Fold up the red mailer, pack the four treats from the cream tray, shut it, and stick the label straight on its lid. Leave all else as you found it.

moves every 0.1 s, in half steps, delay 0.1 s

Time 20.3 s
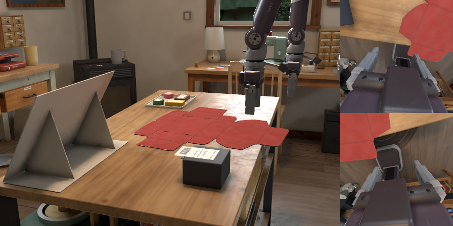C515 R625586627499600500537500593094e637460624 L570582548501600500537500593094e598461539

hold
R482484505502500504500 L492478505502500504500
R451460510503500508460 L475442514503500510460
R435442513503500510460 L469420518505500514460
R433434513503498512460 L473414516507500517460
R437432511505498512460 L477414516507500517460
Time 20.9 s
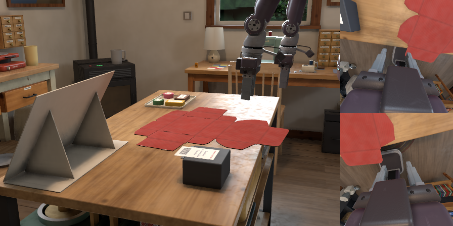C515 R614576629493600502537501593041e641455622 L565569551492600503537500593039e604455537

R439428511505500512461 L479414516505500514475
R443426510505500512500 L483414515505500514500
R447422508505500512500 L487416511507500515500
R451418508505500512500 L491416509507500515500
R455416507505500512500 L495416510507500515500
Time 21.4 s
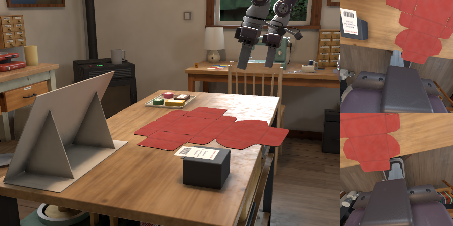C515 R597553632480598507537501593000e653444617 L560543555476597509537500593000e623442532

R461416505507502513500 L499438508505500510500
R465414505507502513500 L500472504
R476436504503500508500
R488472503502500504500
hold
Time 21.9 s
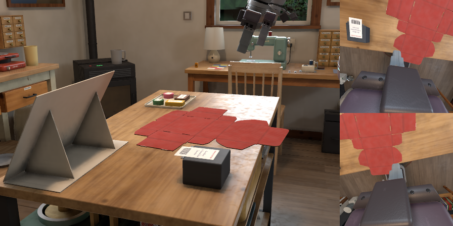C515 R590535633471595512537500593000e661440615 L560535556471595512537500593000e628439530

hold
R500500500
hold
hold
B499504499
B498510498
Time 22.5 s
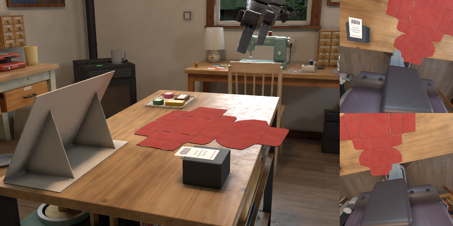C515 R590535632471595512537500593000e661440614 L559535556472595511537500593000e628439529

B497516497
B496522497
B495528496
B494534494
B493540493
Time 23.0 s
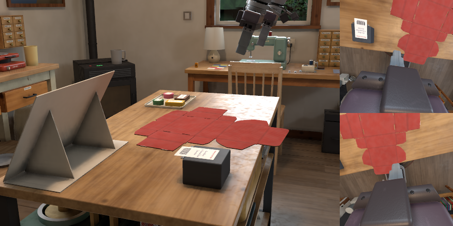C515 R589535623471595512539500592000e660440605 L557535546472595512538500592000e626439521

B492545492
B491550491
B490554491
B489558490
B489562489
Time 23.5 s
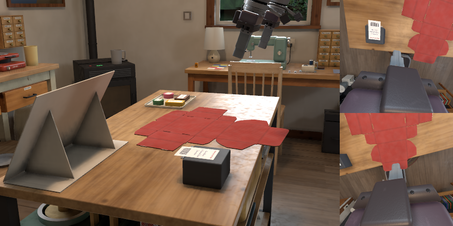C515 R586535599472595513542500591000e656440581 L551535524472595513541500591000e620439497

B489565489
B488568489
B488569488
B488571488
B487572488
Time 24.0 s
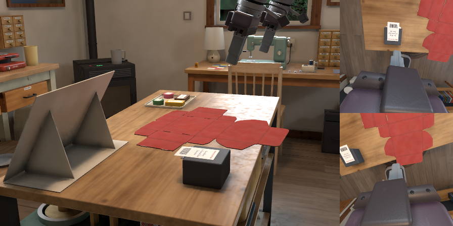C515 R579535567473595514546500589000e649440546 L541535493473595514545500589000e609439465

B487572487
B487572487
B488571488
B488569489
B488567489
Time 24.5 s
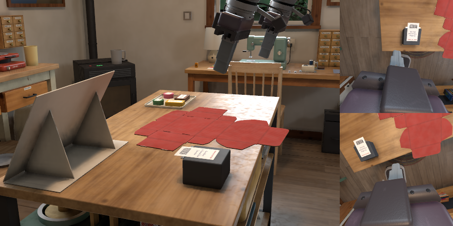C515 R571535533473595516550500587000e640440509 L530535461473595515549500587000e596439429

B489564489
B489561489
B489558490
B490554491
B492549491
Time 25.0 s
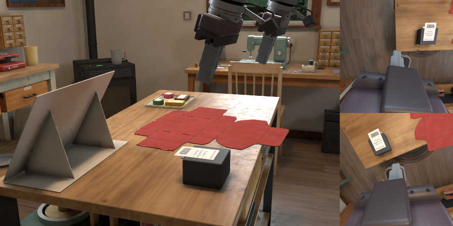C515 R562535501474595517553500585000e629440471 L518535432474595517553500585000e581439394

B492545492
B493540493
B494533494
B495527496
B496522497
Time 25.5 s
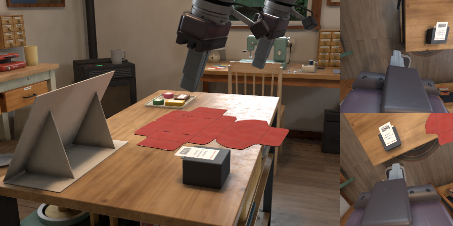C515 R556535485475595517555500583000e623440455 L511535416475595517555499583000e574439379

B497516497
B498509498
hold
hold
hold
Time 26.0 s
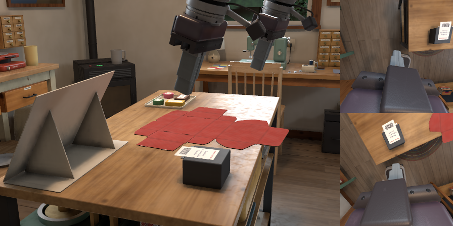C515 R555535481475595517556500583000e621440448 L509535412475595517556500583000e571439372

B500502499
B501506495
B502511491
B503516487
B504521483
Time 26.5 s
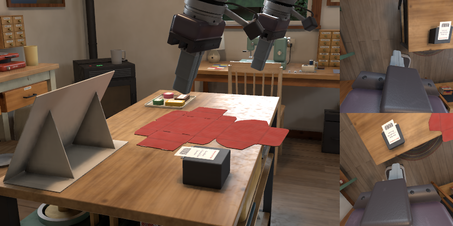C515 R554535480475595518558500582000e619440445 L507535412475595518558500582000e567439370

B505526478
B505531474
B506535471
B508540467
B509544463
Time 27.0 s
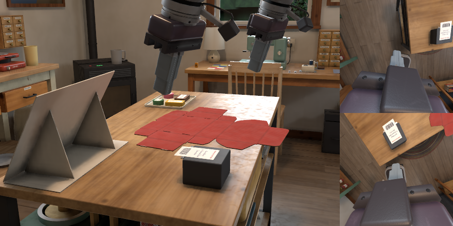C515 R552535475476595520565500576000e614440436 L498535412477595520565500576000e557439366

B509548460
B510552457
B511556454
B512559451
B513561449
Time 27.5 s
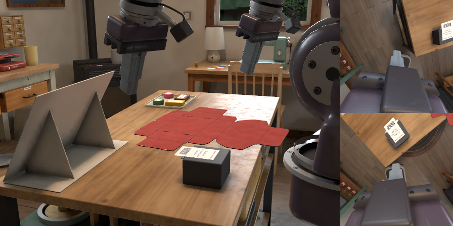C515 R544535466480595524578500563000e598440416 L480535414481595524577500563000e528439358

B514564447
B514567445
B515569443
B515570441
B515571440
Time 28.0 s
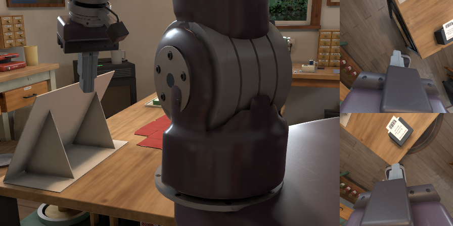C515 R534535458486595528589500545000e575440398 L460535420486595527589500546000e495439355

B516572440
B516573439
B516573439
B516573440
B516572440
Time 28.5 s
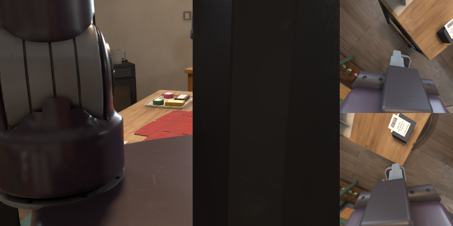C515 R521535452493595530597500524000e548440384 L441535432493595530597500524000e460439361

B515571441
B515570442
B515568443
B514566444
B513564446
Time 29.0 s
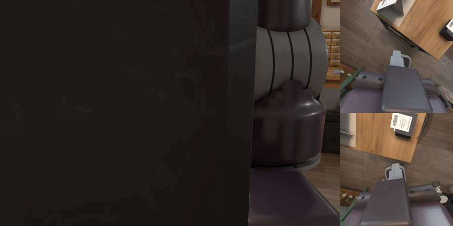C515 R509535449499595531600500504000e524440377 L426535446499595531600500504000e434439371

B513562449
B512559452
B511556454
B511552456
B510548460
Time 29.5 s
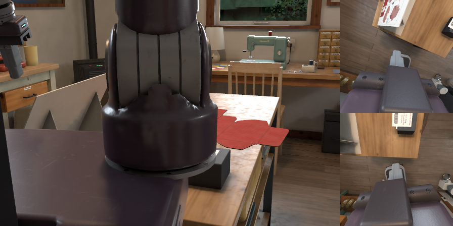C515 R496535449505595530599500484000e494440375 L414535462505595530599500484000e404439389

B509544464
B508540467
B506535470
B505531474
B505526478
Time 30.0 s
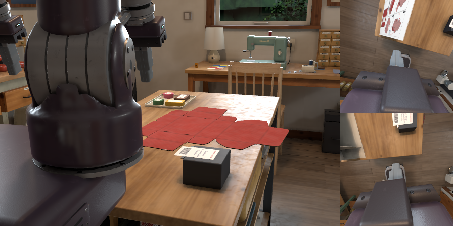C515 R489535450509595529596500473000e480440377 L410536472509595529596500473000e392439399

B504521483
B503516487
B502511491
B501506495
B500503498
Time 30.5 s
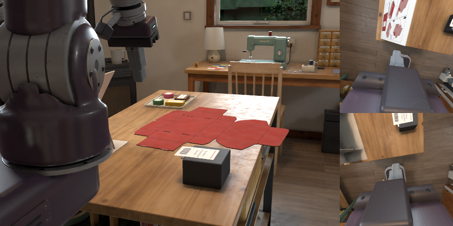C515 R486535451510595529595500468000e472440378 L408535477510595529595500468000e385439407

B499504496
B498509492
B498515487
B497521482
B497526478
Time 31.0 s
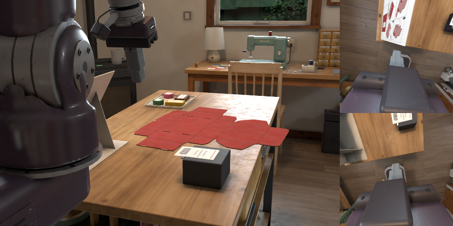C515 R484535449511595529593500464000e466440377 L407535478511595529593500464000e381439409

B496531474
B495535470
B495540466
B495545462
B494549458
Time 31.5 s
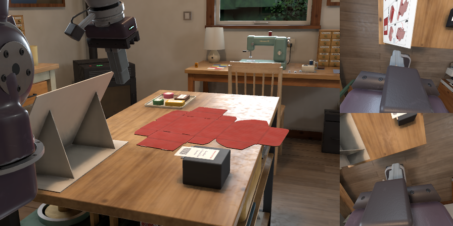C515 R476535445514595528589500455000e453440376 L403535483514595527589500455000e371439415

B494553455
B494556452
B494559449
B494563446
B493566444
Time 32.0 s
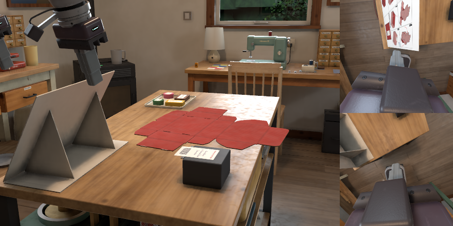C515 R460535441519595524578500438000e422440379 L396535493519595524578500438000e351439434

B493568442
B493570441
B493571439
B493572438
B493573437
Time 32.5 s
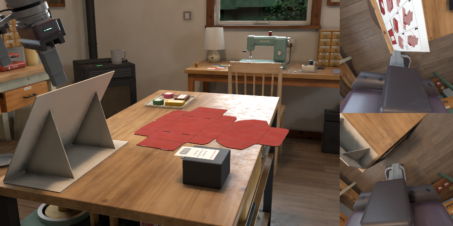C515 R443535440524595520564500423000e397440385 L391535504524595520564500423000e337439453

B493574437
B493574437
B493574437
B493573438
B493572439
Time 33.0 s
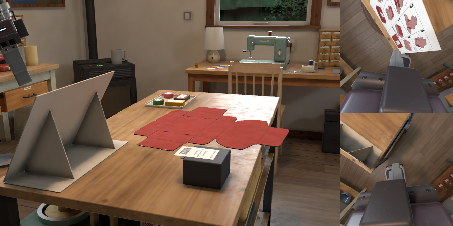C515 R424535444528595513544500410000e366440401 L388535518528595513544500410000e324439482

B493570440
B493568441
B493566443
B493564446
B494561449
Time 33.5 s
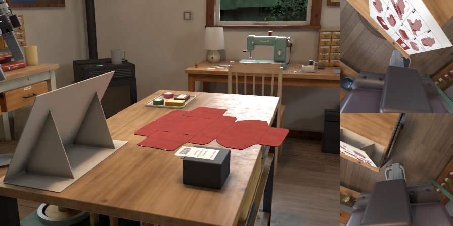C515 R408535451530595507523500403000e342440423 L389535531530595507523500403000e318439510

B494557451
B494554454
B494550457
B495546461
B495542465
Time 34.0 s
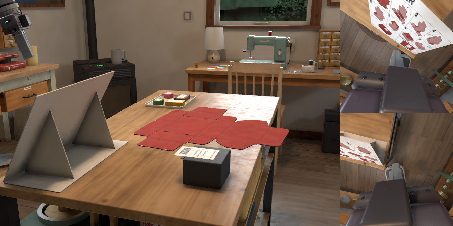C515 R396535459531595501505500400000e325440444 L392535542531595501506500400000e318439534

B495537468
B496532472
B497527477
B497522481
B497517485
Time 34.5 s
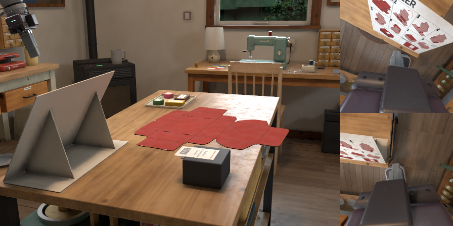C515 R390535466531595498494500400000e317440460 L395535548531595498494500400000e321439551

B498512490
B499507495
hold
B501504499
B502510497
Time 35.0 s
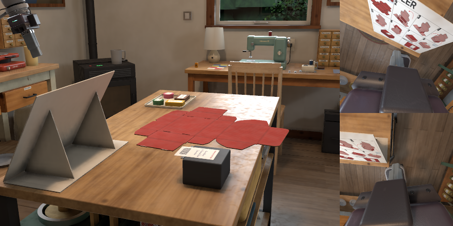C515 R389535467531595497492500400000e315440463 L396535549531595497492500400000e322439554

B503517496
B504523495
B505528494
B505533492
B506539491
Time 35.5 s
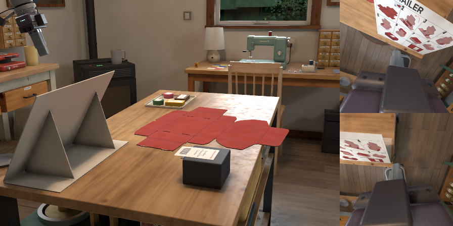C515 R391535478531595497490500401000e318440476 L400535560530595497490500401000e326439566

B507544490
B508548489
B509553488
B510557487
B510560486
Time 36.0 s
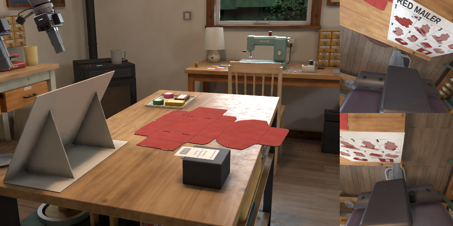C515 R397535499531595495485500401000e323440501 L409535581530595496486500401000e336439591

B511563485
B511566484
B512568484
B512570484
B512572484
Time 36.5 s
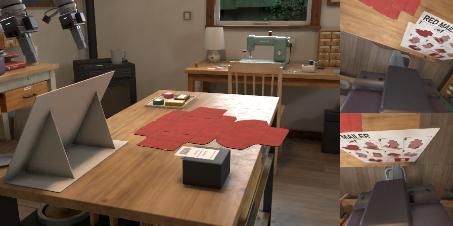C515 R404535525530595494480500402000e330440526 L421535606530595494480500402000e347439616

B512572483
B513573483
B513573483
B512572483
B512570484
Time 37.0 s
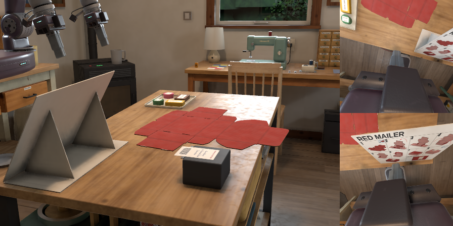C515 R416535556530595492474500403000e342440562 L437535635530595492474500403000e364439650

B512568484
B511567485
B511565485
B511561486
B510557486
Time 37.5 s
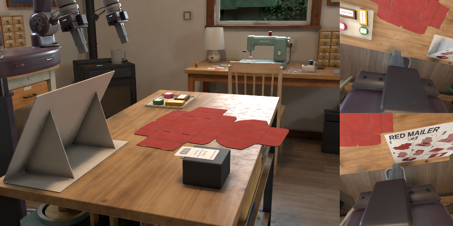C515 R429535586529595490468500405000e357440600 L456535664529595490468500405000e385439686

B509554487
B509550489
B508545490
B506540491
B506535492
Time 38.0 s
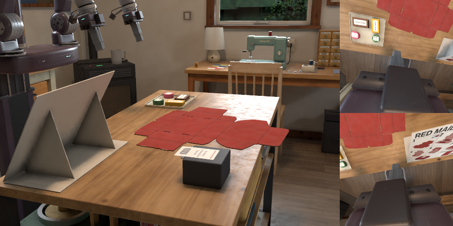C515 R439535606529595488464500407000e368440622 L469535683528595489464500407000e400439708

B505530493
B504524494
B503519496
B502513497
B501507498
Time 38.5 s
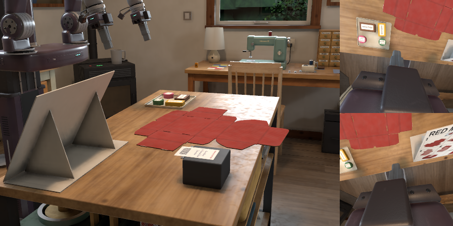C515 R444535614528595488462500408000e373440633 L476535691528595488462500407000e407439717

hold
hold
hold
hold
hold
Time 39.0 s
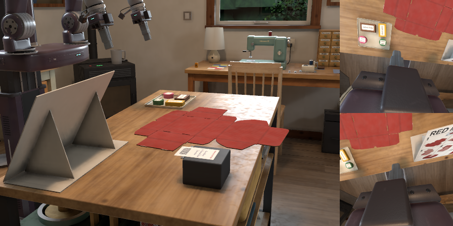C515 R444535614529595488462500408000e373440633 L475535691528595488462500407000e407439718

hold
B501501500
B506509498
B515521494
B524532490
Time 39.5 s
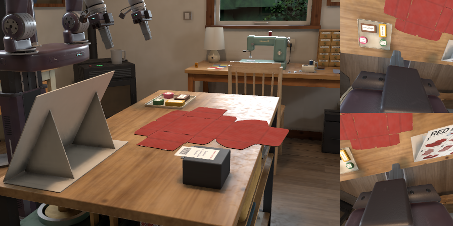C515 R445535615529595488461500408000e375440634 L477534691529595488462500408000e408439718

B529539489
B529541489
B526537490
B519527493
B509513496
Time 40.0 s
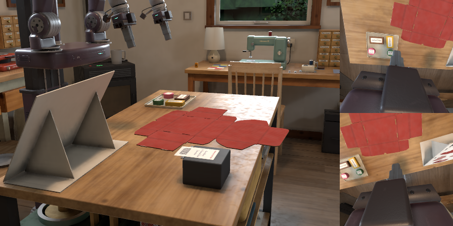C515 R467535626527595486458499409000e395440647 L502536701527595487458499409000e433439730

hold
hold
hold
hold
hold
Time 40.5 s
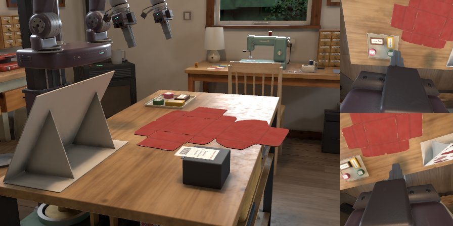C515 R465535625528595487457500410000e396440648 L500535700528595487458500409000e434439730

hold
hold
hold
R498502498 L498502498
R500512500e500512500 L500512500e500512500
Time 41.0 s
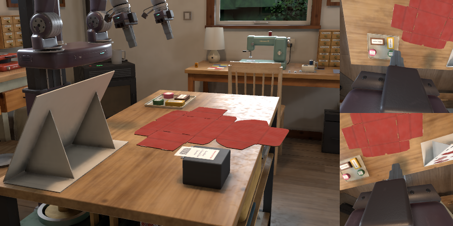C515 R466535626528595487457500410000e396440648 L501535700528595487458500409000e434439730

R502528500e500528500 L502528500e500528500
R502542500e502540500 L502542500e500540500
R502550500e504544498 L500550500e504544498
R500548500e504544498 L500548500e504542498
R500542498e500540500 L500542500e500540500
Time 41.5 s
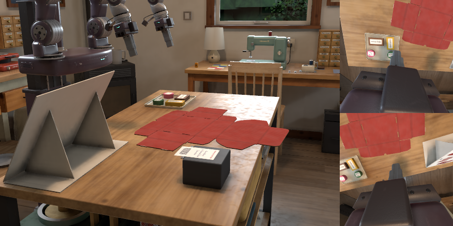C515 R466545626528595487457500410000e397447647 L501545700528595487458500409000e434447730

R500540500e500540500 L500540498e500540500
R500540500e500540500 L500538498e500540500
R500538500e498540500 L500538500e500540500
R500538500e498540500 L500538500e500540500
R500532500e496538502 L500532500e496540502
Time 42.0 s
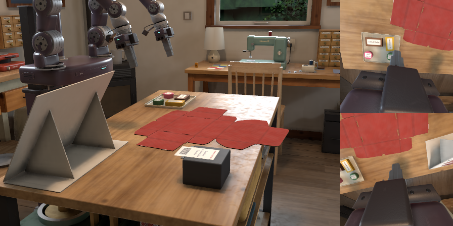C515 R466557626528595487457500410000e397461647 L501557700528595487458500409000e435460730

R500518498e494528502 L500518500e494530504
hold
hold
R500500500
hold
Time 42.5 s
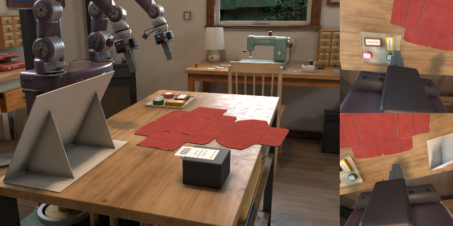C515 R466559626528595487457500410000e396464648 L501560700528595487458500409000e434464730

R500502500500500500540 L502502498500500500540
R523516494500490498540 L497510488502508500540
R555536484500476496540 L492522471506524500540
R578550476500466494519 L491530459508532501540
R584556474500462494500 L491534455506534502540
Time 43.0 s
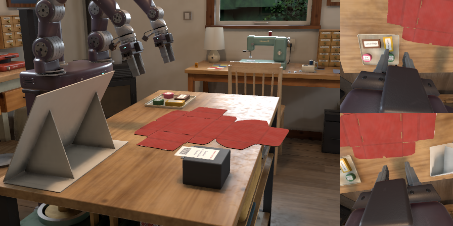C515 R476566623532594491472501404056e406469644 L499564695526596487445503416070e436465728

R582556476501462492500 L489534457506534502524
R582554478501464492500 L489534459506534500500
R582552478501464492500 L487532459506534500500
R582552476501462490500 L487530459506536502500
R582552476501462490500 L489532459506534502500
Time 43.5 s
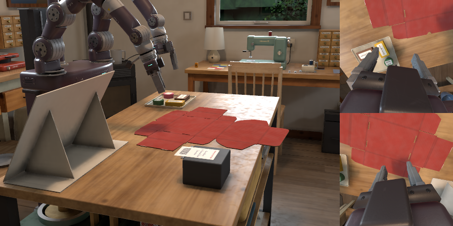C515 R498581617537593504506502400056e426485634 L497573684519597485421506439094e443470720

R580552478501464490500 L487532459506534500500
R580554478501464490500 L487532459506534500500
R582554478501464492500 L487532461508534501500
R580552478501464492500 L489530461506534500500
R576550478499466490500 L489530463506532500500
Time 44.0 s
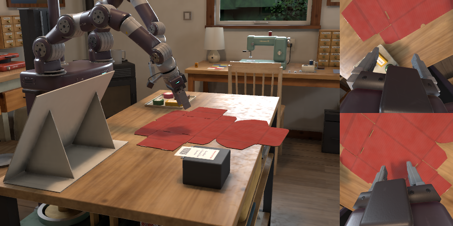C515 R520595611538591519540502408056e441513625 L494582673514598487406509468094e448476711

R560538483499474490500 L487530463506530500500
R529520492500486494500 L487530463506532500500
L487530463506534500500
L487530463506534502500
L487530461506534502500
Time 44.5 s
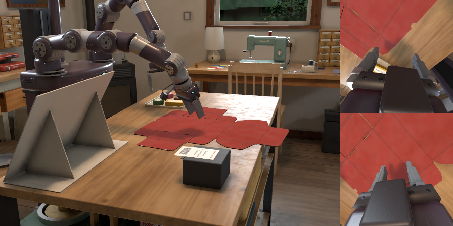C515 R528601609539589523551501414056e445530622 L491590663509599490400509496094e451481704

L489530461506534500500
L487530461506534500500
L487530461506534500500
L489530461506534500500
L489532461506534500500
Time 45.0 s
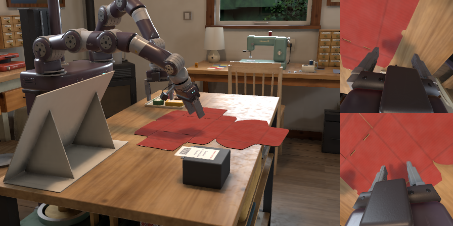C515 R528601609539589523551500414056e445529622 L488598652505600494404506529094e453491694

L490526471504526500500
L493512485500514500500
hold
hold
hold
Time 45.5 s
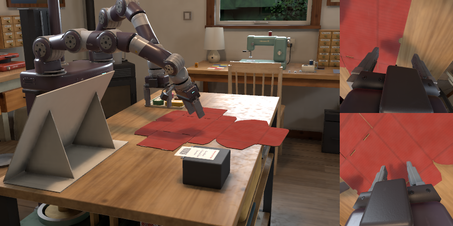C515 R528601609539589523551500414056e445529622 L487603647504600496410505544094e454497688

hold
R500498502
R498496504 L500498502
hold
hold
hold
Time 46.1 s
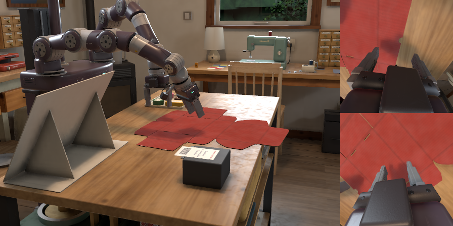C515 R528600609539589523551500414056e445529622 L487603647504600496410505544094e454497689

R500538502498502500500 L500498502
R498574504
R498566504500502500500
R500538500 L498498502
R498524500
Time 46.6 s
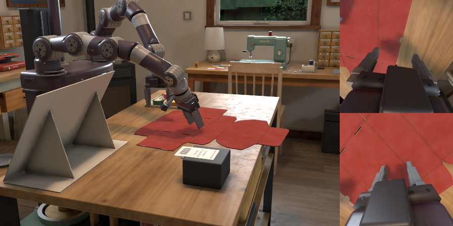C515 R528613609539589523550500413056e445538622 L487603647504600496410505544094e454496689

R498518502
R498512502
hold
hold
R489510507
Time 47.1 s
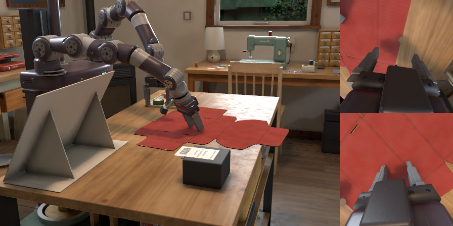C515 R528614609540589522550500413056e445540622 L486603647504600496410505544094e454496689

R479510512
R473510516500498502500
R469510518
R469510518
R471510516500498502500
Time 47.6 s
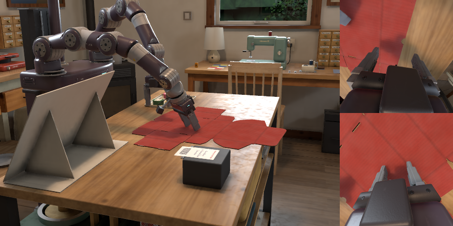C515 R523614612540589522550499413056e444532623 L487603647504600496410505544094e454497689

R479510510
R485510507
hold
R494510504
R494510504500498502500
R489510507500496502500
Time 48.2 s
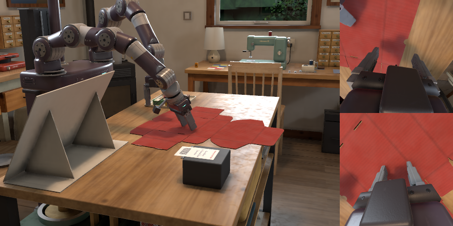C515 R521615613540589523550499414056e443527623 L487603647504600496410505544094e454496689

R483510511500492502500
R481510515500492502500
R481508515500492502500 L500504502
R487500511 L498530502502498498500
R496490506 L496554502
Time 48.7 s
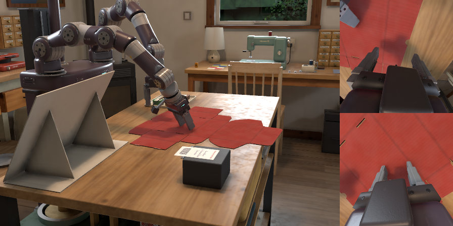C515 R518615615539589525555499416056e443525623 L487604647504600496410505544094e454498688

R512488495500504502500 L498558500
R525494488500510500500 L502548500
R519512491500508500500 L502534500
R506524498 L500520500
R500518502 L500508502
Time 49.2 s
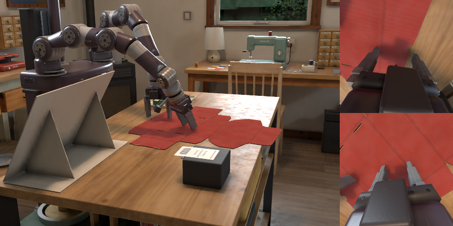C515 R522614613539589523551500414056e444529623 L487617647504600497410505543094e457507684

hold
hold
R496518502
hold
hold
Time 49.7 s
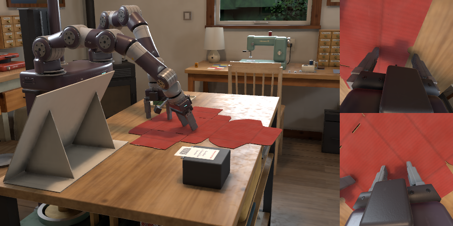C515 R522615613540589523551499414056e444529623 L487617647505600497410506543094e457507685

L502502498
hold
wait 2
L502504498
L502506498
hold
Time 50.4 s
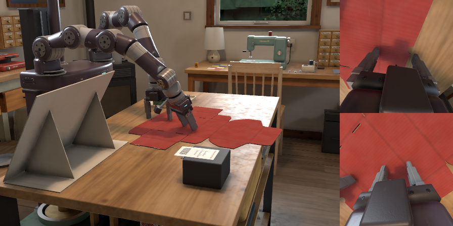C515 R522615613540589523551499414056e444529623 L487618647504600497410505543094e457507684

L502506500
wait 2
L508506497498502500500
L517504493498504500500
L525502492498504498500
L523502494498504498500
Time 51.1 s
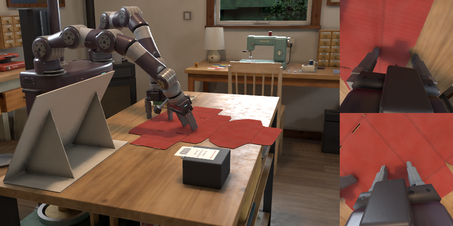C515 R522615613540589523551499414056e444529623 L488618647503600497410504544094e458508684

L514502495
L512500495
R496520504 L510494495
L508486495
hold
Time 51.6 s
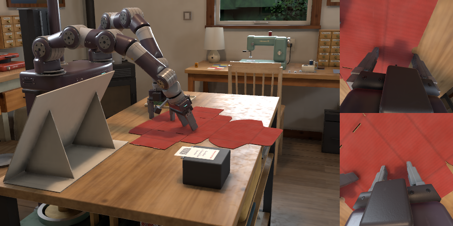C515 R522615613540589523550499414056e444529623 L490617646503600497411504546094e459509685

L504494496
L496496500
L490500505498500498500
L490512505
L498516502
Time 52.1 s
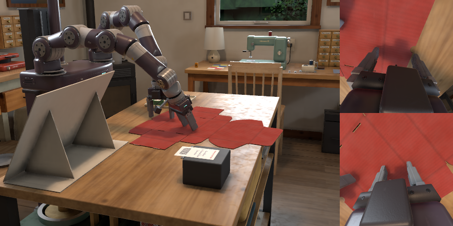C515 R522615613540589523550499414056e444529623 L489616647504600496411506546094e458507685

L510510495
L517504491
L517502493
L510500497
L508492497495500492500
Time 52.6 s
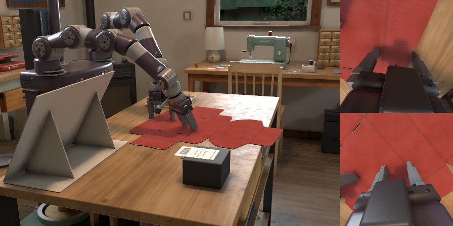C515 R522615613540589523550499414056e444529623 L490618646503600496411504546094e459509685

L510480497491500483500
L510468495488502479500
L511462493484502479500
L513460491483500483500
L515458489485502489500
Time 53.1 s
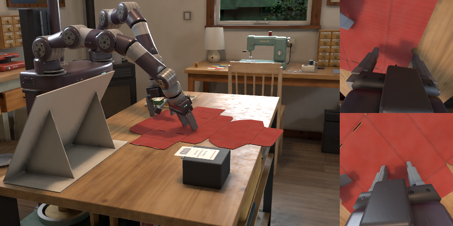C515 R522614613540589523550499414056e444529623 L491612646516598488413519546094e455502687

L515464493488502495500
L519464491490502499500
L519468489492502503500
L521472490494502506500
L525480490495502510500
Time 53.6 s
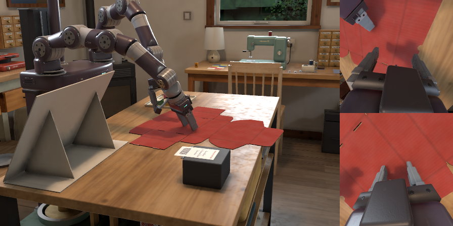C515 R522615613540589523550499414056e444529623 L495602643520595477415529544094e454495692

L527486486497502512500
L529494486501502514500
L529500484503502514500
L533506483507500517500
L535512483509500517494
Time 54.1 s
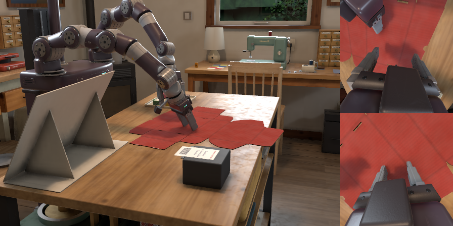C515 R522615613540589523550499414056e444529623 L502599640509597476413519545094e460499692

L537518483507500513500
L538522481503500508461
L535530483502500504500
L529534484
L517522489
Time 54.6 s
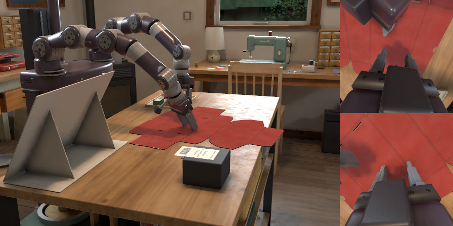C515 R522615613540589523550499414056e444529623 L512604635498598482412507546053e469517688

L506508496
hold
hold
L502500500500498500497
L498496502
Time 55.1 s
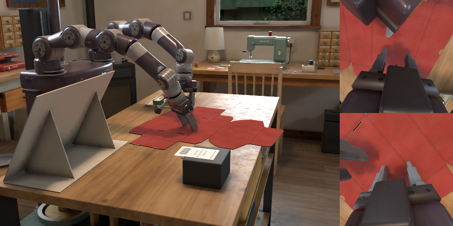C515 R522615613540589523550499414056e444529623 L514607634498598481412507546053e470521687

L481476509500500500500
L462454519
L446444530
L437448537500500500471
L444462554
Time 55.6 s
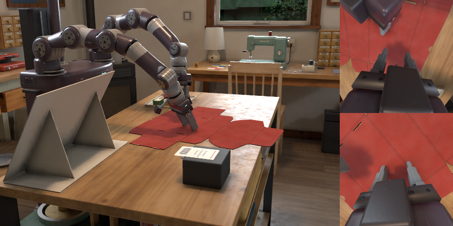C515 R522615613540589523551499414056e444529623 L505597638499598481411508546035e463502692

L460476573502502500493
L481492593502500500500
L494506604502500498500
L500512608502500496500
L497512610502500496500
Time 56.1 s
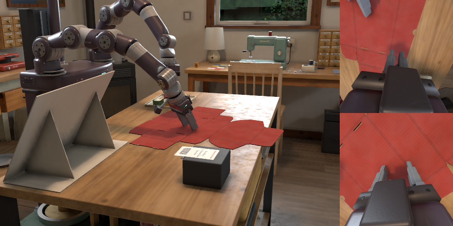C515 R522615613540589523551499414056e444529623 L498594661502598480412510546014e459488705

L497512610502500496500
L500510602
L501508564504500498500
L500504524
hold
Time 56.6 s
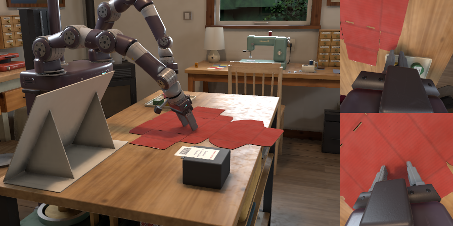C515 R522615613540589523551499414056e444530623 L497596684504598481412513545014e459484715

hold
L493514465504502500540
L485528431508502501540
L482534418510500501540
R496522506 L482534418508500501540
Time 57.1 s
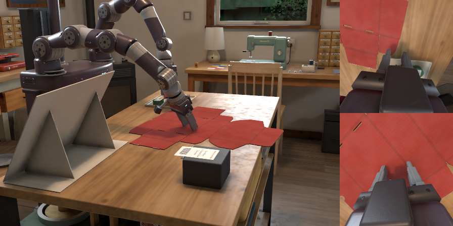C515 R522615613540589523551499414056e444529623 L496599677504599485412511547047e459487709

L480534418508502501538
L480532418508502499500
L480532418508502499500
L484530425508502501500
L490520453
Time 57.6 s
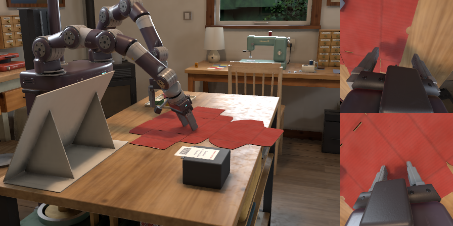C515 R522615613540589523551499414056e444529623 L490608655504600494413507549094e457498692

L497508482500500500500
R496522506
hold
L502504500
L506524496
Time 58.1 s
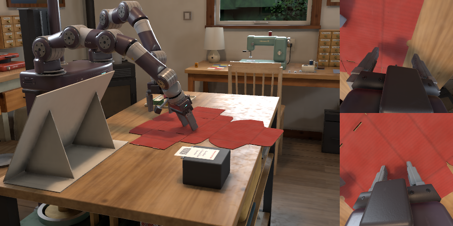C515 R522615613540589523551499414056e444530623 L489610649504600496413505549094e457502688

L509542493498498500500
L509538493
L506524494
L508510495
L510504495
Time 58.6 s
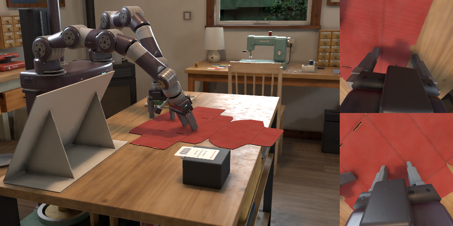C515 R522615613540589523551499414056e444529623 L490617648504600495413505548094e459508686

L512504495
L515504493
hold
hold
L510502495
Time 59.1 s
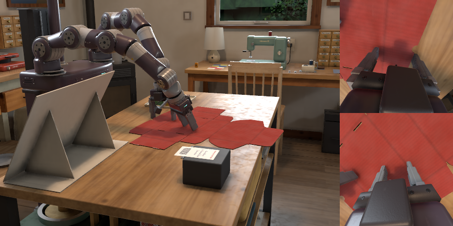C515 R522615613540589523551499414056e444530623 L491618647503600496412504548094e460510685

L513500493498500496500
L515494493495500490500
L515486493489500481500
L513476493486500477500
L511468491484500477500
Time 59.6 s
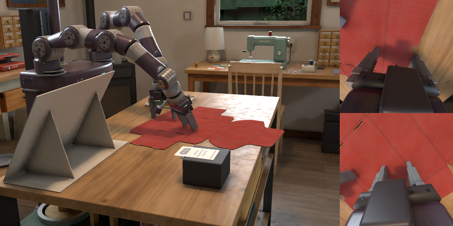C515 R522614613540589523550499414056e444530623 L493615647512599491413515548094e457506687

L509464491484500479500
L506464494485502485500
L510464495487502493500
L514468495490502501500
L519470491494504506500
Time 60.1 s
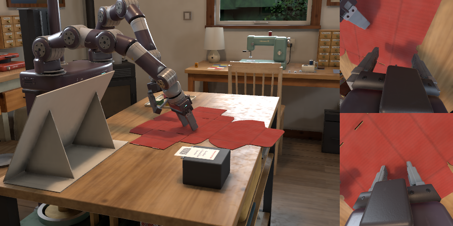C515 R522615613540589523550499414056e444530623 L495606645523595479416531545094e454498690

L521470490495504508500
L521474488493502508500
L523478486493502510500
L525486488497502512500
L527490486501502512500
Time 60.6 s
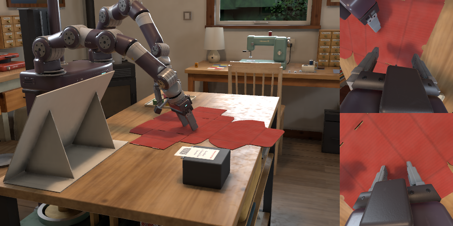C515 R522615613540589523550499414056e444529623 L500599642516595473415527546094e457496693

L529502486505500514500
L527508486507500515500
L517508491505500508500
hold
L502502500500500500500
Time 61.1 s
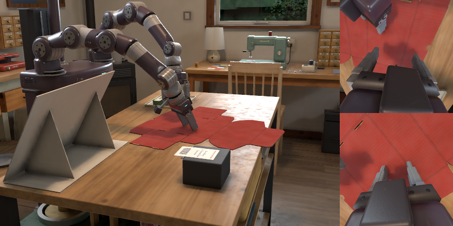C515 R522615613540589523550499414056e444529623 L506600639505597477413516548094e463503691

L502500500
hold
L496500498502500500500
L467504483512500501500
L436510471522500502500
R494524506 L424518472524500502500
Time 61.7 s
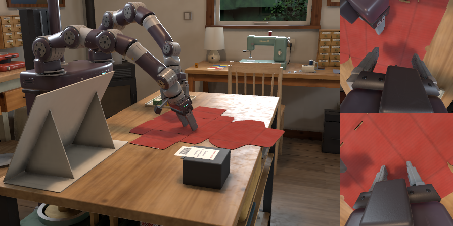C515 R522615613540589523550499414056e444529623 L503600638505598481413514548094e462503690

L427528482520502502500
L436542503512502501500
L446552522
L469536518
hold
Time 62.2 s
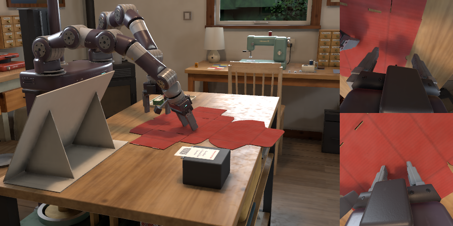C515 R522615613541589523550499414056e444530623 L484609636504600495414506550094e453506682

hold
hold
hold
L506522496
L513542493502498500500
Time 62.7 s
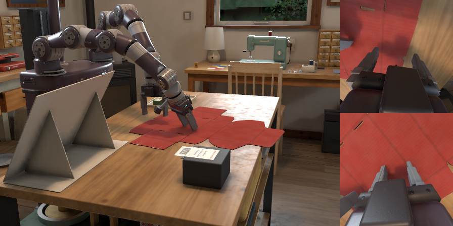C515 R522615613541589523550499414056e444530623 L483612637504600495414506550094e453507681

L511540493
L508524495
L510510495
L515502493
L512502495
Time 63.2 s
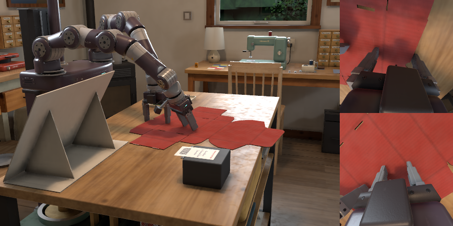C515 R522615613541589523550499414056e444530623 L485618635503600497413504549094e455514679

hold
hold
hold
L510498497
hold
L510496495
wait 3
L510496495
L510494495
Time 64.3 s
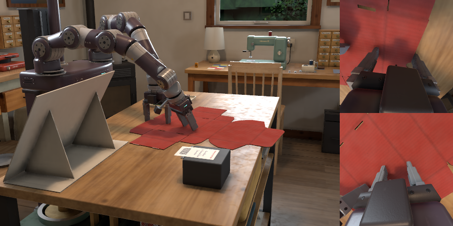C515 R522615613541588523550499414056e444530623 L486617635503600497413504550094e455514679

hold
L510496497
L510496497
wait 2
L510496495
L510494495
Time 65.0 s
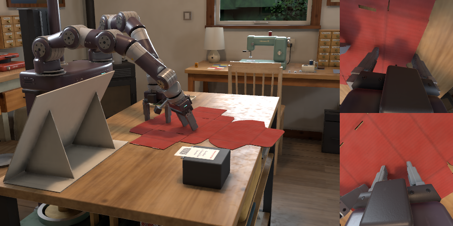C515 R522615613541588523550499414056e444530623 L486617635503600497413504549094e455513679

hold
L510494495
hold
hold
hold
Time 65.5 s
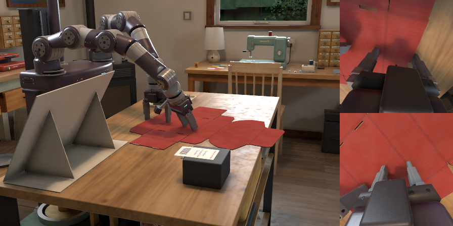C515 R522615613541588523550499414056e444530623 L486616635503600497413504550094e455513679

L510494495
L510490495
L510488495
L510488495
L510486495
L512486495
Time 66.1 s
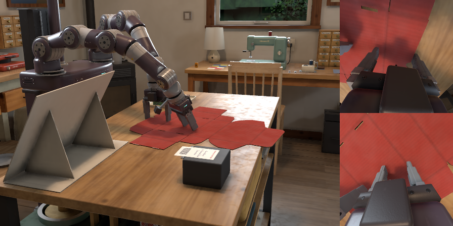C515 R522615613541588523550499414056e444530623 L486615635503600497413504550094e455512680

L512486495
L512486495
hold
L510494495
hold
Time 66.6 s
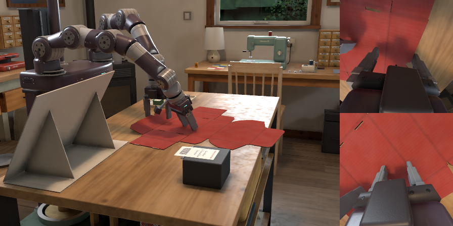C515 R522615613541588523550499414056e444530623 L486612635503600497413504550094e455510680

hold
L502500500
L495502508
L502506524
L513510543
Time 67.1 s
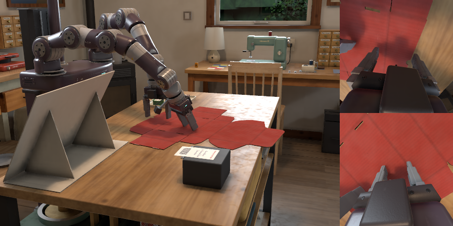C515 R522615613541589523550499414056e444529623 L486612635504600496413505550094e454509680

L524512556
L528514558
L523520540
L515524515
L506516502
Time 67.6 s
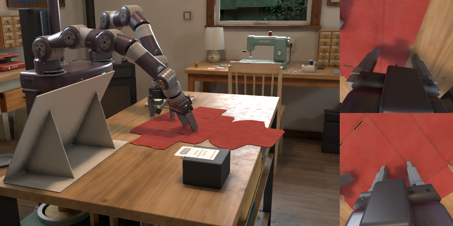C515 R522615613540589523550499414056e444529623 L491617648504600496413505550094e459508686

L502506500
hold
hold
L502504504502492498500
L506502506504486496500
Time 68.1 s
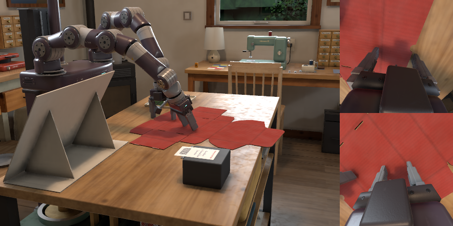C515 R522615613541589523550499414056e444529623 L492618648504600497412505548094e459509686

L519504514504490498500
L531502516
L518500501
L498498480
L496494476
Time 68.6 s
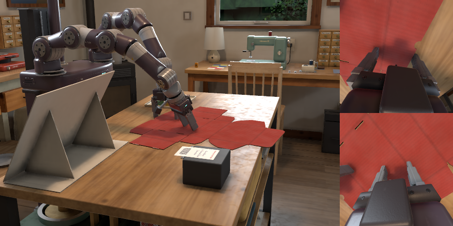C515 R522615613541589523550499414056e444529623 L494618650504600500410504544094e460510686

L499492484
L505492490
L507492492
L507492492
L507490492
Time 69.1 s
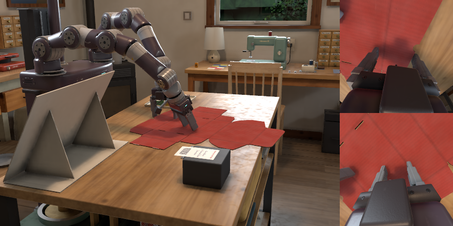C515 R522615613541589523550499414056e444530623 L493616648504600500411504545094e460509685

L507490492
L507490492496498500500
L507492492490498501500
L507494492481498507500
L507496492475500510500
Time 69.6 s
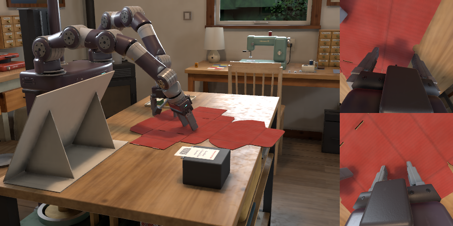C515 R522615613541589523551499414056e444530623 L494614648502600493410505544094e461507688

L502502498475500512500
L502500498475500510500
L502500500479502510500
L502498498487506507500
L500498494496512504500
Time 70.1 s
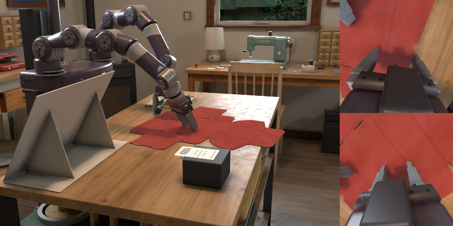C515 R522615613540589523551499414056e444530623 L494614647494597475410505544094e464506693

L498498494500514500500
L498500494500512500500
L500500496500508500500
hold
hold
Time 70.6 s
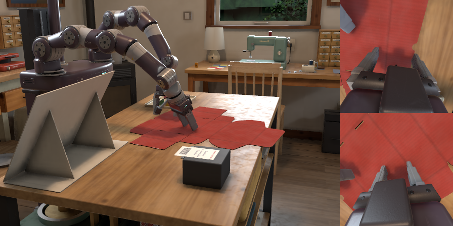C515 R522615613540589523551499414056e444529623 L494613646491596475415505553094e465507693

hold
hold
L500502500
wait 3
L483500481511498493500
L467502461523494486500
L460502453527492482500
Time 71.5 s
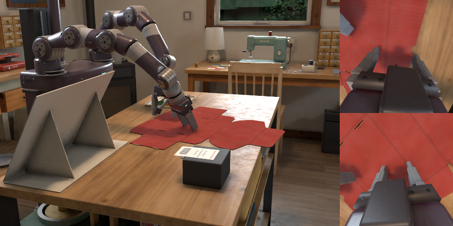C515 R522615613540589523551499414056e444530623 L490614642496599483414505552094e461507688

L463504455525494484500
L480516472515496491500
L497526488504498496500
L508520495
L515508493
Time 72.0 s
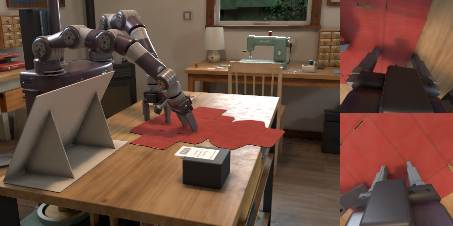C515 R522615613540589523551499414056e444529623 L485618636504600496413505549094e455512680

L515500493
hold
L510496497
L510494497
L510492497
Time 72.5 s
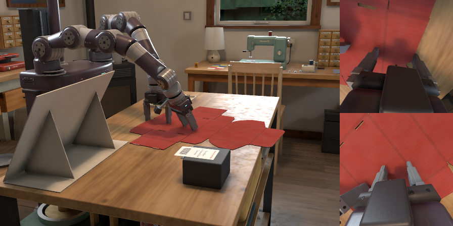C515 R522615613541588523550499414056e444530623 L486617635503600496413504549094e456513680

L510492497
L510490497
L508490497
L510490497
L510490495
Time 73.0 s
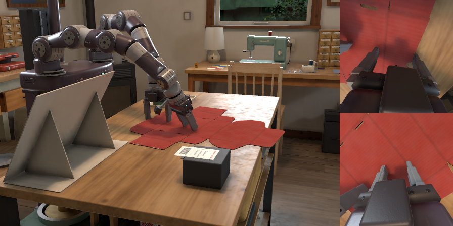C515 R522615613541588523550499414056e444530623 L486615635503600496413505549094e455512680

L510488495
L510488495
L510488495
L510488495
L510488495
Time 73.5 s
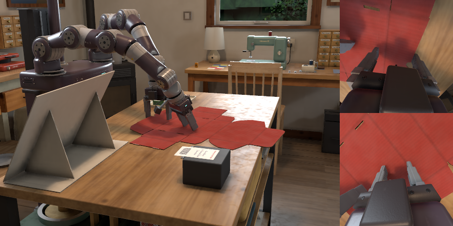C515 R522615613541588523550499414056e444530623 L487613635503600496413505550094e455511680

L510488495
hold
hold
hold
L510492495
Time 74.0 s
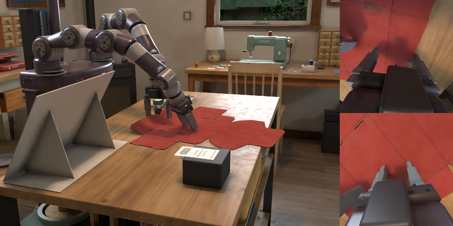C515 R522615613541588523550499414056e444530623 L487612635503600496413505550094e455510681

L513488493
L515488493
L515490493
L515490493
L517488491
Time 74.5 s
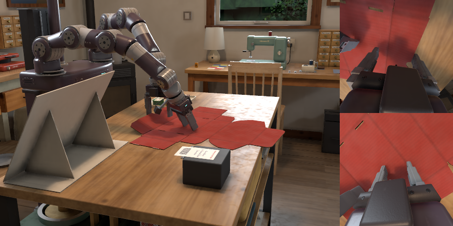C515 R522615613541588523550499414056e444530623 L488610635503600496413504550094e455510681

L517488491
L515490491
hold
L512498495
hold
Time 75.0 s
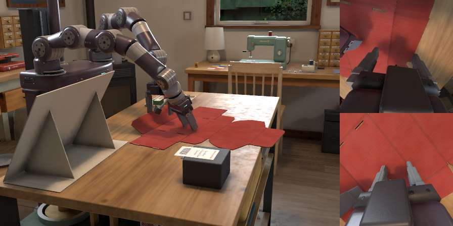C515 R522615613541588523550499414056e444530623 L489608634502600496413504550094e456509681

hold
L513496493
L515492493
L515492493
L515492493
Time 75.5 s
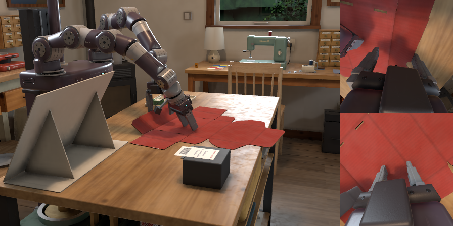C515 R522615613541588523550499414056e444530623 L489607634502600496413504549094e456509681

L515492493
L517492491
L517492491
L515494493
L512498495
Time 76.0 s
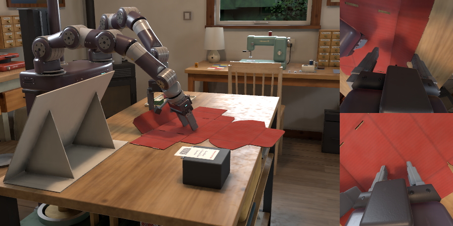C515 R522615613541588523550499414056e444530623 L491604633502600496413504550094e456509681

hold
hold
hold
L487508509
L470516526
L483524541
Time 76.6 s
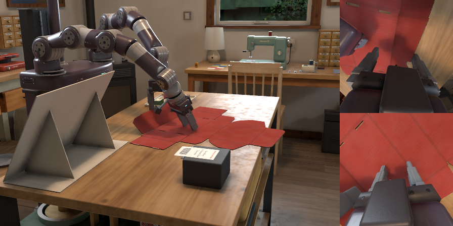C515 R522615613541588523550499414056e444530623 L490605633503600496413505549094e455507682

L506532549
L520538554
L522538552
L517536533502500500500
L513532513
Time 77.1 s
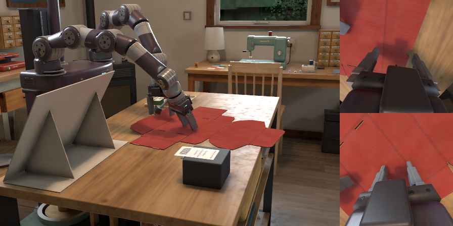C515 R522615613540589523550499414056e444529623 L490613646504600495413506549094e458506686

L508520503
hold
hold
L510500495
L519500489
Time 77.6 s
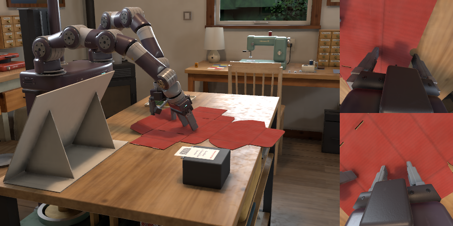C515 R522615613541589523550499414056e444530623 L492617648504600496413505550094e460509686

L517500491
L508494497498500500500
L512474495492500501500
L517454491488502505500
L525448488488502505500
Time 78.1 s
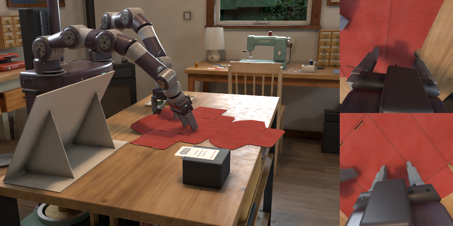C515 R522615613541588523550499414056e444530623 L495615646503600494413506549094e461509687

L529448484490500505500
L538452479490500505500
L544460475490502503500
L548474474492502501500
L550486472494500502493
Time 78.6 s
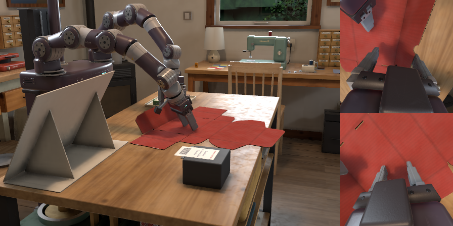C515 R522615613541589523550499414056e444530623 L502603642498599484413506550094e464505691

L550502472
L548514474498500498460
L540526479
L534530481
L521528490
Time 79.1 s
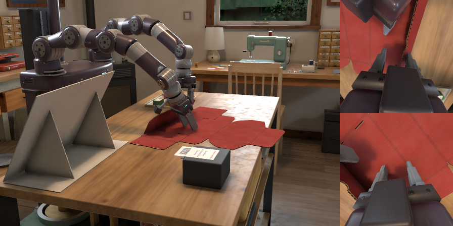C515 R522615613541589523550499414056e444529623 L514603635497598482414506550054e470519688

L510518495
hold
hold
L502508500500500500496
hold
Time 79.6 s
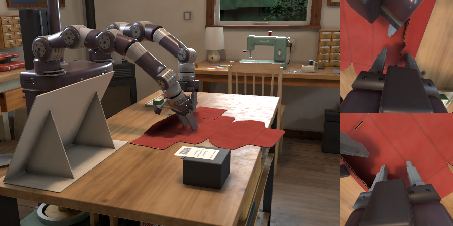C515 R522615613541589523550499414056e444530623 L516606634497598482413507550053e471524688

hold
hold
L498494502
L481470511
L460450523
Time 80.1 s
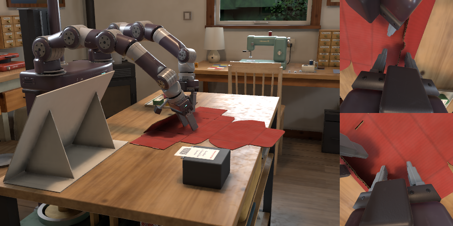C515 R522615613541589523550499414056e444530623 L516606634497598482413506549051e471523688

L441444534
L440452545500500500470
L455468565
L472484582502500500479
L488500597502500498500
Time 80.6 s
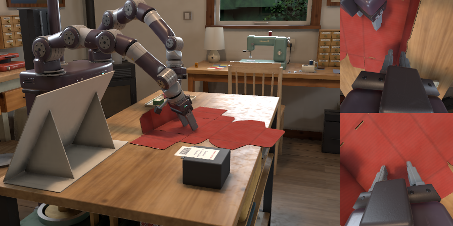C515 R522615613541588523550499414056e444530623 L502594647499598481413508549014e462495697

L500508608502502496500
L503512611502502496500
L501512610502500496500
L501512610
L501508588502500498500
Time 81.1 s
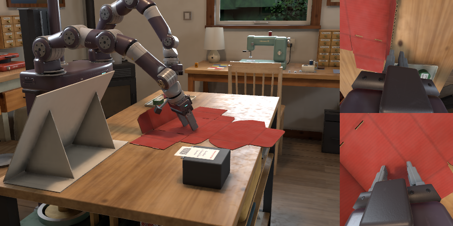C515 R522615613540589523550499414056e444530623 L502595676503598481414512549014e462487712

L500506546
hold
hold
hold
L508540495500500498518
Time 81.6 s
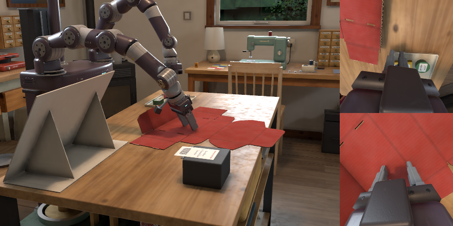C515 R522615613540589523550499414056e444530623 L502596685503598481414512549014e462486715

L517576487498498496525
L525580484498498496500
L531564482498500496509
L540540477
L547520470500500498532
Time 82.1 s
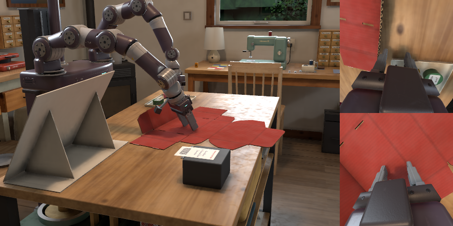C515 R522615613540589523550499414056e444529623 L508613681506598481414515549048e471500710

L545506463502498500500
L535498457502498502511
L518492449504500504500
L502488444504500506500
L490484443504500506500
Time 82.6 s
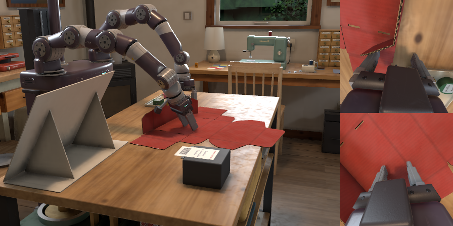C515 R522615613540589523550499414056e444529623 L516613670503599483414511549089e473507703

L484484445504500506486
L478488444502500506500
L476490446500500504472
L470494453
L469494463
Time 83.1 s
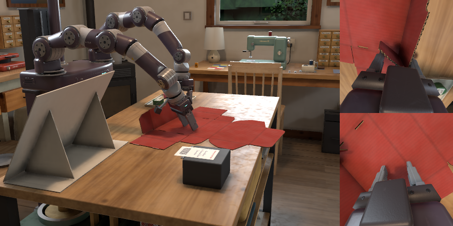C515 R522615613540589523550499414056e444529623 L512609657498599486413505549053e470508697

L478496478
hold
L500502498500500502500
L502502500500500502490
L502502500500500500490
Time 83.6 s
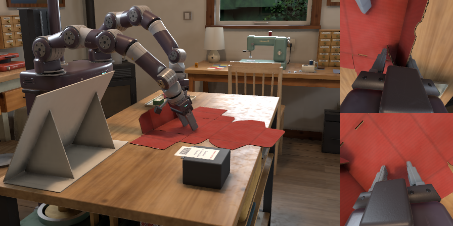C515 R522615613540589523550499414056e444529623 L507608651498599486413505549053e468507694

L502502500500500500490
L502500500500500500490
L502500500500500500490
L500502500500500500490
L500502500500500500490
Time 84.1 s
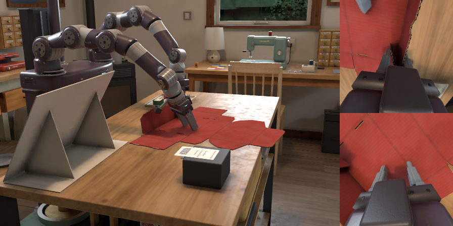C515 R522615613540589523550499414056e444529623 L507608651498599486413505549033e468507694

L500500500500500500490
L502500500502500502490
hold
L502500498500500500497
hold
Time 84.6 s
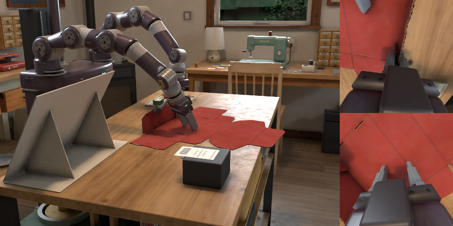C515 R522615613540589523550499414056e444529623 L507608652497599486413504549015e468508694

L502496500500500500540
L506470506500500500540
L511438513500500500540
L515418517500498500519
L519418520500496500500
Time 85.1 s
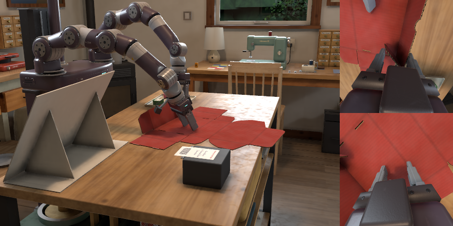C515 R522615613540589523550499414056e444529623 L508600653498599486413505549070e467503696

L526448524498484500500
L534480529498470502500
L540498531496464502500
L540504529496462500500
L540504531496462498500
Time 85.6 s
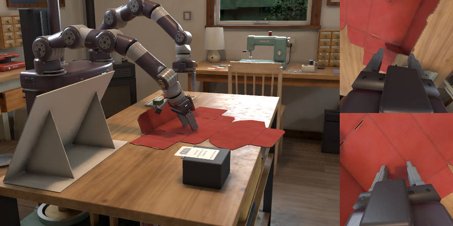C515 R522615613540589523550499414056e444529623 L518590661502598482403506524070e468497704

L540504531496464498500
L540504529496464500500
L540506529496462500500
L540506523496462500500
L539508515496464498524
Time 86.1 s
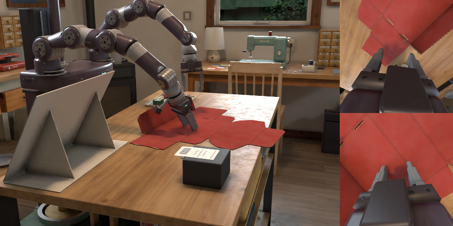C515 R522615613540589523550499414056e444529623 L528591669509598481401507489070e472498708

L538512505494464498500
L539514495490466497500
L539518483486466495500
L538520475484468495500
L537524467482468495500
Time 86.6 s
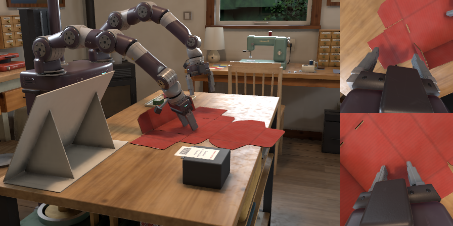C515 R522615613540589523550499414056e444529623 L539596667519595476410507457094e476504708

L535526461483468493500
L535526459483468493500
L535524459481468492500
L537524459481468492500
L537526459482468495500
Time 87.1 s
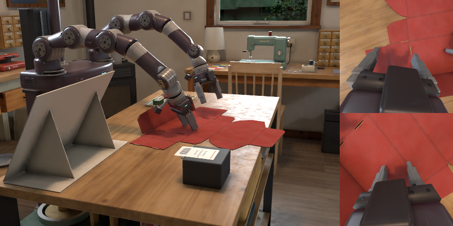C515 R522615613540589523550499414056e444529623 L549602657533589469428502430094e478515704

L537526459482468495500
L535528461483470493500
L525540468487476493500
L512550477492486495500
L505546484496494498500
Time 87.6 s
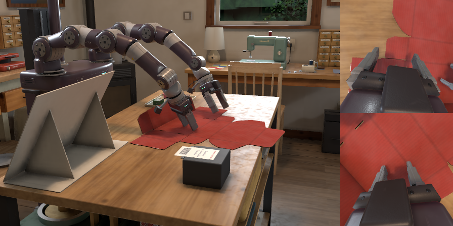C515 R522615613540589523550499414056e444529623 L556612648544584468447495415094e480530699

L501534492
L500518498
hold
hold
L499504492
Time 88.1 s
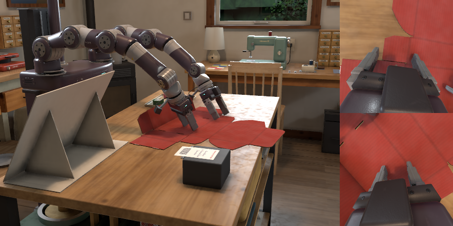C515 R522615613540589523550499414056e444530623 L556616647545583467448495415094e480534698

L497504486
L495502482498500500500
L495502484
L499500488
L499498492
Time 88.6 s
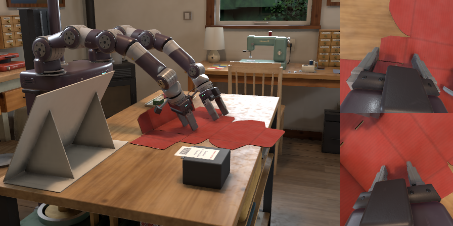C515 R522615613540589523550499414056e444529623 L555616645546583468448495415094e479534697

L499496492
L498494494
L500492494
L500492494
L499490492
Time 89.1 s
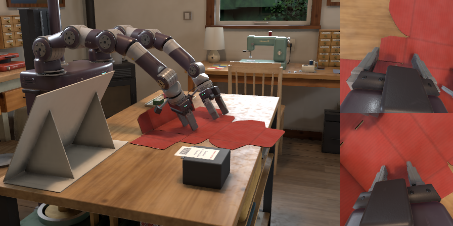C515 R522615613540589523550499414056e444529623 L555615645545583468448495415094e479534697

L499488492
L499486492
L499486490
L497484490
L497482488
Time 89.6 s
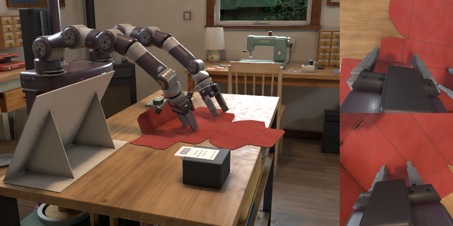C515 R522615613540589523550499414056e444529623 L555611644546583468448495414094e478530697

L495480486
L493478483
L491478481
L492480479
L493488483
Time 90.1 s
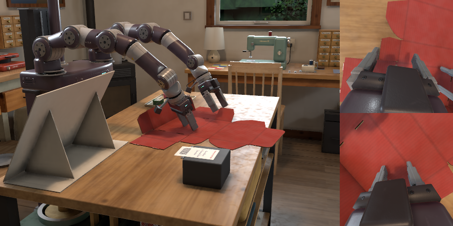C515 R522615613540589523550499414056e444530623 L554605642546583468448496415094e477526695

hold
hold
hold
L513508519498502500500
L521518536
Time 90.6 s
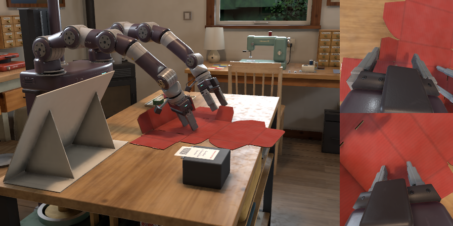C515 R522615613540589523550499414056e444529623 L553605641545583467448495415094e477526695

L520538530
L513552517
L504550506
L498534498
L493518485
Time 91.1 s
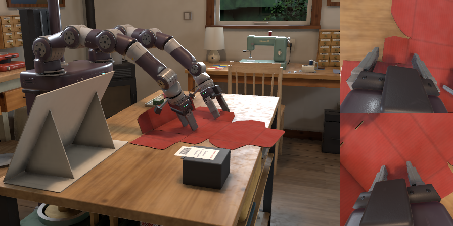C515 R522615613540589523550499414056e444529623 L557616646545583466447494415094e480534698

L490504479
L491500483
L495494490
L495478490
L493462485
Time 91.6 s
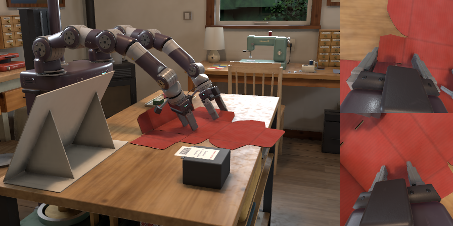C515 R522615613540589523550499414056e444529623 L555615644546583467448495415094e479534697

L490456479
L486456475
L484462469
L483470465
L479480460498502502500
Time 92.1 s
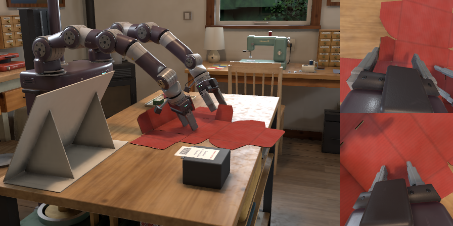C515 R522615613540589523550499414056e444529623 L551603636545583466447494415094e475525693

L475492460496504502493
L477508462490508503500
L481522466484512505460
L484532471484512505460
L486536475486510503488
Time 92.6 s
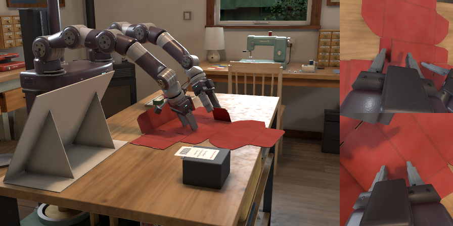C515 R522615613540589523550499414056e444529623 L545605627541580457442486420047e474527691

L487542481492506503500
L493542485496504502500
L497530492498502502500
L500506500
L507476511504496498500
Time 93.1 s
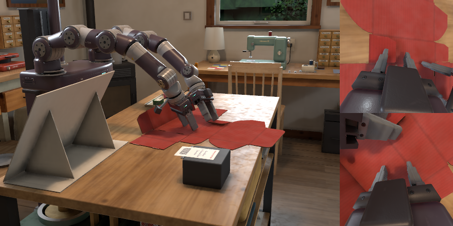C515 R522615613540589523550499414056e444529623 L543613623538578451439481423045e474535691

L516448521510492497500
L525438536512490495500
L530442547513490493511
L521432540503496490500
L506424525493506487500
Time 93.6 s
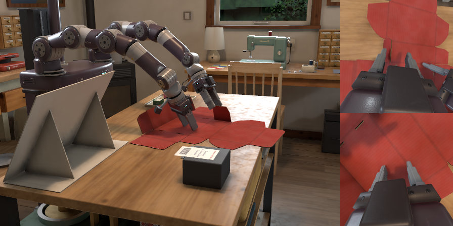C515 R522615613540589523550499414056e444529623 L548600632544580459444490418056e474524692

L485446515497520492500
L467478511506532496500
L459496507510536499500
L458500505510536501500
L456500505510536501500
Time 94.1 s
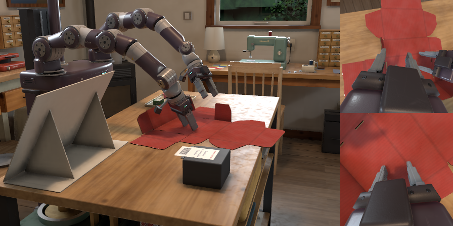C515 R522615613540589523550499414056e444530623 L540590635536579450424495436056e471509699

L455500507510536501500
L455502507510538501500
L457504507512538501500
L459510507512536501500
L461516507512536501500
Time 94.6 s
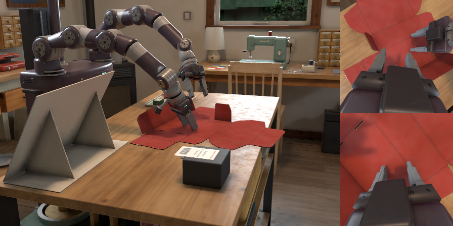C515 R522615613540589523550499414056e444530623 L529590636521583448408500462056e469507700

L467522505516534503500
L471530506522530504500
L476536504524530502500
L476540502524530502500
L478544502524530504500
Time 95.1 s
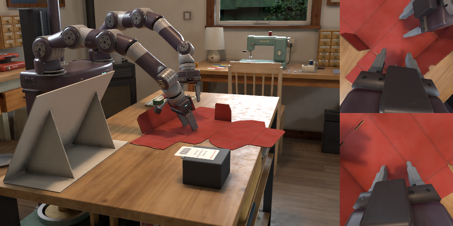C515 R522615613540589523550499414056e444529623 L521598638505591460400502491056e470510698

L482548505522528502500
L488558503520530500500
L492566499516530499500
L498556500510520499500
L500538500
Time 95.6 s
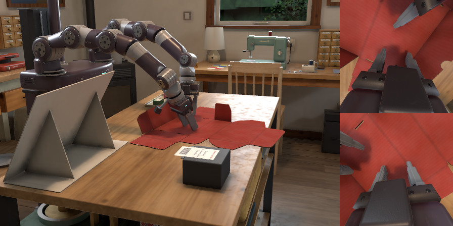C515 R522615613540589523550499414056e444529623 L516613638495597477402499519056e472524692

L500528498
L500524498
L502514498
hold
hold
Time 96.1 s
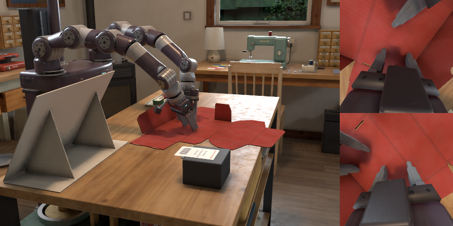C515 R522615613541588523550499414056e444530623 L516617638495597478402500521056e473530691

R499526518 L503514510
R501526532500496504500 L506514525500496500500
R508526553500494504500 L511516545500494500500
R517526566500492502500 L515516559500494498500
R520526574500492502500 L515516565500496500500
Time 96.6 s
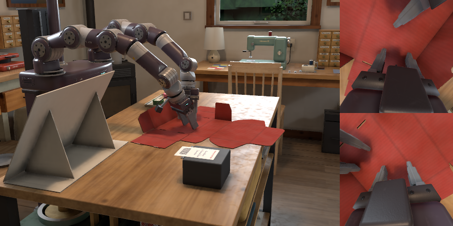C515 R523615619539589524553499415056e445529626 L518617645496597477402500517056e474525694

R506502500500500500500 L504502494500500500500
hold
L500502480
hold
hold
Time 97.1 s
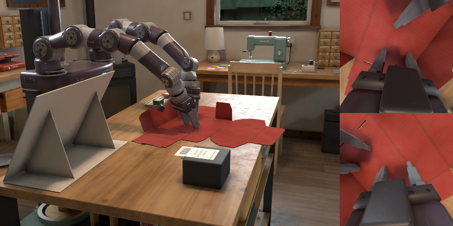C515 R524615619539589524553499415056e445529627 L519617644496597478402500517056e474526694

R498504502 L500506502498500500500
R498506502
R498506506 L500508506
R499506510 L501508510500498500500
R503506518500498500500 L500508520
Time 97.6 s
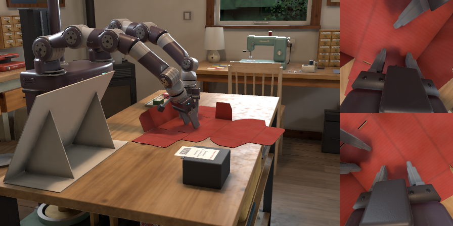C515 R524614620539589524553499415056e445529627 L519617645495597477402499517056e474526694

R504506524500496500500 L502508526500496498500
R506506529 L502508528
R506506529500496500500 L502508528500498500500
R506506527 L504508528500498500500
R508506527500496500500 L502508530500496500500
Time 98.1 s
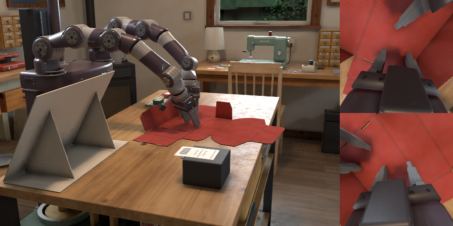C515 R525614625538589525556499417056e446529629 L519617650496597477401500515056e475523697

R508506527 L502508528
R506506527500498500500 L502510528502498500500
R506506527500498500500 L504510528502498500500
R508506527500496500500 L504510530500496500500
R508506527 L502508530
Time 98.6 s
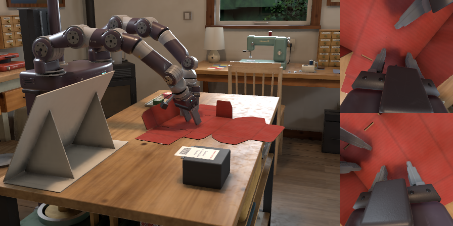C515 R526615631537589526558499418056e447529632 L520617656497597477401500512056e475520700

R510506527500498500500 L502510528500498500500
R508506527500498500500 L502510526502498500500
R508506527500496500500 L502510526502498498500
R506506523 L502510524500498498500
R507506517 L500510520500498500500
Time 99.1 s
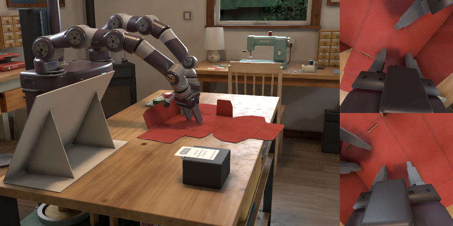C515 R528615637536590526560499420056e448530636 L521617662498597477400500509056e476518703

hold
L499510508
hold
hold
R498476496500502500500 L500496506
R491446485500504502514 L500486506
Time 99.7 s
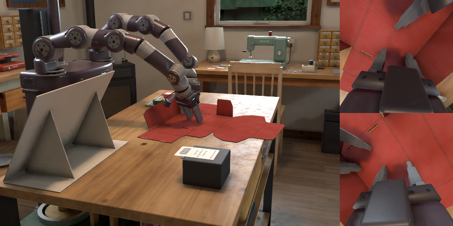C515 R528614639536590527560500420056e448528637 L521617663498597476400500508056e476517704

R478424470496506506500 L500484504
R457424457493504508500 L496490498
R437432453493498510500 L500496478502508498500
R423444456493490511500 L505500456502518498500
R417450457493484511500 L508504448502522498500
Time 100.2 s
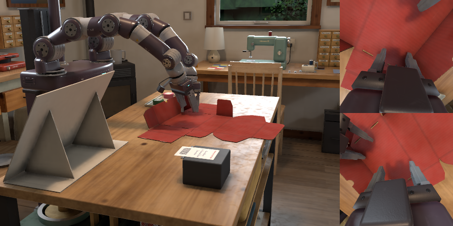C515 R520599631532592522559499419070e443512634 L522615662497597477401500511056e476517703

R415452461491482511500 L508506452502520498500
R412462469491482509500 L504510472
R410474477489482507460 L501514490500504500500
R405492489488480505460 L498518498
R402508498486476503460 L498520500
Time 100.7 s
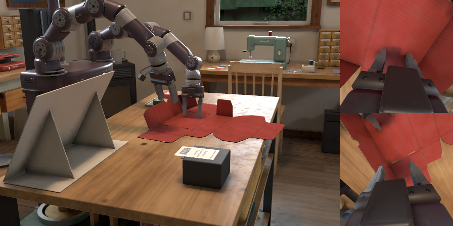C515 R495589621521596518572497430043e429492631 L523617652494598480403499525056e477527698

R402518502484474503484 L498522500
R402522502484476501500
R404524502486476501500
R409522503486476501500
R444512502 L498522500
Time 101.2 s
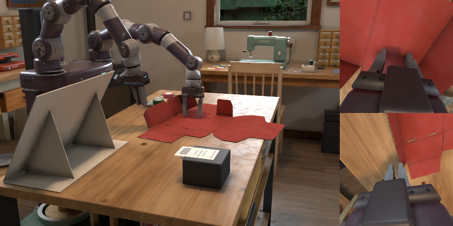C515 R470593622519598510584489447014e419484634 L523617652494598480403500525056e477528698

R480504500496494502500
hold
R504500498500500502500
hold
hold
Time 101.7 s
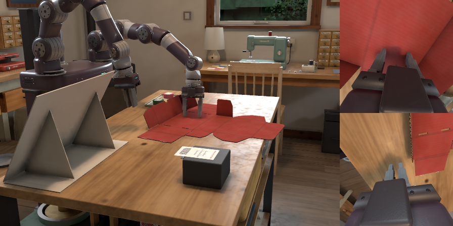C515 R463595622518598506588487453014e416483634 L523617652495598480403500525056e477528697

hold
R502502498
R508522499500500500518
R518558501498500498500
R528578500498502496525
R535572495498502496500
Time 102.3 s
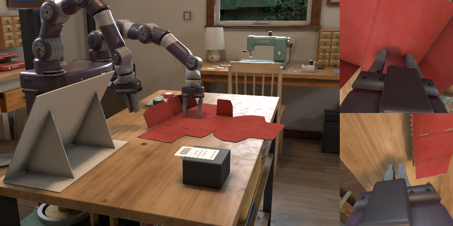C515 R465603622518598506587487453014e420487633 L523617652495598480403500525056e477528697

R541552485498500496534
R548528476
R554510476500500500540
R557502484500500502532
R556496500502500504520
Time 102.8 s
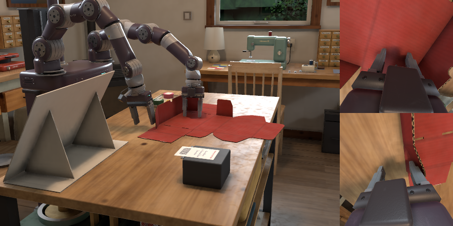C515 R477613618519598506587486453080e429499630 L523617652495598480403500525056e477527697

R551490518504502506500
R548486532504502506500
R543484539504500506500
R541484545504500506486
R538488547504500504500
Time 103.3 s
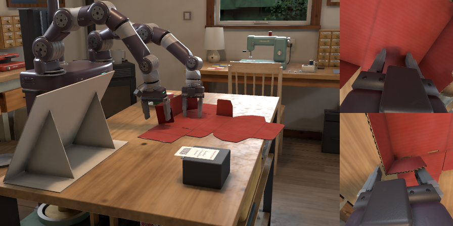C515 R489609625513599508588493452089e436503634 L523617652495598480403500525056e477527697

R530492549504498502463
R518496548
R511496537
R507498519
hold
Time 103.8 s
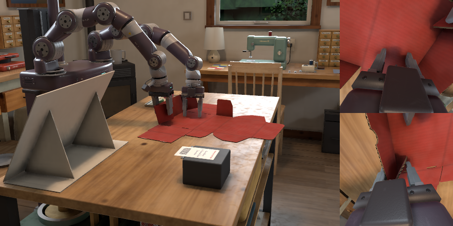C515 R495607637511599510588495452052e439504641 L523617652494598480403500525056e477527697

R502502498500500500500
R502502498500500500490
R500502500500500500490
R500502500500500500490
R502502498500500500490
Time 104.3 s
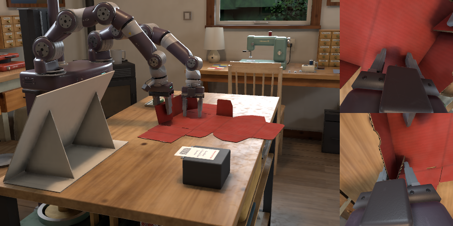C515 R495607637511599510588495452042e439503641 L523617652494598480403500525056e477527697

R502502498500500500490
R502502498500500500490
R502502500500500502490
R502502500500500502490
hold
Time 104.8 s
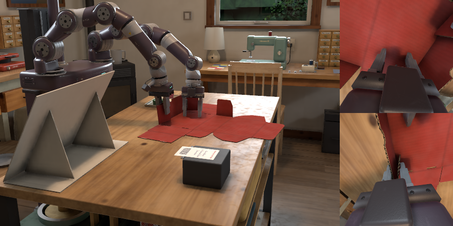C515 R495607637511599509588495452015e439503641 L523617652494598480403500525056e477527697

R502500498502500500497
hold
hold
R498484494500498500540
R497456488500498500540
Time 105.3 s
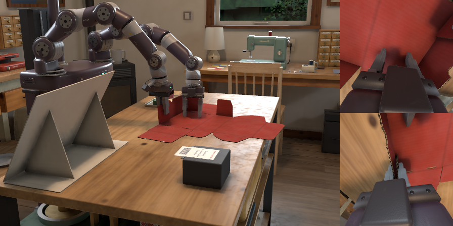C515 R495606637511599510588495452033e439503641 L523617652494598480403500525056e477527697

R495428482500500500537
R494414477
R494430469502510500500
R495466461502524500500
R496494454502534498500
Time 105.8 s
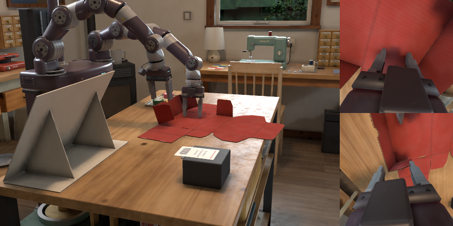C515 R493589631513599510585494447070e432493639 L523617652495598480403500525056e477528697

R498502452502538498500
R496504452500538498500
R496504450500536496500
R496506450500536496500
R496506452500536498500
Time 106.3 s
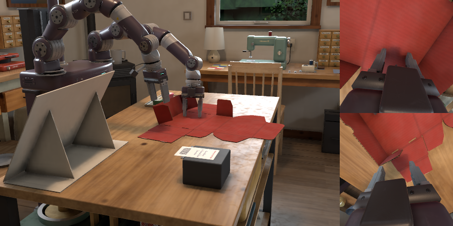C515 R491589616519598505559493420070e429492633 L523617652495598480403500525056e477527697

R498506454502536498500
R503508456502536496500
R511512461500538494524
R521514466501536492500
R530516472503534490500
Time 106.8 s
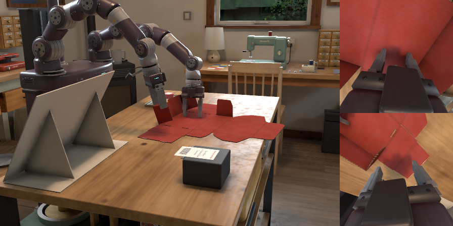C515 R493592605525597500528493404094e429494628 L523617652495598480403500525056e477527697

R538520477503534488500
R546522481503534486500
R551524486503534484500
R555526488505534484500
R557528488505532484500
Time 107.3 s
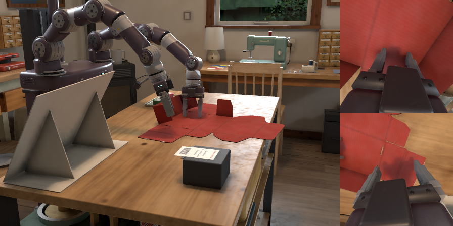C515 R505598601535593495494496400094e435503626 L523617652495598480403500525056e477527697

R557528488503532484500
R557526488503534484500
R557526490503534484500
R555528490503532484500
R549534492503528486500
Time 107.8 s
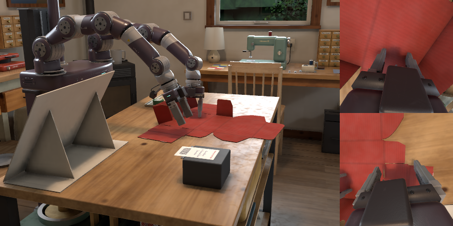C515 R520605598545588486464504407094e441515627 L523617652495598480403500525056e477527697

R534548497501518490500
R520550502500510494500
R510540503
R504526502
hold
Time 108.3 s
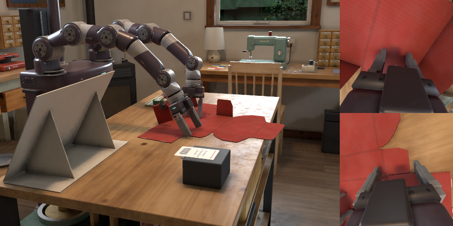C515 R524614597547587482455506411094e444525627 L523617652494598480403500525056e477527697

R502506500 L502500500500500500500
R502502498500500500500
hold
hold
hold
R504500506498500496500 L498506500
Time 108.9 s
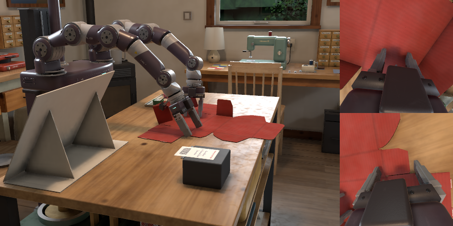C515 R525614597547587482455506411094e444525627 L524617652494598480403499525056e477527697

R507500513496500494500 L498510500
R511500519498498494500 L498514502
R511502519 L498518502
R507500513
R507498511500500500500
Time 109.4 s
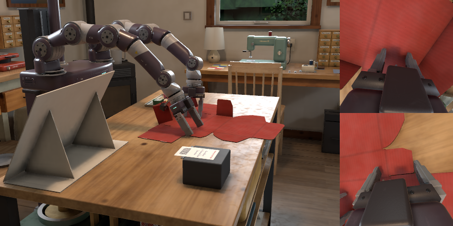C515 R526614600550585481455506411094e445525629 L524617652495598480403500525056e477528697

R505496510
R505494510
R503492510
R503492510
R503492510 L496518500
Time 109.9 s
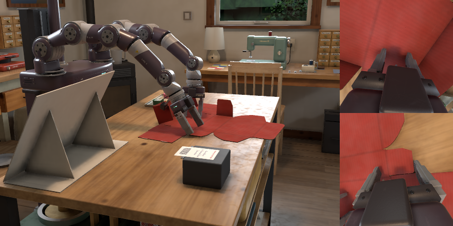C515 R527613600550584480455505411094e445524630 L524617652495598481403500525056e477528697

R505490510
R505488510
R505486512
R505484512
R507484515
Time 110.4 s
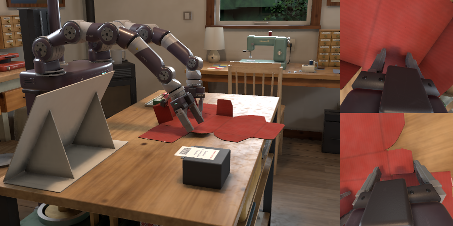C515 R527609600550584480455505411094e444521630 L524617652495598481403500525056e477528697

R507482517
R509480519
R510480521
R510480521
R509490517
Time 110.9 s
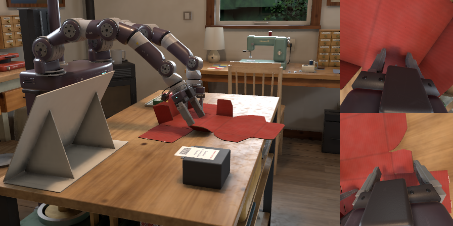C515 R528604602550584479455505411094e444518632 L524617652495598481403500525056e477528697

hold
hold
hold
hold
hold
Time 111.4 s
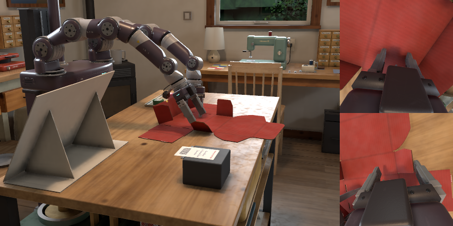C515 R529603604550585481455506411094e444518633 L524617652495598480403500525056e477528698

hold
hold
hold
R492518479
R483536463502500502500
R484548471
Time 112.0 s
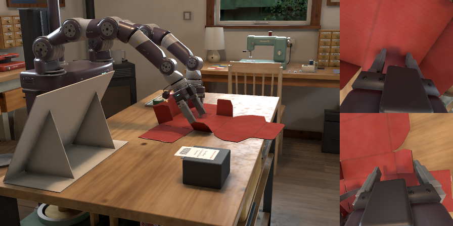C515 R528604603550585481455506411094e444518631 L524617652495598480403500525056e477528697

R495550490
R503534508
R511512519
R509500515
R505496510
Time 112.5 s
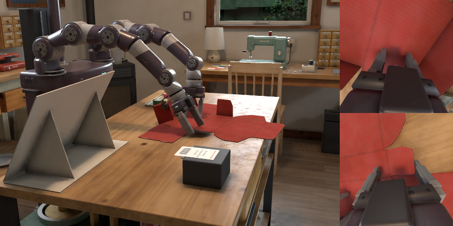C515 R527613601549585481455506411094e445525630 L524617652495598480403500525056e477528697

R509480515
R512464521
R516456529
R518458531
R521464534
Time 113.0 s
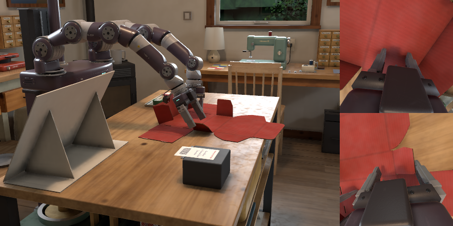C515 R530605605549585481455506411094e445520633 L524617652495598480403500525056e477528697

R523472538
R523484542502496498500
R525498544506494494497
R521518540511490491500
R518532531513488487497
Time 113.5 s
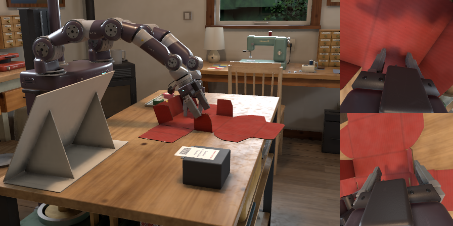C515 R535601615551585484457509410091e446519638 L524617652495598480403500525056e477528697

R514540525513490489500
R512540521511494491497
R509532517506496494500
R503522508502498498497
R502516504
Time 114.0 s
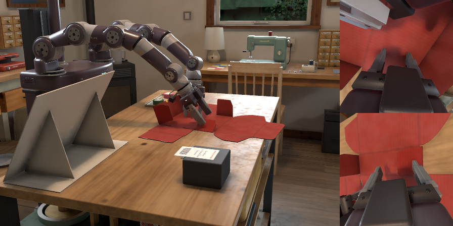C515 R539609622558581495465520409085e448526637 L524617652495598480403500525056e477528697

R500510500500500500497
R497484492498502502500
R493460483494506506497
R488452469491508509500
R483460459489510511497
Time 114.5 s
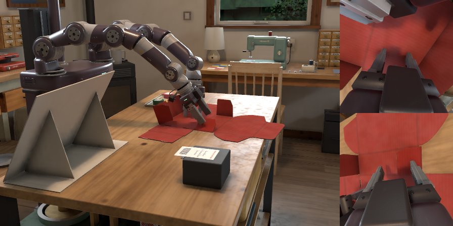C515 R538607621557582493463517409076e447524638 L524617652495598480403500525056e477528697

R490474453487510509500
R502488452488508505497
R510500453490506501500
R516502453490506499497
R518504455488506499500
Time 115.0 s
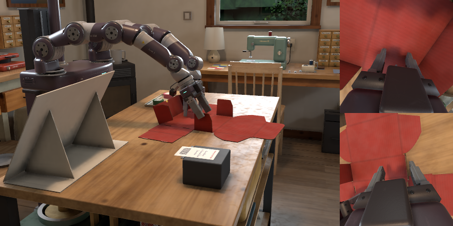C515 R537601608551583479455505411067e448524635 L524617652495598480403500525056e477528697

R515504459488506499497
R510504475
R505500490498502498497
hold
R500500500498500500497
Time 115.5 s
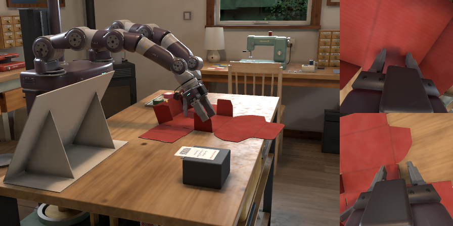C515 R540602601551582473452500412061e448530634 L524617652495598480403500525056e477528697

hold
R500502500500500500497
hold
R500500500500500500497
hold
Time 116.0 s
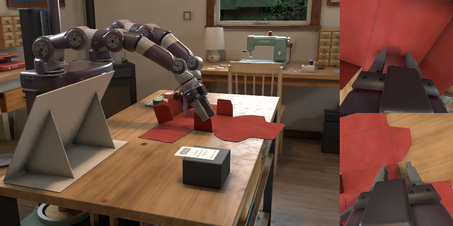C515 R539602601551581472452500412055e448530634 L524617652495598480403500525056e477528697

R502500500500500500497
hold
R500500500500500500497
hold
R500500498500500500497
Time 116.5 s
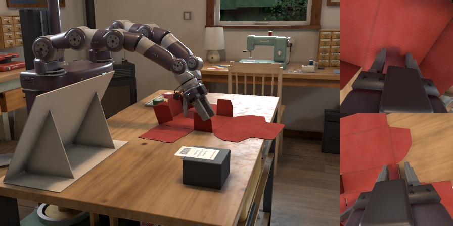C515 R540602601551581472452500412046e448530634 L524617652495598480403500525056e477528697

hold
R500502500500500500497
hold
R502500500500500500497
hold
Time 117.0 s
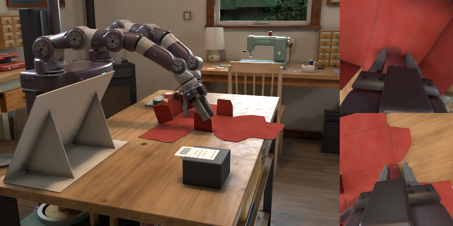C515 R539602601551581472452500412040e448529634 L524617652495598480403500525056e477528697

R500500500500500500497
hold
R500500500500500500497
hold
R502502500500500500497
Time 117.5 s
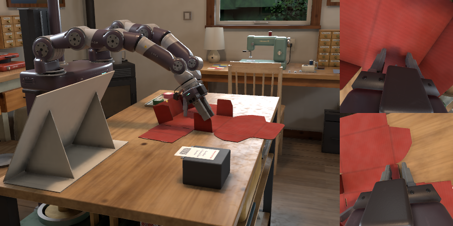C515 R540602601551581472452500412031e448529634 L524617652495598480403500525056e477528697

hold
R500500500500500500497
hold
R500500498500500500497
hold
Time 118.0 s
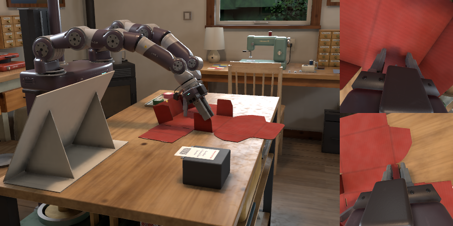C515 R540602601551581472452500412022e448529634 L524617652495598480403500525056e477528697

R500500500502500500497
hold
R500500500500500500497
hold
R502502500500500500497
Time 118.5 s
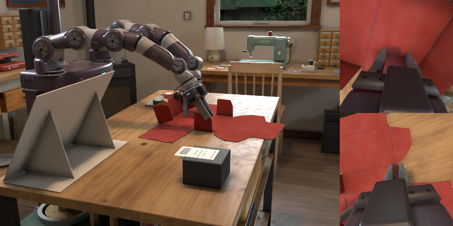C515 R540602601551581473452501412016e448529634 L524617652495598480403500525056e477528697

hold
R500500500500500500497
hold
R500500498500500500497
hold
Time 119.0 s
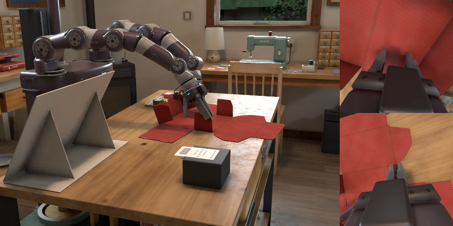C515 R540602601551581473452500412007e448529634 L524617652495598480403500525056e477528697

hold
hold
R502502500500500500508
hold
hold
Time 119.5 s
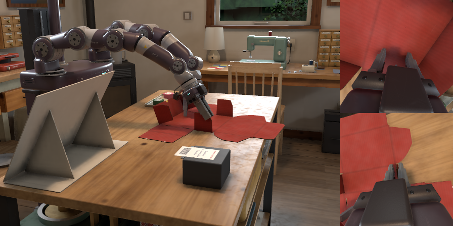C515 R540602601551581473452501412014e448530634 L524617652495598480403500525056e477528697

R500500500
R500498498502500504500
R500498498503500508500
R500498500503500508500
hold
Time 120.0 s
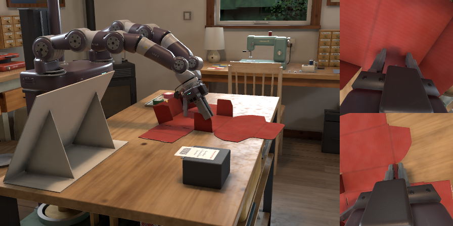C515 R540602601548584474452500412014e449531633 L524617652495598480403500525056e477528697

hold
hold
R500500500502500500497
hold
R500500500500500500497
hold
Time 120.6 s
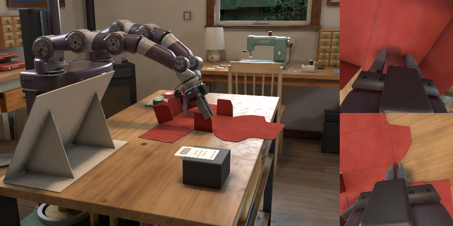C515 R539601601547584475452501412007e449532633 L524617652495598480403500525056e477528697

R502500500500500500497
hold
hold
hold
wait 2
R485490507502502504500
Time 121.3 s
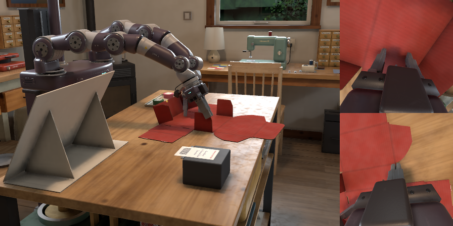C515 R539601601547585475453500412002e449532633 L524617652495598480403500525056e477528697

R469478518505502508500
R458474525507500513500
R456478527509500513507
R454482528509500515507
R451488532509500515500
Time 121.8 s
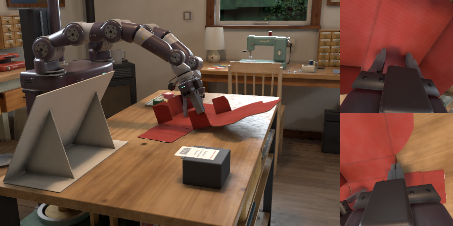C515 R531597605541589478452500412003e447520634 L524617652494598481403499525056e477528697

R451496532511500517500
R451504532511502517500
R453512534511506519500
R455520537513510519500
R459530537513514519500
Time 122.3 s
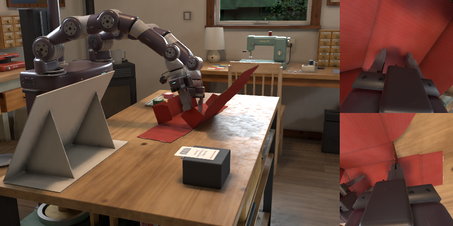C515 R518597614526595484447500415003e444510637 L524617652494598480403500525056e477528697

R463540533513514519500
R472546528513512515500
R480548519511508511500
R491544509
R500536502504500504500
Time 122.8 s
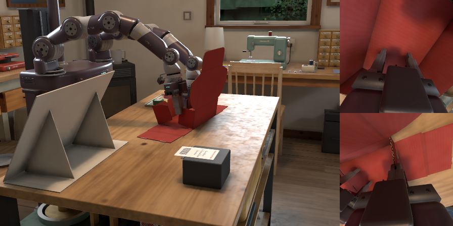C515 R511604620515598488439500421003e445513638 L524617652495598480403500525056e477528697

hold
R506516498
hold
hold
L488476505494486502500
L477436508488472501500
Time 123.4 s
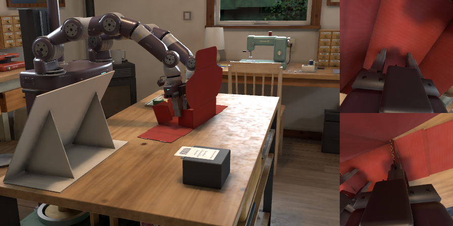C515 R511605620514598489439500421003e445514638 L523617652494598480403499524056e476525698

L481416511486466499500
L483426515488466501500
L493444515488466499500
L499458516488466499500
L499466516490466499500
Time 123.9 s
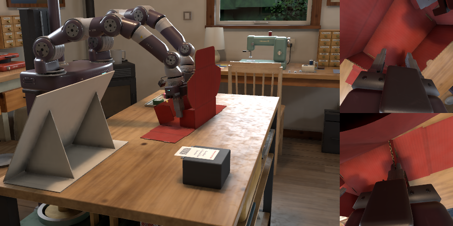C515 R512606619515598489439500421003e446515638 L520600656504595468400501492056e470503705

L499468516490466499500
L501470518490466499500
L502474520490466499500
L502480522494466500500
L502486524498466500484
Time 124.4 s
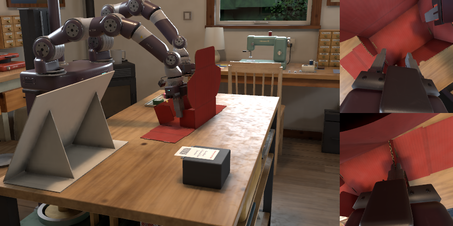C515 R512606619515598489439500421003e446515638 L520592661517591462408500460056e464494710

L504492524500464500500
L504496526500464500500
L506496529500464500500
L506498529500464502500
L504498528502464502500
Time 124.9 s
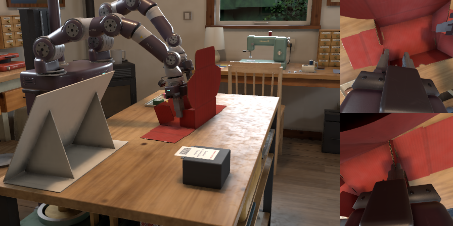C515 R512606619515598489439500421003e445514638 L521590668528591469427500432040e461489712

L504498528502464500500
L506498529500464500500
L506498529500468500500
L503500518502480500500
hold
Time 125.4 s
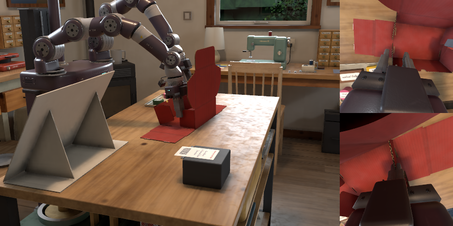C515 R512606619515598489439500421003e445514638 L523589676536591479451499413040e461486712

L500500500500498500500
hold
hold
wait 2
L496498500
hold
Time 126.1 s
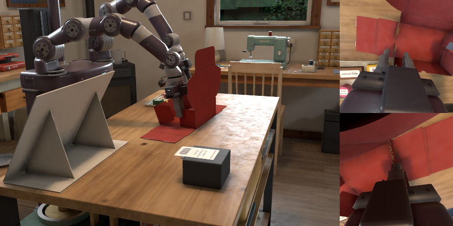C515 R512606619515598489439500421003e445514638 L523589676536591480453499412040e460486712

hold
L498500500
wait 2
L512532495502498500500
L523566490502496498497
L529580486500496498500
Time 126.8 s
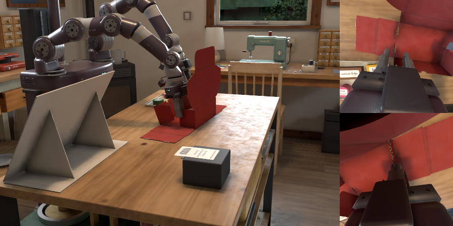C515 R512606619515598489439501421003e446515638 L523592676536591481454500411040e462488711

L527576486498496498500
L521570492
L514560495
L508544497
L506528496
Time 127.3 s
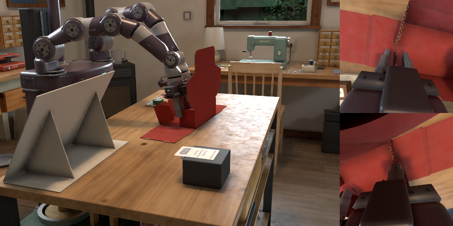C515 R512606619515598489439500421003e445514638 L529613673537591482456500410037e471506705

L515516493500500498500
L527516488
L535516485
L533516487498498498493
L529512490
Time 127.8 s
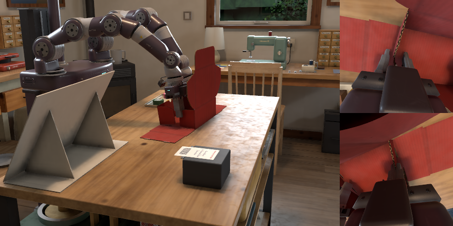C515 R512606619515598489439501421003e445514638 L535615670537591482456500410035e475512704

L523510492
L514508495498500498470
L508508497
L504508498500500498500
hold
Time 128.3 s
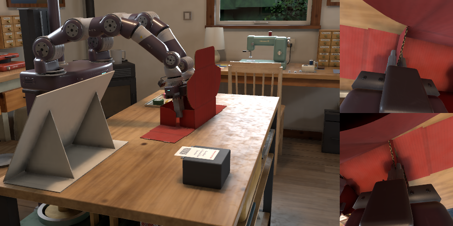C515 R512606619515598489439501421003e446515638 L539616668537591482456500410007e476514704

hold
hold
R500500500500500500500
hold
hold
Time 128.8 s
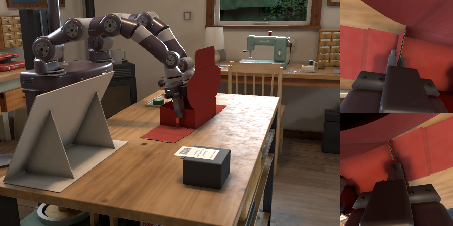C515 R512606619515598489439501421003e445514638 L539616668537591481456500410007e476514703

R500500500
R500500500500500500513
hold
L504510502
R498482496496492496500
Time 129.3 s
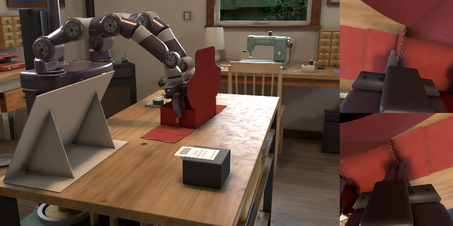C515 R512606619515598489439501421016e445514638 L539616668537591481456500410007e476514703

R499456490493482487500 L502512502
R499436486491476481500
R499430484491476481540
R491448467493482485540
R476474446499490490526
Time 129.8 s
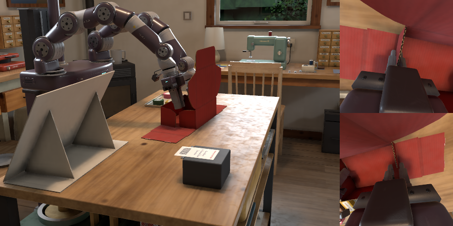C515 R511594617529595487453502412034e439502638 L539616668537591482456500410007e476514703

R463494429504494494500
R458504420506496496534 L502512502
R458516422506498500500
R459532429506500506500
R463550435505500512500
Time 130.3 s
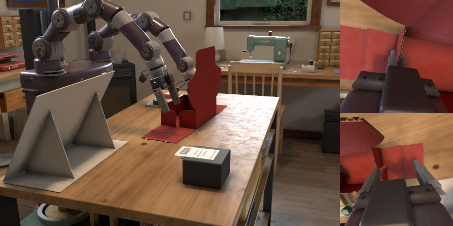C515 R502592598535593491459507409094e432497626 L539616668537591482456500410007e476514703

R466564443505502518500
R477552462503502516500
R489522485
hold
hold
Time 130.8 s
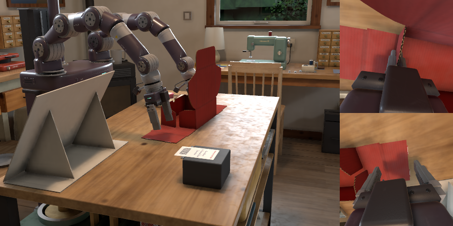C515 R495604586524597495457506410094e433507617 L539616668537591482456500410007e476514703

hold
hold
R502500500
R504500502
hold
hold
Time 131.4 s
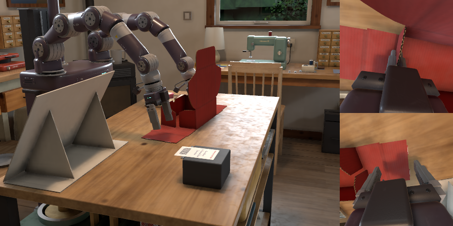C515 R495604586524597494457505410094e434507618 L539616668537591481456500410007e476514703

R502518500
R502538502
R502546502
R502540502498502498500
R500528502
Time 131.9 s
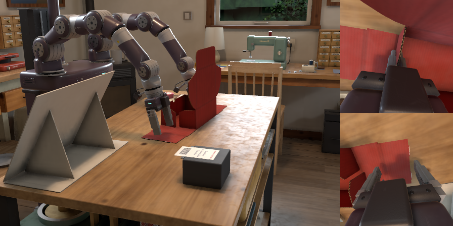C515 R496611586524597494457505410094e436513617 L539616668537591481456500410007e476514703

R502516502
R502512502
R502510502
hold
R500502500
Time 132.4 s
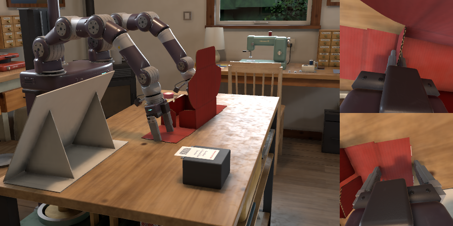C515 R496615587524597494456505410094e436515617 L539616668537591481456500410007e476514703

hold
hold
R502506500
R502508500
R500510500
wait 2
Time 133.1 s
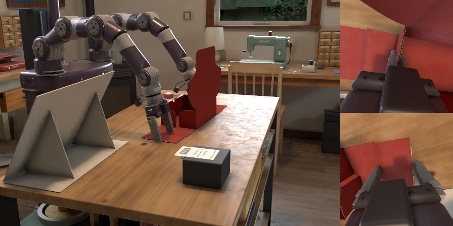C515 R496616587524597493456504410093e436515617 L539616668537591481456500410007e476514703

R506506504
R509504509
R513502511
R513500511
R509498509502498498500
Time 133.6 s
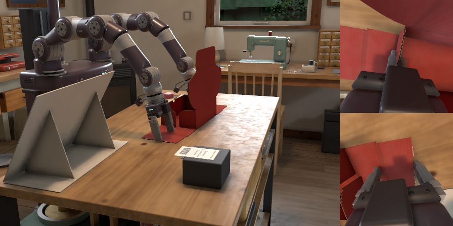C515 R497616588524597493456504410094e437516618 L539616668537591481456500410007e476514703

R507496509
R505496508
R505494508
R503492508
R505492508
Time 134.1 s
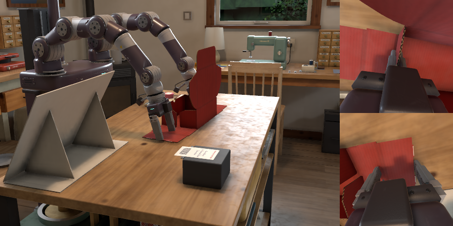C515 R497615588524597493457504410094e437515618 L540616668537591481457499410007e476514704

R505492510
R505490510
R505488510
R505488510
R505486510
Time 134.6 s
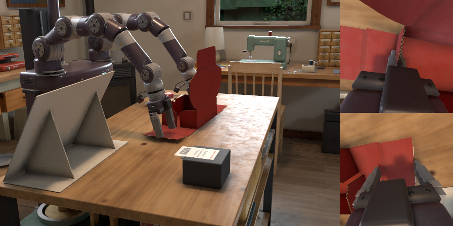C515 R498612588524597493457504410094e437513619 L540616668537591481457499410007e476514704

R505488510
R505494510
hold
hold
R505494508
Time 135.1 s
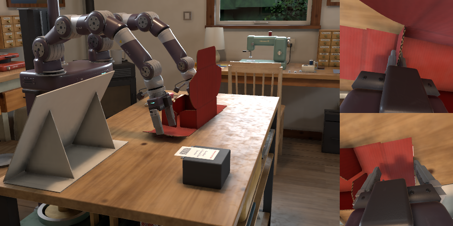C515 R498610589524597492457504410094e436512619 L540616668537591481457499410007e476514704

R505488510
R507484513
R507484513 L500512502502502498500
R507484515
R509482517
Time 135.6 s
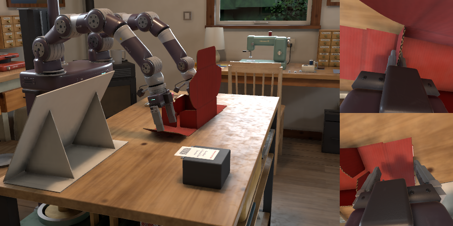C515 R498606590524597493457504410094e436509620 L540616668537591481457499410007e476514704

R509482519
R509484519
R511486519
R511486519
R507492515
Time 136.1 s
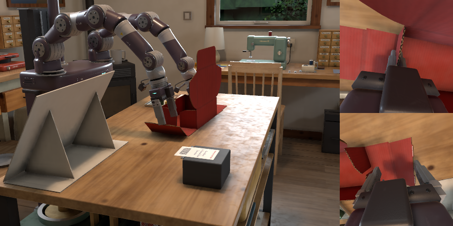C515 R500601594524597493457504410094e436506623 L540616668537591481457500410007e476514704

hold
R500500500502500500500
R502500500
hold
R498500496
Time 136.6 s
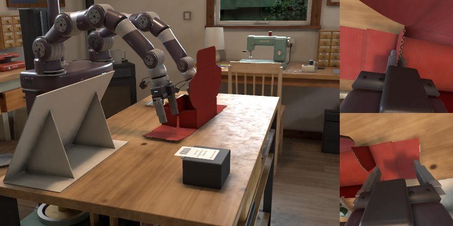C515 R501600595524597494457505410094e436506623 L540616668537591481456500410007e476514704

R492508475500498500500
R485518455500496500500
R487538461
R490554477
R495556490
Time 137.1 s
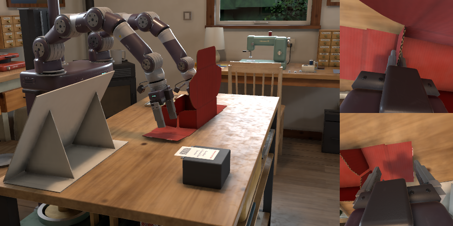C515 R499604588524597495459505409094e435509619 L540616668537591481456500410007e476514704

R498546496
R500530500
R502518504
R505508512
R509500519
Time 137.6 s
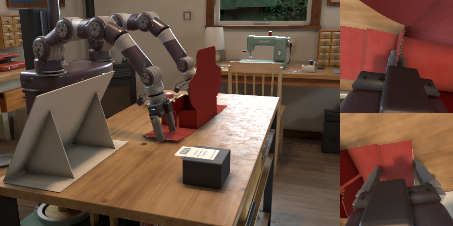C515 R498615587524597495459505409094e437517617 L540616668538591481456500410007e476514704

R507492517508500497500
R505482514517498493500
R503474510523498490500
R503468508525498488492
R502464506521498490500
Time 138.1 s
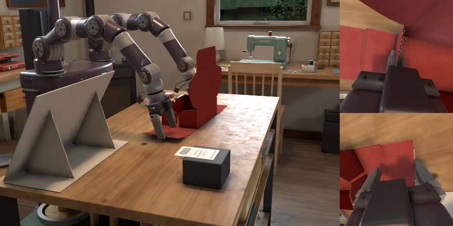C515 R499611588529595505459517411092e435514614 L540616668537591481457499410007e476514704

R503464508517498493485
R504468506510500497500
R504470506504500498483
R504472506500500500500
R505476510496500502486
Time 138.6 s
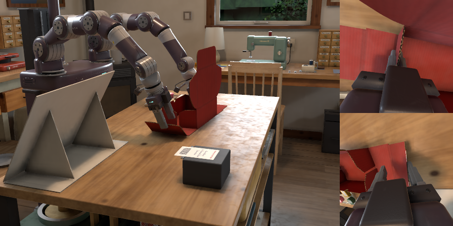C515 R500602589533593514460527412056e432510614 L540616668537591481457499410007e476514704

R509482515492500503500
R509488517490498505486
R509498519487498507500
R509508517483500509472
R507512513485500509500
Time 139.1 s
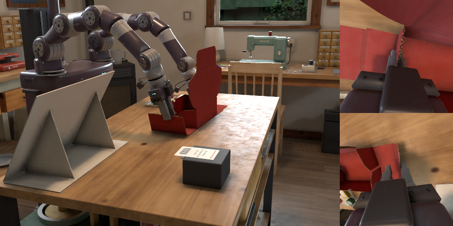C515 R501599593530595507460519411028e434507618 L540616668537591481456499410007e476514704

R504512506488498505500
R502510504494496504500
hold
R500510502500494500500
hold
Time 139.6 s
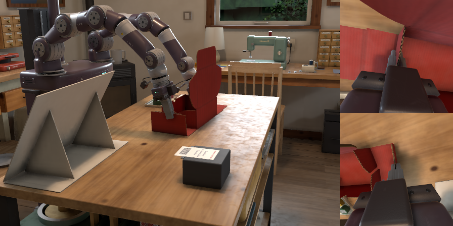C515 R502600594525597497457509410002e436507622 L540616668537591481456499410007e476514704

hold
hold
R501484508498496502500
R505458516496498502500
R510442525496498502500
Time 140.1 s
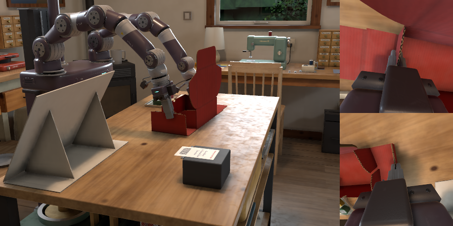C515 R502599595525597496457507410002e436506623 L540616668537591481456499410007e476514704

R514440531496498502500
R519446540498498502500
R524454546500498500500
R524464548498498500500
R528472552498498502514
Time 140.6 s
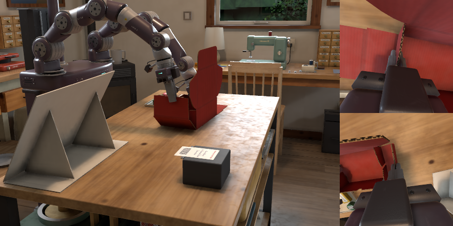C515 R505584603522597490456500410002e435498630 L539615668537591481456500410007e476514704

R528480552498498500500
R525490544498498500500
R516494525
R504498502
R483494461504498494500
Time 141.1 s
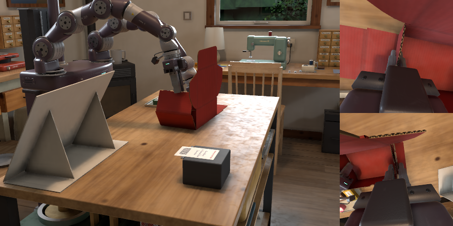C515 R511579614520597486456497410016e438498637 L539615668538591481456500410007e476514704

R464490423509496491500
R457496406511496491500
R457508404511498493500
R459516403510498497500
R459524407512498499500
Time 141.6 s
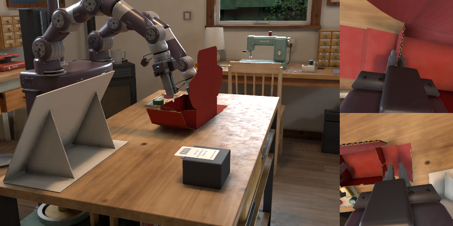C515 R501578593527596495459507409016e430495622 L539615668538591481456500410007e476514704

R466534417512498499500
R475546434512498497500
R489570465512496497500
R504584496512496497524
R520566526510498497500
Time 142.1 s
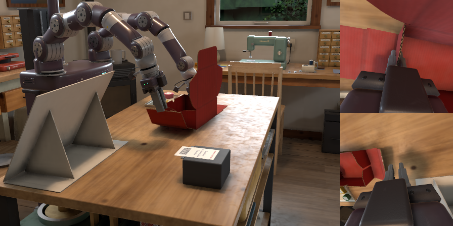C515 R494589576529596506461518409016e429505610 L539615668538591481456500410007e476514704

R530538547508498495500
R537508563509498493500
R541490569509498493540
R537484561513496487500
R532486549518492479516
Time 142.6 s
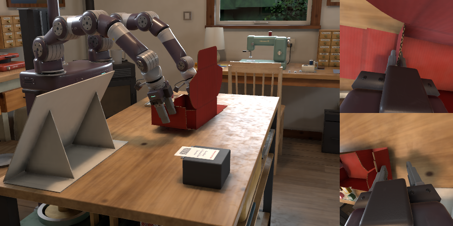C515 R503596590534592517465529411079e433510614 L539615668538591481456500410007e476514704

R534492549518492475500
R538500559514492477500
R537508565507494485500
R533512565503498492480
R528510558496500498500
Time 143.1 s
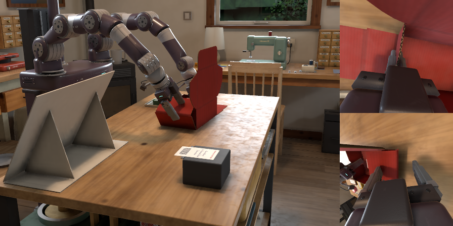C515 R511595604548583529477544413086e434510617 L539615668538591481456500410007e476514704

R522506550490502501500
R517502541481508509500
R511502535473512514492
R504506530469512516500
R498516526469512516500
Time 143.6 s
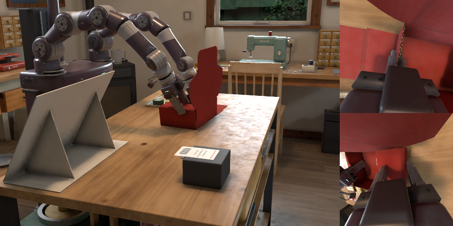C515 R516596617546587516470532410058e437506628 L539615668538591481456500410007e476514704

R492528519471512514500
R491538513473512512500
R492542505479508510500
R490542497485506507491
R489542491492504505500
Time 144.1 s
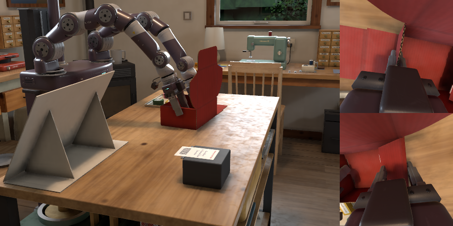C515 R514604622536592488458505409058e442507640 L539615668538591481456500410007e476514704

R489536487494502504490
R489526485496502504490
R487512483498500502460
R489502483500500500461
R493498487
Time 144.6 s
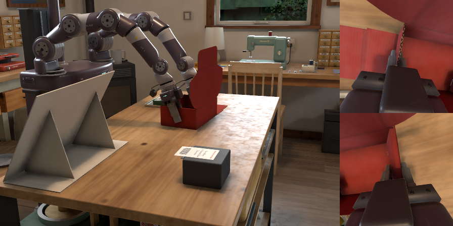C515 R511610619535593485457502410022e442509638 L539615668537591481456500410007e476514704

R498498494
L502516502
hold
hold
hold
R500502500500498502508 L502516502502500498508
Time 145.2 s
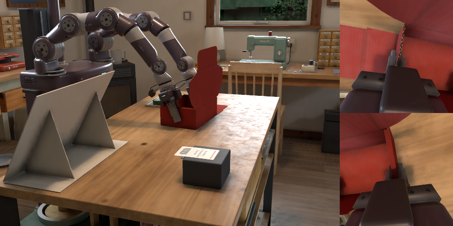C515 R510610617534593483456500410013e442509638 L539615668537591481456500410007e476514704

R500506500
R500508500498498502500
R500512500498500502500 L500514502500498498500
R498520500
R498524498
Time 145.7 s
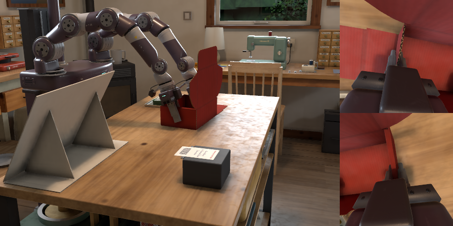C515 R510610617534593483456499410014e442509638 L539616668537591482456500410007e476514703

R498530498500500502508
R496530498
R496528496
R496528496 L500514502500500498511
hold
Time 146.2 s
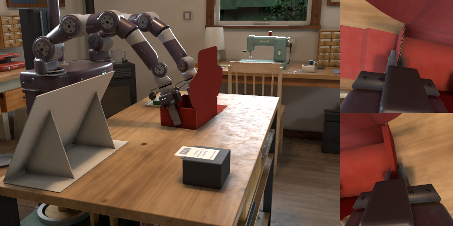C515 R510613617533593483456499410014e443512638 L540616668537591482456500410008e476515703

hold
hold
L500510502
L500504502
L500496502
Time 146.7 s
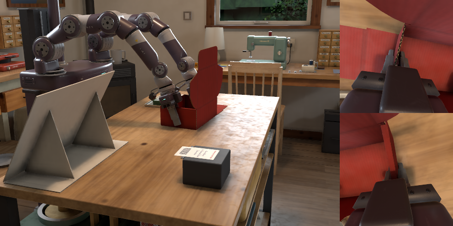C515 R510613617533593483456499410014e443512638 L539616668537591482456500410018e476515703

L500488500
L502484498
L502490498
hold
hold
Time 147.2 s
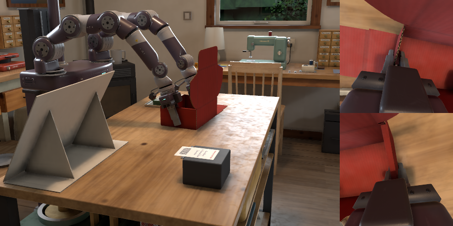C515 R510613617533593483456499410014e443512638 L539613668538591482456500410018e475512704

hold
hold
L502502496
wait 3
R498520496498498498490 L502502498500500500510
R498516498 L500496500
R500512498 L487470511500500502500
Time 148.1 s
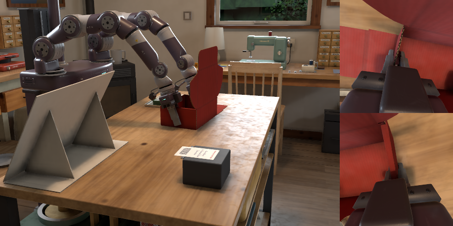C515 R510613617533593483456499410014e443512638 L540613668538591482456500410024e475513704

R498508500 L472440524
R496508502 L464420527502500504500
R490508503 L468416528503500508532
R486508503 L489436539503502510500
R486508503 L516462555499502510500
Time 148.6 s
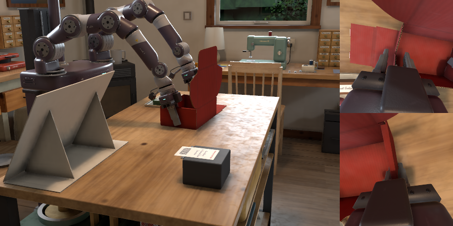C515 R510613618533593484456499410013e443511638 L533598673535592482456500410058e469497708

R492508503 L541484569497502512500
L556498579497504512534
L556516577499502512500
L551534570501500510500
L545554562505500508500
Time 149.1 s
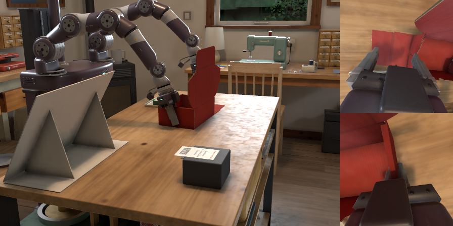C515 R508613619533593484457499410013e442510638 L544594691525595480454493412094e476499720

L538566553509498509500
L522546532508498505500
L505518510
hold
L498498498
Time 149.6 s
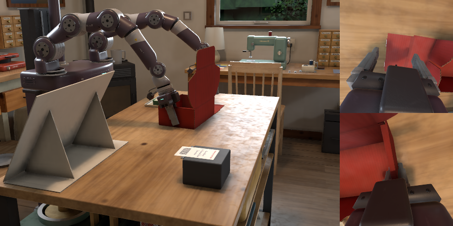C515 R508613619533593484457499410013e442510638 L552606703519597484455494411094e484512725

L498502498
L492518497
L486534497502498498500
L486540497
L486538497500498498500
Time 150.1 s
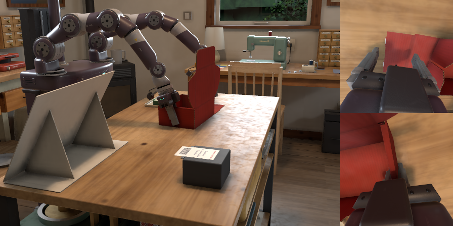C515 R508613619533593484457499410013e442510639 L550610702520597485455495411094e484513724

L490528499500498500500
L494516500
L498510498
L498510498
hold
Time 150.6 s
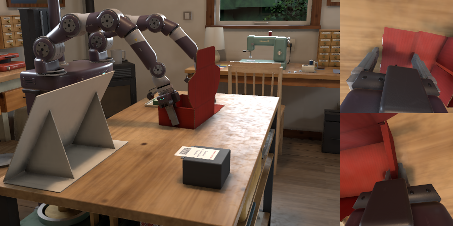C515 R508613619533593484457499410013e442510639 L548617702520597486456496410094e485517723

hold
L498506500
L498510500
hold
R498508496498500498500
hold
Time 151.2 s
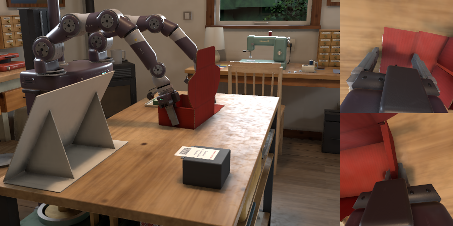C515 R508613619533593484457500410013e443510638 L548617702521597486456496410094e485517723

hold
L496508494
L495504488
L495502484
L495500482498502500500
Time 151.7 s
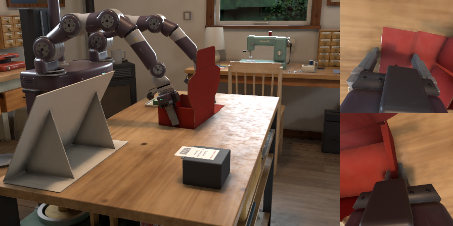C515 R508613619533593484457499410013e442510638 L548617700520597486456496410094e485517722

L497498486
L497496492
L496494494
L496492494
L496490494
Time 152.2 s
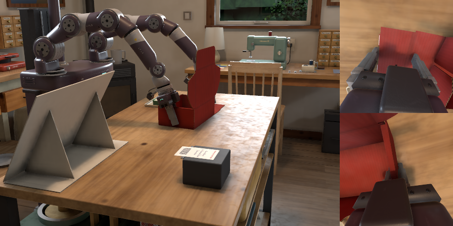C515 R508613618533593484456499410013e442510638 L548617699521597486456496410094e485516721

L496490494
L496490494
L494488494
L494486494
L496486494
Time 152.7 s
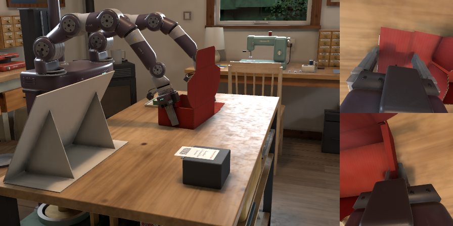C515 R508613618533593484457500410013e442510638 L548614699521597486455497411094e484514721

L495486492
L495484492
L495482490
L493482487
L493482487
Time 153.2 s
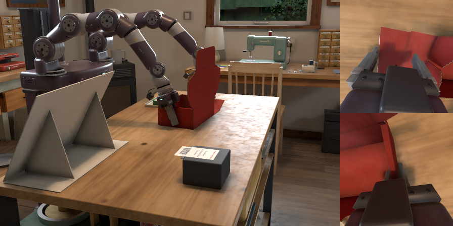C515 R508613618533593484456500410013e442510638 L547610698521597486456497410094e483512721

L493484487
L495488490
hold
L496500494
hold
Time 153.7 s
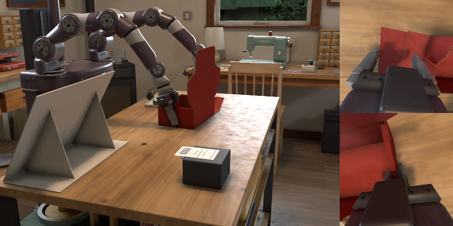C515 R508613618533593484456499410013e442510638 L547607697521597486455497411094e482509720

L498504498
L505514512
L512524527
L512536525
L507544515
L502532504
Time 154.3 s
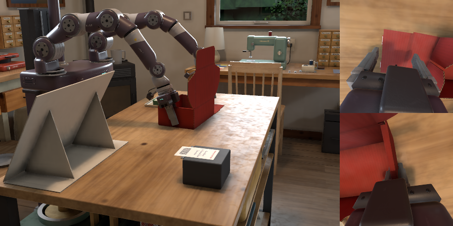C515 R508613619533593484457499410013e442510638 L548612701520597485455496411094e484513723

L498516498
L495506488
L491500481
L493490487494500504500
L494480494485500509500
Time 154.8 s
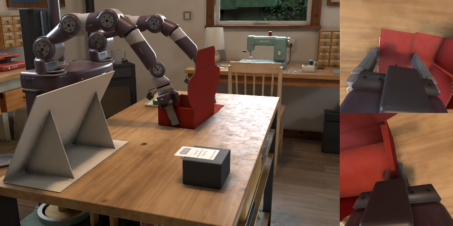C515 R508613619533593484457499410013e442510638 L548617699520597485456496411094e485517722

L496472496479500510500
L498466498477500510492
L498464498479500510500
L498462498485500509479
R500508498 L498464498492500503500
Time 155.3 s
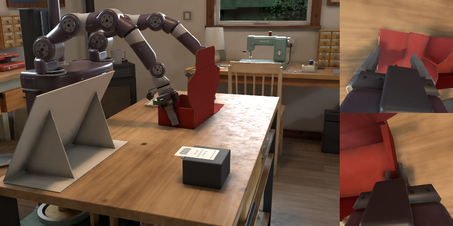C515 R508613618533593484457499410013e442510638 L548609699512594469457477413086e485515727

L498468496498500500484
L495474492
L493476487504500498486
L493482485508500497500
L491488483510500495486
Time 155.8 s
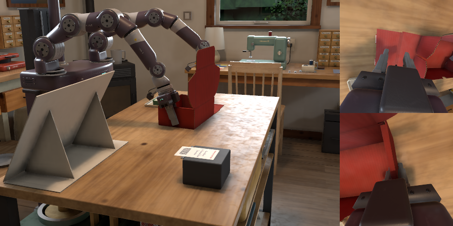C515 R508613619533593484457499410013e442510638 L547601697512594468457476413042e483508726

L491498481515500493500
L491506483517500493472
L495510488515502493500
L496512494513502493500
L498508498
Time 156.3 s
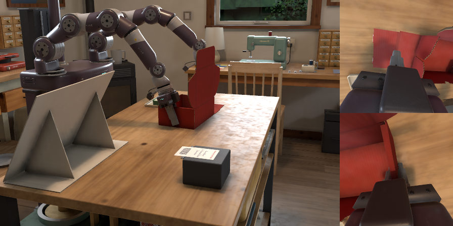C515 R508613619533593484457500410013e442510638 L545601693517596479455488411000e481506721

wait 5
L498498500
hold
L498498500
hold
hold
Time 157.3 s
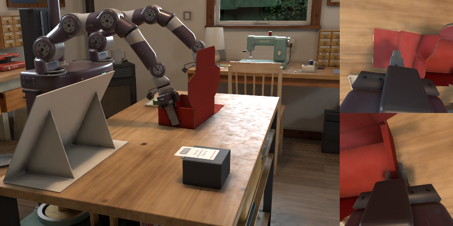C515 R508613619533593484457499410013e442510638 L545602693518597482455492411000e480506720

L506496521504498498540
L513498541506498498540
L515520541504498498540
L513546533502500500540
L507562517502500500540
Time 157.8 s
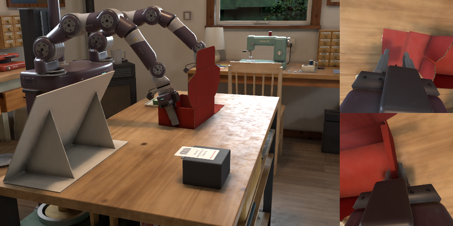C515 R508613619533593484457500410013e442510638 L548607701519597485456495411070e483510723

L502560504500500498524
L496542496500500498500
L496520496
L496506496
hold
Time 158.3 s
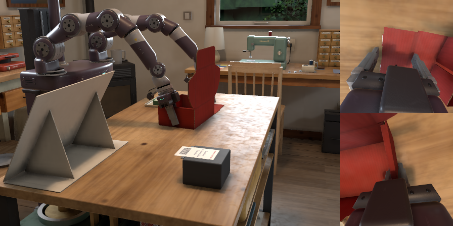C515 R508613619533593484457499410013e442510638 L548616702520597485456495410094e485516723

hold
hold
L497500490
L495502482
L495500486
L497498492
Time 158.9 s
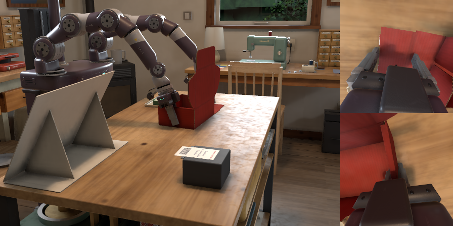C515 R508613619533593484457499410013e442510638 L548617700520597485456495410094e485517722

L496496494
L496494494498500502500
L494492494
L494492496
L494490494
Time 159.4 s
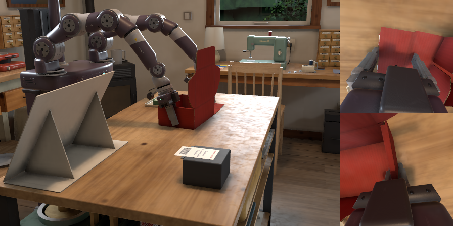C515 R508613618533593484457500410013e442510638 L548616699520597485456495410094e484515722

L496488494
L496486494
L496486494
L495486492
L495484492
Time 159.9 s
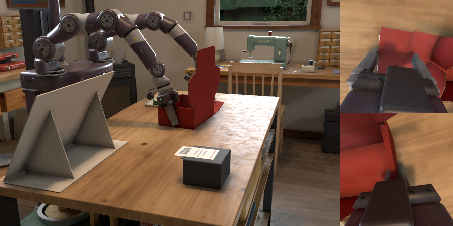C515 R508613618533593484457500410013e442510638 L547613699520597485456495410094e484514722

L493482489
L493482487
L493484487
L491482485
L491482483
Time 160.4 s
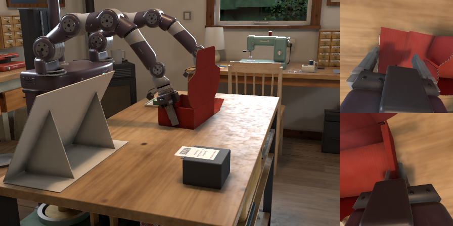C515 R508613618533593484457500410013e442510638 L547608698520597486456496410094e482510721

L489484483
L489486481
L489486481
L489488481
L489488481
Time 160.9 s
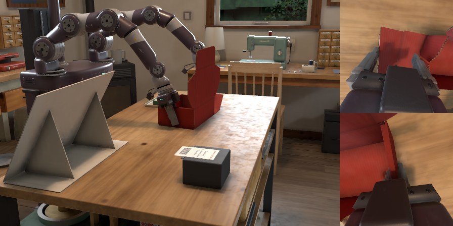C515 R508613618533593484457500410013e442510638 L545603694520597486456496410094e480507719

hold
hold
hold
L510508523
L522518548
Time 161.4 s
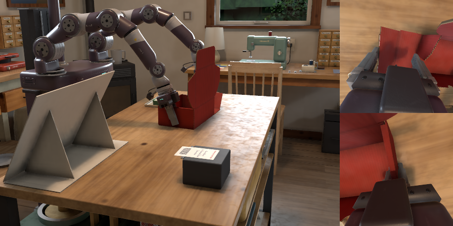C515 R508613618533593484457500410013e442510638 L544602693520597485456495410094e480506720

L522534546
L514550531
L507554515
L504548506
L500532500
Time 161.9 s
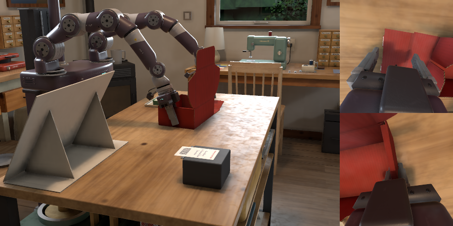C515 R508613619533593484457499410013e442510638 L548612701519597485456494410094e484514723

L498516496
L493506487
L489500483
L493490487494500504500
L496480494487500507500
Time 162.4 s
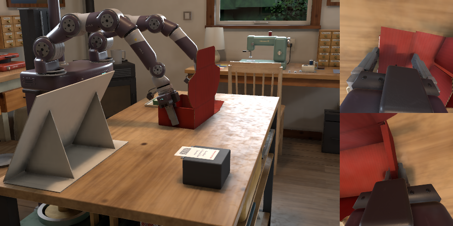C515 R508613619533593484457500410013e442510638 L547617699519597484456494410094e485516722

L500472500481500511500
L500466502477500510492
L500462502479500508500
L498462500485502507486
L500464498492500503500
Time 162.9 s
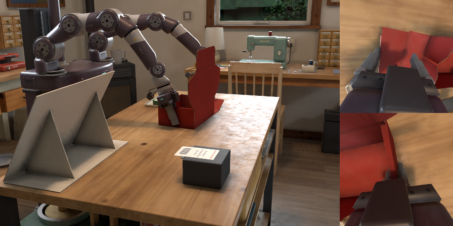C515 R508613619533593484457500410013e442510638 L548608700512594468457475413074e485514728

L498470494498500502484
L495472490
L493476487504500498486
L491484485508500497500
L491490481510500495485
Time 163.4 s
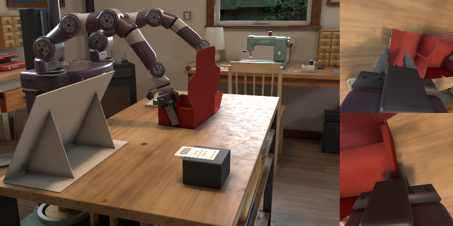C515 R508613619533593484457499410013e442510638 L547601698511594467457474413043e484509728

L492498479515500493500
L491506481517500493472
L493514485515502493500
L498514494513502493500
L500508498
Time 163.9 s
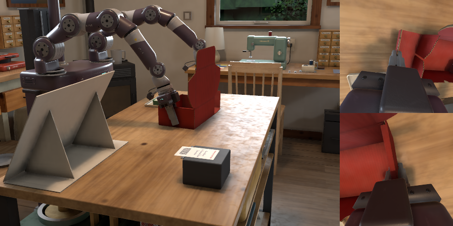C515 R508613619533593484457500410013e442510638 L545601694516596479456487411002e481506722

hold
L500502502502502498500
hold
hold
L498474494504502496500
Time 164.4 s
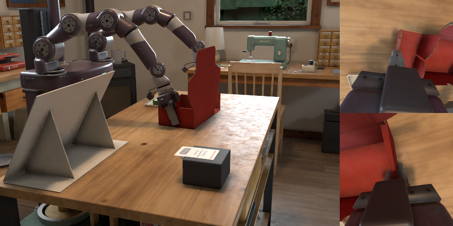C515 R508613619533593484457500410013e442510638 L545602693517597481456490411002e481507721

L495448488508500497500
L492438479508500497500
L488442473506500496500
L483448465504500496500
L479454458504500496500
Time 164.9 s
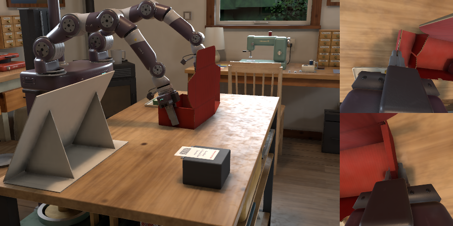C515 R508613619533593484456500410013e442510638 L543591689519597487456497410002e476499717

L478460454504498496500
L476468450504498496514
L476476448502498496500
L480484454502498498500
L486492473
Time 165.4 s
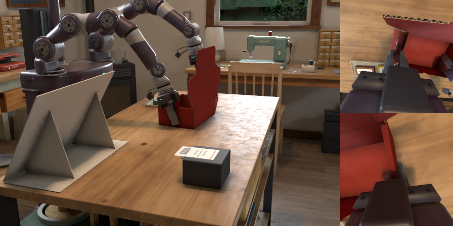C515 R508613619533593484456499410013e442510639 L537581676523597492457503410016e469494709

L498498498498500500500
L519494538492502499500
L536488575488504499500
L543494592486504501500
L545506594486504503500
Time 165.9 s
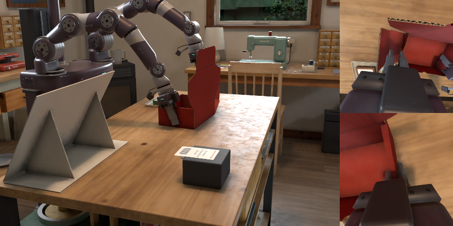C515 R508613619533593484457500410013e442510638 L541579685523596487456498410016e471492718

L545516592488504505500
L543522590487504507500
L540530581487504507500
L531542567487504507500
L515564535485504507500
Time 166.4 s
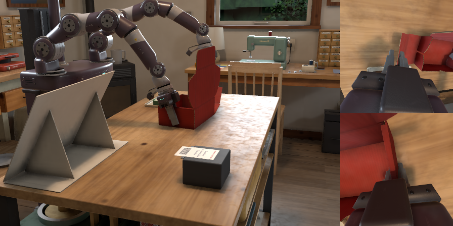C515 R508613619533593484457499410013e442510638 L552584706517595474453485413016e480500731

L502582502486504505524
L490568473488504505500
L484540453490504503500
L479510432492502499500
L476492422492502499540
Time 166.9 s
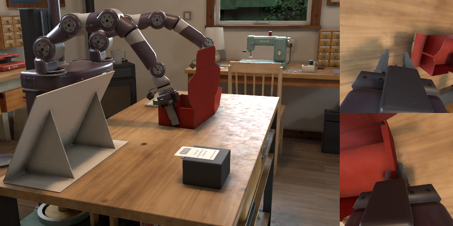C515 R508613619533593484457499410013e442510638 L552600705510592462451471418040e486513732

L478478426486504501540
L481478432478506502524
L477488432476506502500
L472502426480506500506
L469510429488504499500
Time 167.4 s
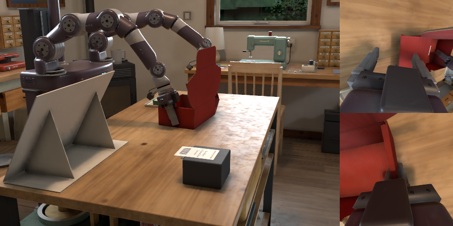C515 R508613619533593483456499410013e442510638 L546596685508584447448458426091e484511726

L469510435494502498480
L470506446500500494500
L472504452509496493491
L475498460519492489500
L478498470527488486500
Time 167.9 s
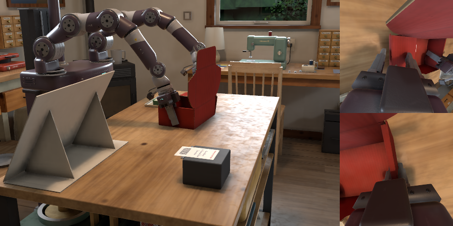C515 R508613619533593483456499410013e442510638 L539598671511583446446459426057e480508719

L477506480531486484500
L477516488531486486500
L478526494529488486500
L482536499525488486500
L490538503519492489500
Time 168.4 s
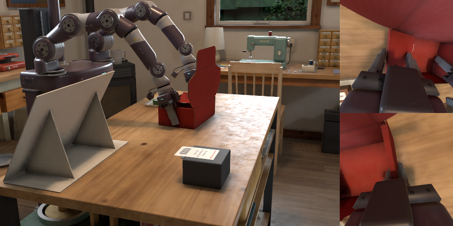C515 R508613619533593484457500410013e442510638 L533602666528592474453490412057e472502706

L495540508512496495492
L499538514508496497500
L501536516506496498490
L505522518504498498485
L504510520502500498460
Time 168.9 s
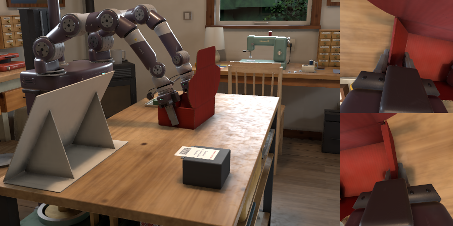C515 R508613618533593484457500410013e442510638 L532611669533593483457499410035e473507704

L504500520
L501496508
L502494506
L502494506
L502496504
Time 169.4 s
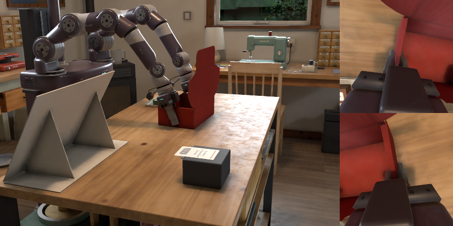C515 R508613619533593484457500410013e442510638 L532611672534593484457500410013e473506705

hold
hold
hold
L500500502500500500508
L500504502502500500500
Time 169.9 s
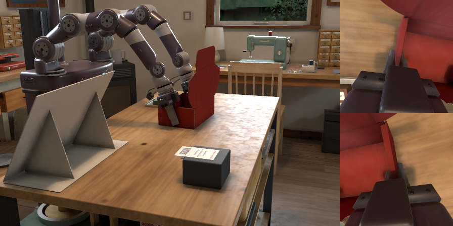C515 R508613619533593484457500410013e442510638 L533611672534593484457500410013e473506705

L502506502
L502510504
L502516504
L502522504
L502528506504500500508
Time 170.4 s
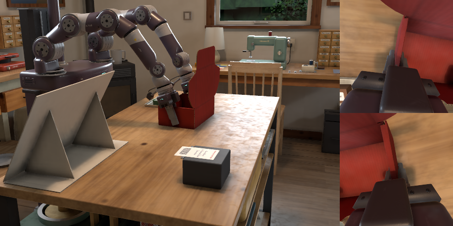C515 R508613619533593484457500410013e443510638 L533612672535592484457500410014e474507705

L502532506
L502530506
L504532506
L504532506
hold
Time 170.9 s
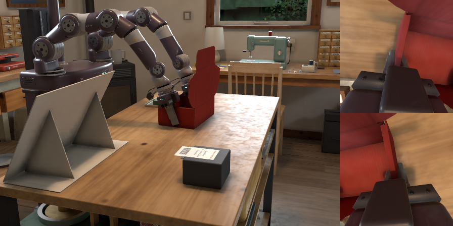C515 R508613619533593484457500410013e443510638 L533614672534593485457501410014e474509704

hold
hold
R502502498500500500500
hold
hold
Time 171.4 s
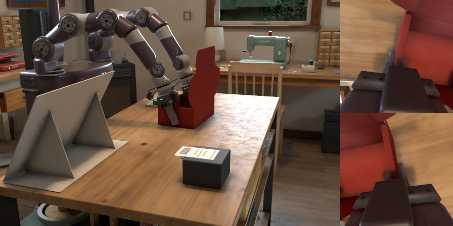C515 R508613619533593484457500410013e443510638 L532615672533593485457501410014e474509704

hold
R502502498500500500517 L502516504500500498490
R500498500 L500508504498498498500
R483474507498500500500
R467446513
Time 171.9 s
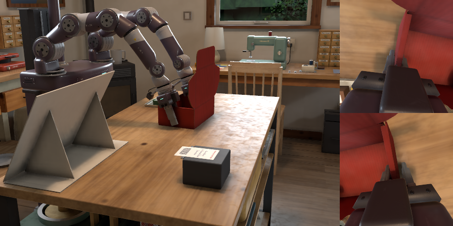C515 R508613619533593485457500410030e442510638 L532615672532593485458500409013e474509704

R461426517
R463422515500500500500
R468422503500496498500
R477426488500492496470
R489442461499484492500
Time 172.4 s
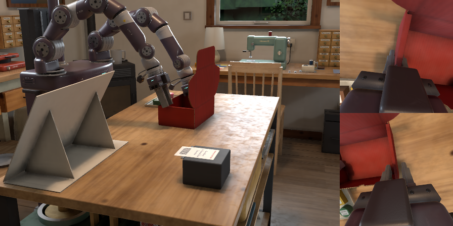C515 R498593621536592484459500409030e432492641 L532615672532593485458500409013e474509704

R501460438497474488500
R506468424495470484500
R512466421493470483500
R528464426495470490500
R545464433498470496500
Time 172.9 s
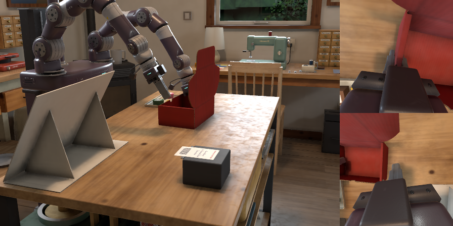C515 R500582604550586491482500402000e424487632 L532615673532593485458500409013e474509704

R561470441500470500500
R570476449500474502500
R577486460500480502500
R576496476500486500500
R556502508498490498500
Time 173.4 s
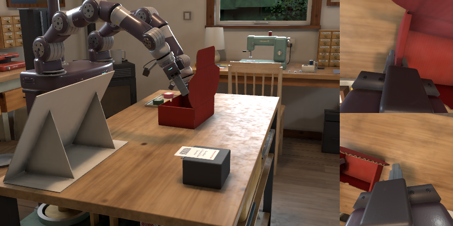C515 R518575590549587504506501400000e432500620 L532615672532593485458500409013e474509704

R527500540498490498500
R495496560498492498500
R469496564500494498500 L502506502
R458500569502494496500
R461500567503494492500
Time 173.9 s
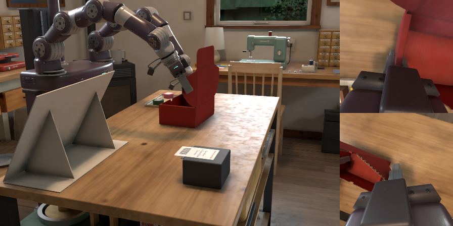C515 R519575601550586507514500401000e434500624 L532615673532593484459499409013e474509705

R472500570503494486500
R488498573503494484500
R510498571503502482500
R531500565503510482500
R548500552503512486500
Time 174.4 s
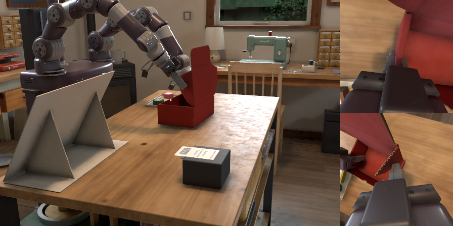C515 R518575621564577509514500401000e427492634 L532615673532593484458499409013e474509705

R559500539503512488500
R559502519501510492500
R554500500500508498500
R551500490
R541500489500504500500
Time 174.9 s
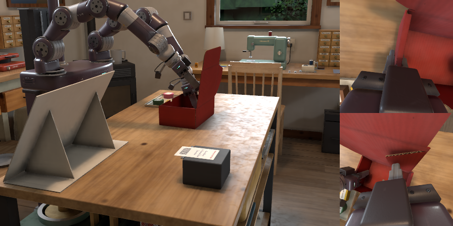C515 R531575625568574504506500400000e434496638 L532615673532593485459500409013e474509704

R496498504500504502500
R448496520500504506500
R422500524499506512500
R414508519501510516500
R411518509500514522500
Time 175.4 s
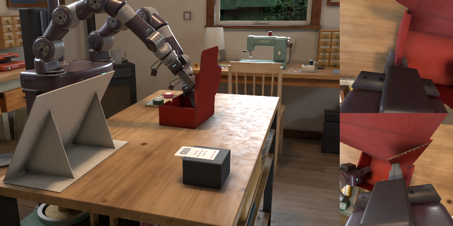C515 R520576628562579500500500400000e430489640 L532615673532593485458500409013e474509704

R412528499502520526534
R426534492502524524500
R440534491504528520500
R450534494505532516500
R456532493503532514500
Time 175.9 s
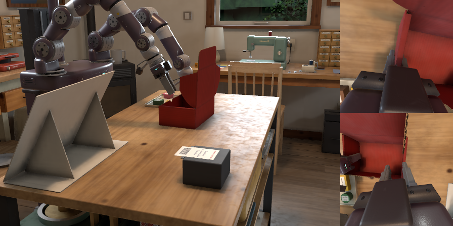C515 R503583627546588491479501402034e428484642 L532615673532593485458500409013e474509704

R458534493503532514500
R462530493503530514500
R476516496501518508500
R492504499500506504500
R498500500
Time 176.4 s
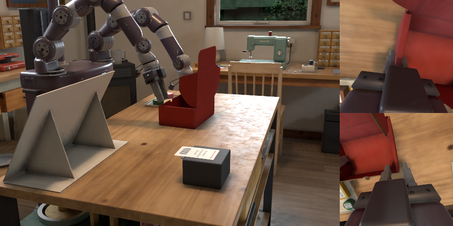C515 R495590625534593484458500409034e429485643 L532615673532593485458500409013e474509704

hold
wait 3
R498500502
hold
hold
hold
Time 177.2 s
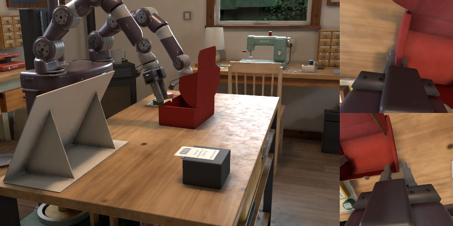C515 R494590625534593484458500409034e429485643 L532615673532593485458500409013e474509704

R512530495
R525560490
R531574486
R531572486
R527564488
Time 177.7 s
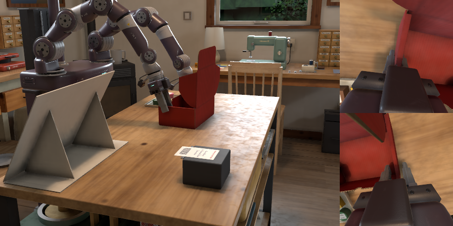C515 R501604623533593484458500409034e438498641 L532615672532593485458500409013e474509704

R523554490500498498496
R515536491
R506520494500500498486
R502510498
R500510500
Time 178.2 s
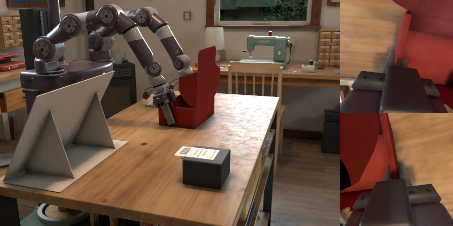C515 R504613621534593485458500409020e442506639 L532615672532593485458500409013e474509704

R500510500
R498510500500500500480
hold
hold
R500508500
hold
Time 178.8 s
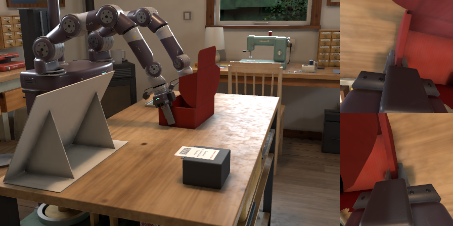C515 R504613621534593485458500409013e442506639 L532615673532593485458500409013e474509704

hold
L500500500500500500500
hold
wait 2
L500500500500500500517
hold
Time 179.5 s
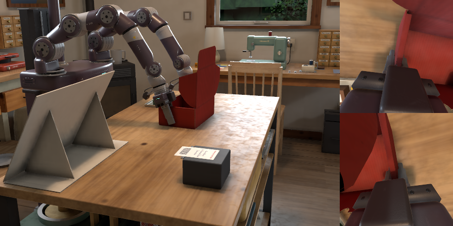C515 R504613621534593485458500409013e442506639 L532615673532594485458500409022e474509704

hold
hold
L496492502500500496500
L479466508498500496500
L467438515
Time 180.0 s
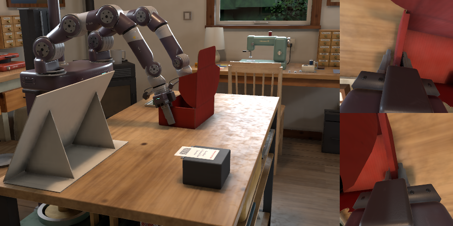C515 R504613621534593485458500409013e442506639 L530612673534593485458500409030e472505705

L464424519
L473420518500502500500
L484422521498506498500
L506430529496510496470
L533448537495520492500
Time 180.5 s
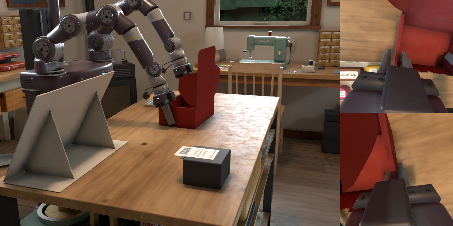C515 R504613621534593485458500409013e442506639 L524593678535592482455500411025e464490711

L555462540491528487500
L567466541489530485500
L570464534489532483500
L577462518489532483500
L582464500489530485500
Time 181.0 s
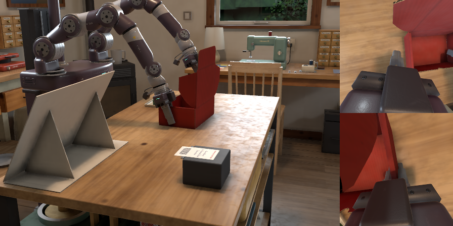C515 R504613621534593485458500409013e442506639 L543581688539584463432500427000e467491725

L585470485489528489500
L584478472491524491500
L577490462496518496500
L556498454500514498500
L512502449500510498500
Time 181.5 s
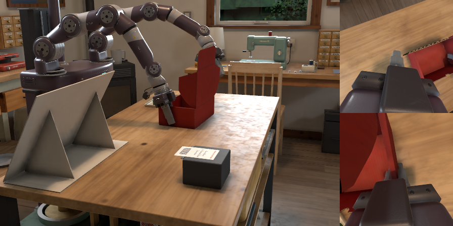C515 R504613621534593485458500409013e442506639 L562577682535579450419499442000e479503726

L471500456498508498500
L444498474500508498500
L429500484498506500500
L423500488496506498500
L425500484492506495500
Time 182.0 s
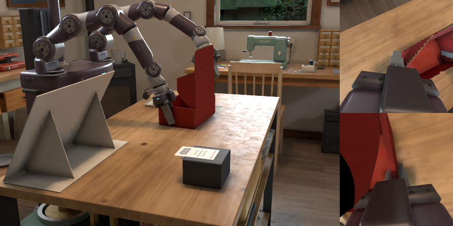C515 R504613621534593485458501409013e442506639 L550577675533578446415500448000e473498723

L430500470488508495500
L439500455485506493500
L457498438485496493500
L475498430487490493500
L494500427489488493500
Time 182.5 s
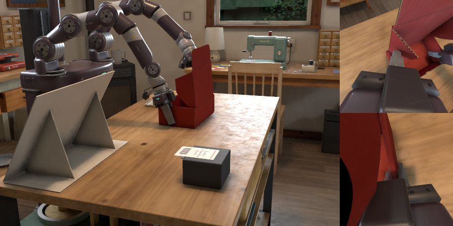C515 R504613621535593486458502409013e442506639 L538577664538569438415500448000e464496721

L511500433490488495500
L526502446496492498500
L535502461498494500500
L541500469
L523498482500496502500
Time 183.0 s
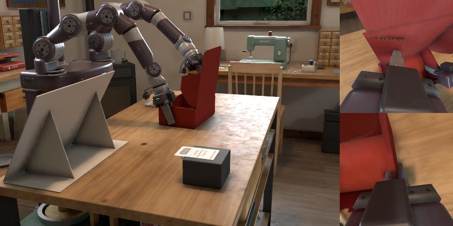C515 R504613621534593485457501410013e442506639 L543577650545565439420500440000e465501713

L479498510506496502500
L441498538510494505500
L428504553511490509500
L431514561515486513500
L436522573519484518500
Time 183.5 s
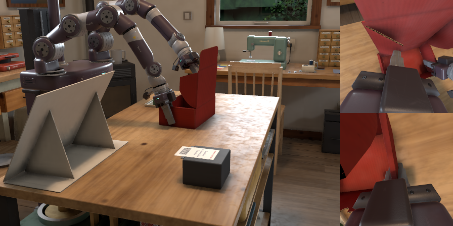C515 R504613621534593485458501409013e442506639 L533577658546571446424500435000e460495715

L439520582518480521500
L441510586518476523500
L441498588516474523500
L441494588514474523500
L439496588514474525500
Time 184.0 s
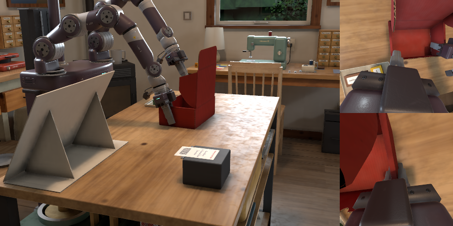C515 R504613621534593485458500409013e442506639 L517578680540585466439497421000e453479719

L437496589516474525500
L437496589516472523500
L439494591516472523500
L439492590516474523500
L439490590516474523500
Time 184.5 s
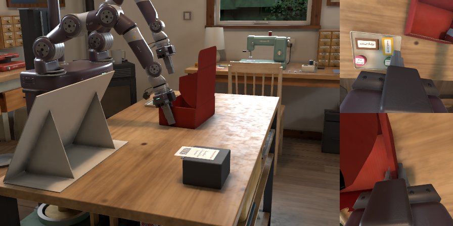C515 R504613621534593485458500409013e442506639 L499576705525596487463497407000e444466728

L448490574515476519500
L471494540509486513500
L491498513
L500500502
hold
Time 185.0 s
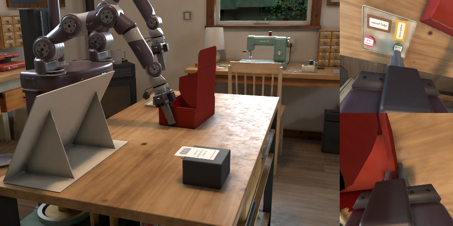C515 R504613621534593485458500409013e442506639 L492574715516599495473500404000e440464731

hold
R500500500500500500500
hold
R500500498
hold
R498500500500500500517 L500500500500500500540
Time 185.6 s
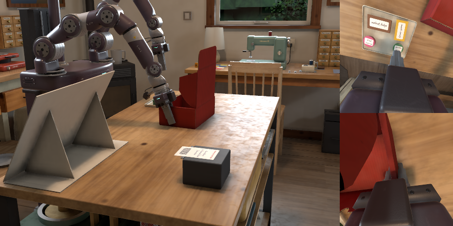C515 R505613621534593485458500409013e442506639 L492574715516599495473500404000e440464731

L504502502500510498540
L511508507500524496540
R492484501 L517512511500532496540
R479458506 L519514514500536496540
R471436512 L517512513500536494540
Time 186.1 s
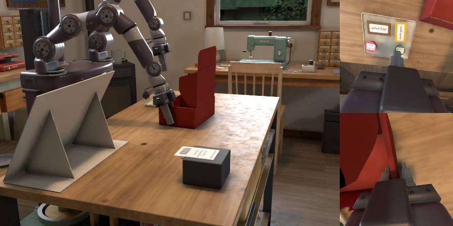C515 R504612621534593485458500409030e442505639 L494576716517598493459501409000e443465732

R467428513 L517512513500534494540
R465426507 L517512511500536494529
R464426497500500500500 L517512511500536494500
R460440475 L517512511500536494500
R454458446 L517512511500536494500
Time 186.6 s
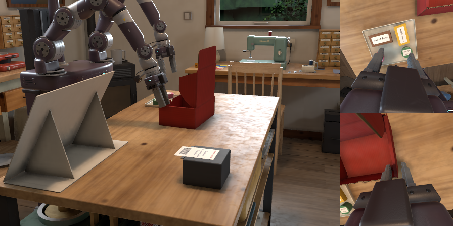C515 R494592623535592485458500409030e428485641 L500580720518597486429503430068e450468735

R453472428 L517512511500536494500
R452476422 L517512509500536494500
R463482439 L519512512500534494500
R482492471 L517512513500534496500
L517512513500536494500
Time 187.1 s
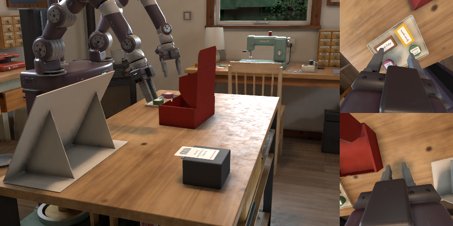C515 R484585607535593485458501409030e421480633 L505583723518596480411507455068e455471737

L519512514498536494500
L517512511500534494500
L515512511500534494500
L515512511500536494500
L517512513500536496500
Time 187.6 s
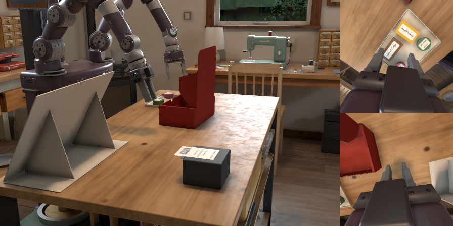C515 R483585606534593485458500409030e421480633 L509587726514596474402511486068e461475741

L517514513500534496500
L517512513500534494500
L515514511500534494500
L515518511500534494500
L511534509504526500500
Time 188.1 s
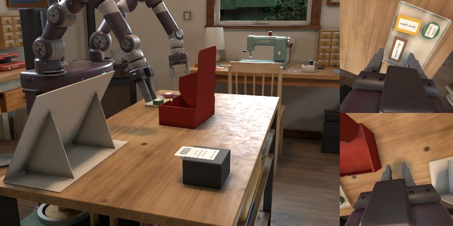C515 R483585606534593485458500409030e421480633 L515591730509595470404516523068e468482745

L506556504507512509500
L502552500507502509500
L500524500
hold
hold
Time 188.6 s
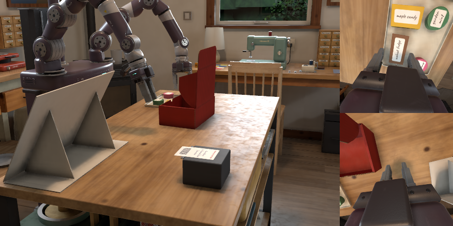C515 R483585606534593484458500409030e421480633 L516601731501596473406510532068e474489744

hold
hold
hold
R498498498
hold
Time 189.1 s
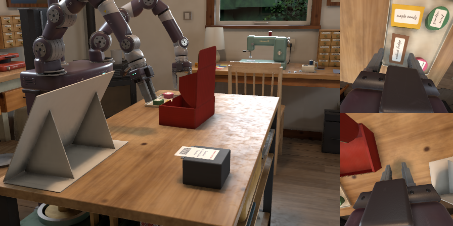C515 R483585606534593485458500409030e421480633 L516601731502596473406511532068e474489744

hold
L500504498502500500500
L496524496506500504500
L495546492507498509500
L496552494507498511500
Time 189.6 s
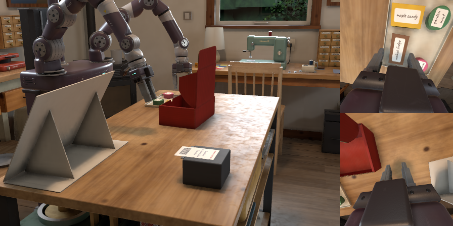C515 R483585606534593484458500409030e421480633 L516605731500597476405508532068e477493743

L498548498507500509500
L498534500506500504500
L498520500504500502500
L498508500
hold
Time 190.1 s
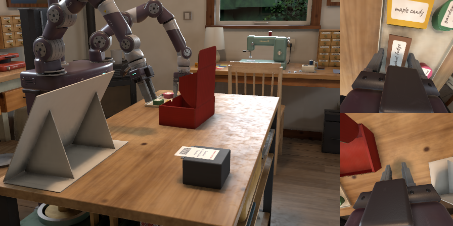C515 R483585606534593484458500409030e421480633 L515615730494598480405500532068e481500741

hold
L498498500500500500460
L498500500500500500460
L500500500500500500460
L500500500500500500490
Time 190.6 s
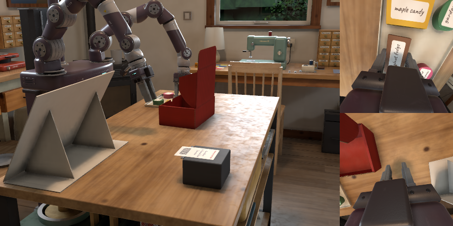C515 R483585606534593485458500409030e421480633 L515615730494598480405500532054e481500741

L498500500500500500490
L498500500500500500490
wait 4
L498468500496500496500
L498436500491500489500
L498410500487500485500
L496402496485500483500
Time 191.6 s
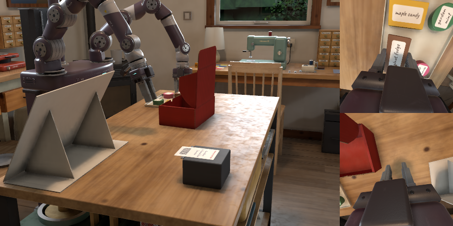C515 R483585606534593485458500409030e421480633 L515606730499597476405507531054e478494742

L495412484487496485500
L494432469489490489500
L490460449492480497500
L487482433496470502500
L484492425498466504500
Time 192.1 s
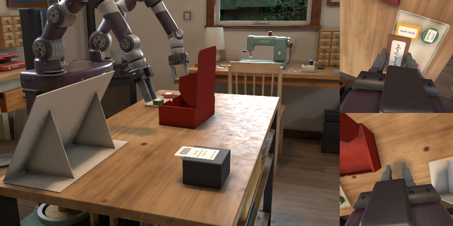C515 R483585606534593484458500409030e421480633 L514589722511594469403518519054e465480741

L482496422496466506500
L482498422496466506500
L482498422496466504500
L482496422496466504500
L482496424496466506500
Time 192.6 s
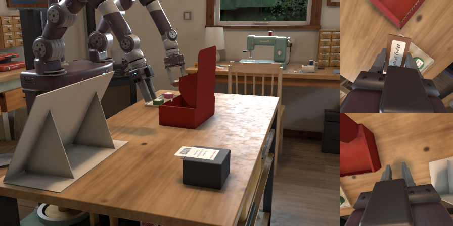C515 R483585606534593484458500409030e421480633 L509588699518594472402514483054e460477727

L484498423496466506500
L484498423498466504500
L484496425498466504500
L484496425496466506500
L482496422496464506500
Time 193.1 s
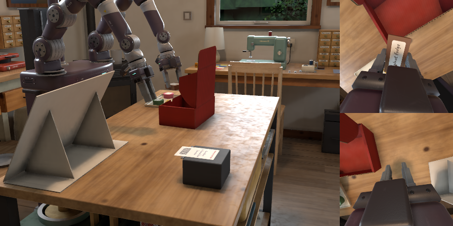C515 R483585606534593485458500409030e421480633 L505588679522595477413508452054e457477713

L482496422496464504500
L482496424496464504500
L482498424498464506500
L482498424496464506500
L482498424496466504500
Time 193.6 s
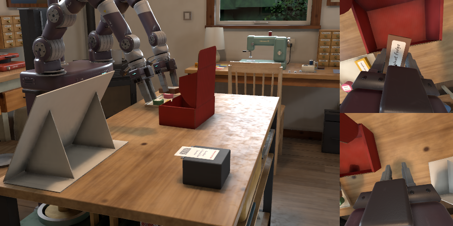C515 R483585606534593485458500409030e421480633 L500588658525595483433504426054e453481700

L482498426496466504500
L483498432496466504500
L489498457496478504500
hold
L498496502
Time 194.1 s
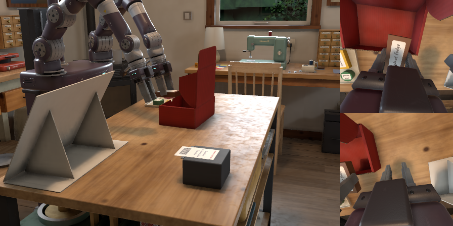C515 R483585605534593485458500409030e421480633 L497589643525596486452500412054e451486692

hold
hold
hold
L500500502
hold
L502498504
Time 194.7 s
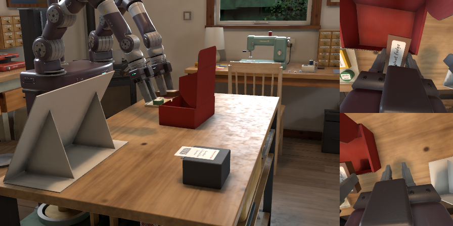C515 R483585605534593485458500409030e421480633 L497588644525596486451500413054e451486692

hold
hold
hold
L535500487500500498500
L570504471
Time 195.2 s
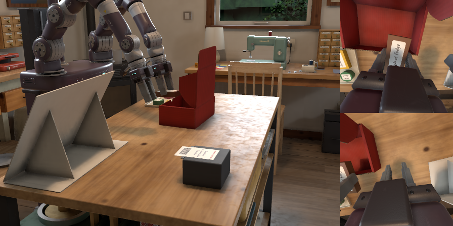C515 R483585606534593485458500409030e421480633 L498588644525596486451500413054e451486692

L579512468
L568524473
L541550485502498502500
L514572497504498506500
L504584500503500508500
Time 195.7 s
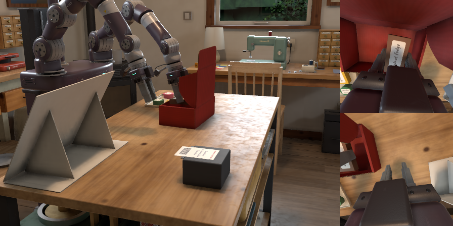C515 R483585605534593485458500409030e421480633 L514599637523597488452501412054e462505686

L500582502503500508500
L500562502504500504500
L498536502
L496520500
L498512502
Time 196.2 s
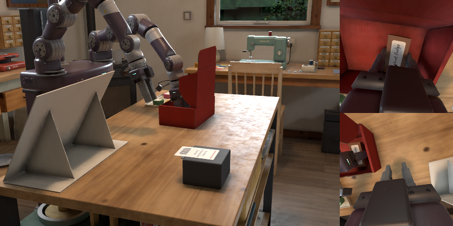C515 R483585605534593485458500409030e421480633 L515614637519598491452501412054e466517684

L500506502
hold
hold
L498500502500500500512
hold
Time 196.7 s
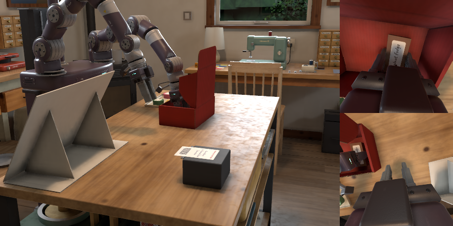C515 R483585605534593485458500409030e421480633 L515615637519598491452501412055e466517684

hold
hold
L498478502498500498500
L498440502496500496500
L490412505496500494500
R498498502 L475402512496500494500
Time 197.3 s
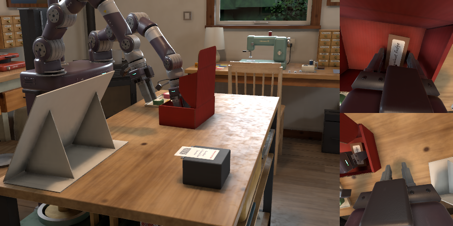C515 R483585605534593485458500409030e421480633 L514610637520597489452500412066e465512685

L458410519496500494500
L440428529498500496500
L429450541
L426468550
L445484568502496502500
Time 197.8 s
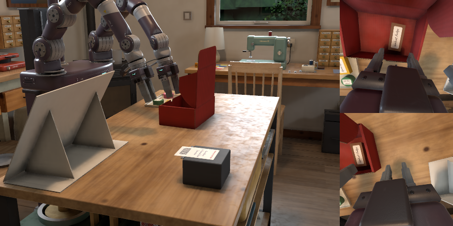C515 R483585605534593485458500409030e421480633 L502589643525596487452500412066e453489692

L479496587502492506500
L506506603503488508500
L520510608503486508500
L523510610502486506500
L525508610502486506500
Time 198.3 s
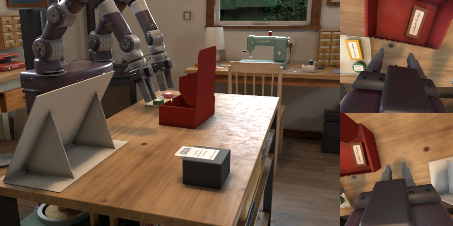C515 R483585606534593485458500409030e421480633 L498588669522597489460499408066e453478706

L523508610504486506500
L523508610504486506500
L526510608504486504500
L524514606504486504500
L520530584504490506500
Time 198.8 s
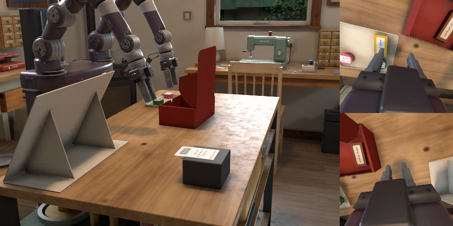C515 R483585606534593485458500409030e421480633 L504590695518598493471498404066e458477717

L510556549506494506500
L504556522
L501528508502500502500
hold
hold
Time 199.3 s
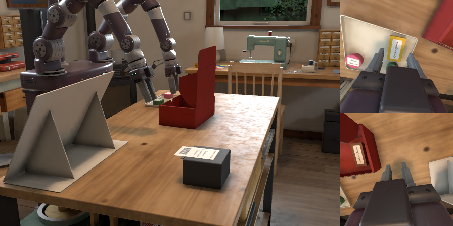C515 R483585606534593485458500409030e421480633 L506601707514599496475499403066e466483721

hold
L498524500502498502500
L498546500
L500548500502498502500
L500540500502500502500
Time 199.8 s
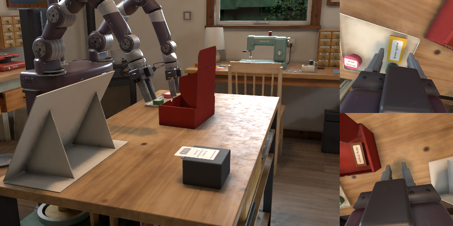C515 R483585606534593485458500409030e421480633 L506605707513599497476500403066e469486720

L498536500502500502500
L498532500502500502500
L498520500
hold
hold
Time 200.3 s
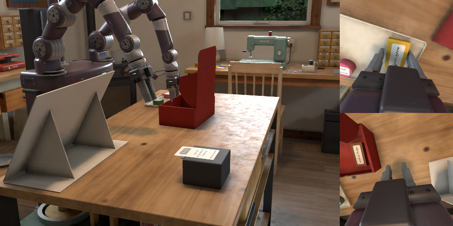C515 R483585606534593485458500409030e421480633 L506615707510599498477501403066e474494718

L500498502500500500460
L500498502500500500460
L498500500500500500460
L498498500500500500490
L498498500500500500490
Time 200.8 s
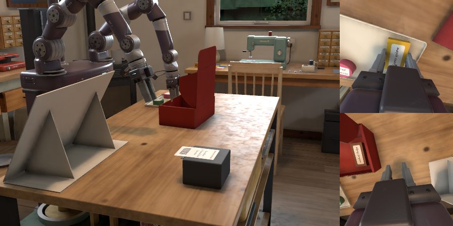C515 R483585606534593485458500409030e421480633 L506615707510599498476501403054e474494718

L500498500500500500490
hold
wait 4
L498472500496500496500
L498442500494502494500
L496420500496502494500
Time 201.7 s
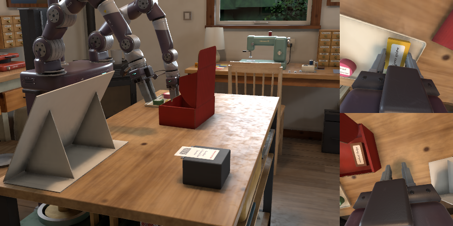C515 R483585606534593485458500409030e421480633 L506613707511599497477500403054e473492719

L496412500496500496500
L497416490496500496500
L498428476498502494500
L498452450500506496500
L500474428500510498500
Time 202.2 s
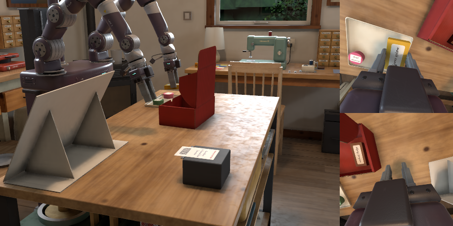C515 R483585606534593485458500409030e421480633 L506592705517598494475498403054e460477722

L499490412500512500500
L499496406500512500500
L498498404500512498500
L498496404498512498500
L498496404498512498500
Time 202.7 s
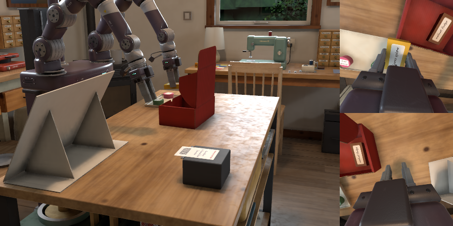C515 R483585606534593484458500409030e421480633 L506588682518598494466500406054e457479711

L497498411498512498500
L498500444
hold
hold
hold
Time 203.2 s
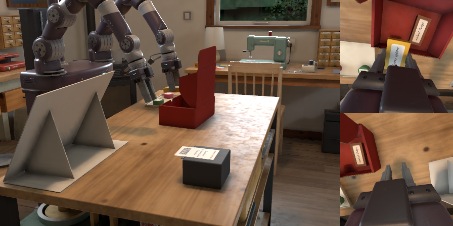C515 R483585605534593485458500409030e421480633 L506588664518598492459500409054e457484702

L535502485500502500500
L571506467
L581516464
L571526469500500500500
L542550481502500502500
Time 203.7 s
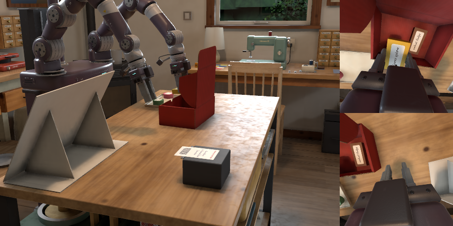C515 R483585605534593485458500409030e421480633 L517590659517598492458500409054e464492699

L515574493504500506500
L502586498505500508500
L500586500505500510500
L500564502
L498538502
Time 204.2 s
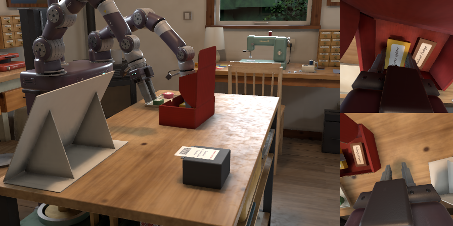C515 R483585605534593485458500409030e421480633 L523611656509600496458500409054e473515694

L498520502
L498512502
L498506502
hold
hold
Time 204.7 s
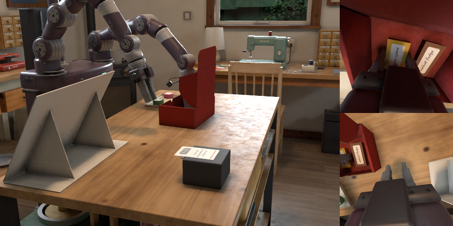C515 R483585605534593485458500409030e421480633 L523615656510599496458500409054e474517693

hold
L500500500500500500512
hold
L498498502
hold
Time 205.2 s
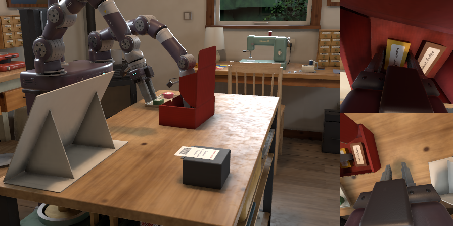C515 R483585605534593485458500409030e421480633 L523615656509599496458500409066e474517693

L498478502498500498500
L498442502496500496500
L490412505496500494500
L477402510496500494500
L460410519498500496500
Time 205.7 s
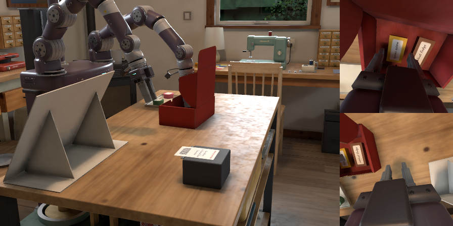C515 R483585605534593485458500409030e421480633 L521599657514599493458500409066e469502696

L442428528498500498500
L427450536500500498504
L418468548
L425484558500510500500
L442496570500524496500
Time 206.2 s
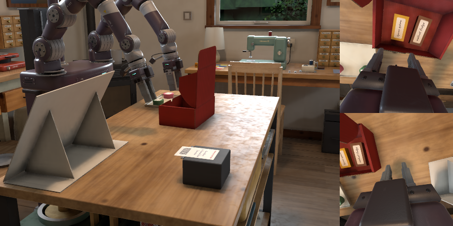C515 R483585605534593485458500409030e421480633 L503587668517598491455500411070e456482705

L458504579502532494500
L465508584502536494500
L469510584502538494500
L469510584503536492500
L470510582503534492500
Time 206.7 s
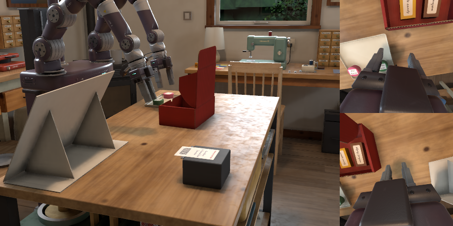C515 R483585606534593485458500409030e421480633 L494589687520597487431504428070e451475714

L472508580503534492500
L472508580503534492500
L470514580503534492500
L473528568502530496500
L483554543502518504500
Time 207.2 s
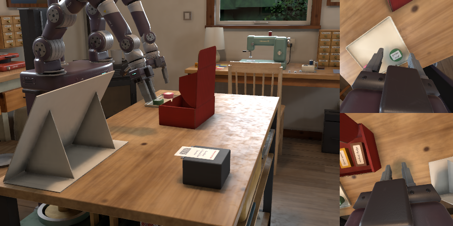C515 R483585606534593485458500409030e421480633 L487592708522596481412511453070e442476729

L492560519501506510500
L500536506
L500510500502500502500
hold
hold
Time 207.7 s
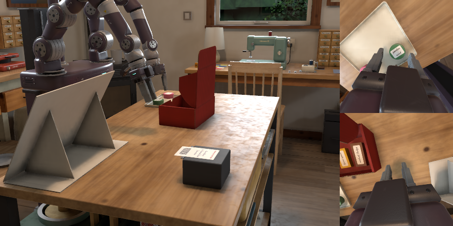C515 R483585606534593485458500409030e421480633 L485601712517597480410507458070e444484732

L500500500
hold
L500518498500500504500
L498540498502500506500
L500546498502500506500
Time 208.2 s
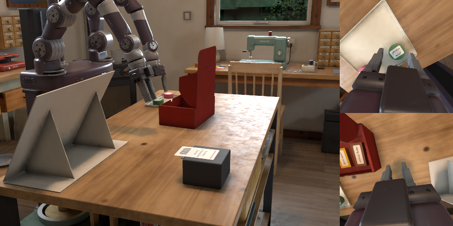C515 R483585606534593484458500409030e421480633 L485605712514597481409505458070e447487731

L500540500500500506500
L500534500500498506500
L500532500502498506500
L500522500
L500508500
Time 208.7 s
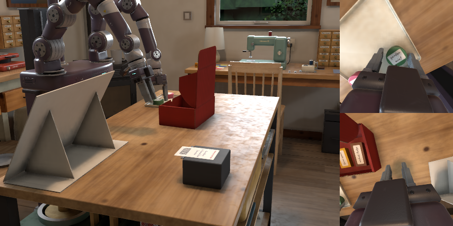C515 R483585606534593484458500409030e421480633 L485614712509598482410500457070e453494730

hold
L498498500500500500460
L498500500500500500460
L500500500500500500460
L500500500500500500490
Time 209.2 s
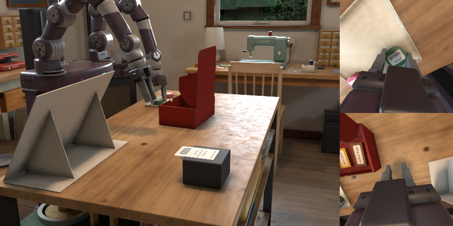C515 R483585606534593485458500409030e421480633 L485615712509598482410500457055e453494730

L500500500500500500490
L500500500500500500490
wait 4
L498470500498502496500
Re500502500 L498440500499502490500e463450509
Re500502500 L496418500499500486500e451434510
L498408498499500484500
L501416486499500486500
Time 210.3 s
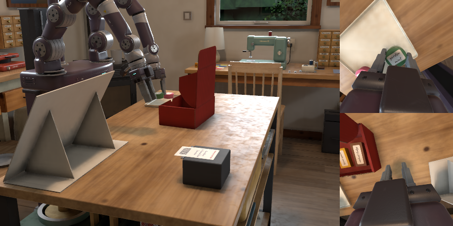C515 R483585606534593485458500409030e421480633 L485601712517597481410508458055e442482732

L506432468499496490500
L511458441496490498500
L517480417496484504500
L519492405496482504500
L518496401494482504500
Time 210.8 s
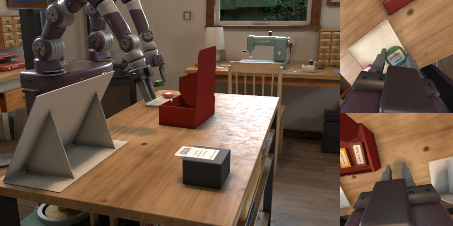C515 R483585606534593484458500409030e421480633 L487589701523595481414512451055e443473726

L516496399494480504500
L518494401494480504500
L518494399494482504500
L516494397494482504500
L514496399494480504500
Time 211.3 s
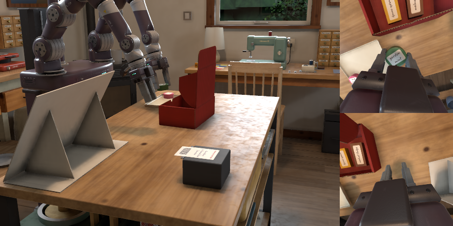C515 R483585606534593484458500409030e421480633 L492588675523596482423506436055e450474709

L516496399494480504500
L516498399494482504500
L515498405494482504500
L509498439496488502500
L502498476
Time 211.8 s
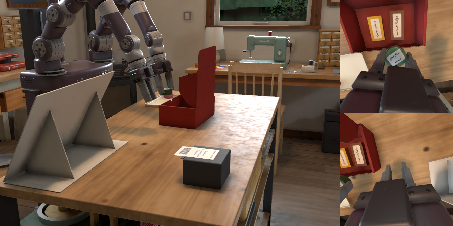C515 R483585605534593485458500409030e421480633 L497588646522596482437500423055e451485694

hold
hold
L533500489
L564504473498500498500
L575508466
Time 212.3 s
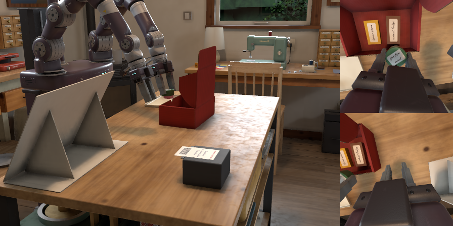C515 R483585606534593485458500409030e421480633 L499588644523596482437500422055e453486694

L569514469
L548532480502498502500
L523554490504500506500
L508568497505500508500
L504570500507500509500
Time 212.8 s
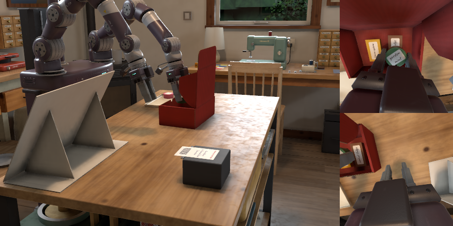C515 R483585605534593485458500409030e421480633 L514598637519597484437499422055e464505688

L500554500
L498534502
L498520502500500500500
L500514502
hold
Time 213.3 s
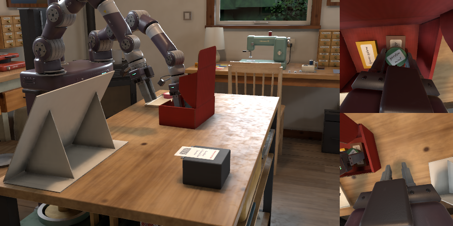C515 R483585605534593485458500409030e421480633 L515609637516598487437500422055e466512686

hold
hold
L498498502500500500513
hold
hold
hold
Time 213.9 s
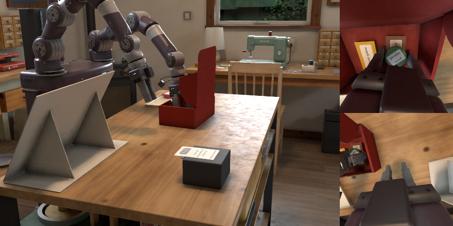C515 R483585605534593485458500409030e421480633 L515610637516598487437500422068e466513685

L498478502498500498500
L494444502496500494500
L479420508494500494500
L460414519494500494500
L442426530496500496500
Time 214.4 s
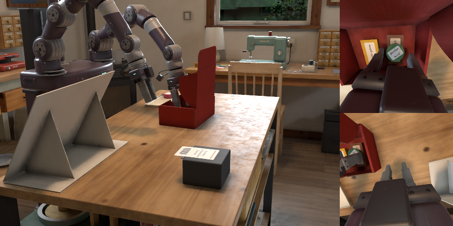C515 R483585605534593485458500409030e421480633 L512597638520597484437500422068e460498689

L423450536
L422470546500504500503
L435484561502510500500
L458494575504520500500
L483500589504528498500
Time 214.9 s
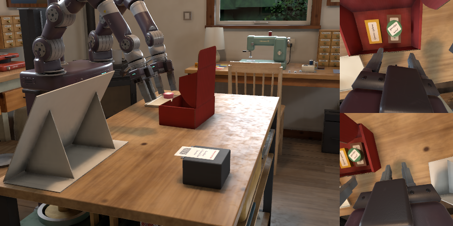C515 R483585605534593485458500409030e421480633 L496587648522596481435500424071e451483696

L498504598504534498500
L504506601506536498500
L506508601506536496500
L504508601504536496500
L504506603504536496500
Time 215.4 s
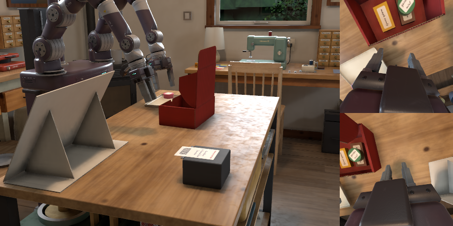C515 R483585606534593485458500409030e421480633 L494588676518596478413505451071e452475713

Re500502500 L504506603504536496500e516490553
L504508603506536496500e516494551
L504510601506536496500e516498553
L502510600504536496500e514500555
L502508600504536494500
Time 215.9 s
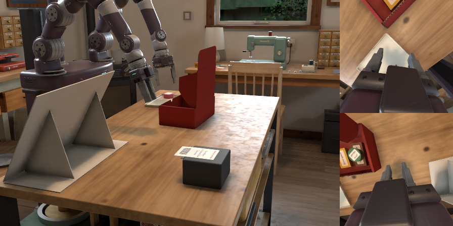C515 R483585606534593485458500409030e421481633 L496589703514596475402510483071e456473729

L502508602506536494500
L504508603506536496500
L504508601506536496500
L504508601506536496500
L504508599506536496500
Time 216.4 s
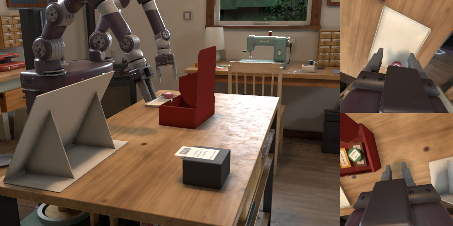C515 R483585606534593485458500409030e421481633 L497590727510596474402514514071e457474741

L503512594506536496500
L502528574508526501500
L501556542511512507500
L501556518511504507500
L500530504
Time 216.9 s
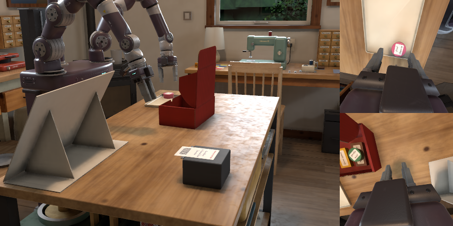C515 R483585606534593484458500409030e420481633 L498599748502598478409511539071e465482753

hold
hold
L498498500
hold
hold
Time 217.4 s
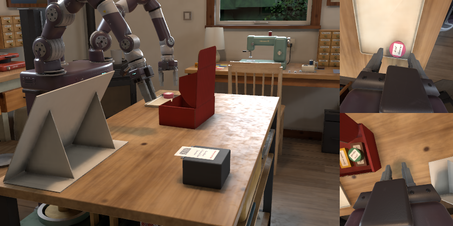C515 R483585606534593484458500409030e421481633 L498601748502598480409510540071e466483753

L500498498
hold
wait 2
L498522494504500504500
L497544492507500509500
L497546492507500509500
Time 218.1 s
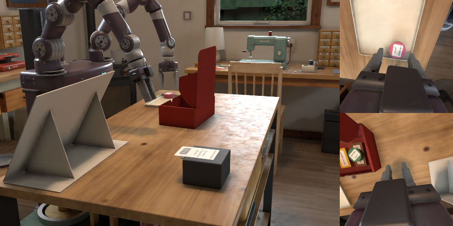C515 R483585606534593484458500409030e421481633 L498606747499598482409506540071e469486752

L498538496508498507500
L498534498506498504500
L498532500506500502500
L498520500
hold
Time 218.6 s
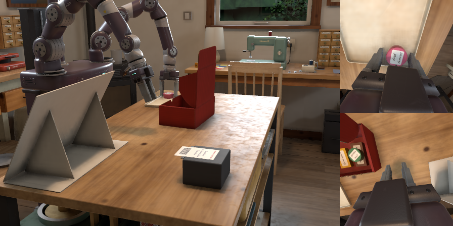C515 R483585606534593484458500409030e421481633 L497615747494599487408500540071e474493751

L498498500500500500500
L500498500500500500460
L500498500500500500460
L498500498500500500460
L498500498500500500490
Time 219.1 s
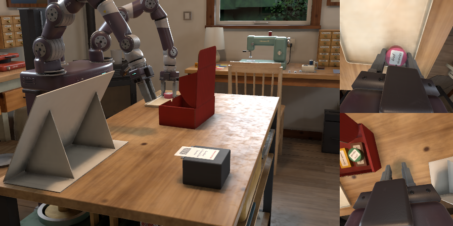C515 R483585606534593484458500409030e421481633 L497615747494599487408500540055e475493751

L498500500500500500490
L498500500500500500490
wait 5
L500468500496500496500
L500434500491500489500
L498410500487500487500
L496404496485500487500
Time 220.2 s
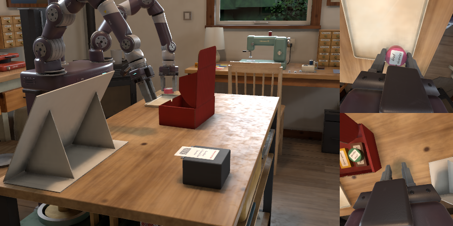C515 R483585606534593484458500409030e421481633 L497606747499599483408506539055e470488751

L499414486487496489500
L502434472489490493500
L506460454492478497500
L509482440494468502500
L507494432496466504500
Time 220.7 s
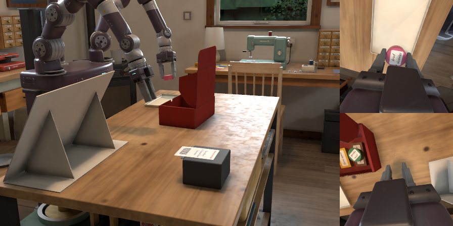C515 R483585606534593484458500409030e421481633 L498589740509596475405516527055e456475749

L507498430498464504500
L507498430498464504500
L507498430496464504500
L507498432496464504500
L507498432496464504500
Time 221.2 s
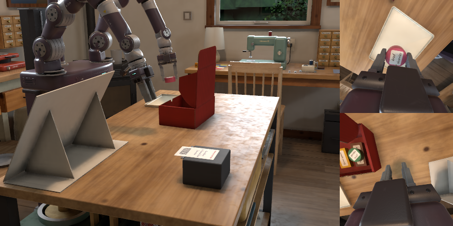C515 R483585606534593484458500409030e421481633 L500588720514596477401512490055e456473736

L505498430496464504500
L507496430498464504500
L507498430498466504500
L507498430496466504500
L507496432496464502500
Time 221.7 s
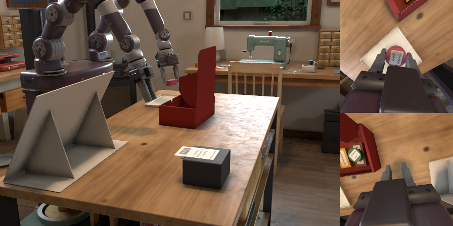C515 R483585606534593484458500409030e421481633 L502588703517597481408509461055e457474727

L507496432496464502500
L505498430498464504500
L505498430498464504500
L507498432496464504500
L505498434496464504500
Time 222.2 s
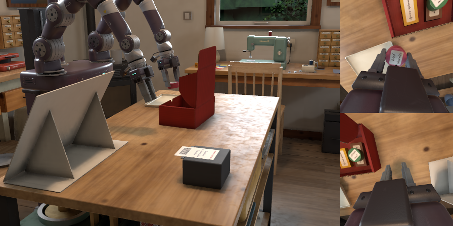C515 R483585606534593484458500409030e421481633 L504588685520597486426505433055e456476716

L505496434496464504500
L505498432498464504500
L503498434498464504500
L505498438496466504500
L503498462496480502500
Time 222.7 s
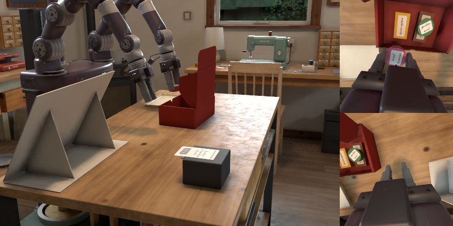C515 R483585605534593485458500409030e421481633 L506588667520597491453501412055e457482704

L499498488498494500500
hold
hold
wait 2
L500500502
hold
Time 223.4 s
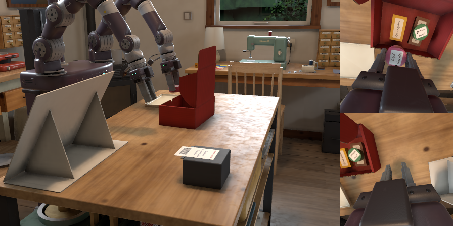C515 R483585605534593485458500409030e421481633 L506588664520597491458500409055e457483702

hold
hold
L531500488
L562502475498500498500
L575506468
L571512469
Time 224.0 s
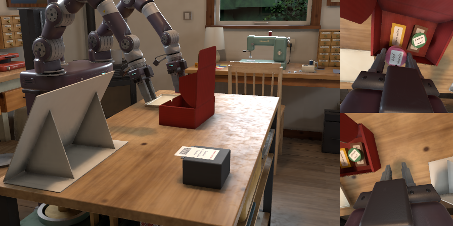C515 R483585606534593485458500409030e420481633 L514589660520597491458500409055e460487700

L548534482502500502500
L523556492504500506500
L508570497503500508500
L502570500503500510500
L500554500
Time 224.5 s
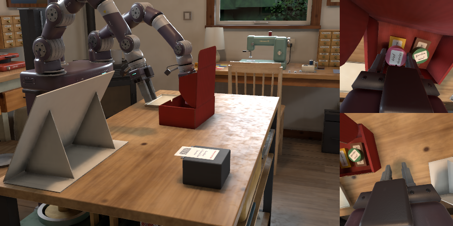C515 R483585605534593485458500409030e421481633 L523602656515599493458500409055e470503696

L498534500
L498520502500500500500
L498514502
hold
hold
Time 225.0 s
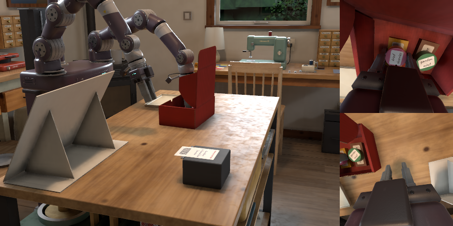C515 R483585605534593485458500409030e421481633 L523610656512599494458500409055e473512694

hold
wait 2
R507486515492488499514 L498498502500500500513
R516476525486474497500 L498494502500500498500
R520470530482468497500 L496464504498500496500
R520470530482468497500 L490432503496500494500
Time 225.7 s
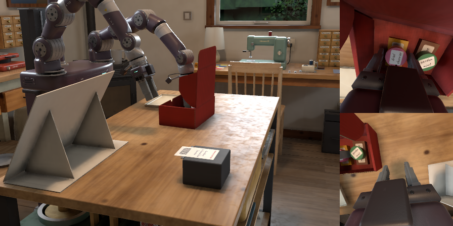C515 R486582609537591483470494405044e419479637 L523609656513599494458500409068e472509695

R520470532482468497500 L477418508497500492500
R520472532482468497500 L463420517499500492500
R520472530482468497500 L444436526498500496500
R520472530482468497500 L431456535
R520472532482468497500 L435472541500500500500
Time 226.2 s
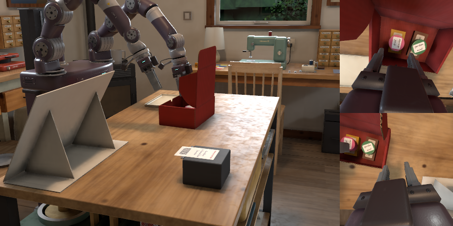C515 R491574617546587480499478402044e417476642 L514590660520598491458500409068e460488700

R520470532484470497500 L452484544500500498466
R520472530484470497500 L492500552497500492500
R522472530482468497500 L536512557493500485500
R524472532482468497500 L562520559491500483500
R522472532482468497500 L568518555491500481500
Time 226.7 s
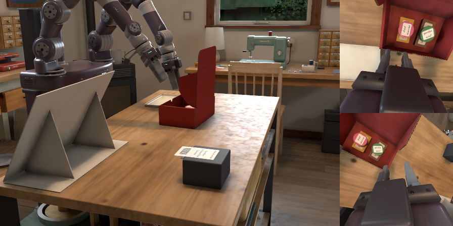C515 R496568624553582480523463410044e415474646 L510589672526596488458500409034e458482707

R520472530482468497500 L543512535
R520472532484468497500 L513502513
R520472530484468497500 L502498502500500498500
R520474530482468497500
R520474532482470497500
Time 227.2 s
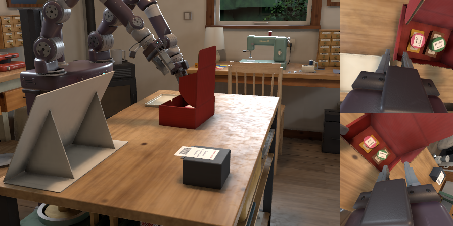C515 R503559634562577485549447430044e413472649 L519591680534593484458500409034e462483711

R520470532482470497500
R520472532484468497500
R520472532484468497500
R520472532482468497500
R518474531484470497500
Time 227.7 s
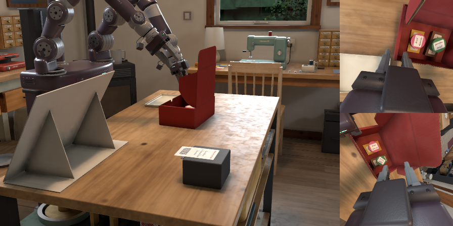C515 R508552642567574491563437454044e413470651 L519591680534593484458500409034e462483711

R511484519490480497500
R502494506
R498498500
hold
hold
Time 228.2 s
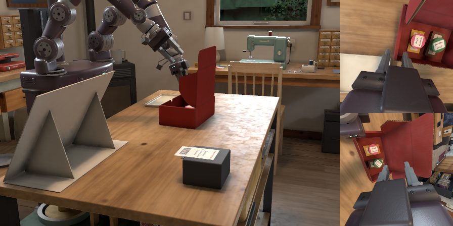C515 R510549646569572495567433469044e413469652 L519592680534593484458500409034e462483711

R529478488500500498500 L511530493
R558456478498500496500 L523560488
R570450473496500496500 L531574484
R570448473496500494500 L531572484
R568446473497500492500 L527562486
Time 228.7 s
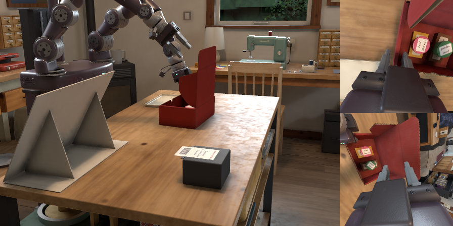C515 R520542642571570494566431470044e417472651 L523602678534593484458500409034e469492708

R568444473497500492500 L521550490500500498496
R568444473497500492500 L514534495
R564450477 L508518497500500500490
R537468485498502496500 L502510498
R512488495 L502514500
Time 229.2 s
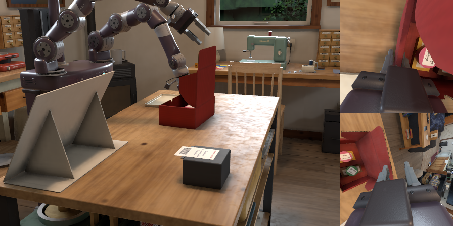C515 R540527636574567492562427472044e429482648 L528614675534593485458500409020e474504704

R502496498500500496500
hold
R500500498
L502510502498500498480
hold
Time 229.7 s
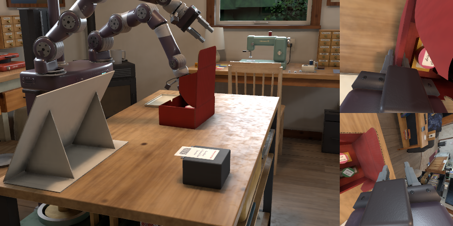C515 R541526635575565492561426472044e429482647 L528615675533593485458500409020e475504704

hold
hold
hold
hold
R523514490498500498500
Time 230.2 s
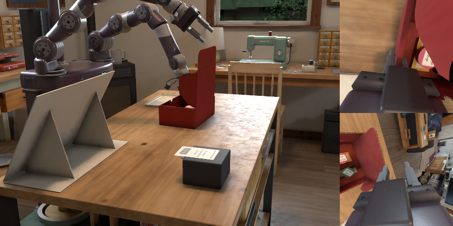C515 R540526635575565492561426472044e429482647 L528615675533593485458500409013e475504704

R546530480496500496500
R542538481
R519532491
R481524509502500500500
R452520524504500504500
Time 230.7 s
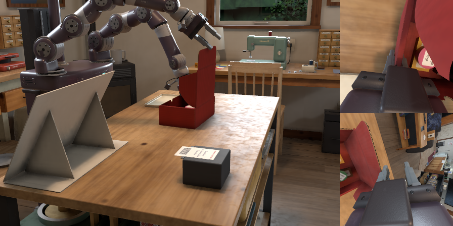C515 R546534633576564491560425472044e434488646 L528615675533593485458500409013e475504704

R440520529503500508500
R440528529503500512500
R442534528505500514500
R446534526507502517504
R450536522505502516500
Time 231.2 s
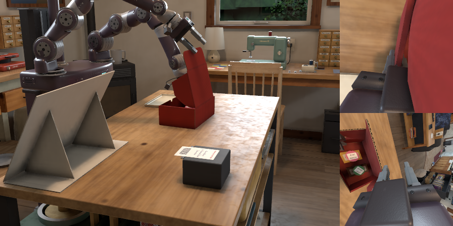C515 R530539640570571494566432469047e424477649 L528615675533593485458500409013e475504704

R455540517503502516509
R463544511503502516500
R471548506503502514507
R482552501503502514500
R488554499505500514500
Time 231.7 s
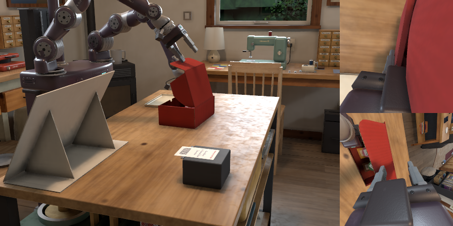C515 R522549643563578495572440466061e423476651 L528615675534593484458500409013e475504704

R496554498505500512500
R500552496503500510489
R504550494501500508500
R506542494
R504526494
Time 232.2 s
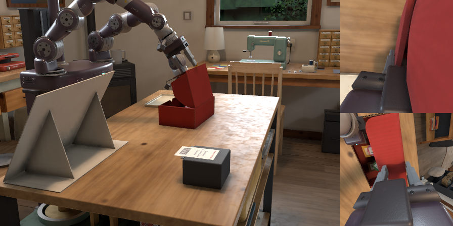C515 R522561643556583497577447464050e428481650 L528615675533593485458500409013e475504704

hold
hold
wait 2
R500506500
R500494500502500504511
R506490498
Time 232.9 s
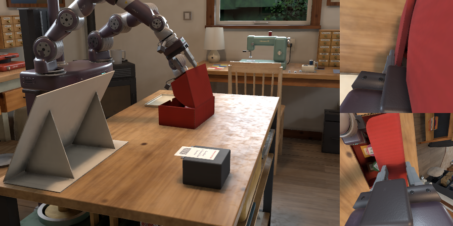C515 R522561643557582496576446465051e429482650 L528615675533593485458500409013e475504704

R508490495
R511490493
R511494493
R506504494
R504514496500500500494
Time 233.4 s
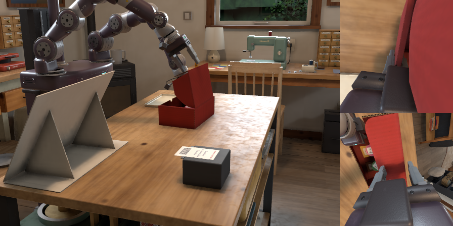C515 R524558642555583497577447464062e430483649 L528615675533593485458500409013e475504704

R502518496
R502518498
R500514498
hold
hold
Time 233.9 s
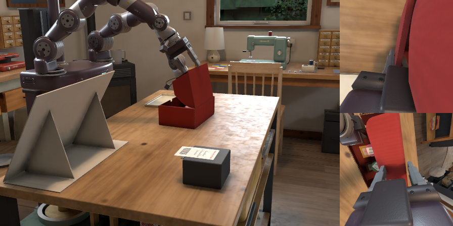C515 R525561642555583497577447464056e431484649 L528615675533593485458500409013e475504704

R502504498
hold
hold
R506500496500500500511
R510498495502500504500
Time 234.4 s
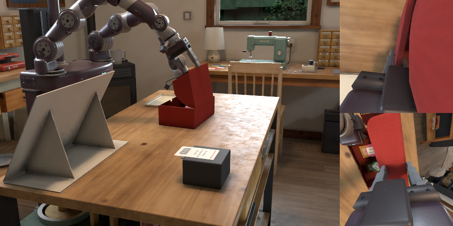C515 R525561642555583497577447464059e431484649 L528615675533593485458500409013e475504704

R508502495503500508500
R506506496505500512496
R504508498507500515500
R502508498507500513500
R500508500505500508500
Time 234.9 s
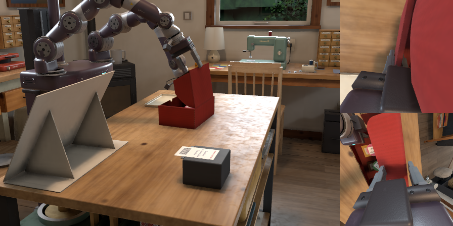C515 R526562641547588501582457462063e435489647 L528615675533593485458500409013e475504704

R496510502504500504490
R494508502502500502500
R492510501
R490512503498500498500
R488514505496500496500
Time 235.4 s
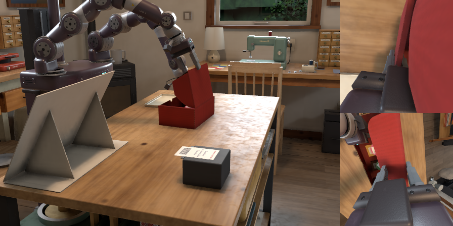C515 R525563642544590503583460461053e435489647 L528615675533593485458500409013e475504704

R492512503498500496500
R498506502500500498497
hold
hold
hold
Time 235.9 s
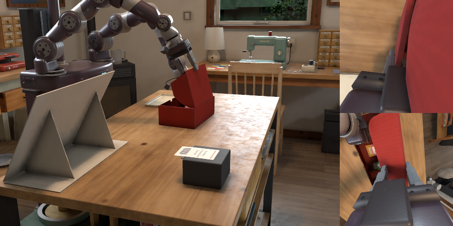C515 R523564642547588501582457461051e433487648 L528615675533593485458500409013e475504704

hold
L500500500500500500500
hold
hold
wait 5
L498498500500500500513
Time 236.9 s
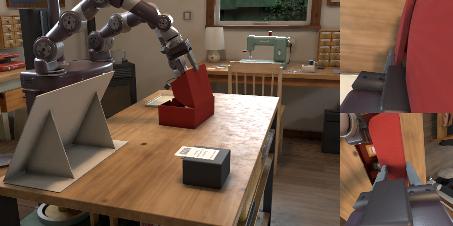C515 R523564642547588501582458461051e433486648 L528615675533593485458500409013e475504704

hold
L500500500
hold
L498494502500500498500
L487468509500500496500
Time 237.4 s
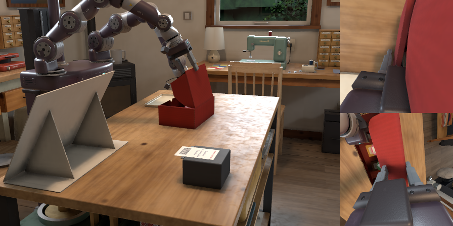C515 R523564642547588501582457461051e433486648 L527614675533593485458500409026e474504704

L477440516
L471422518
R498502500 L472424520498500500540
L484440525494502504540
L498458530491504507540
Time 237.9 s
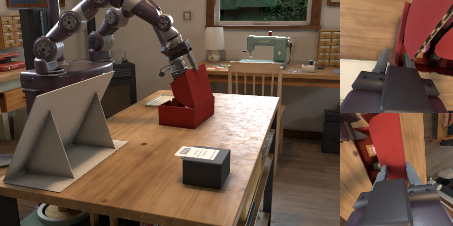C515 R523564642546589502582458461051e433487648 L521597681534592482458498409066e466487711

L511476533487506509528
L525490538481510509500
L529500536479510508500
L522512522486506505500
L513522509494504504500
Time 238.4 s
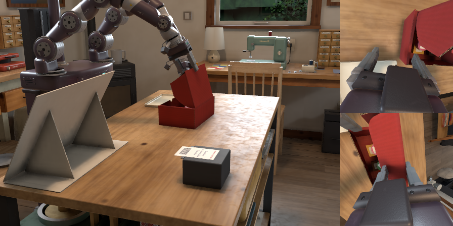C515 R523564642546589501582458461051e433487648 L527594689526591468453483414094e469487721

L506522500
L502518498
L498512498
L498514500
hold
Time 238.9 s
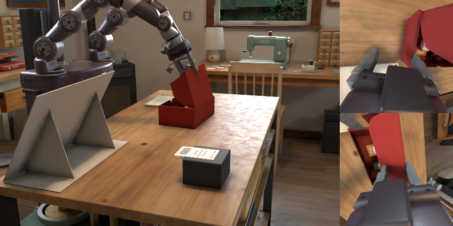C515 R523565642546589501582458461051e433487648 L528598689524590465452480415094e473492722

L498512500502500498500
hold
hold
R481516509496500500500
R463532517492502499500
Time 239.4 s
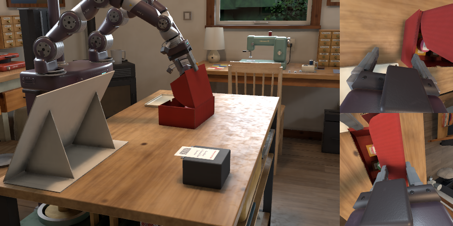C515 R523565643546589501582458462051e433487648 L528598689524590464452479415094e473492723

R456544521494502500500
R463552517
R471558514 L498512500
R477560510
R483556507502500506500
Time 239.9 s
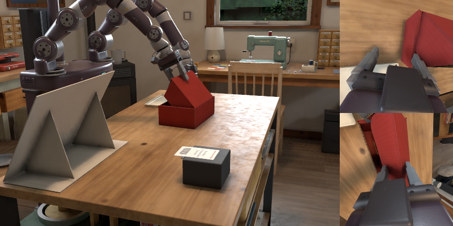C515 R513577647547588497581455462051e431484651 L528598689524590464452479415094e473492723

R488552503503500508500
R490548503505500508500
R492540503505500508500
R494526502
hold
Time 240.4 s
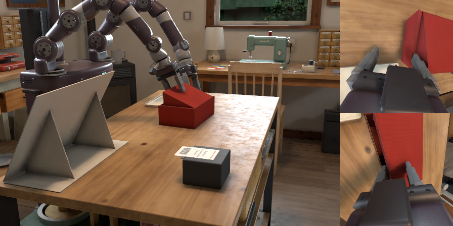C515 R509589649542591500584462461051e435489651 L528598689524590464452479415094e473492723

R500504498500500502500
hold
hold
R494504502504500506500
R486506505505500510517
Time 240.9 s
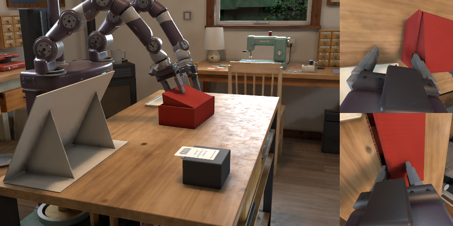C515 R509589649541591500584462461051e435490651 L528598689524590464452479415094e473492723

R481508509505500512500
R481512509505500510518
R483526509
R488536505
R492532503
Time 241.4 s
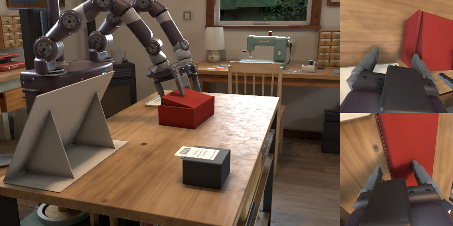C515 R505594651534594503587470460086e436490651 L528598689524590464452479415094e473492723

R496520502
R498512500
R500510500
R500510500
R500508500
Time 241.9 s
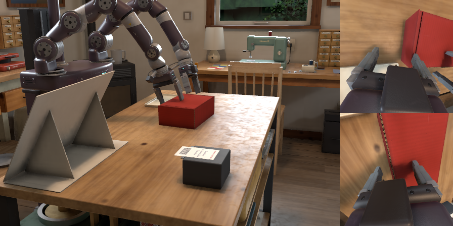C515 R504598651534594503587470460086e438493651 L528598689524590464452479415094e473492723

R500506498
hold
hold
R500474500 L496482504
R500448498 L493454508506502498500
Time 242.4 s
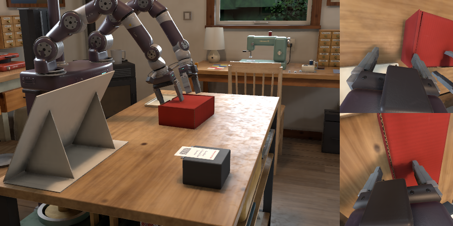C515 R504597651534594503587470460086e437492651 L528597690524590464452479415094e472491723

R497436488494504498500 L490442505507510492500
R494440473486506497464 L484450503509520491462
R493444461480506494500 L482456499509528489500
R494450451475508492500 L482460497507530489500
R494450447473510492500 L482464495507530489500
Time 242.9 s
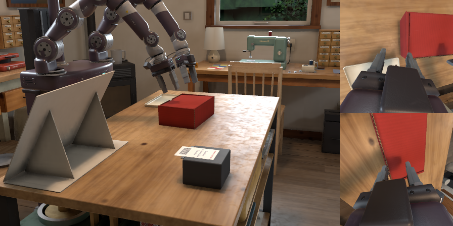C515 R503582644538592489583461460050e429483652 L524584690525590465435489425056e464481725

R492450447471510492500 L482464495507530489500
R492450445471510492500 L482462497509530489500
R492452449473510492500 L482464497507528489500
R495468467482506495500 L490478497505516492500
L496494500
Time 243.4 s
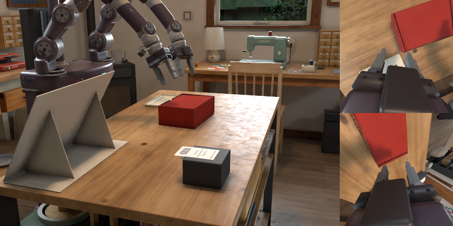C515 R501570631542584466577447464050e423478652 L520575689526590464418500442056e458476726

hold
hold
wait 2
L498498498
R498500500
L498498498
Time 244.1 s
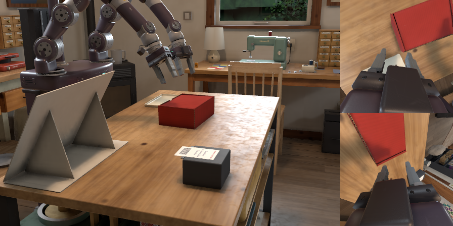C515 R501570631542584465577447464050e424478653 L521576689526590465418500442056e458476725

hold
hold
B500499501
B498494508
L498500500500502500500 B494485522
R494498498 B490474539
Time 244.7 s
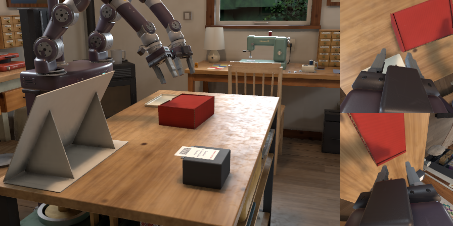C515 R501570632542584466577447465050e423478652 L520576690526590465419500441056e457476725

B487465552
B485458561
B484453567
B484452569
B485455567
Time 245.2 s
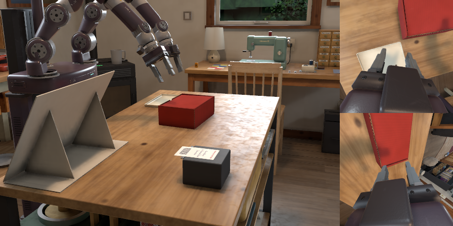C515 R499570642548584475583447481050e418478647 L506575703532590470431500427056e437476725

B486459560
L502500500 B488466549
B491476535
B495487519
hold
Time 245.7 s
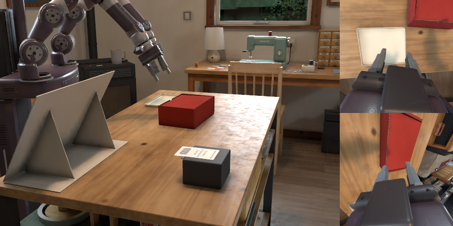C515 R494570651552584485585447498050e415478640 L489575712538590478448501415056e417476721

B500500501
B500499502
B499498504
B498497505
B498496506
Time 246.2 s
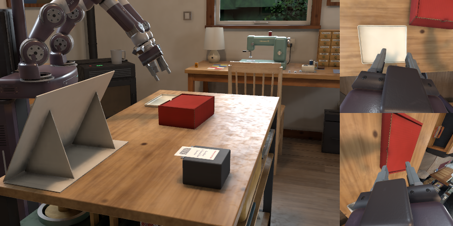C515 R495570653552584486585447500050e415478640 L488576714538590478449500414056e416476720

B498495507
B498494508
B498493509
B497493511
B497492512
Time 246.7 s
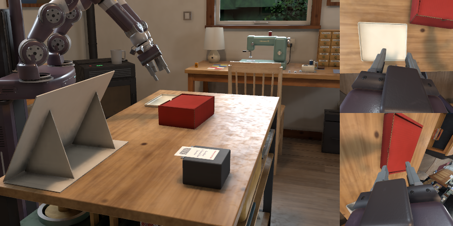C515 R494570654553584488585447503050e414478638 L485576714538590479452500412056e412476719

B497492512
B496491512
B496491513
B496491514
B496490515
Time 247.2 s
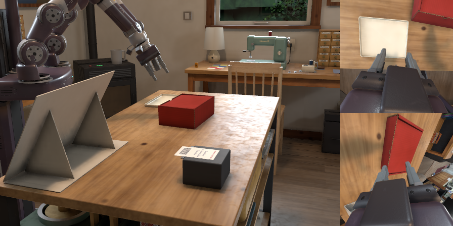C515 R492570656553584490585447506050e414478637 L481576716539590481456500410056e409476717

B496490515
B497490515
B496490515
B496490515
B496490514
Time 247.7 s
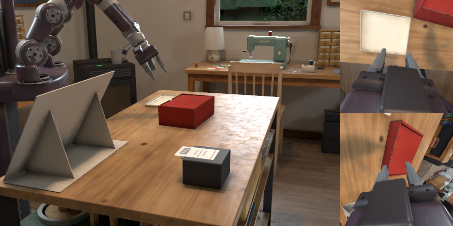C515 R491570658554584493584447511050e413478635 L476576718540590483461500408056e404476715

B496490514
B496491514
B497491513
B497491513
B497492512
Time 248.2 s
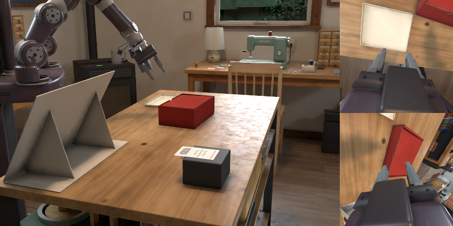C515 R489570661554584496583447516050e413478633 L471576719541590485466500406056e398476712

B497493511
B497493510
B497493510
B498494509
B498495507
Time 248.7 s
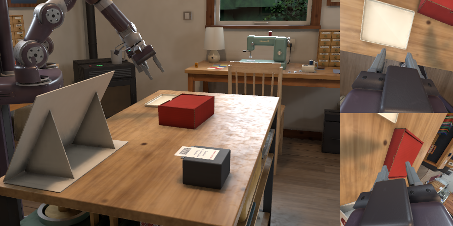C515 R487570662554584498583447519050e413478631 L468576720542590487470500405056e396476710

B498496506
B499497505
B499498503
B499499502
hold
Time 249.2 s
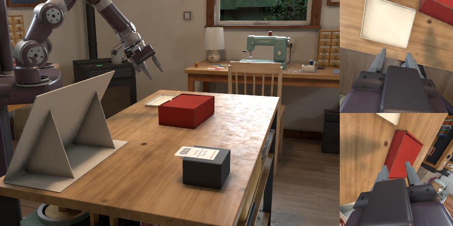C515 R487570663554584499582447521050e413478631 L466576720542590488472500404056e394476709

hold
hold
hold
hold
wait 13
B498497500
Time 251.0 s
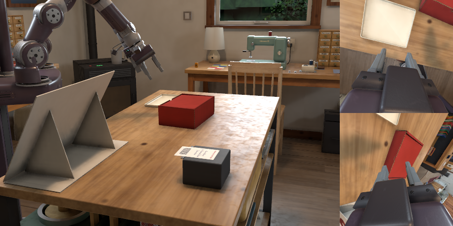C515 R487570663554584499582447521050e413478631 L465576720542590488472500404056e394476709

B491488500
B482476501
B475466501
B471460500
B472461500
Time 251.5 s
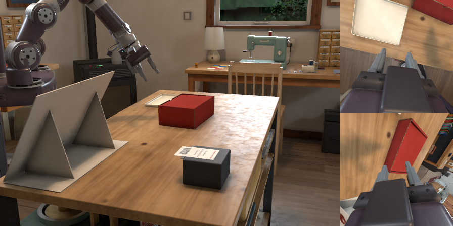C515 R481570650554584499582447521050e408477620 L460575707542590488472500404056e389475698

B477469501
B486481501
hold
hold
hold
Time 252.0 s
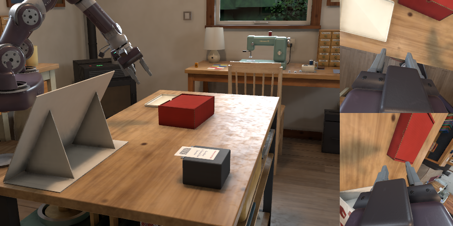C515 R476570637554584500582447521050e402478605 L454575694542590488472501404056e383476683

hold
hold
hold
hold
hold
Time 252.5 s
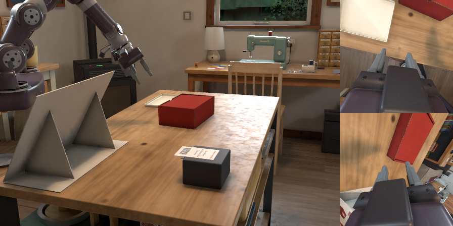C515 R476570637554584500582447521050e402478605 L454575694542590488472500404056e383476683

hold
hold
R523496458506510500500
R548496420514520503500
R558496404516524503500
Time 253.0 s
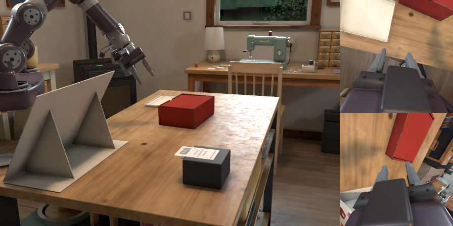C515 R480570632554584499583447515050e403478603 L454576695542590488472500404056e383476683

R558496404514524501500
R557494408514524501500
R557494408516524503500
R555496406516524503500
R554496404514524501500
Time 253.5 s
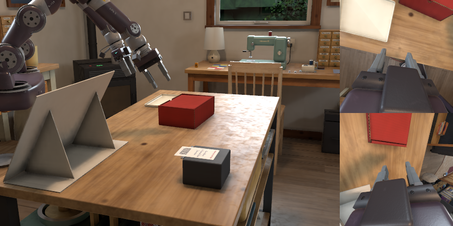C515 R498569604550587501586450486050e414480589 L454576695542590488472500404056e383476683

R546498403512524501500
R536502402512522501500
R524506398504514498500
R512510395496508496500
R502514392492504495500
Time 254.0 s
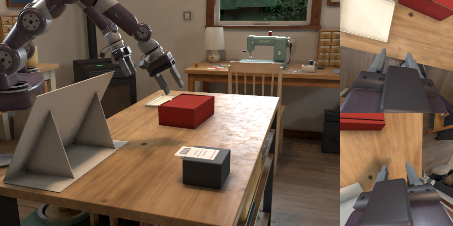C515 R507570580550587499582452470050e419483578 L455576695542590488472500404056e383476683

R494516391492504497500
R491518389492504497500
R489520389492504497500
R489520389492504497500
R488518391492504497500
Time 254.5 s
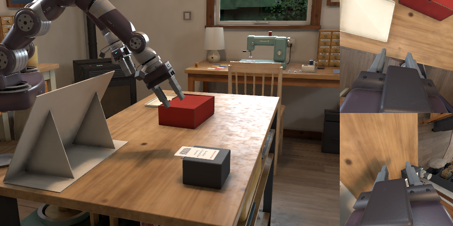C515 R506575551552585492580448470050e420485566 L455575694542590488472500404056e383476683

R488518391492504495500
R489518389492504497500
R491518389492504497500
R490518391490504495500
R488518391490504495500
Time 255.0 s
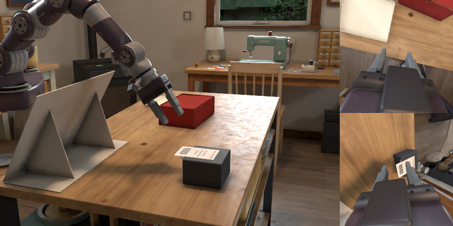C515 R504580521554583485577444471050e421491551 L455575694542590488472500404056e383476683

R488518399492504497500
R493510437
R496502478
hold
R498498504
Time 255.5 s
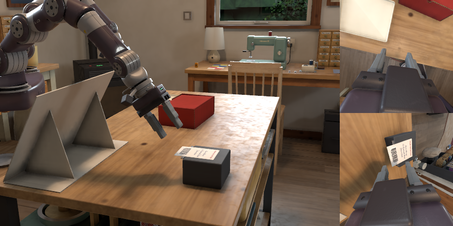C515 R503583503555581480576442472050e421497542 L455575694542590488472500404056e383476683

hold
hold
hold
R498496502
hold
hold
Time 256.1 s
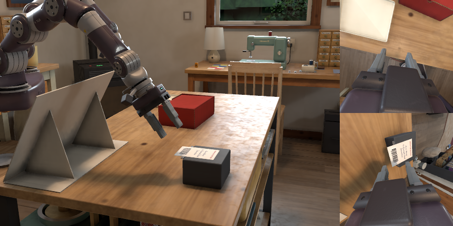C515 R503583504555581480576441472050e421497542 L455576694542590488472500404056e383476683

hold
R514522499
R530544498
R534550497
R530546496
R522540496
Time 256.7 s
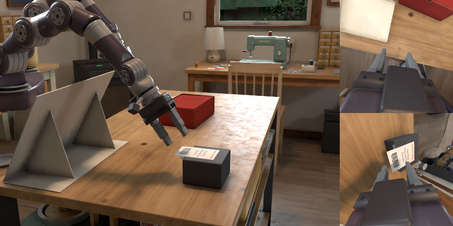C515 R509592503555581480576442472050e427508541 L455576694542590488472500404056e383476683

R517532493498500498494
R512516495
R506502496500500500478
R498494500
R496490502500500498472
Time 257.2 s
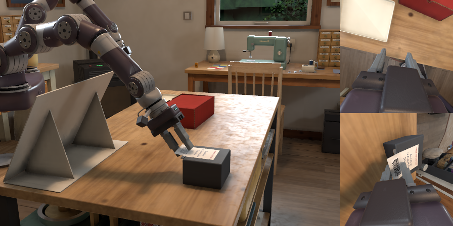C515 R513598502555581480576442472028e429513540 L455575694542590488472500404056e383476683

R492490503
R479506508502500504500
hold
hold
R490508503
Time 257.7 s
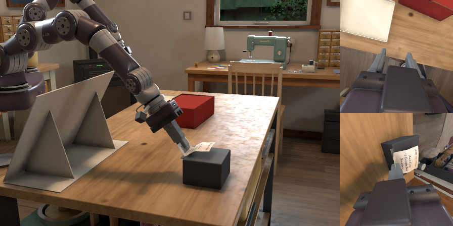C515 R512595503557579479574439472000e428510540 L455576694542590488472500404056e383476683

hold
R492508501
hold
hold
R494494500
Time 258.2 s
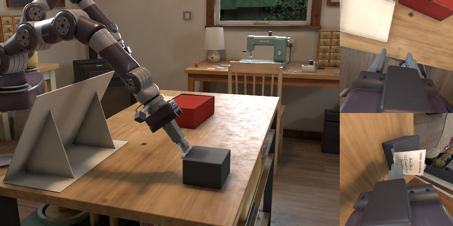C515 R512595503556580479575440472000e428510540 L455576694542590488472500404056e383476683

R498476498
R502454496
R502442498
R498436500
R498430502
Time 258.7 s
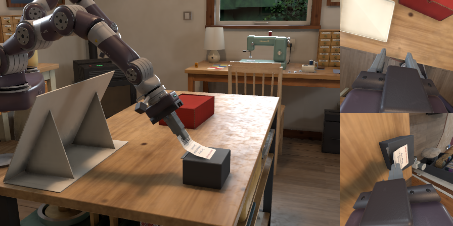C515 R512585502555581479576441472000e426504541 L455575694542590488472500404056e383476683

R494428502
R494430502
R494454500
hold
hold
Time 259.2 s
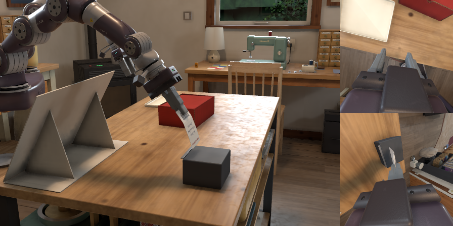C515 R511570503555581479576441472000e422496543 L454575694542590488472500404056e383476683

hold
R496494546504500500500
R495488592506498502500
R493482610506496502500
R493486612508496505500
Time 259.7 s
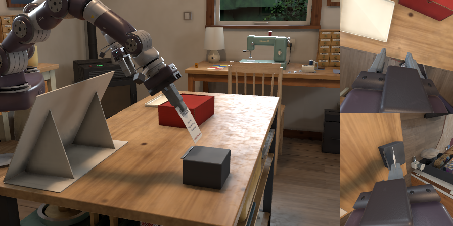C515 R511569515555582482577443471000e421491550 L455575694542590488472500404056e383476683

R495488610508496505500
R496488606508494503500
R494486608508494503500
R493486610510496505500
R495486610510496505500
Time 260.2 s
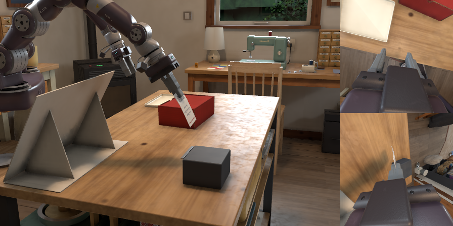C515 R509565544553584490579447470000e419484563 L455576694542590488472500404056e383476683

R496488608508496503500
R492488608508494503500
R490488608508494503500
R486490605508494505500
R482492605506492502500
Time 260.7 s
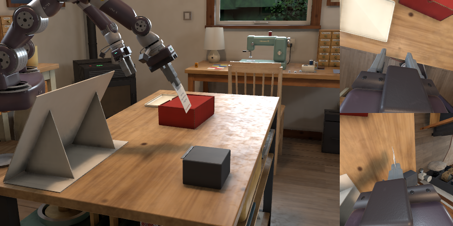C515 R507562574550586497582451470000e416481575 L455576694542590488472500404056e383476683

R476494604502488500500
R472498604498484500500
R468498602496482500500
R466500600496480500500
R462500599496480500500
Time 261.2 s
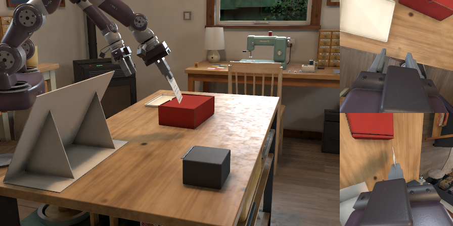C515 R501562599550587502585451479000e413479585 L455576695542590488472500404056e383476683

R460502599494482500500
R460502597494482500500
R462500597496480500500
R462500599496480500500
R462502597496480500500
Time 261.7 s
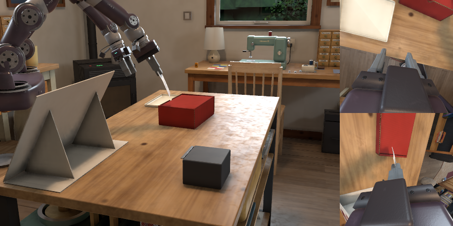C515 R490562629550586506587450499000e407479599 L454576695542590488472500404056e383476683

R460504597496480500500
R460502597496482500500
R460502597496482500500
R465502590496482500500
R478500556498488500500
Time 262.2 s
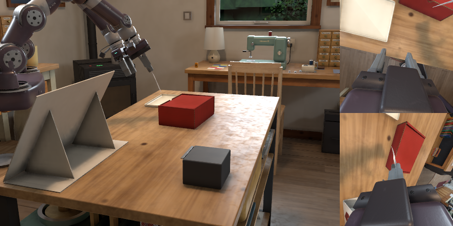C515 R480563654549587510585450515000e404481609 L454576695542590488472500404056e383476683

hold
R498498498
hold
hold
hold
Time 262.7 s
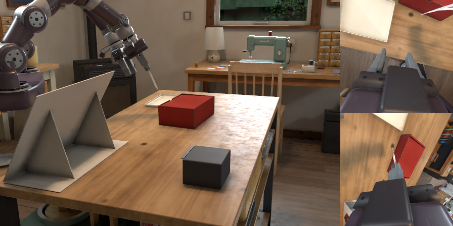C515 R477563661548587511584450520000e403483612 L455576694542590488472500404056e383476683

hold
R500498496
hold
R498498496
hold
hold
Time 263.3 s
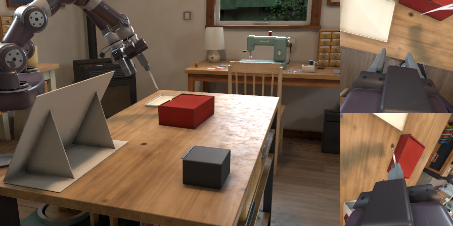C515 R477563661548587512584450520000e403483612 L455576695542590488472500404056e383476683

B501502498
B503508491
B507518481
B512527470
B516536461
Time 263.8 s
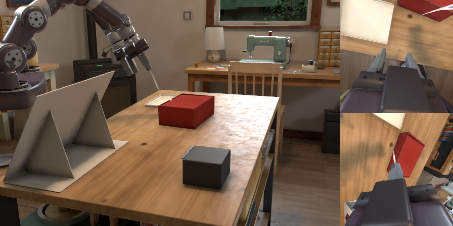C515 R480563660549587510585450516000e404483614 L458575695542590487469501405056e385476686

B519543453
B522549446
B525554440
B527558436
B528561433
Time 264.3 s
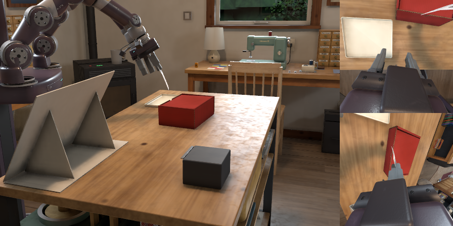C515 R494563658550587499587450497000e410483631 L480575697538590478448500414056e409476705

B528562432
B529561432
B528559434
B526556439
B523551444
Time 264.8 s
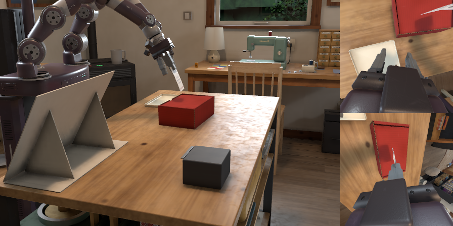C515 R507563653548587487584450478000e418483644 L503576694531590470430500428056e432476716

B521545450
B517539457
B513531466
B509522476
B505512487
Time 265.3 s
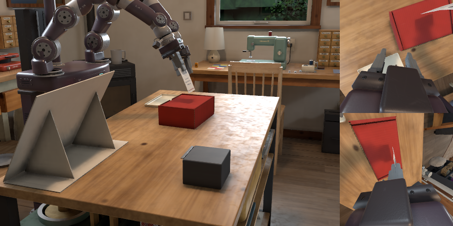C515 R516563648545587480579450464000e427483653 L519576688526590465420500441056e453476722

hold
hold
hold
hold
hold
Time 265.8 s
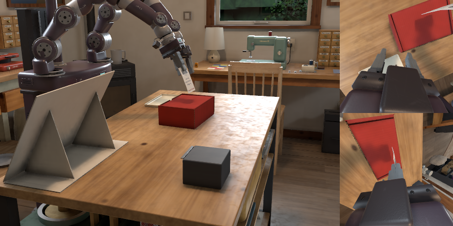C515 R516563647545587479578450463000e428483655 L519575687526590465419500442056e456476723

hold
hold
hold
R519514483
R543530467
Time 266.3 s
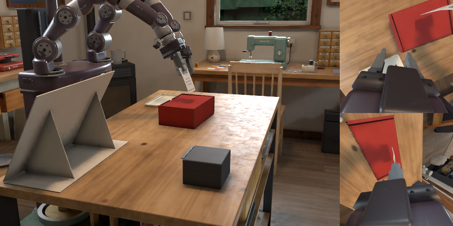C515 R518564646545587479578450463000e430485654 L519575688526590465419500442056e456476723

R549538462
R539536469 L505502492500502500538
R507532487500498498500 L525508464496514498500
R478528504 L547516431490526495500
R465526515 L559522414488530495500
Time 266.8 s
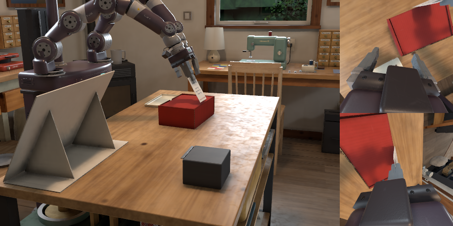C515 R525573640545587479579450464000e437493651 L524577682524589461415500448094e459478722

R465526517 L563522413486530495500
R467530513 L563522415486532495500
R469536512 L561520414487532493500
R471538512 L553522418489528493500
R473538512 L540526421488522495500
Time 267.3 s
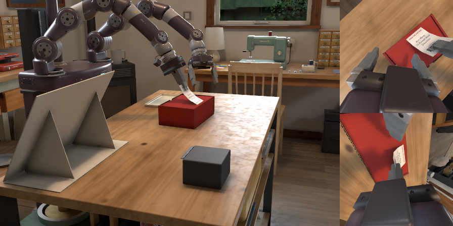C515 R516582644546587479579450464000e434491653 L541584659513584447403499475094e475499713

R473534512 L514530429492512495500
R475530510 L493534439
R483516507 L486534453
R492504501 L489534467
L493524481
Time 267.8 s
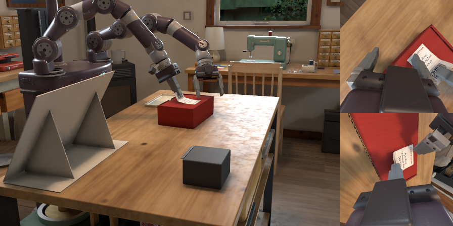C515 R511589647546587479579450464000e434493655 L542594643510581443402500482094e480517704

L496514494
L498508500
L498512500
hold
hold
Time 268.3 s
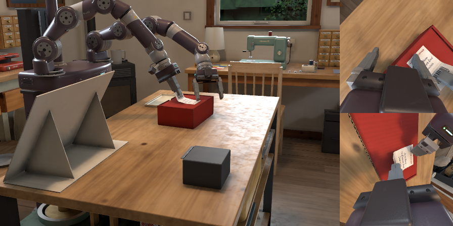C515 R511589647546586479579450464000e434493655 L542595642510581442402499482094e481519704

R500498498500500500516
R498496500500500500520
R479494508
R459490517
R461470517
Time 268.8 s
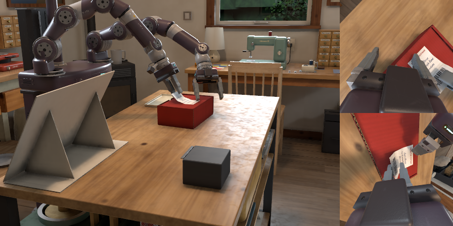C515 R509589648546586479578450464020e433492655 L542595642510581442402499482094e481519704

R473456512 L498512498
R486468505
hold
hold
hold
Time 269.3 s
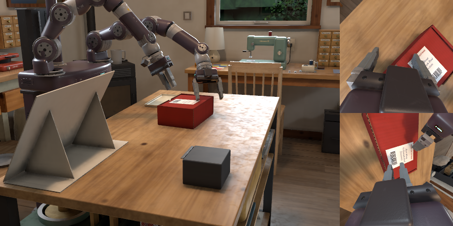C515 R503582650546586479579450464020e427485657 L542595642510581442402499482094e481519704

hold
hold
R502500498
hold
R502500498
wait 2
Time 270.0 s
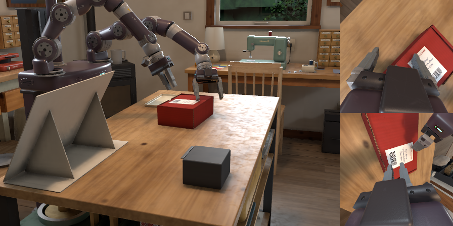C515 R504582650546587479579450464020e427485657 L542595642510581442402499482094e481519704

L494490504
L487472515504498498462
L475470536508496499500
L457486559512494501500
L450494570512494503500
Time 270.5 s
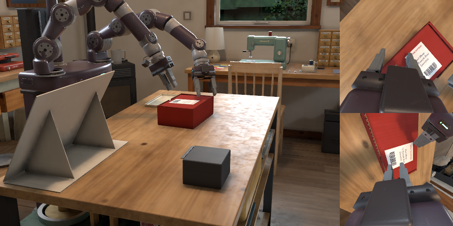C515 R504582650546587479579450464020e427485657 L537591650512584446402500479056e477507706

R502500498 L448498572514494503500
R527510486498488496500 L448500570516494503500
R554520472497478490480 L453502565514494505500
R567526463497476488500 L471516540
R569526463497478490500 L489530515504498502500
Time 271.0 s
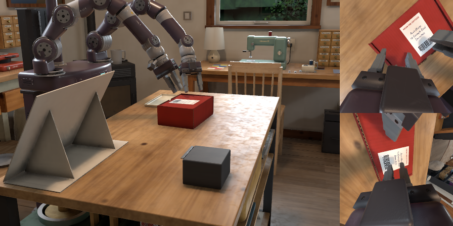C515 R514586645552584484580445475000e433491653 L525592666512589455403500474056e471495712

R569524463496486494500 L496528502
R565524467 L498518500
R546524476 L498514500
R525526486 L498518500
R511520493500500498500
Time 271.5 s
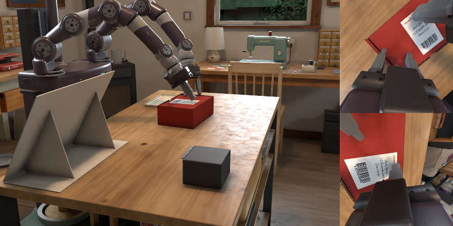C515 R527592639555582486580443480000e442501649 L525596666513589456404501474056e472497712

R504514496
R504508498
hold
hold
R502510498
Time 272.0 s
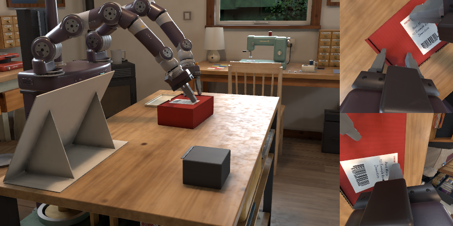C515 R528594638556582486579443480000e443503648 L525596666514589456404502474056e472497712

hold
R502512498
hold
R502508498
R498506500
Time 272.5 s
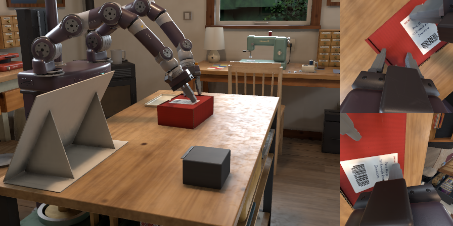C515 R528594638556582486579442480000e443503648 L525596666514589456404502474056e472497712

R490506505
R479506510
R473506514
R473508514
R481508509
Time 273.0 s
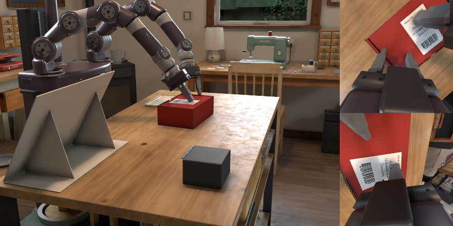C515 R524594640556581486579442480000e441502649 L525596666513589456404502474056e472497712

hold
hold
R498506502
hold
hold
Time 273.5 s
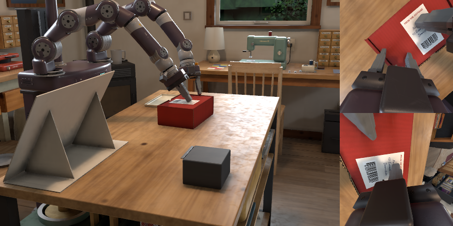C515 R523594641556581486579442480000e439501650 L525596666513589456404502474056e472497712

R481508509
R467508515
R460508519
R460508521
R460510521
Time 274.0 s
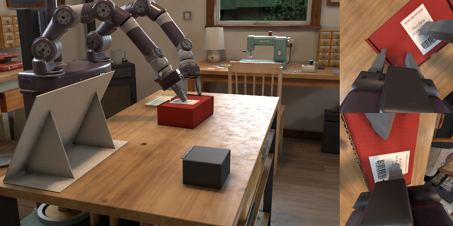C515 R517595644557581486579442480000e435500651 L525596666513589456404501474056e472497712

R460510519
R460510519
R463510517
R475514512
R490516503
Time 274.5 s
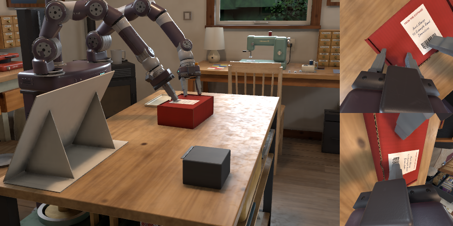C515 R507595648557581486579442481000e427499654 L525596666513589456403501474056e472497712

R494516502
R494514502
R496506500
R500498498
R517498489
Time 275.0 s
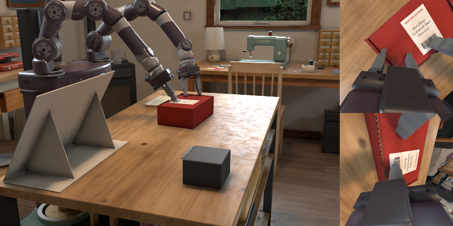C515 R507595648556582486579442481000e427499654 L525596666513589456403501474056e472497712

R533500483
R525508486
R510512495
R506514496
R506512496
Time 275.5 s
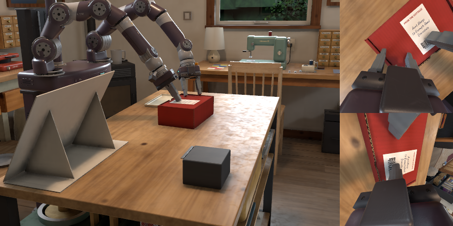C515 R511595646556582486579442480000e431499653 L525596666513589456404502474056e472497712

R508504497
R513496493
R529496486
R537502483
R527506488
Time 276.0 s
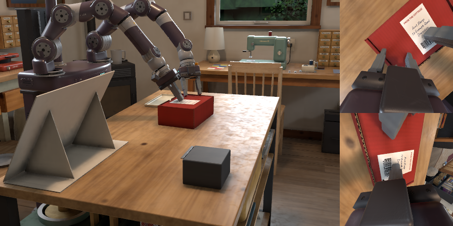C515 R516595644555582486580443480000e435499651 L525596666514589456404502474056e472497712

R510512495
R504512498
hold
R506502496
R512496495
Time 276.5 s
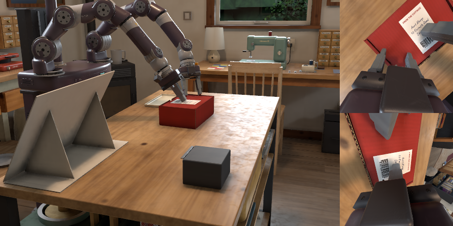C515 R517595643556582486579443480000e436500651 L525596666514589456404502474056e472497712

R527494486
R535498483
R525508488
R510512495
R504512498
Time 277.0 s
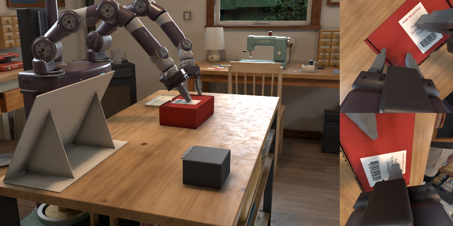C515 R522594641555582486580443480000e440500650 L525596666514589456404502474056e472497712

hold
hold
R502488498 L496492504
R498464496 L493468510502498504500
R489448491 L487450533502488502500
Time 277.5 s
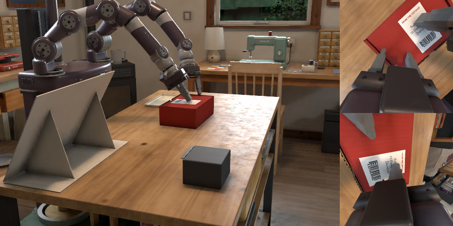C515 R523593640555582486580443480000e440500650 L525595667513589456404501474056e472497712

R473446488500500500540 L475446558502476502500
R457450487500502500540 L470450572500470502500
R443458486502506502534 L472452576502470502500
R429466486502510504500 L474454578502468502500
R417472485502514506500 L474458574502470500500
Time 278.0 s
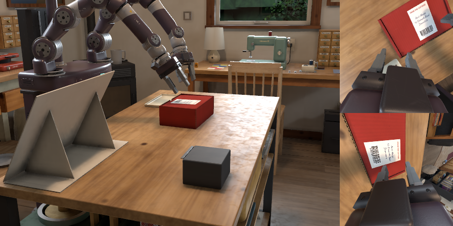C515 R511579637554583485579444477050e428485648 L519580686523589461414500449056e459479723

R409474487501516508500e448448500 L480474547502482500500e473478518
R405474489503516508500
R407476487503516508500
R415478487501514508500
R446488492502508506500 L500500500
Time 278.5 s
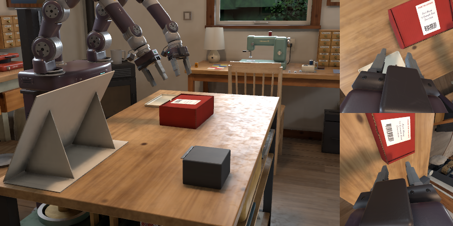C515 R489572633547586480578448466050e416474648 L517577691525590464418500443056e455476725

R478498496
R496502500500502502500
hold
hold
hold
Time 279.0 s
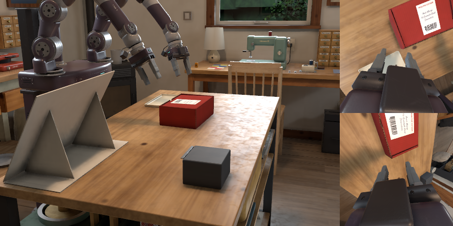C515 R485571633545587479578450463050e411471648 L517577692525590464418500443056e455476725

hold
R498500500
hold
R498500500
hold
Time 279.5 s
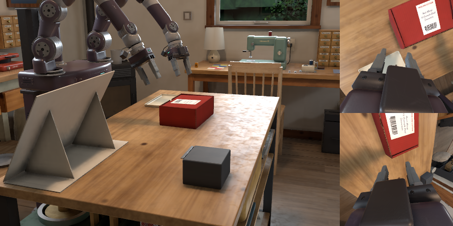C515 R484571633545587479578450463050e411471648 L517577692525590464418500443056e455476725

hold
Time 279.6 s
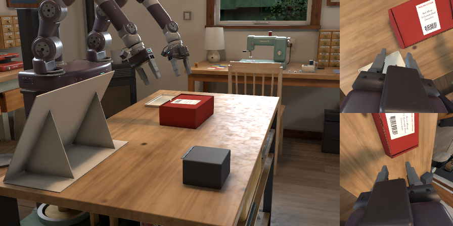C515 R484571633545587479578450463050e411471648 L517577692525590464418500443056e455476725

hold
hold
hold
hold
hold
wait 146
done
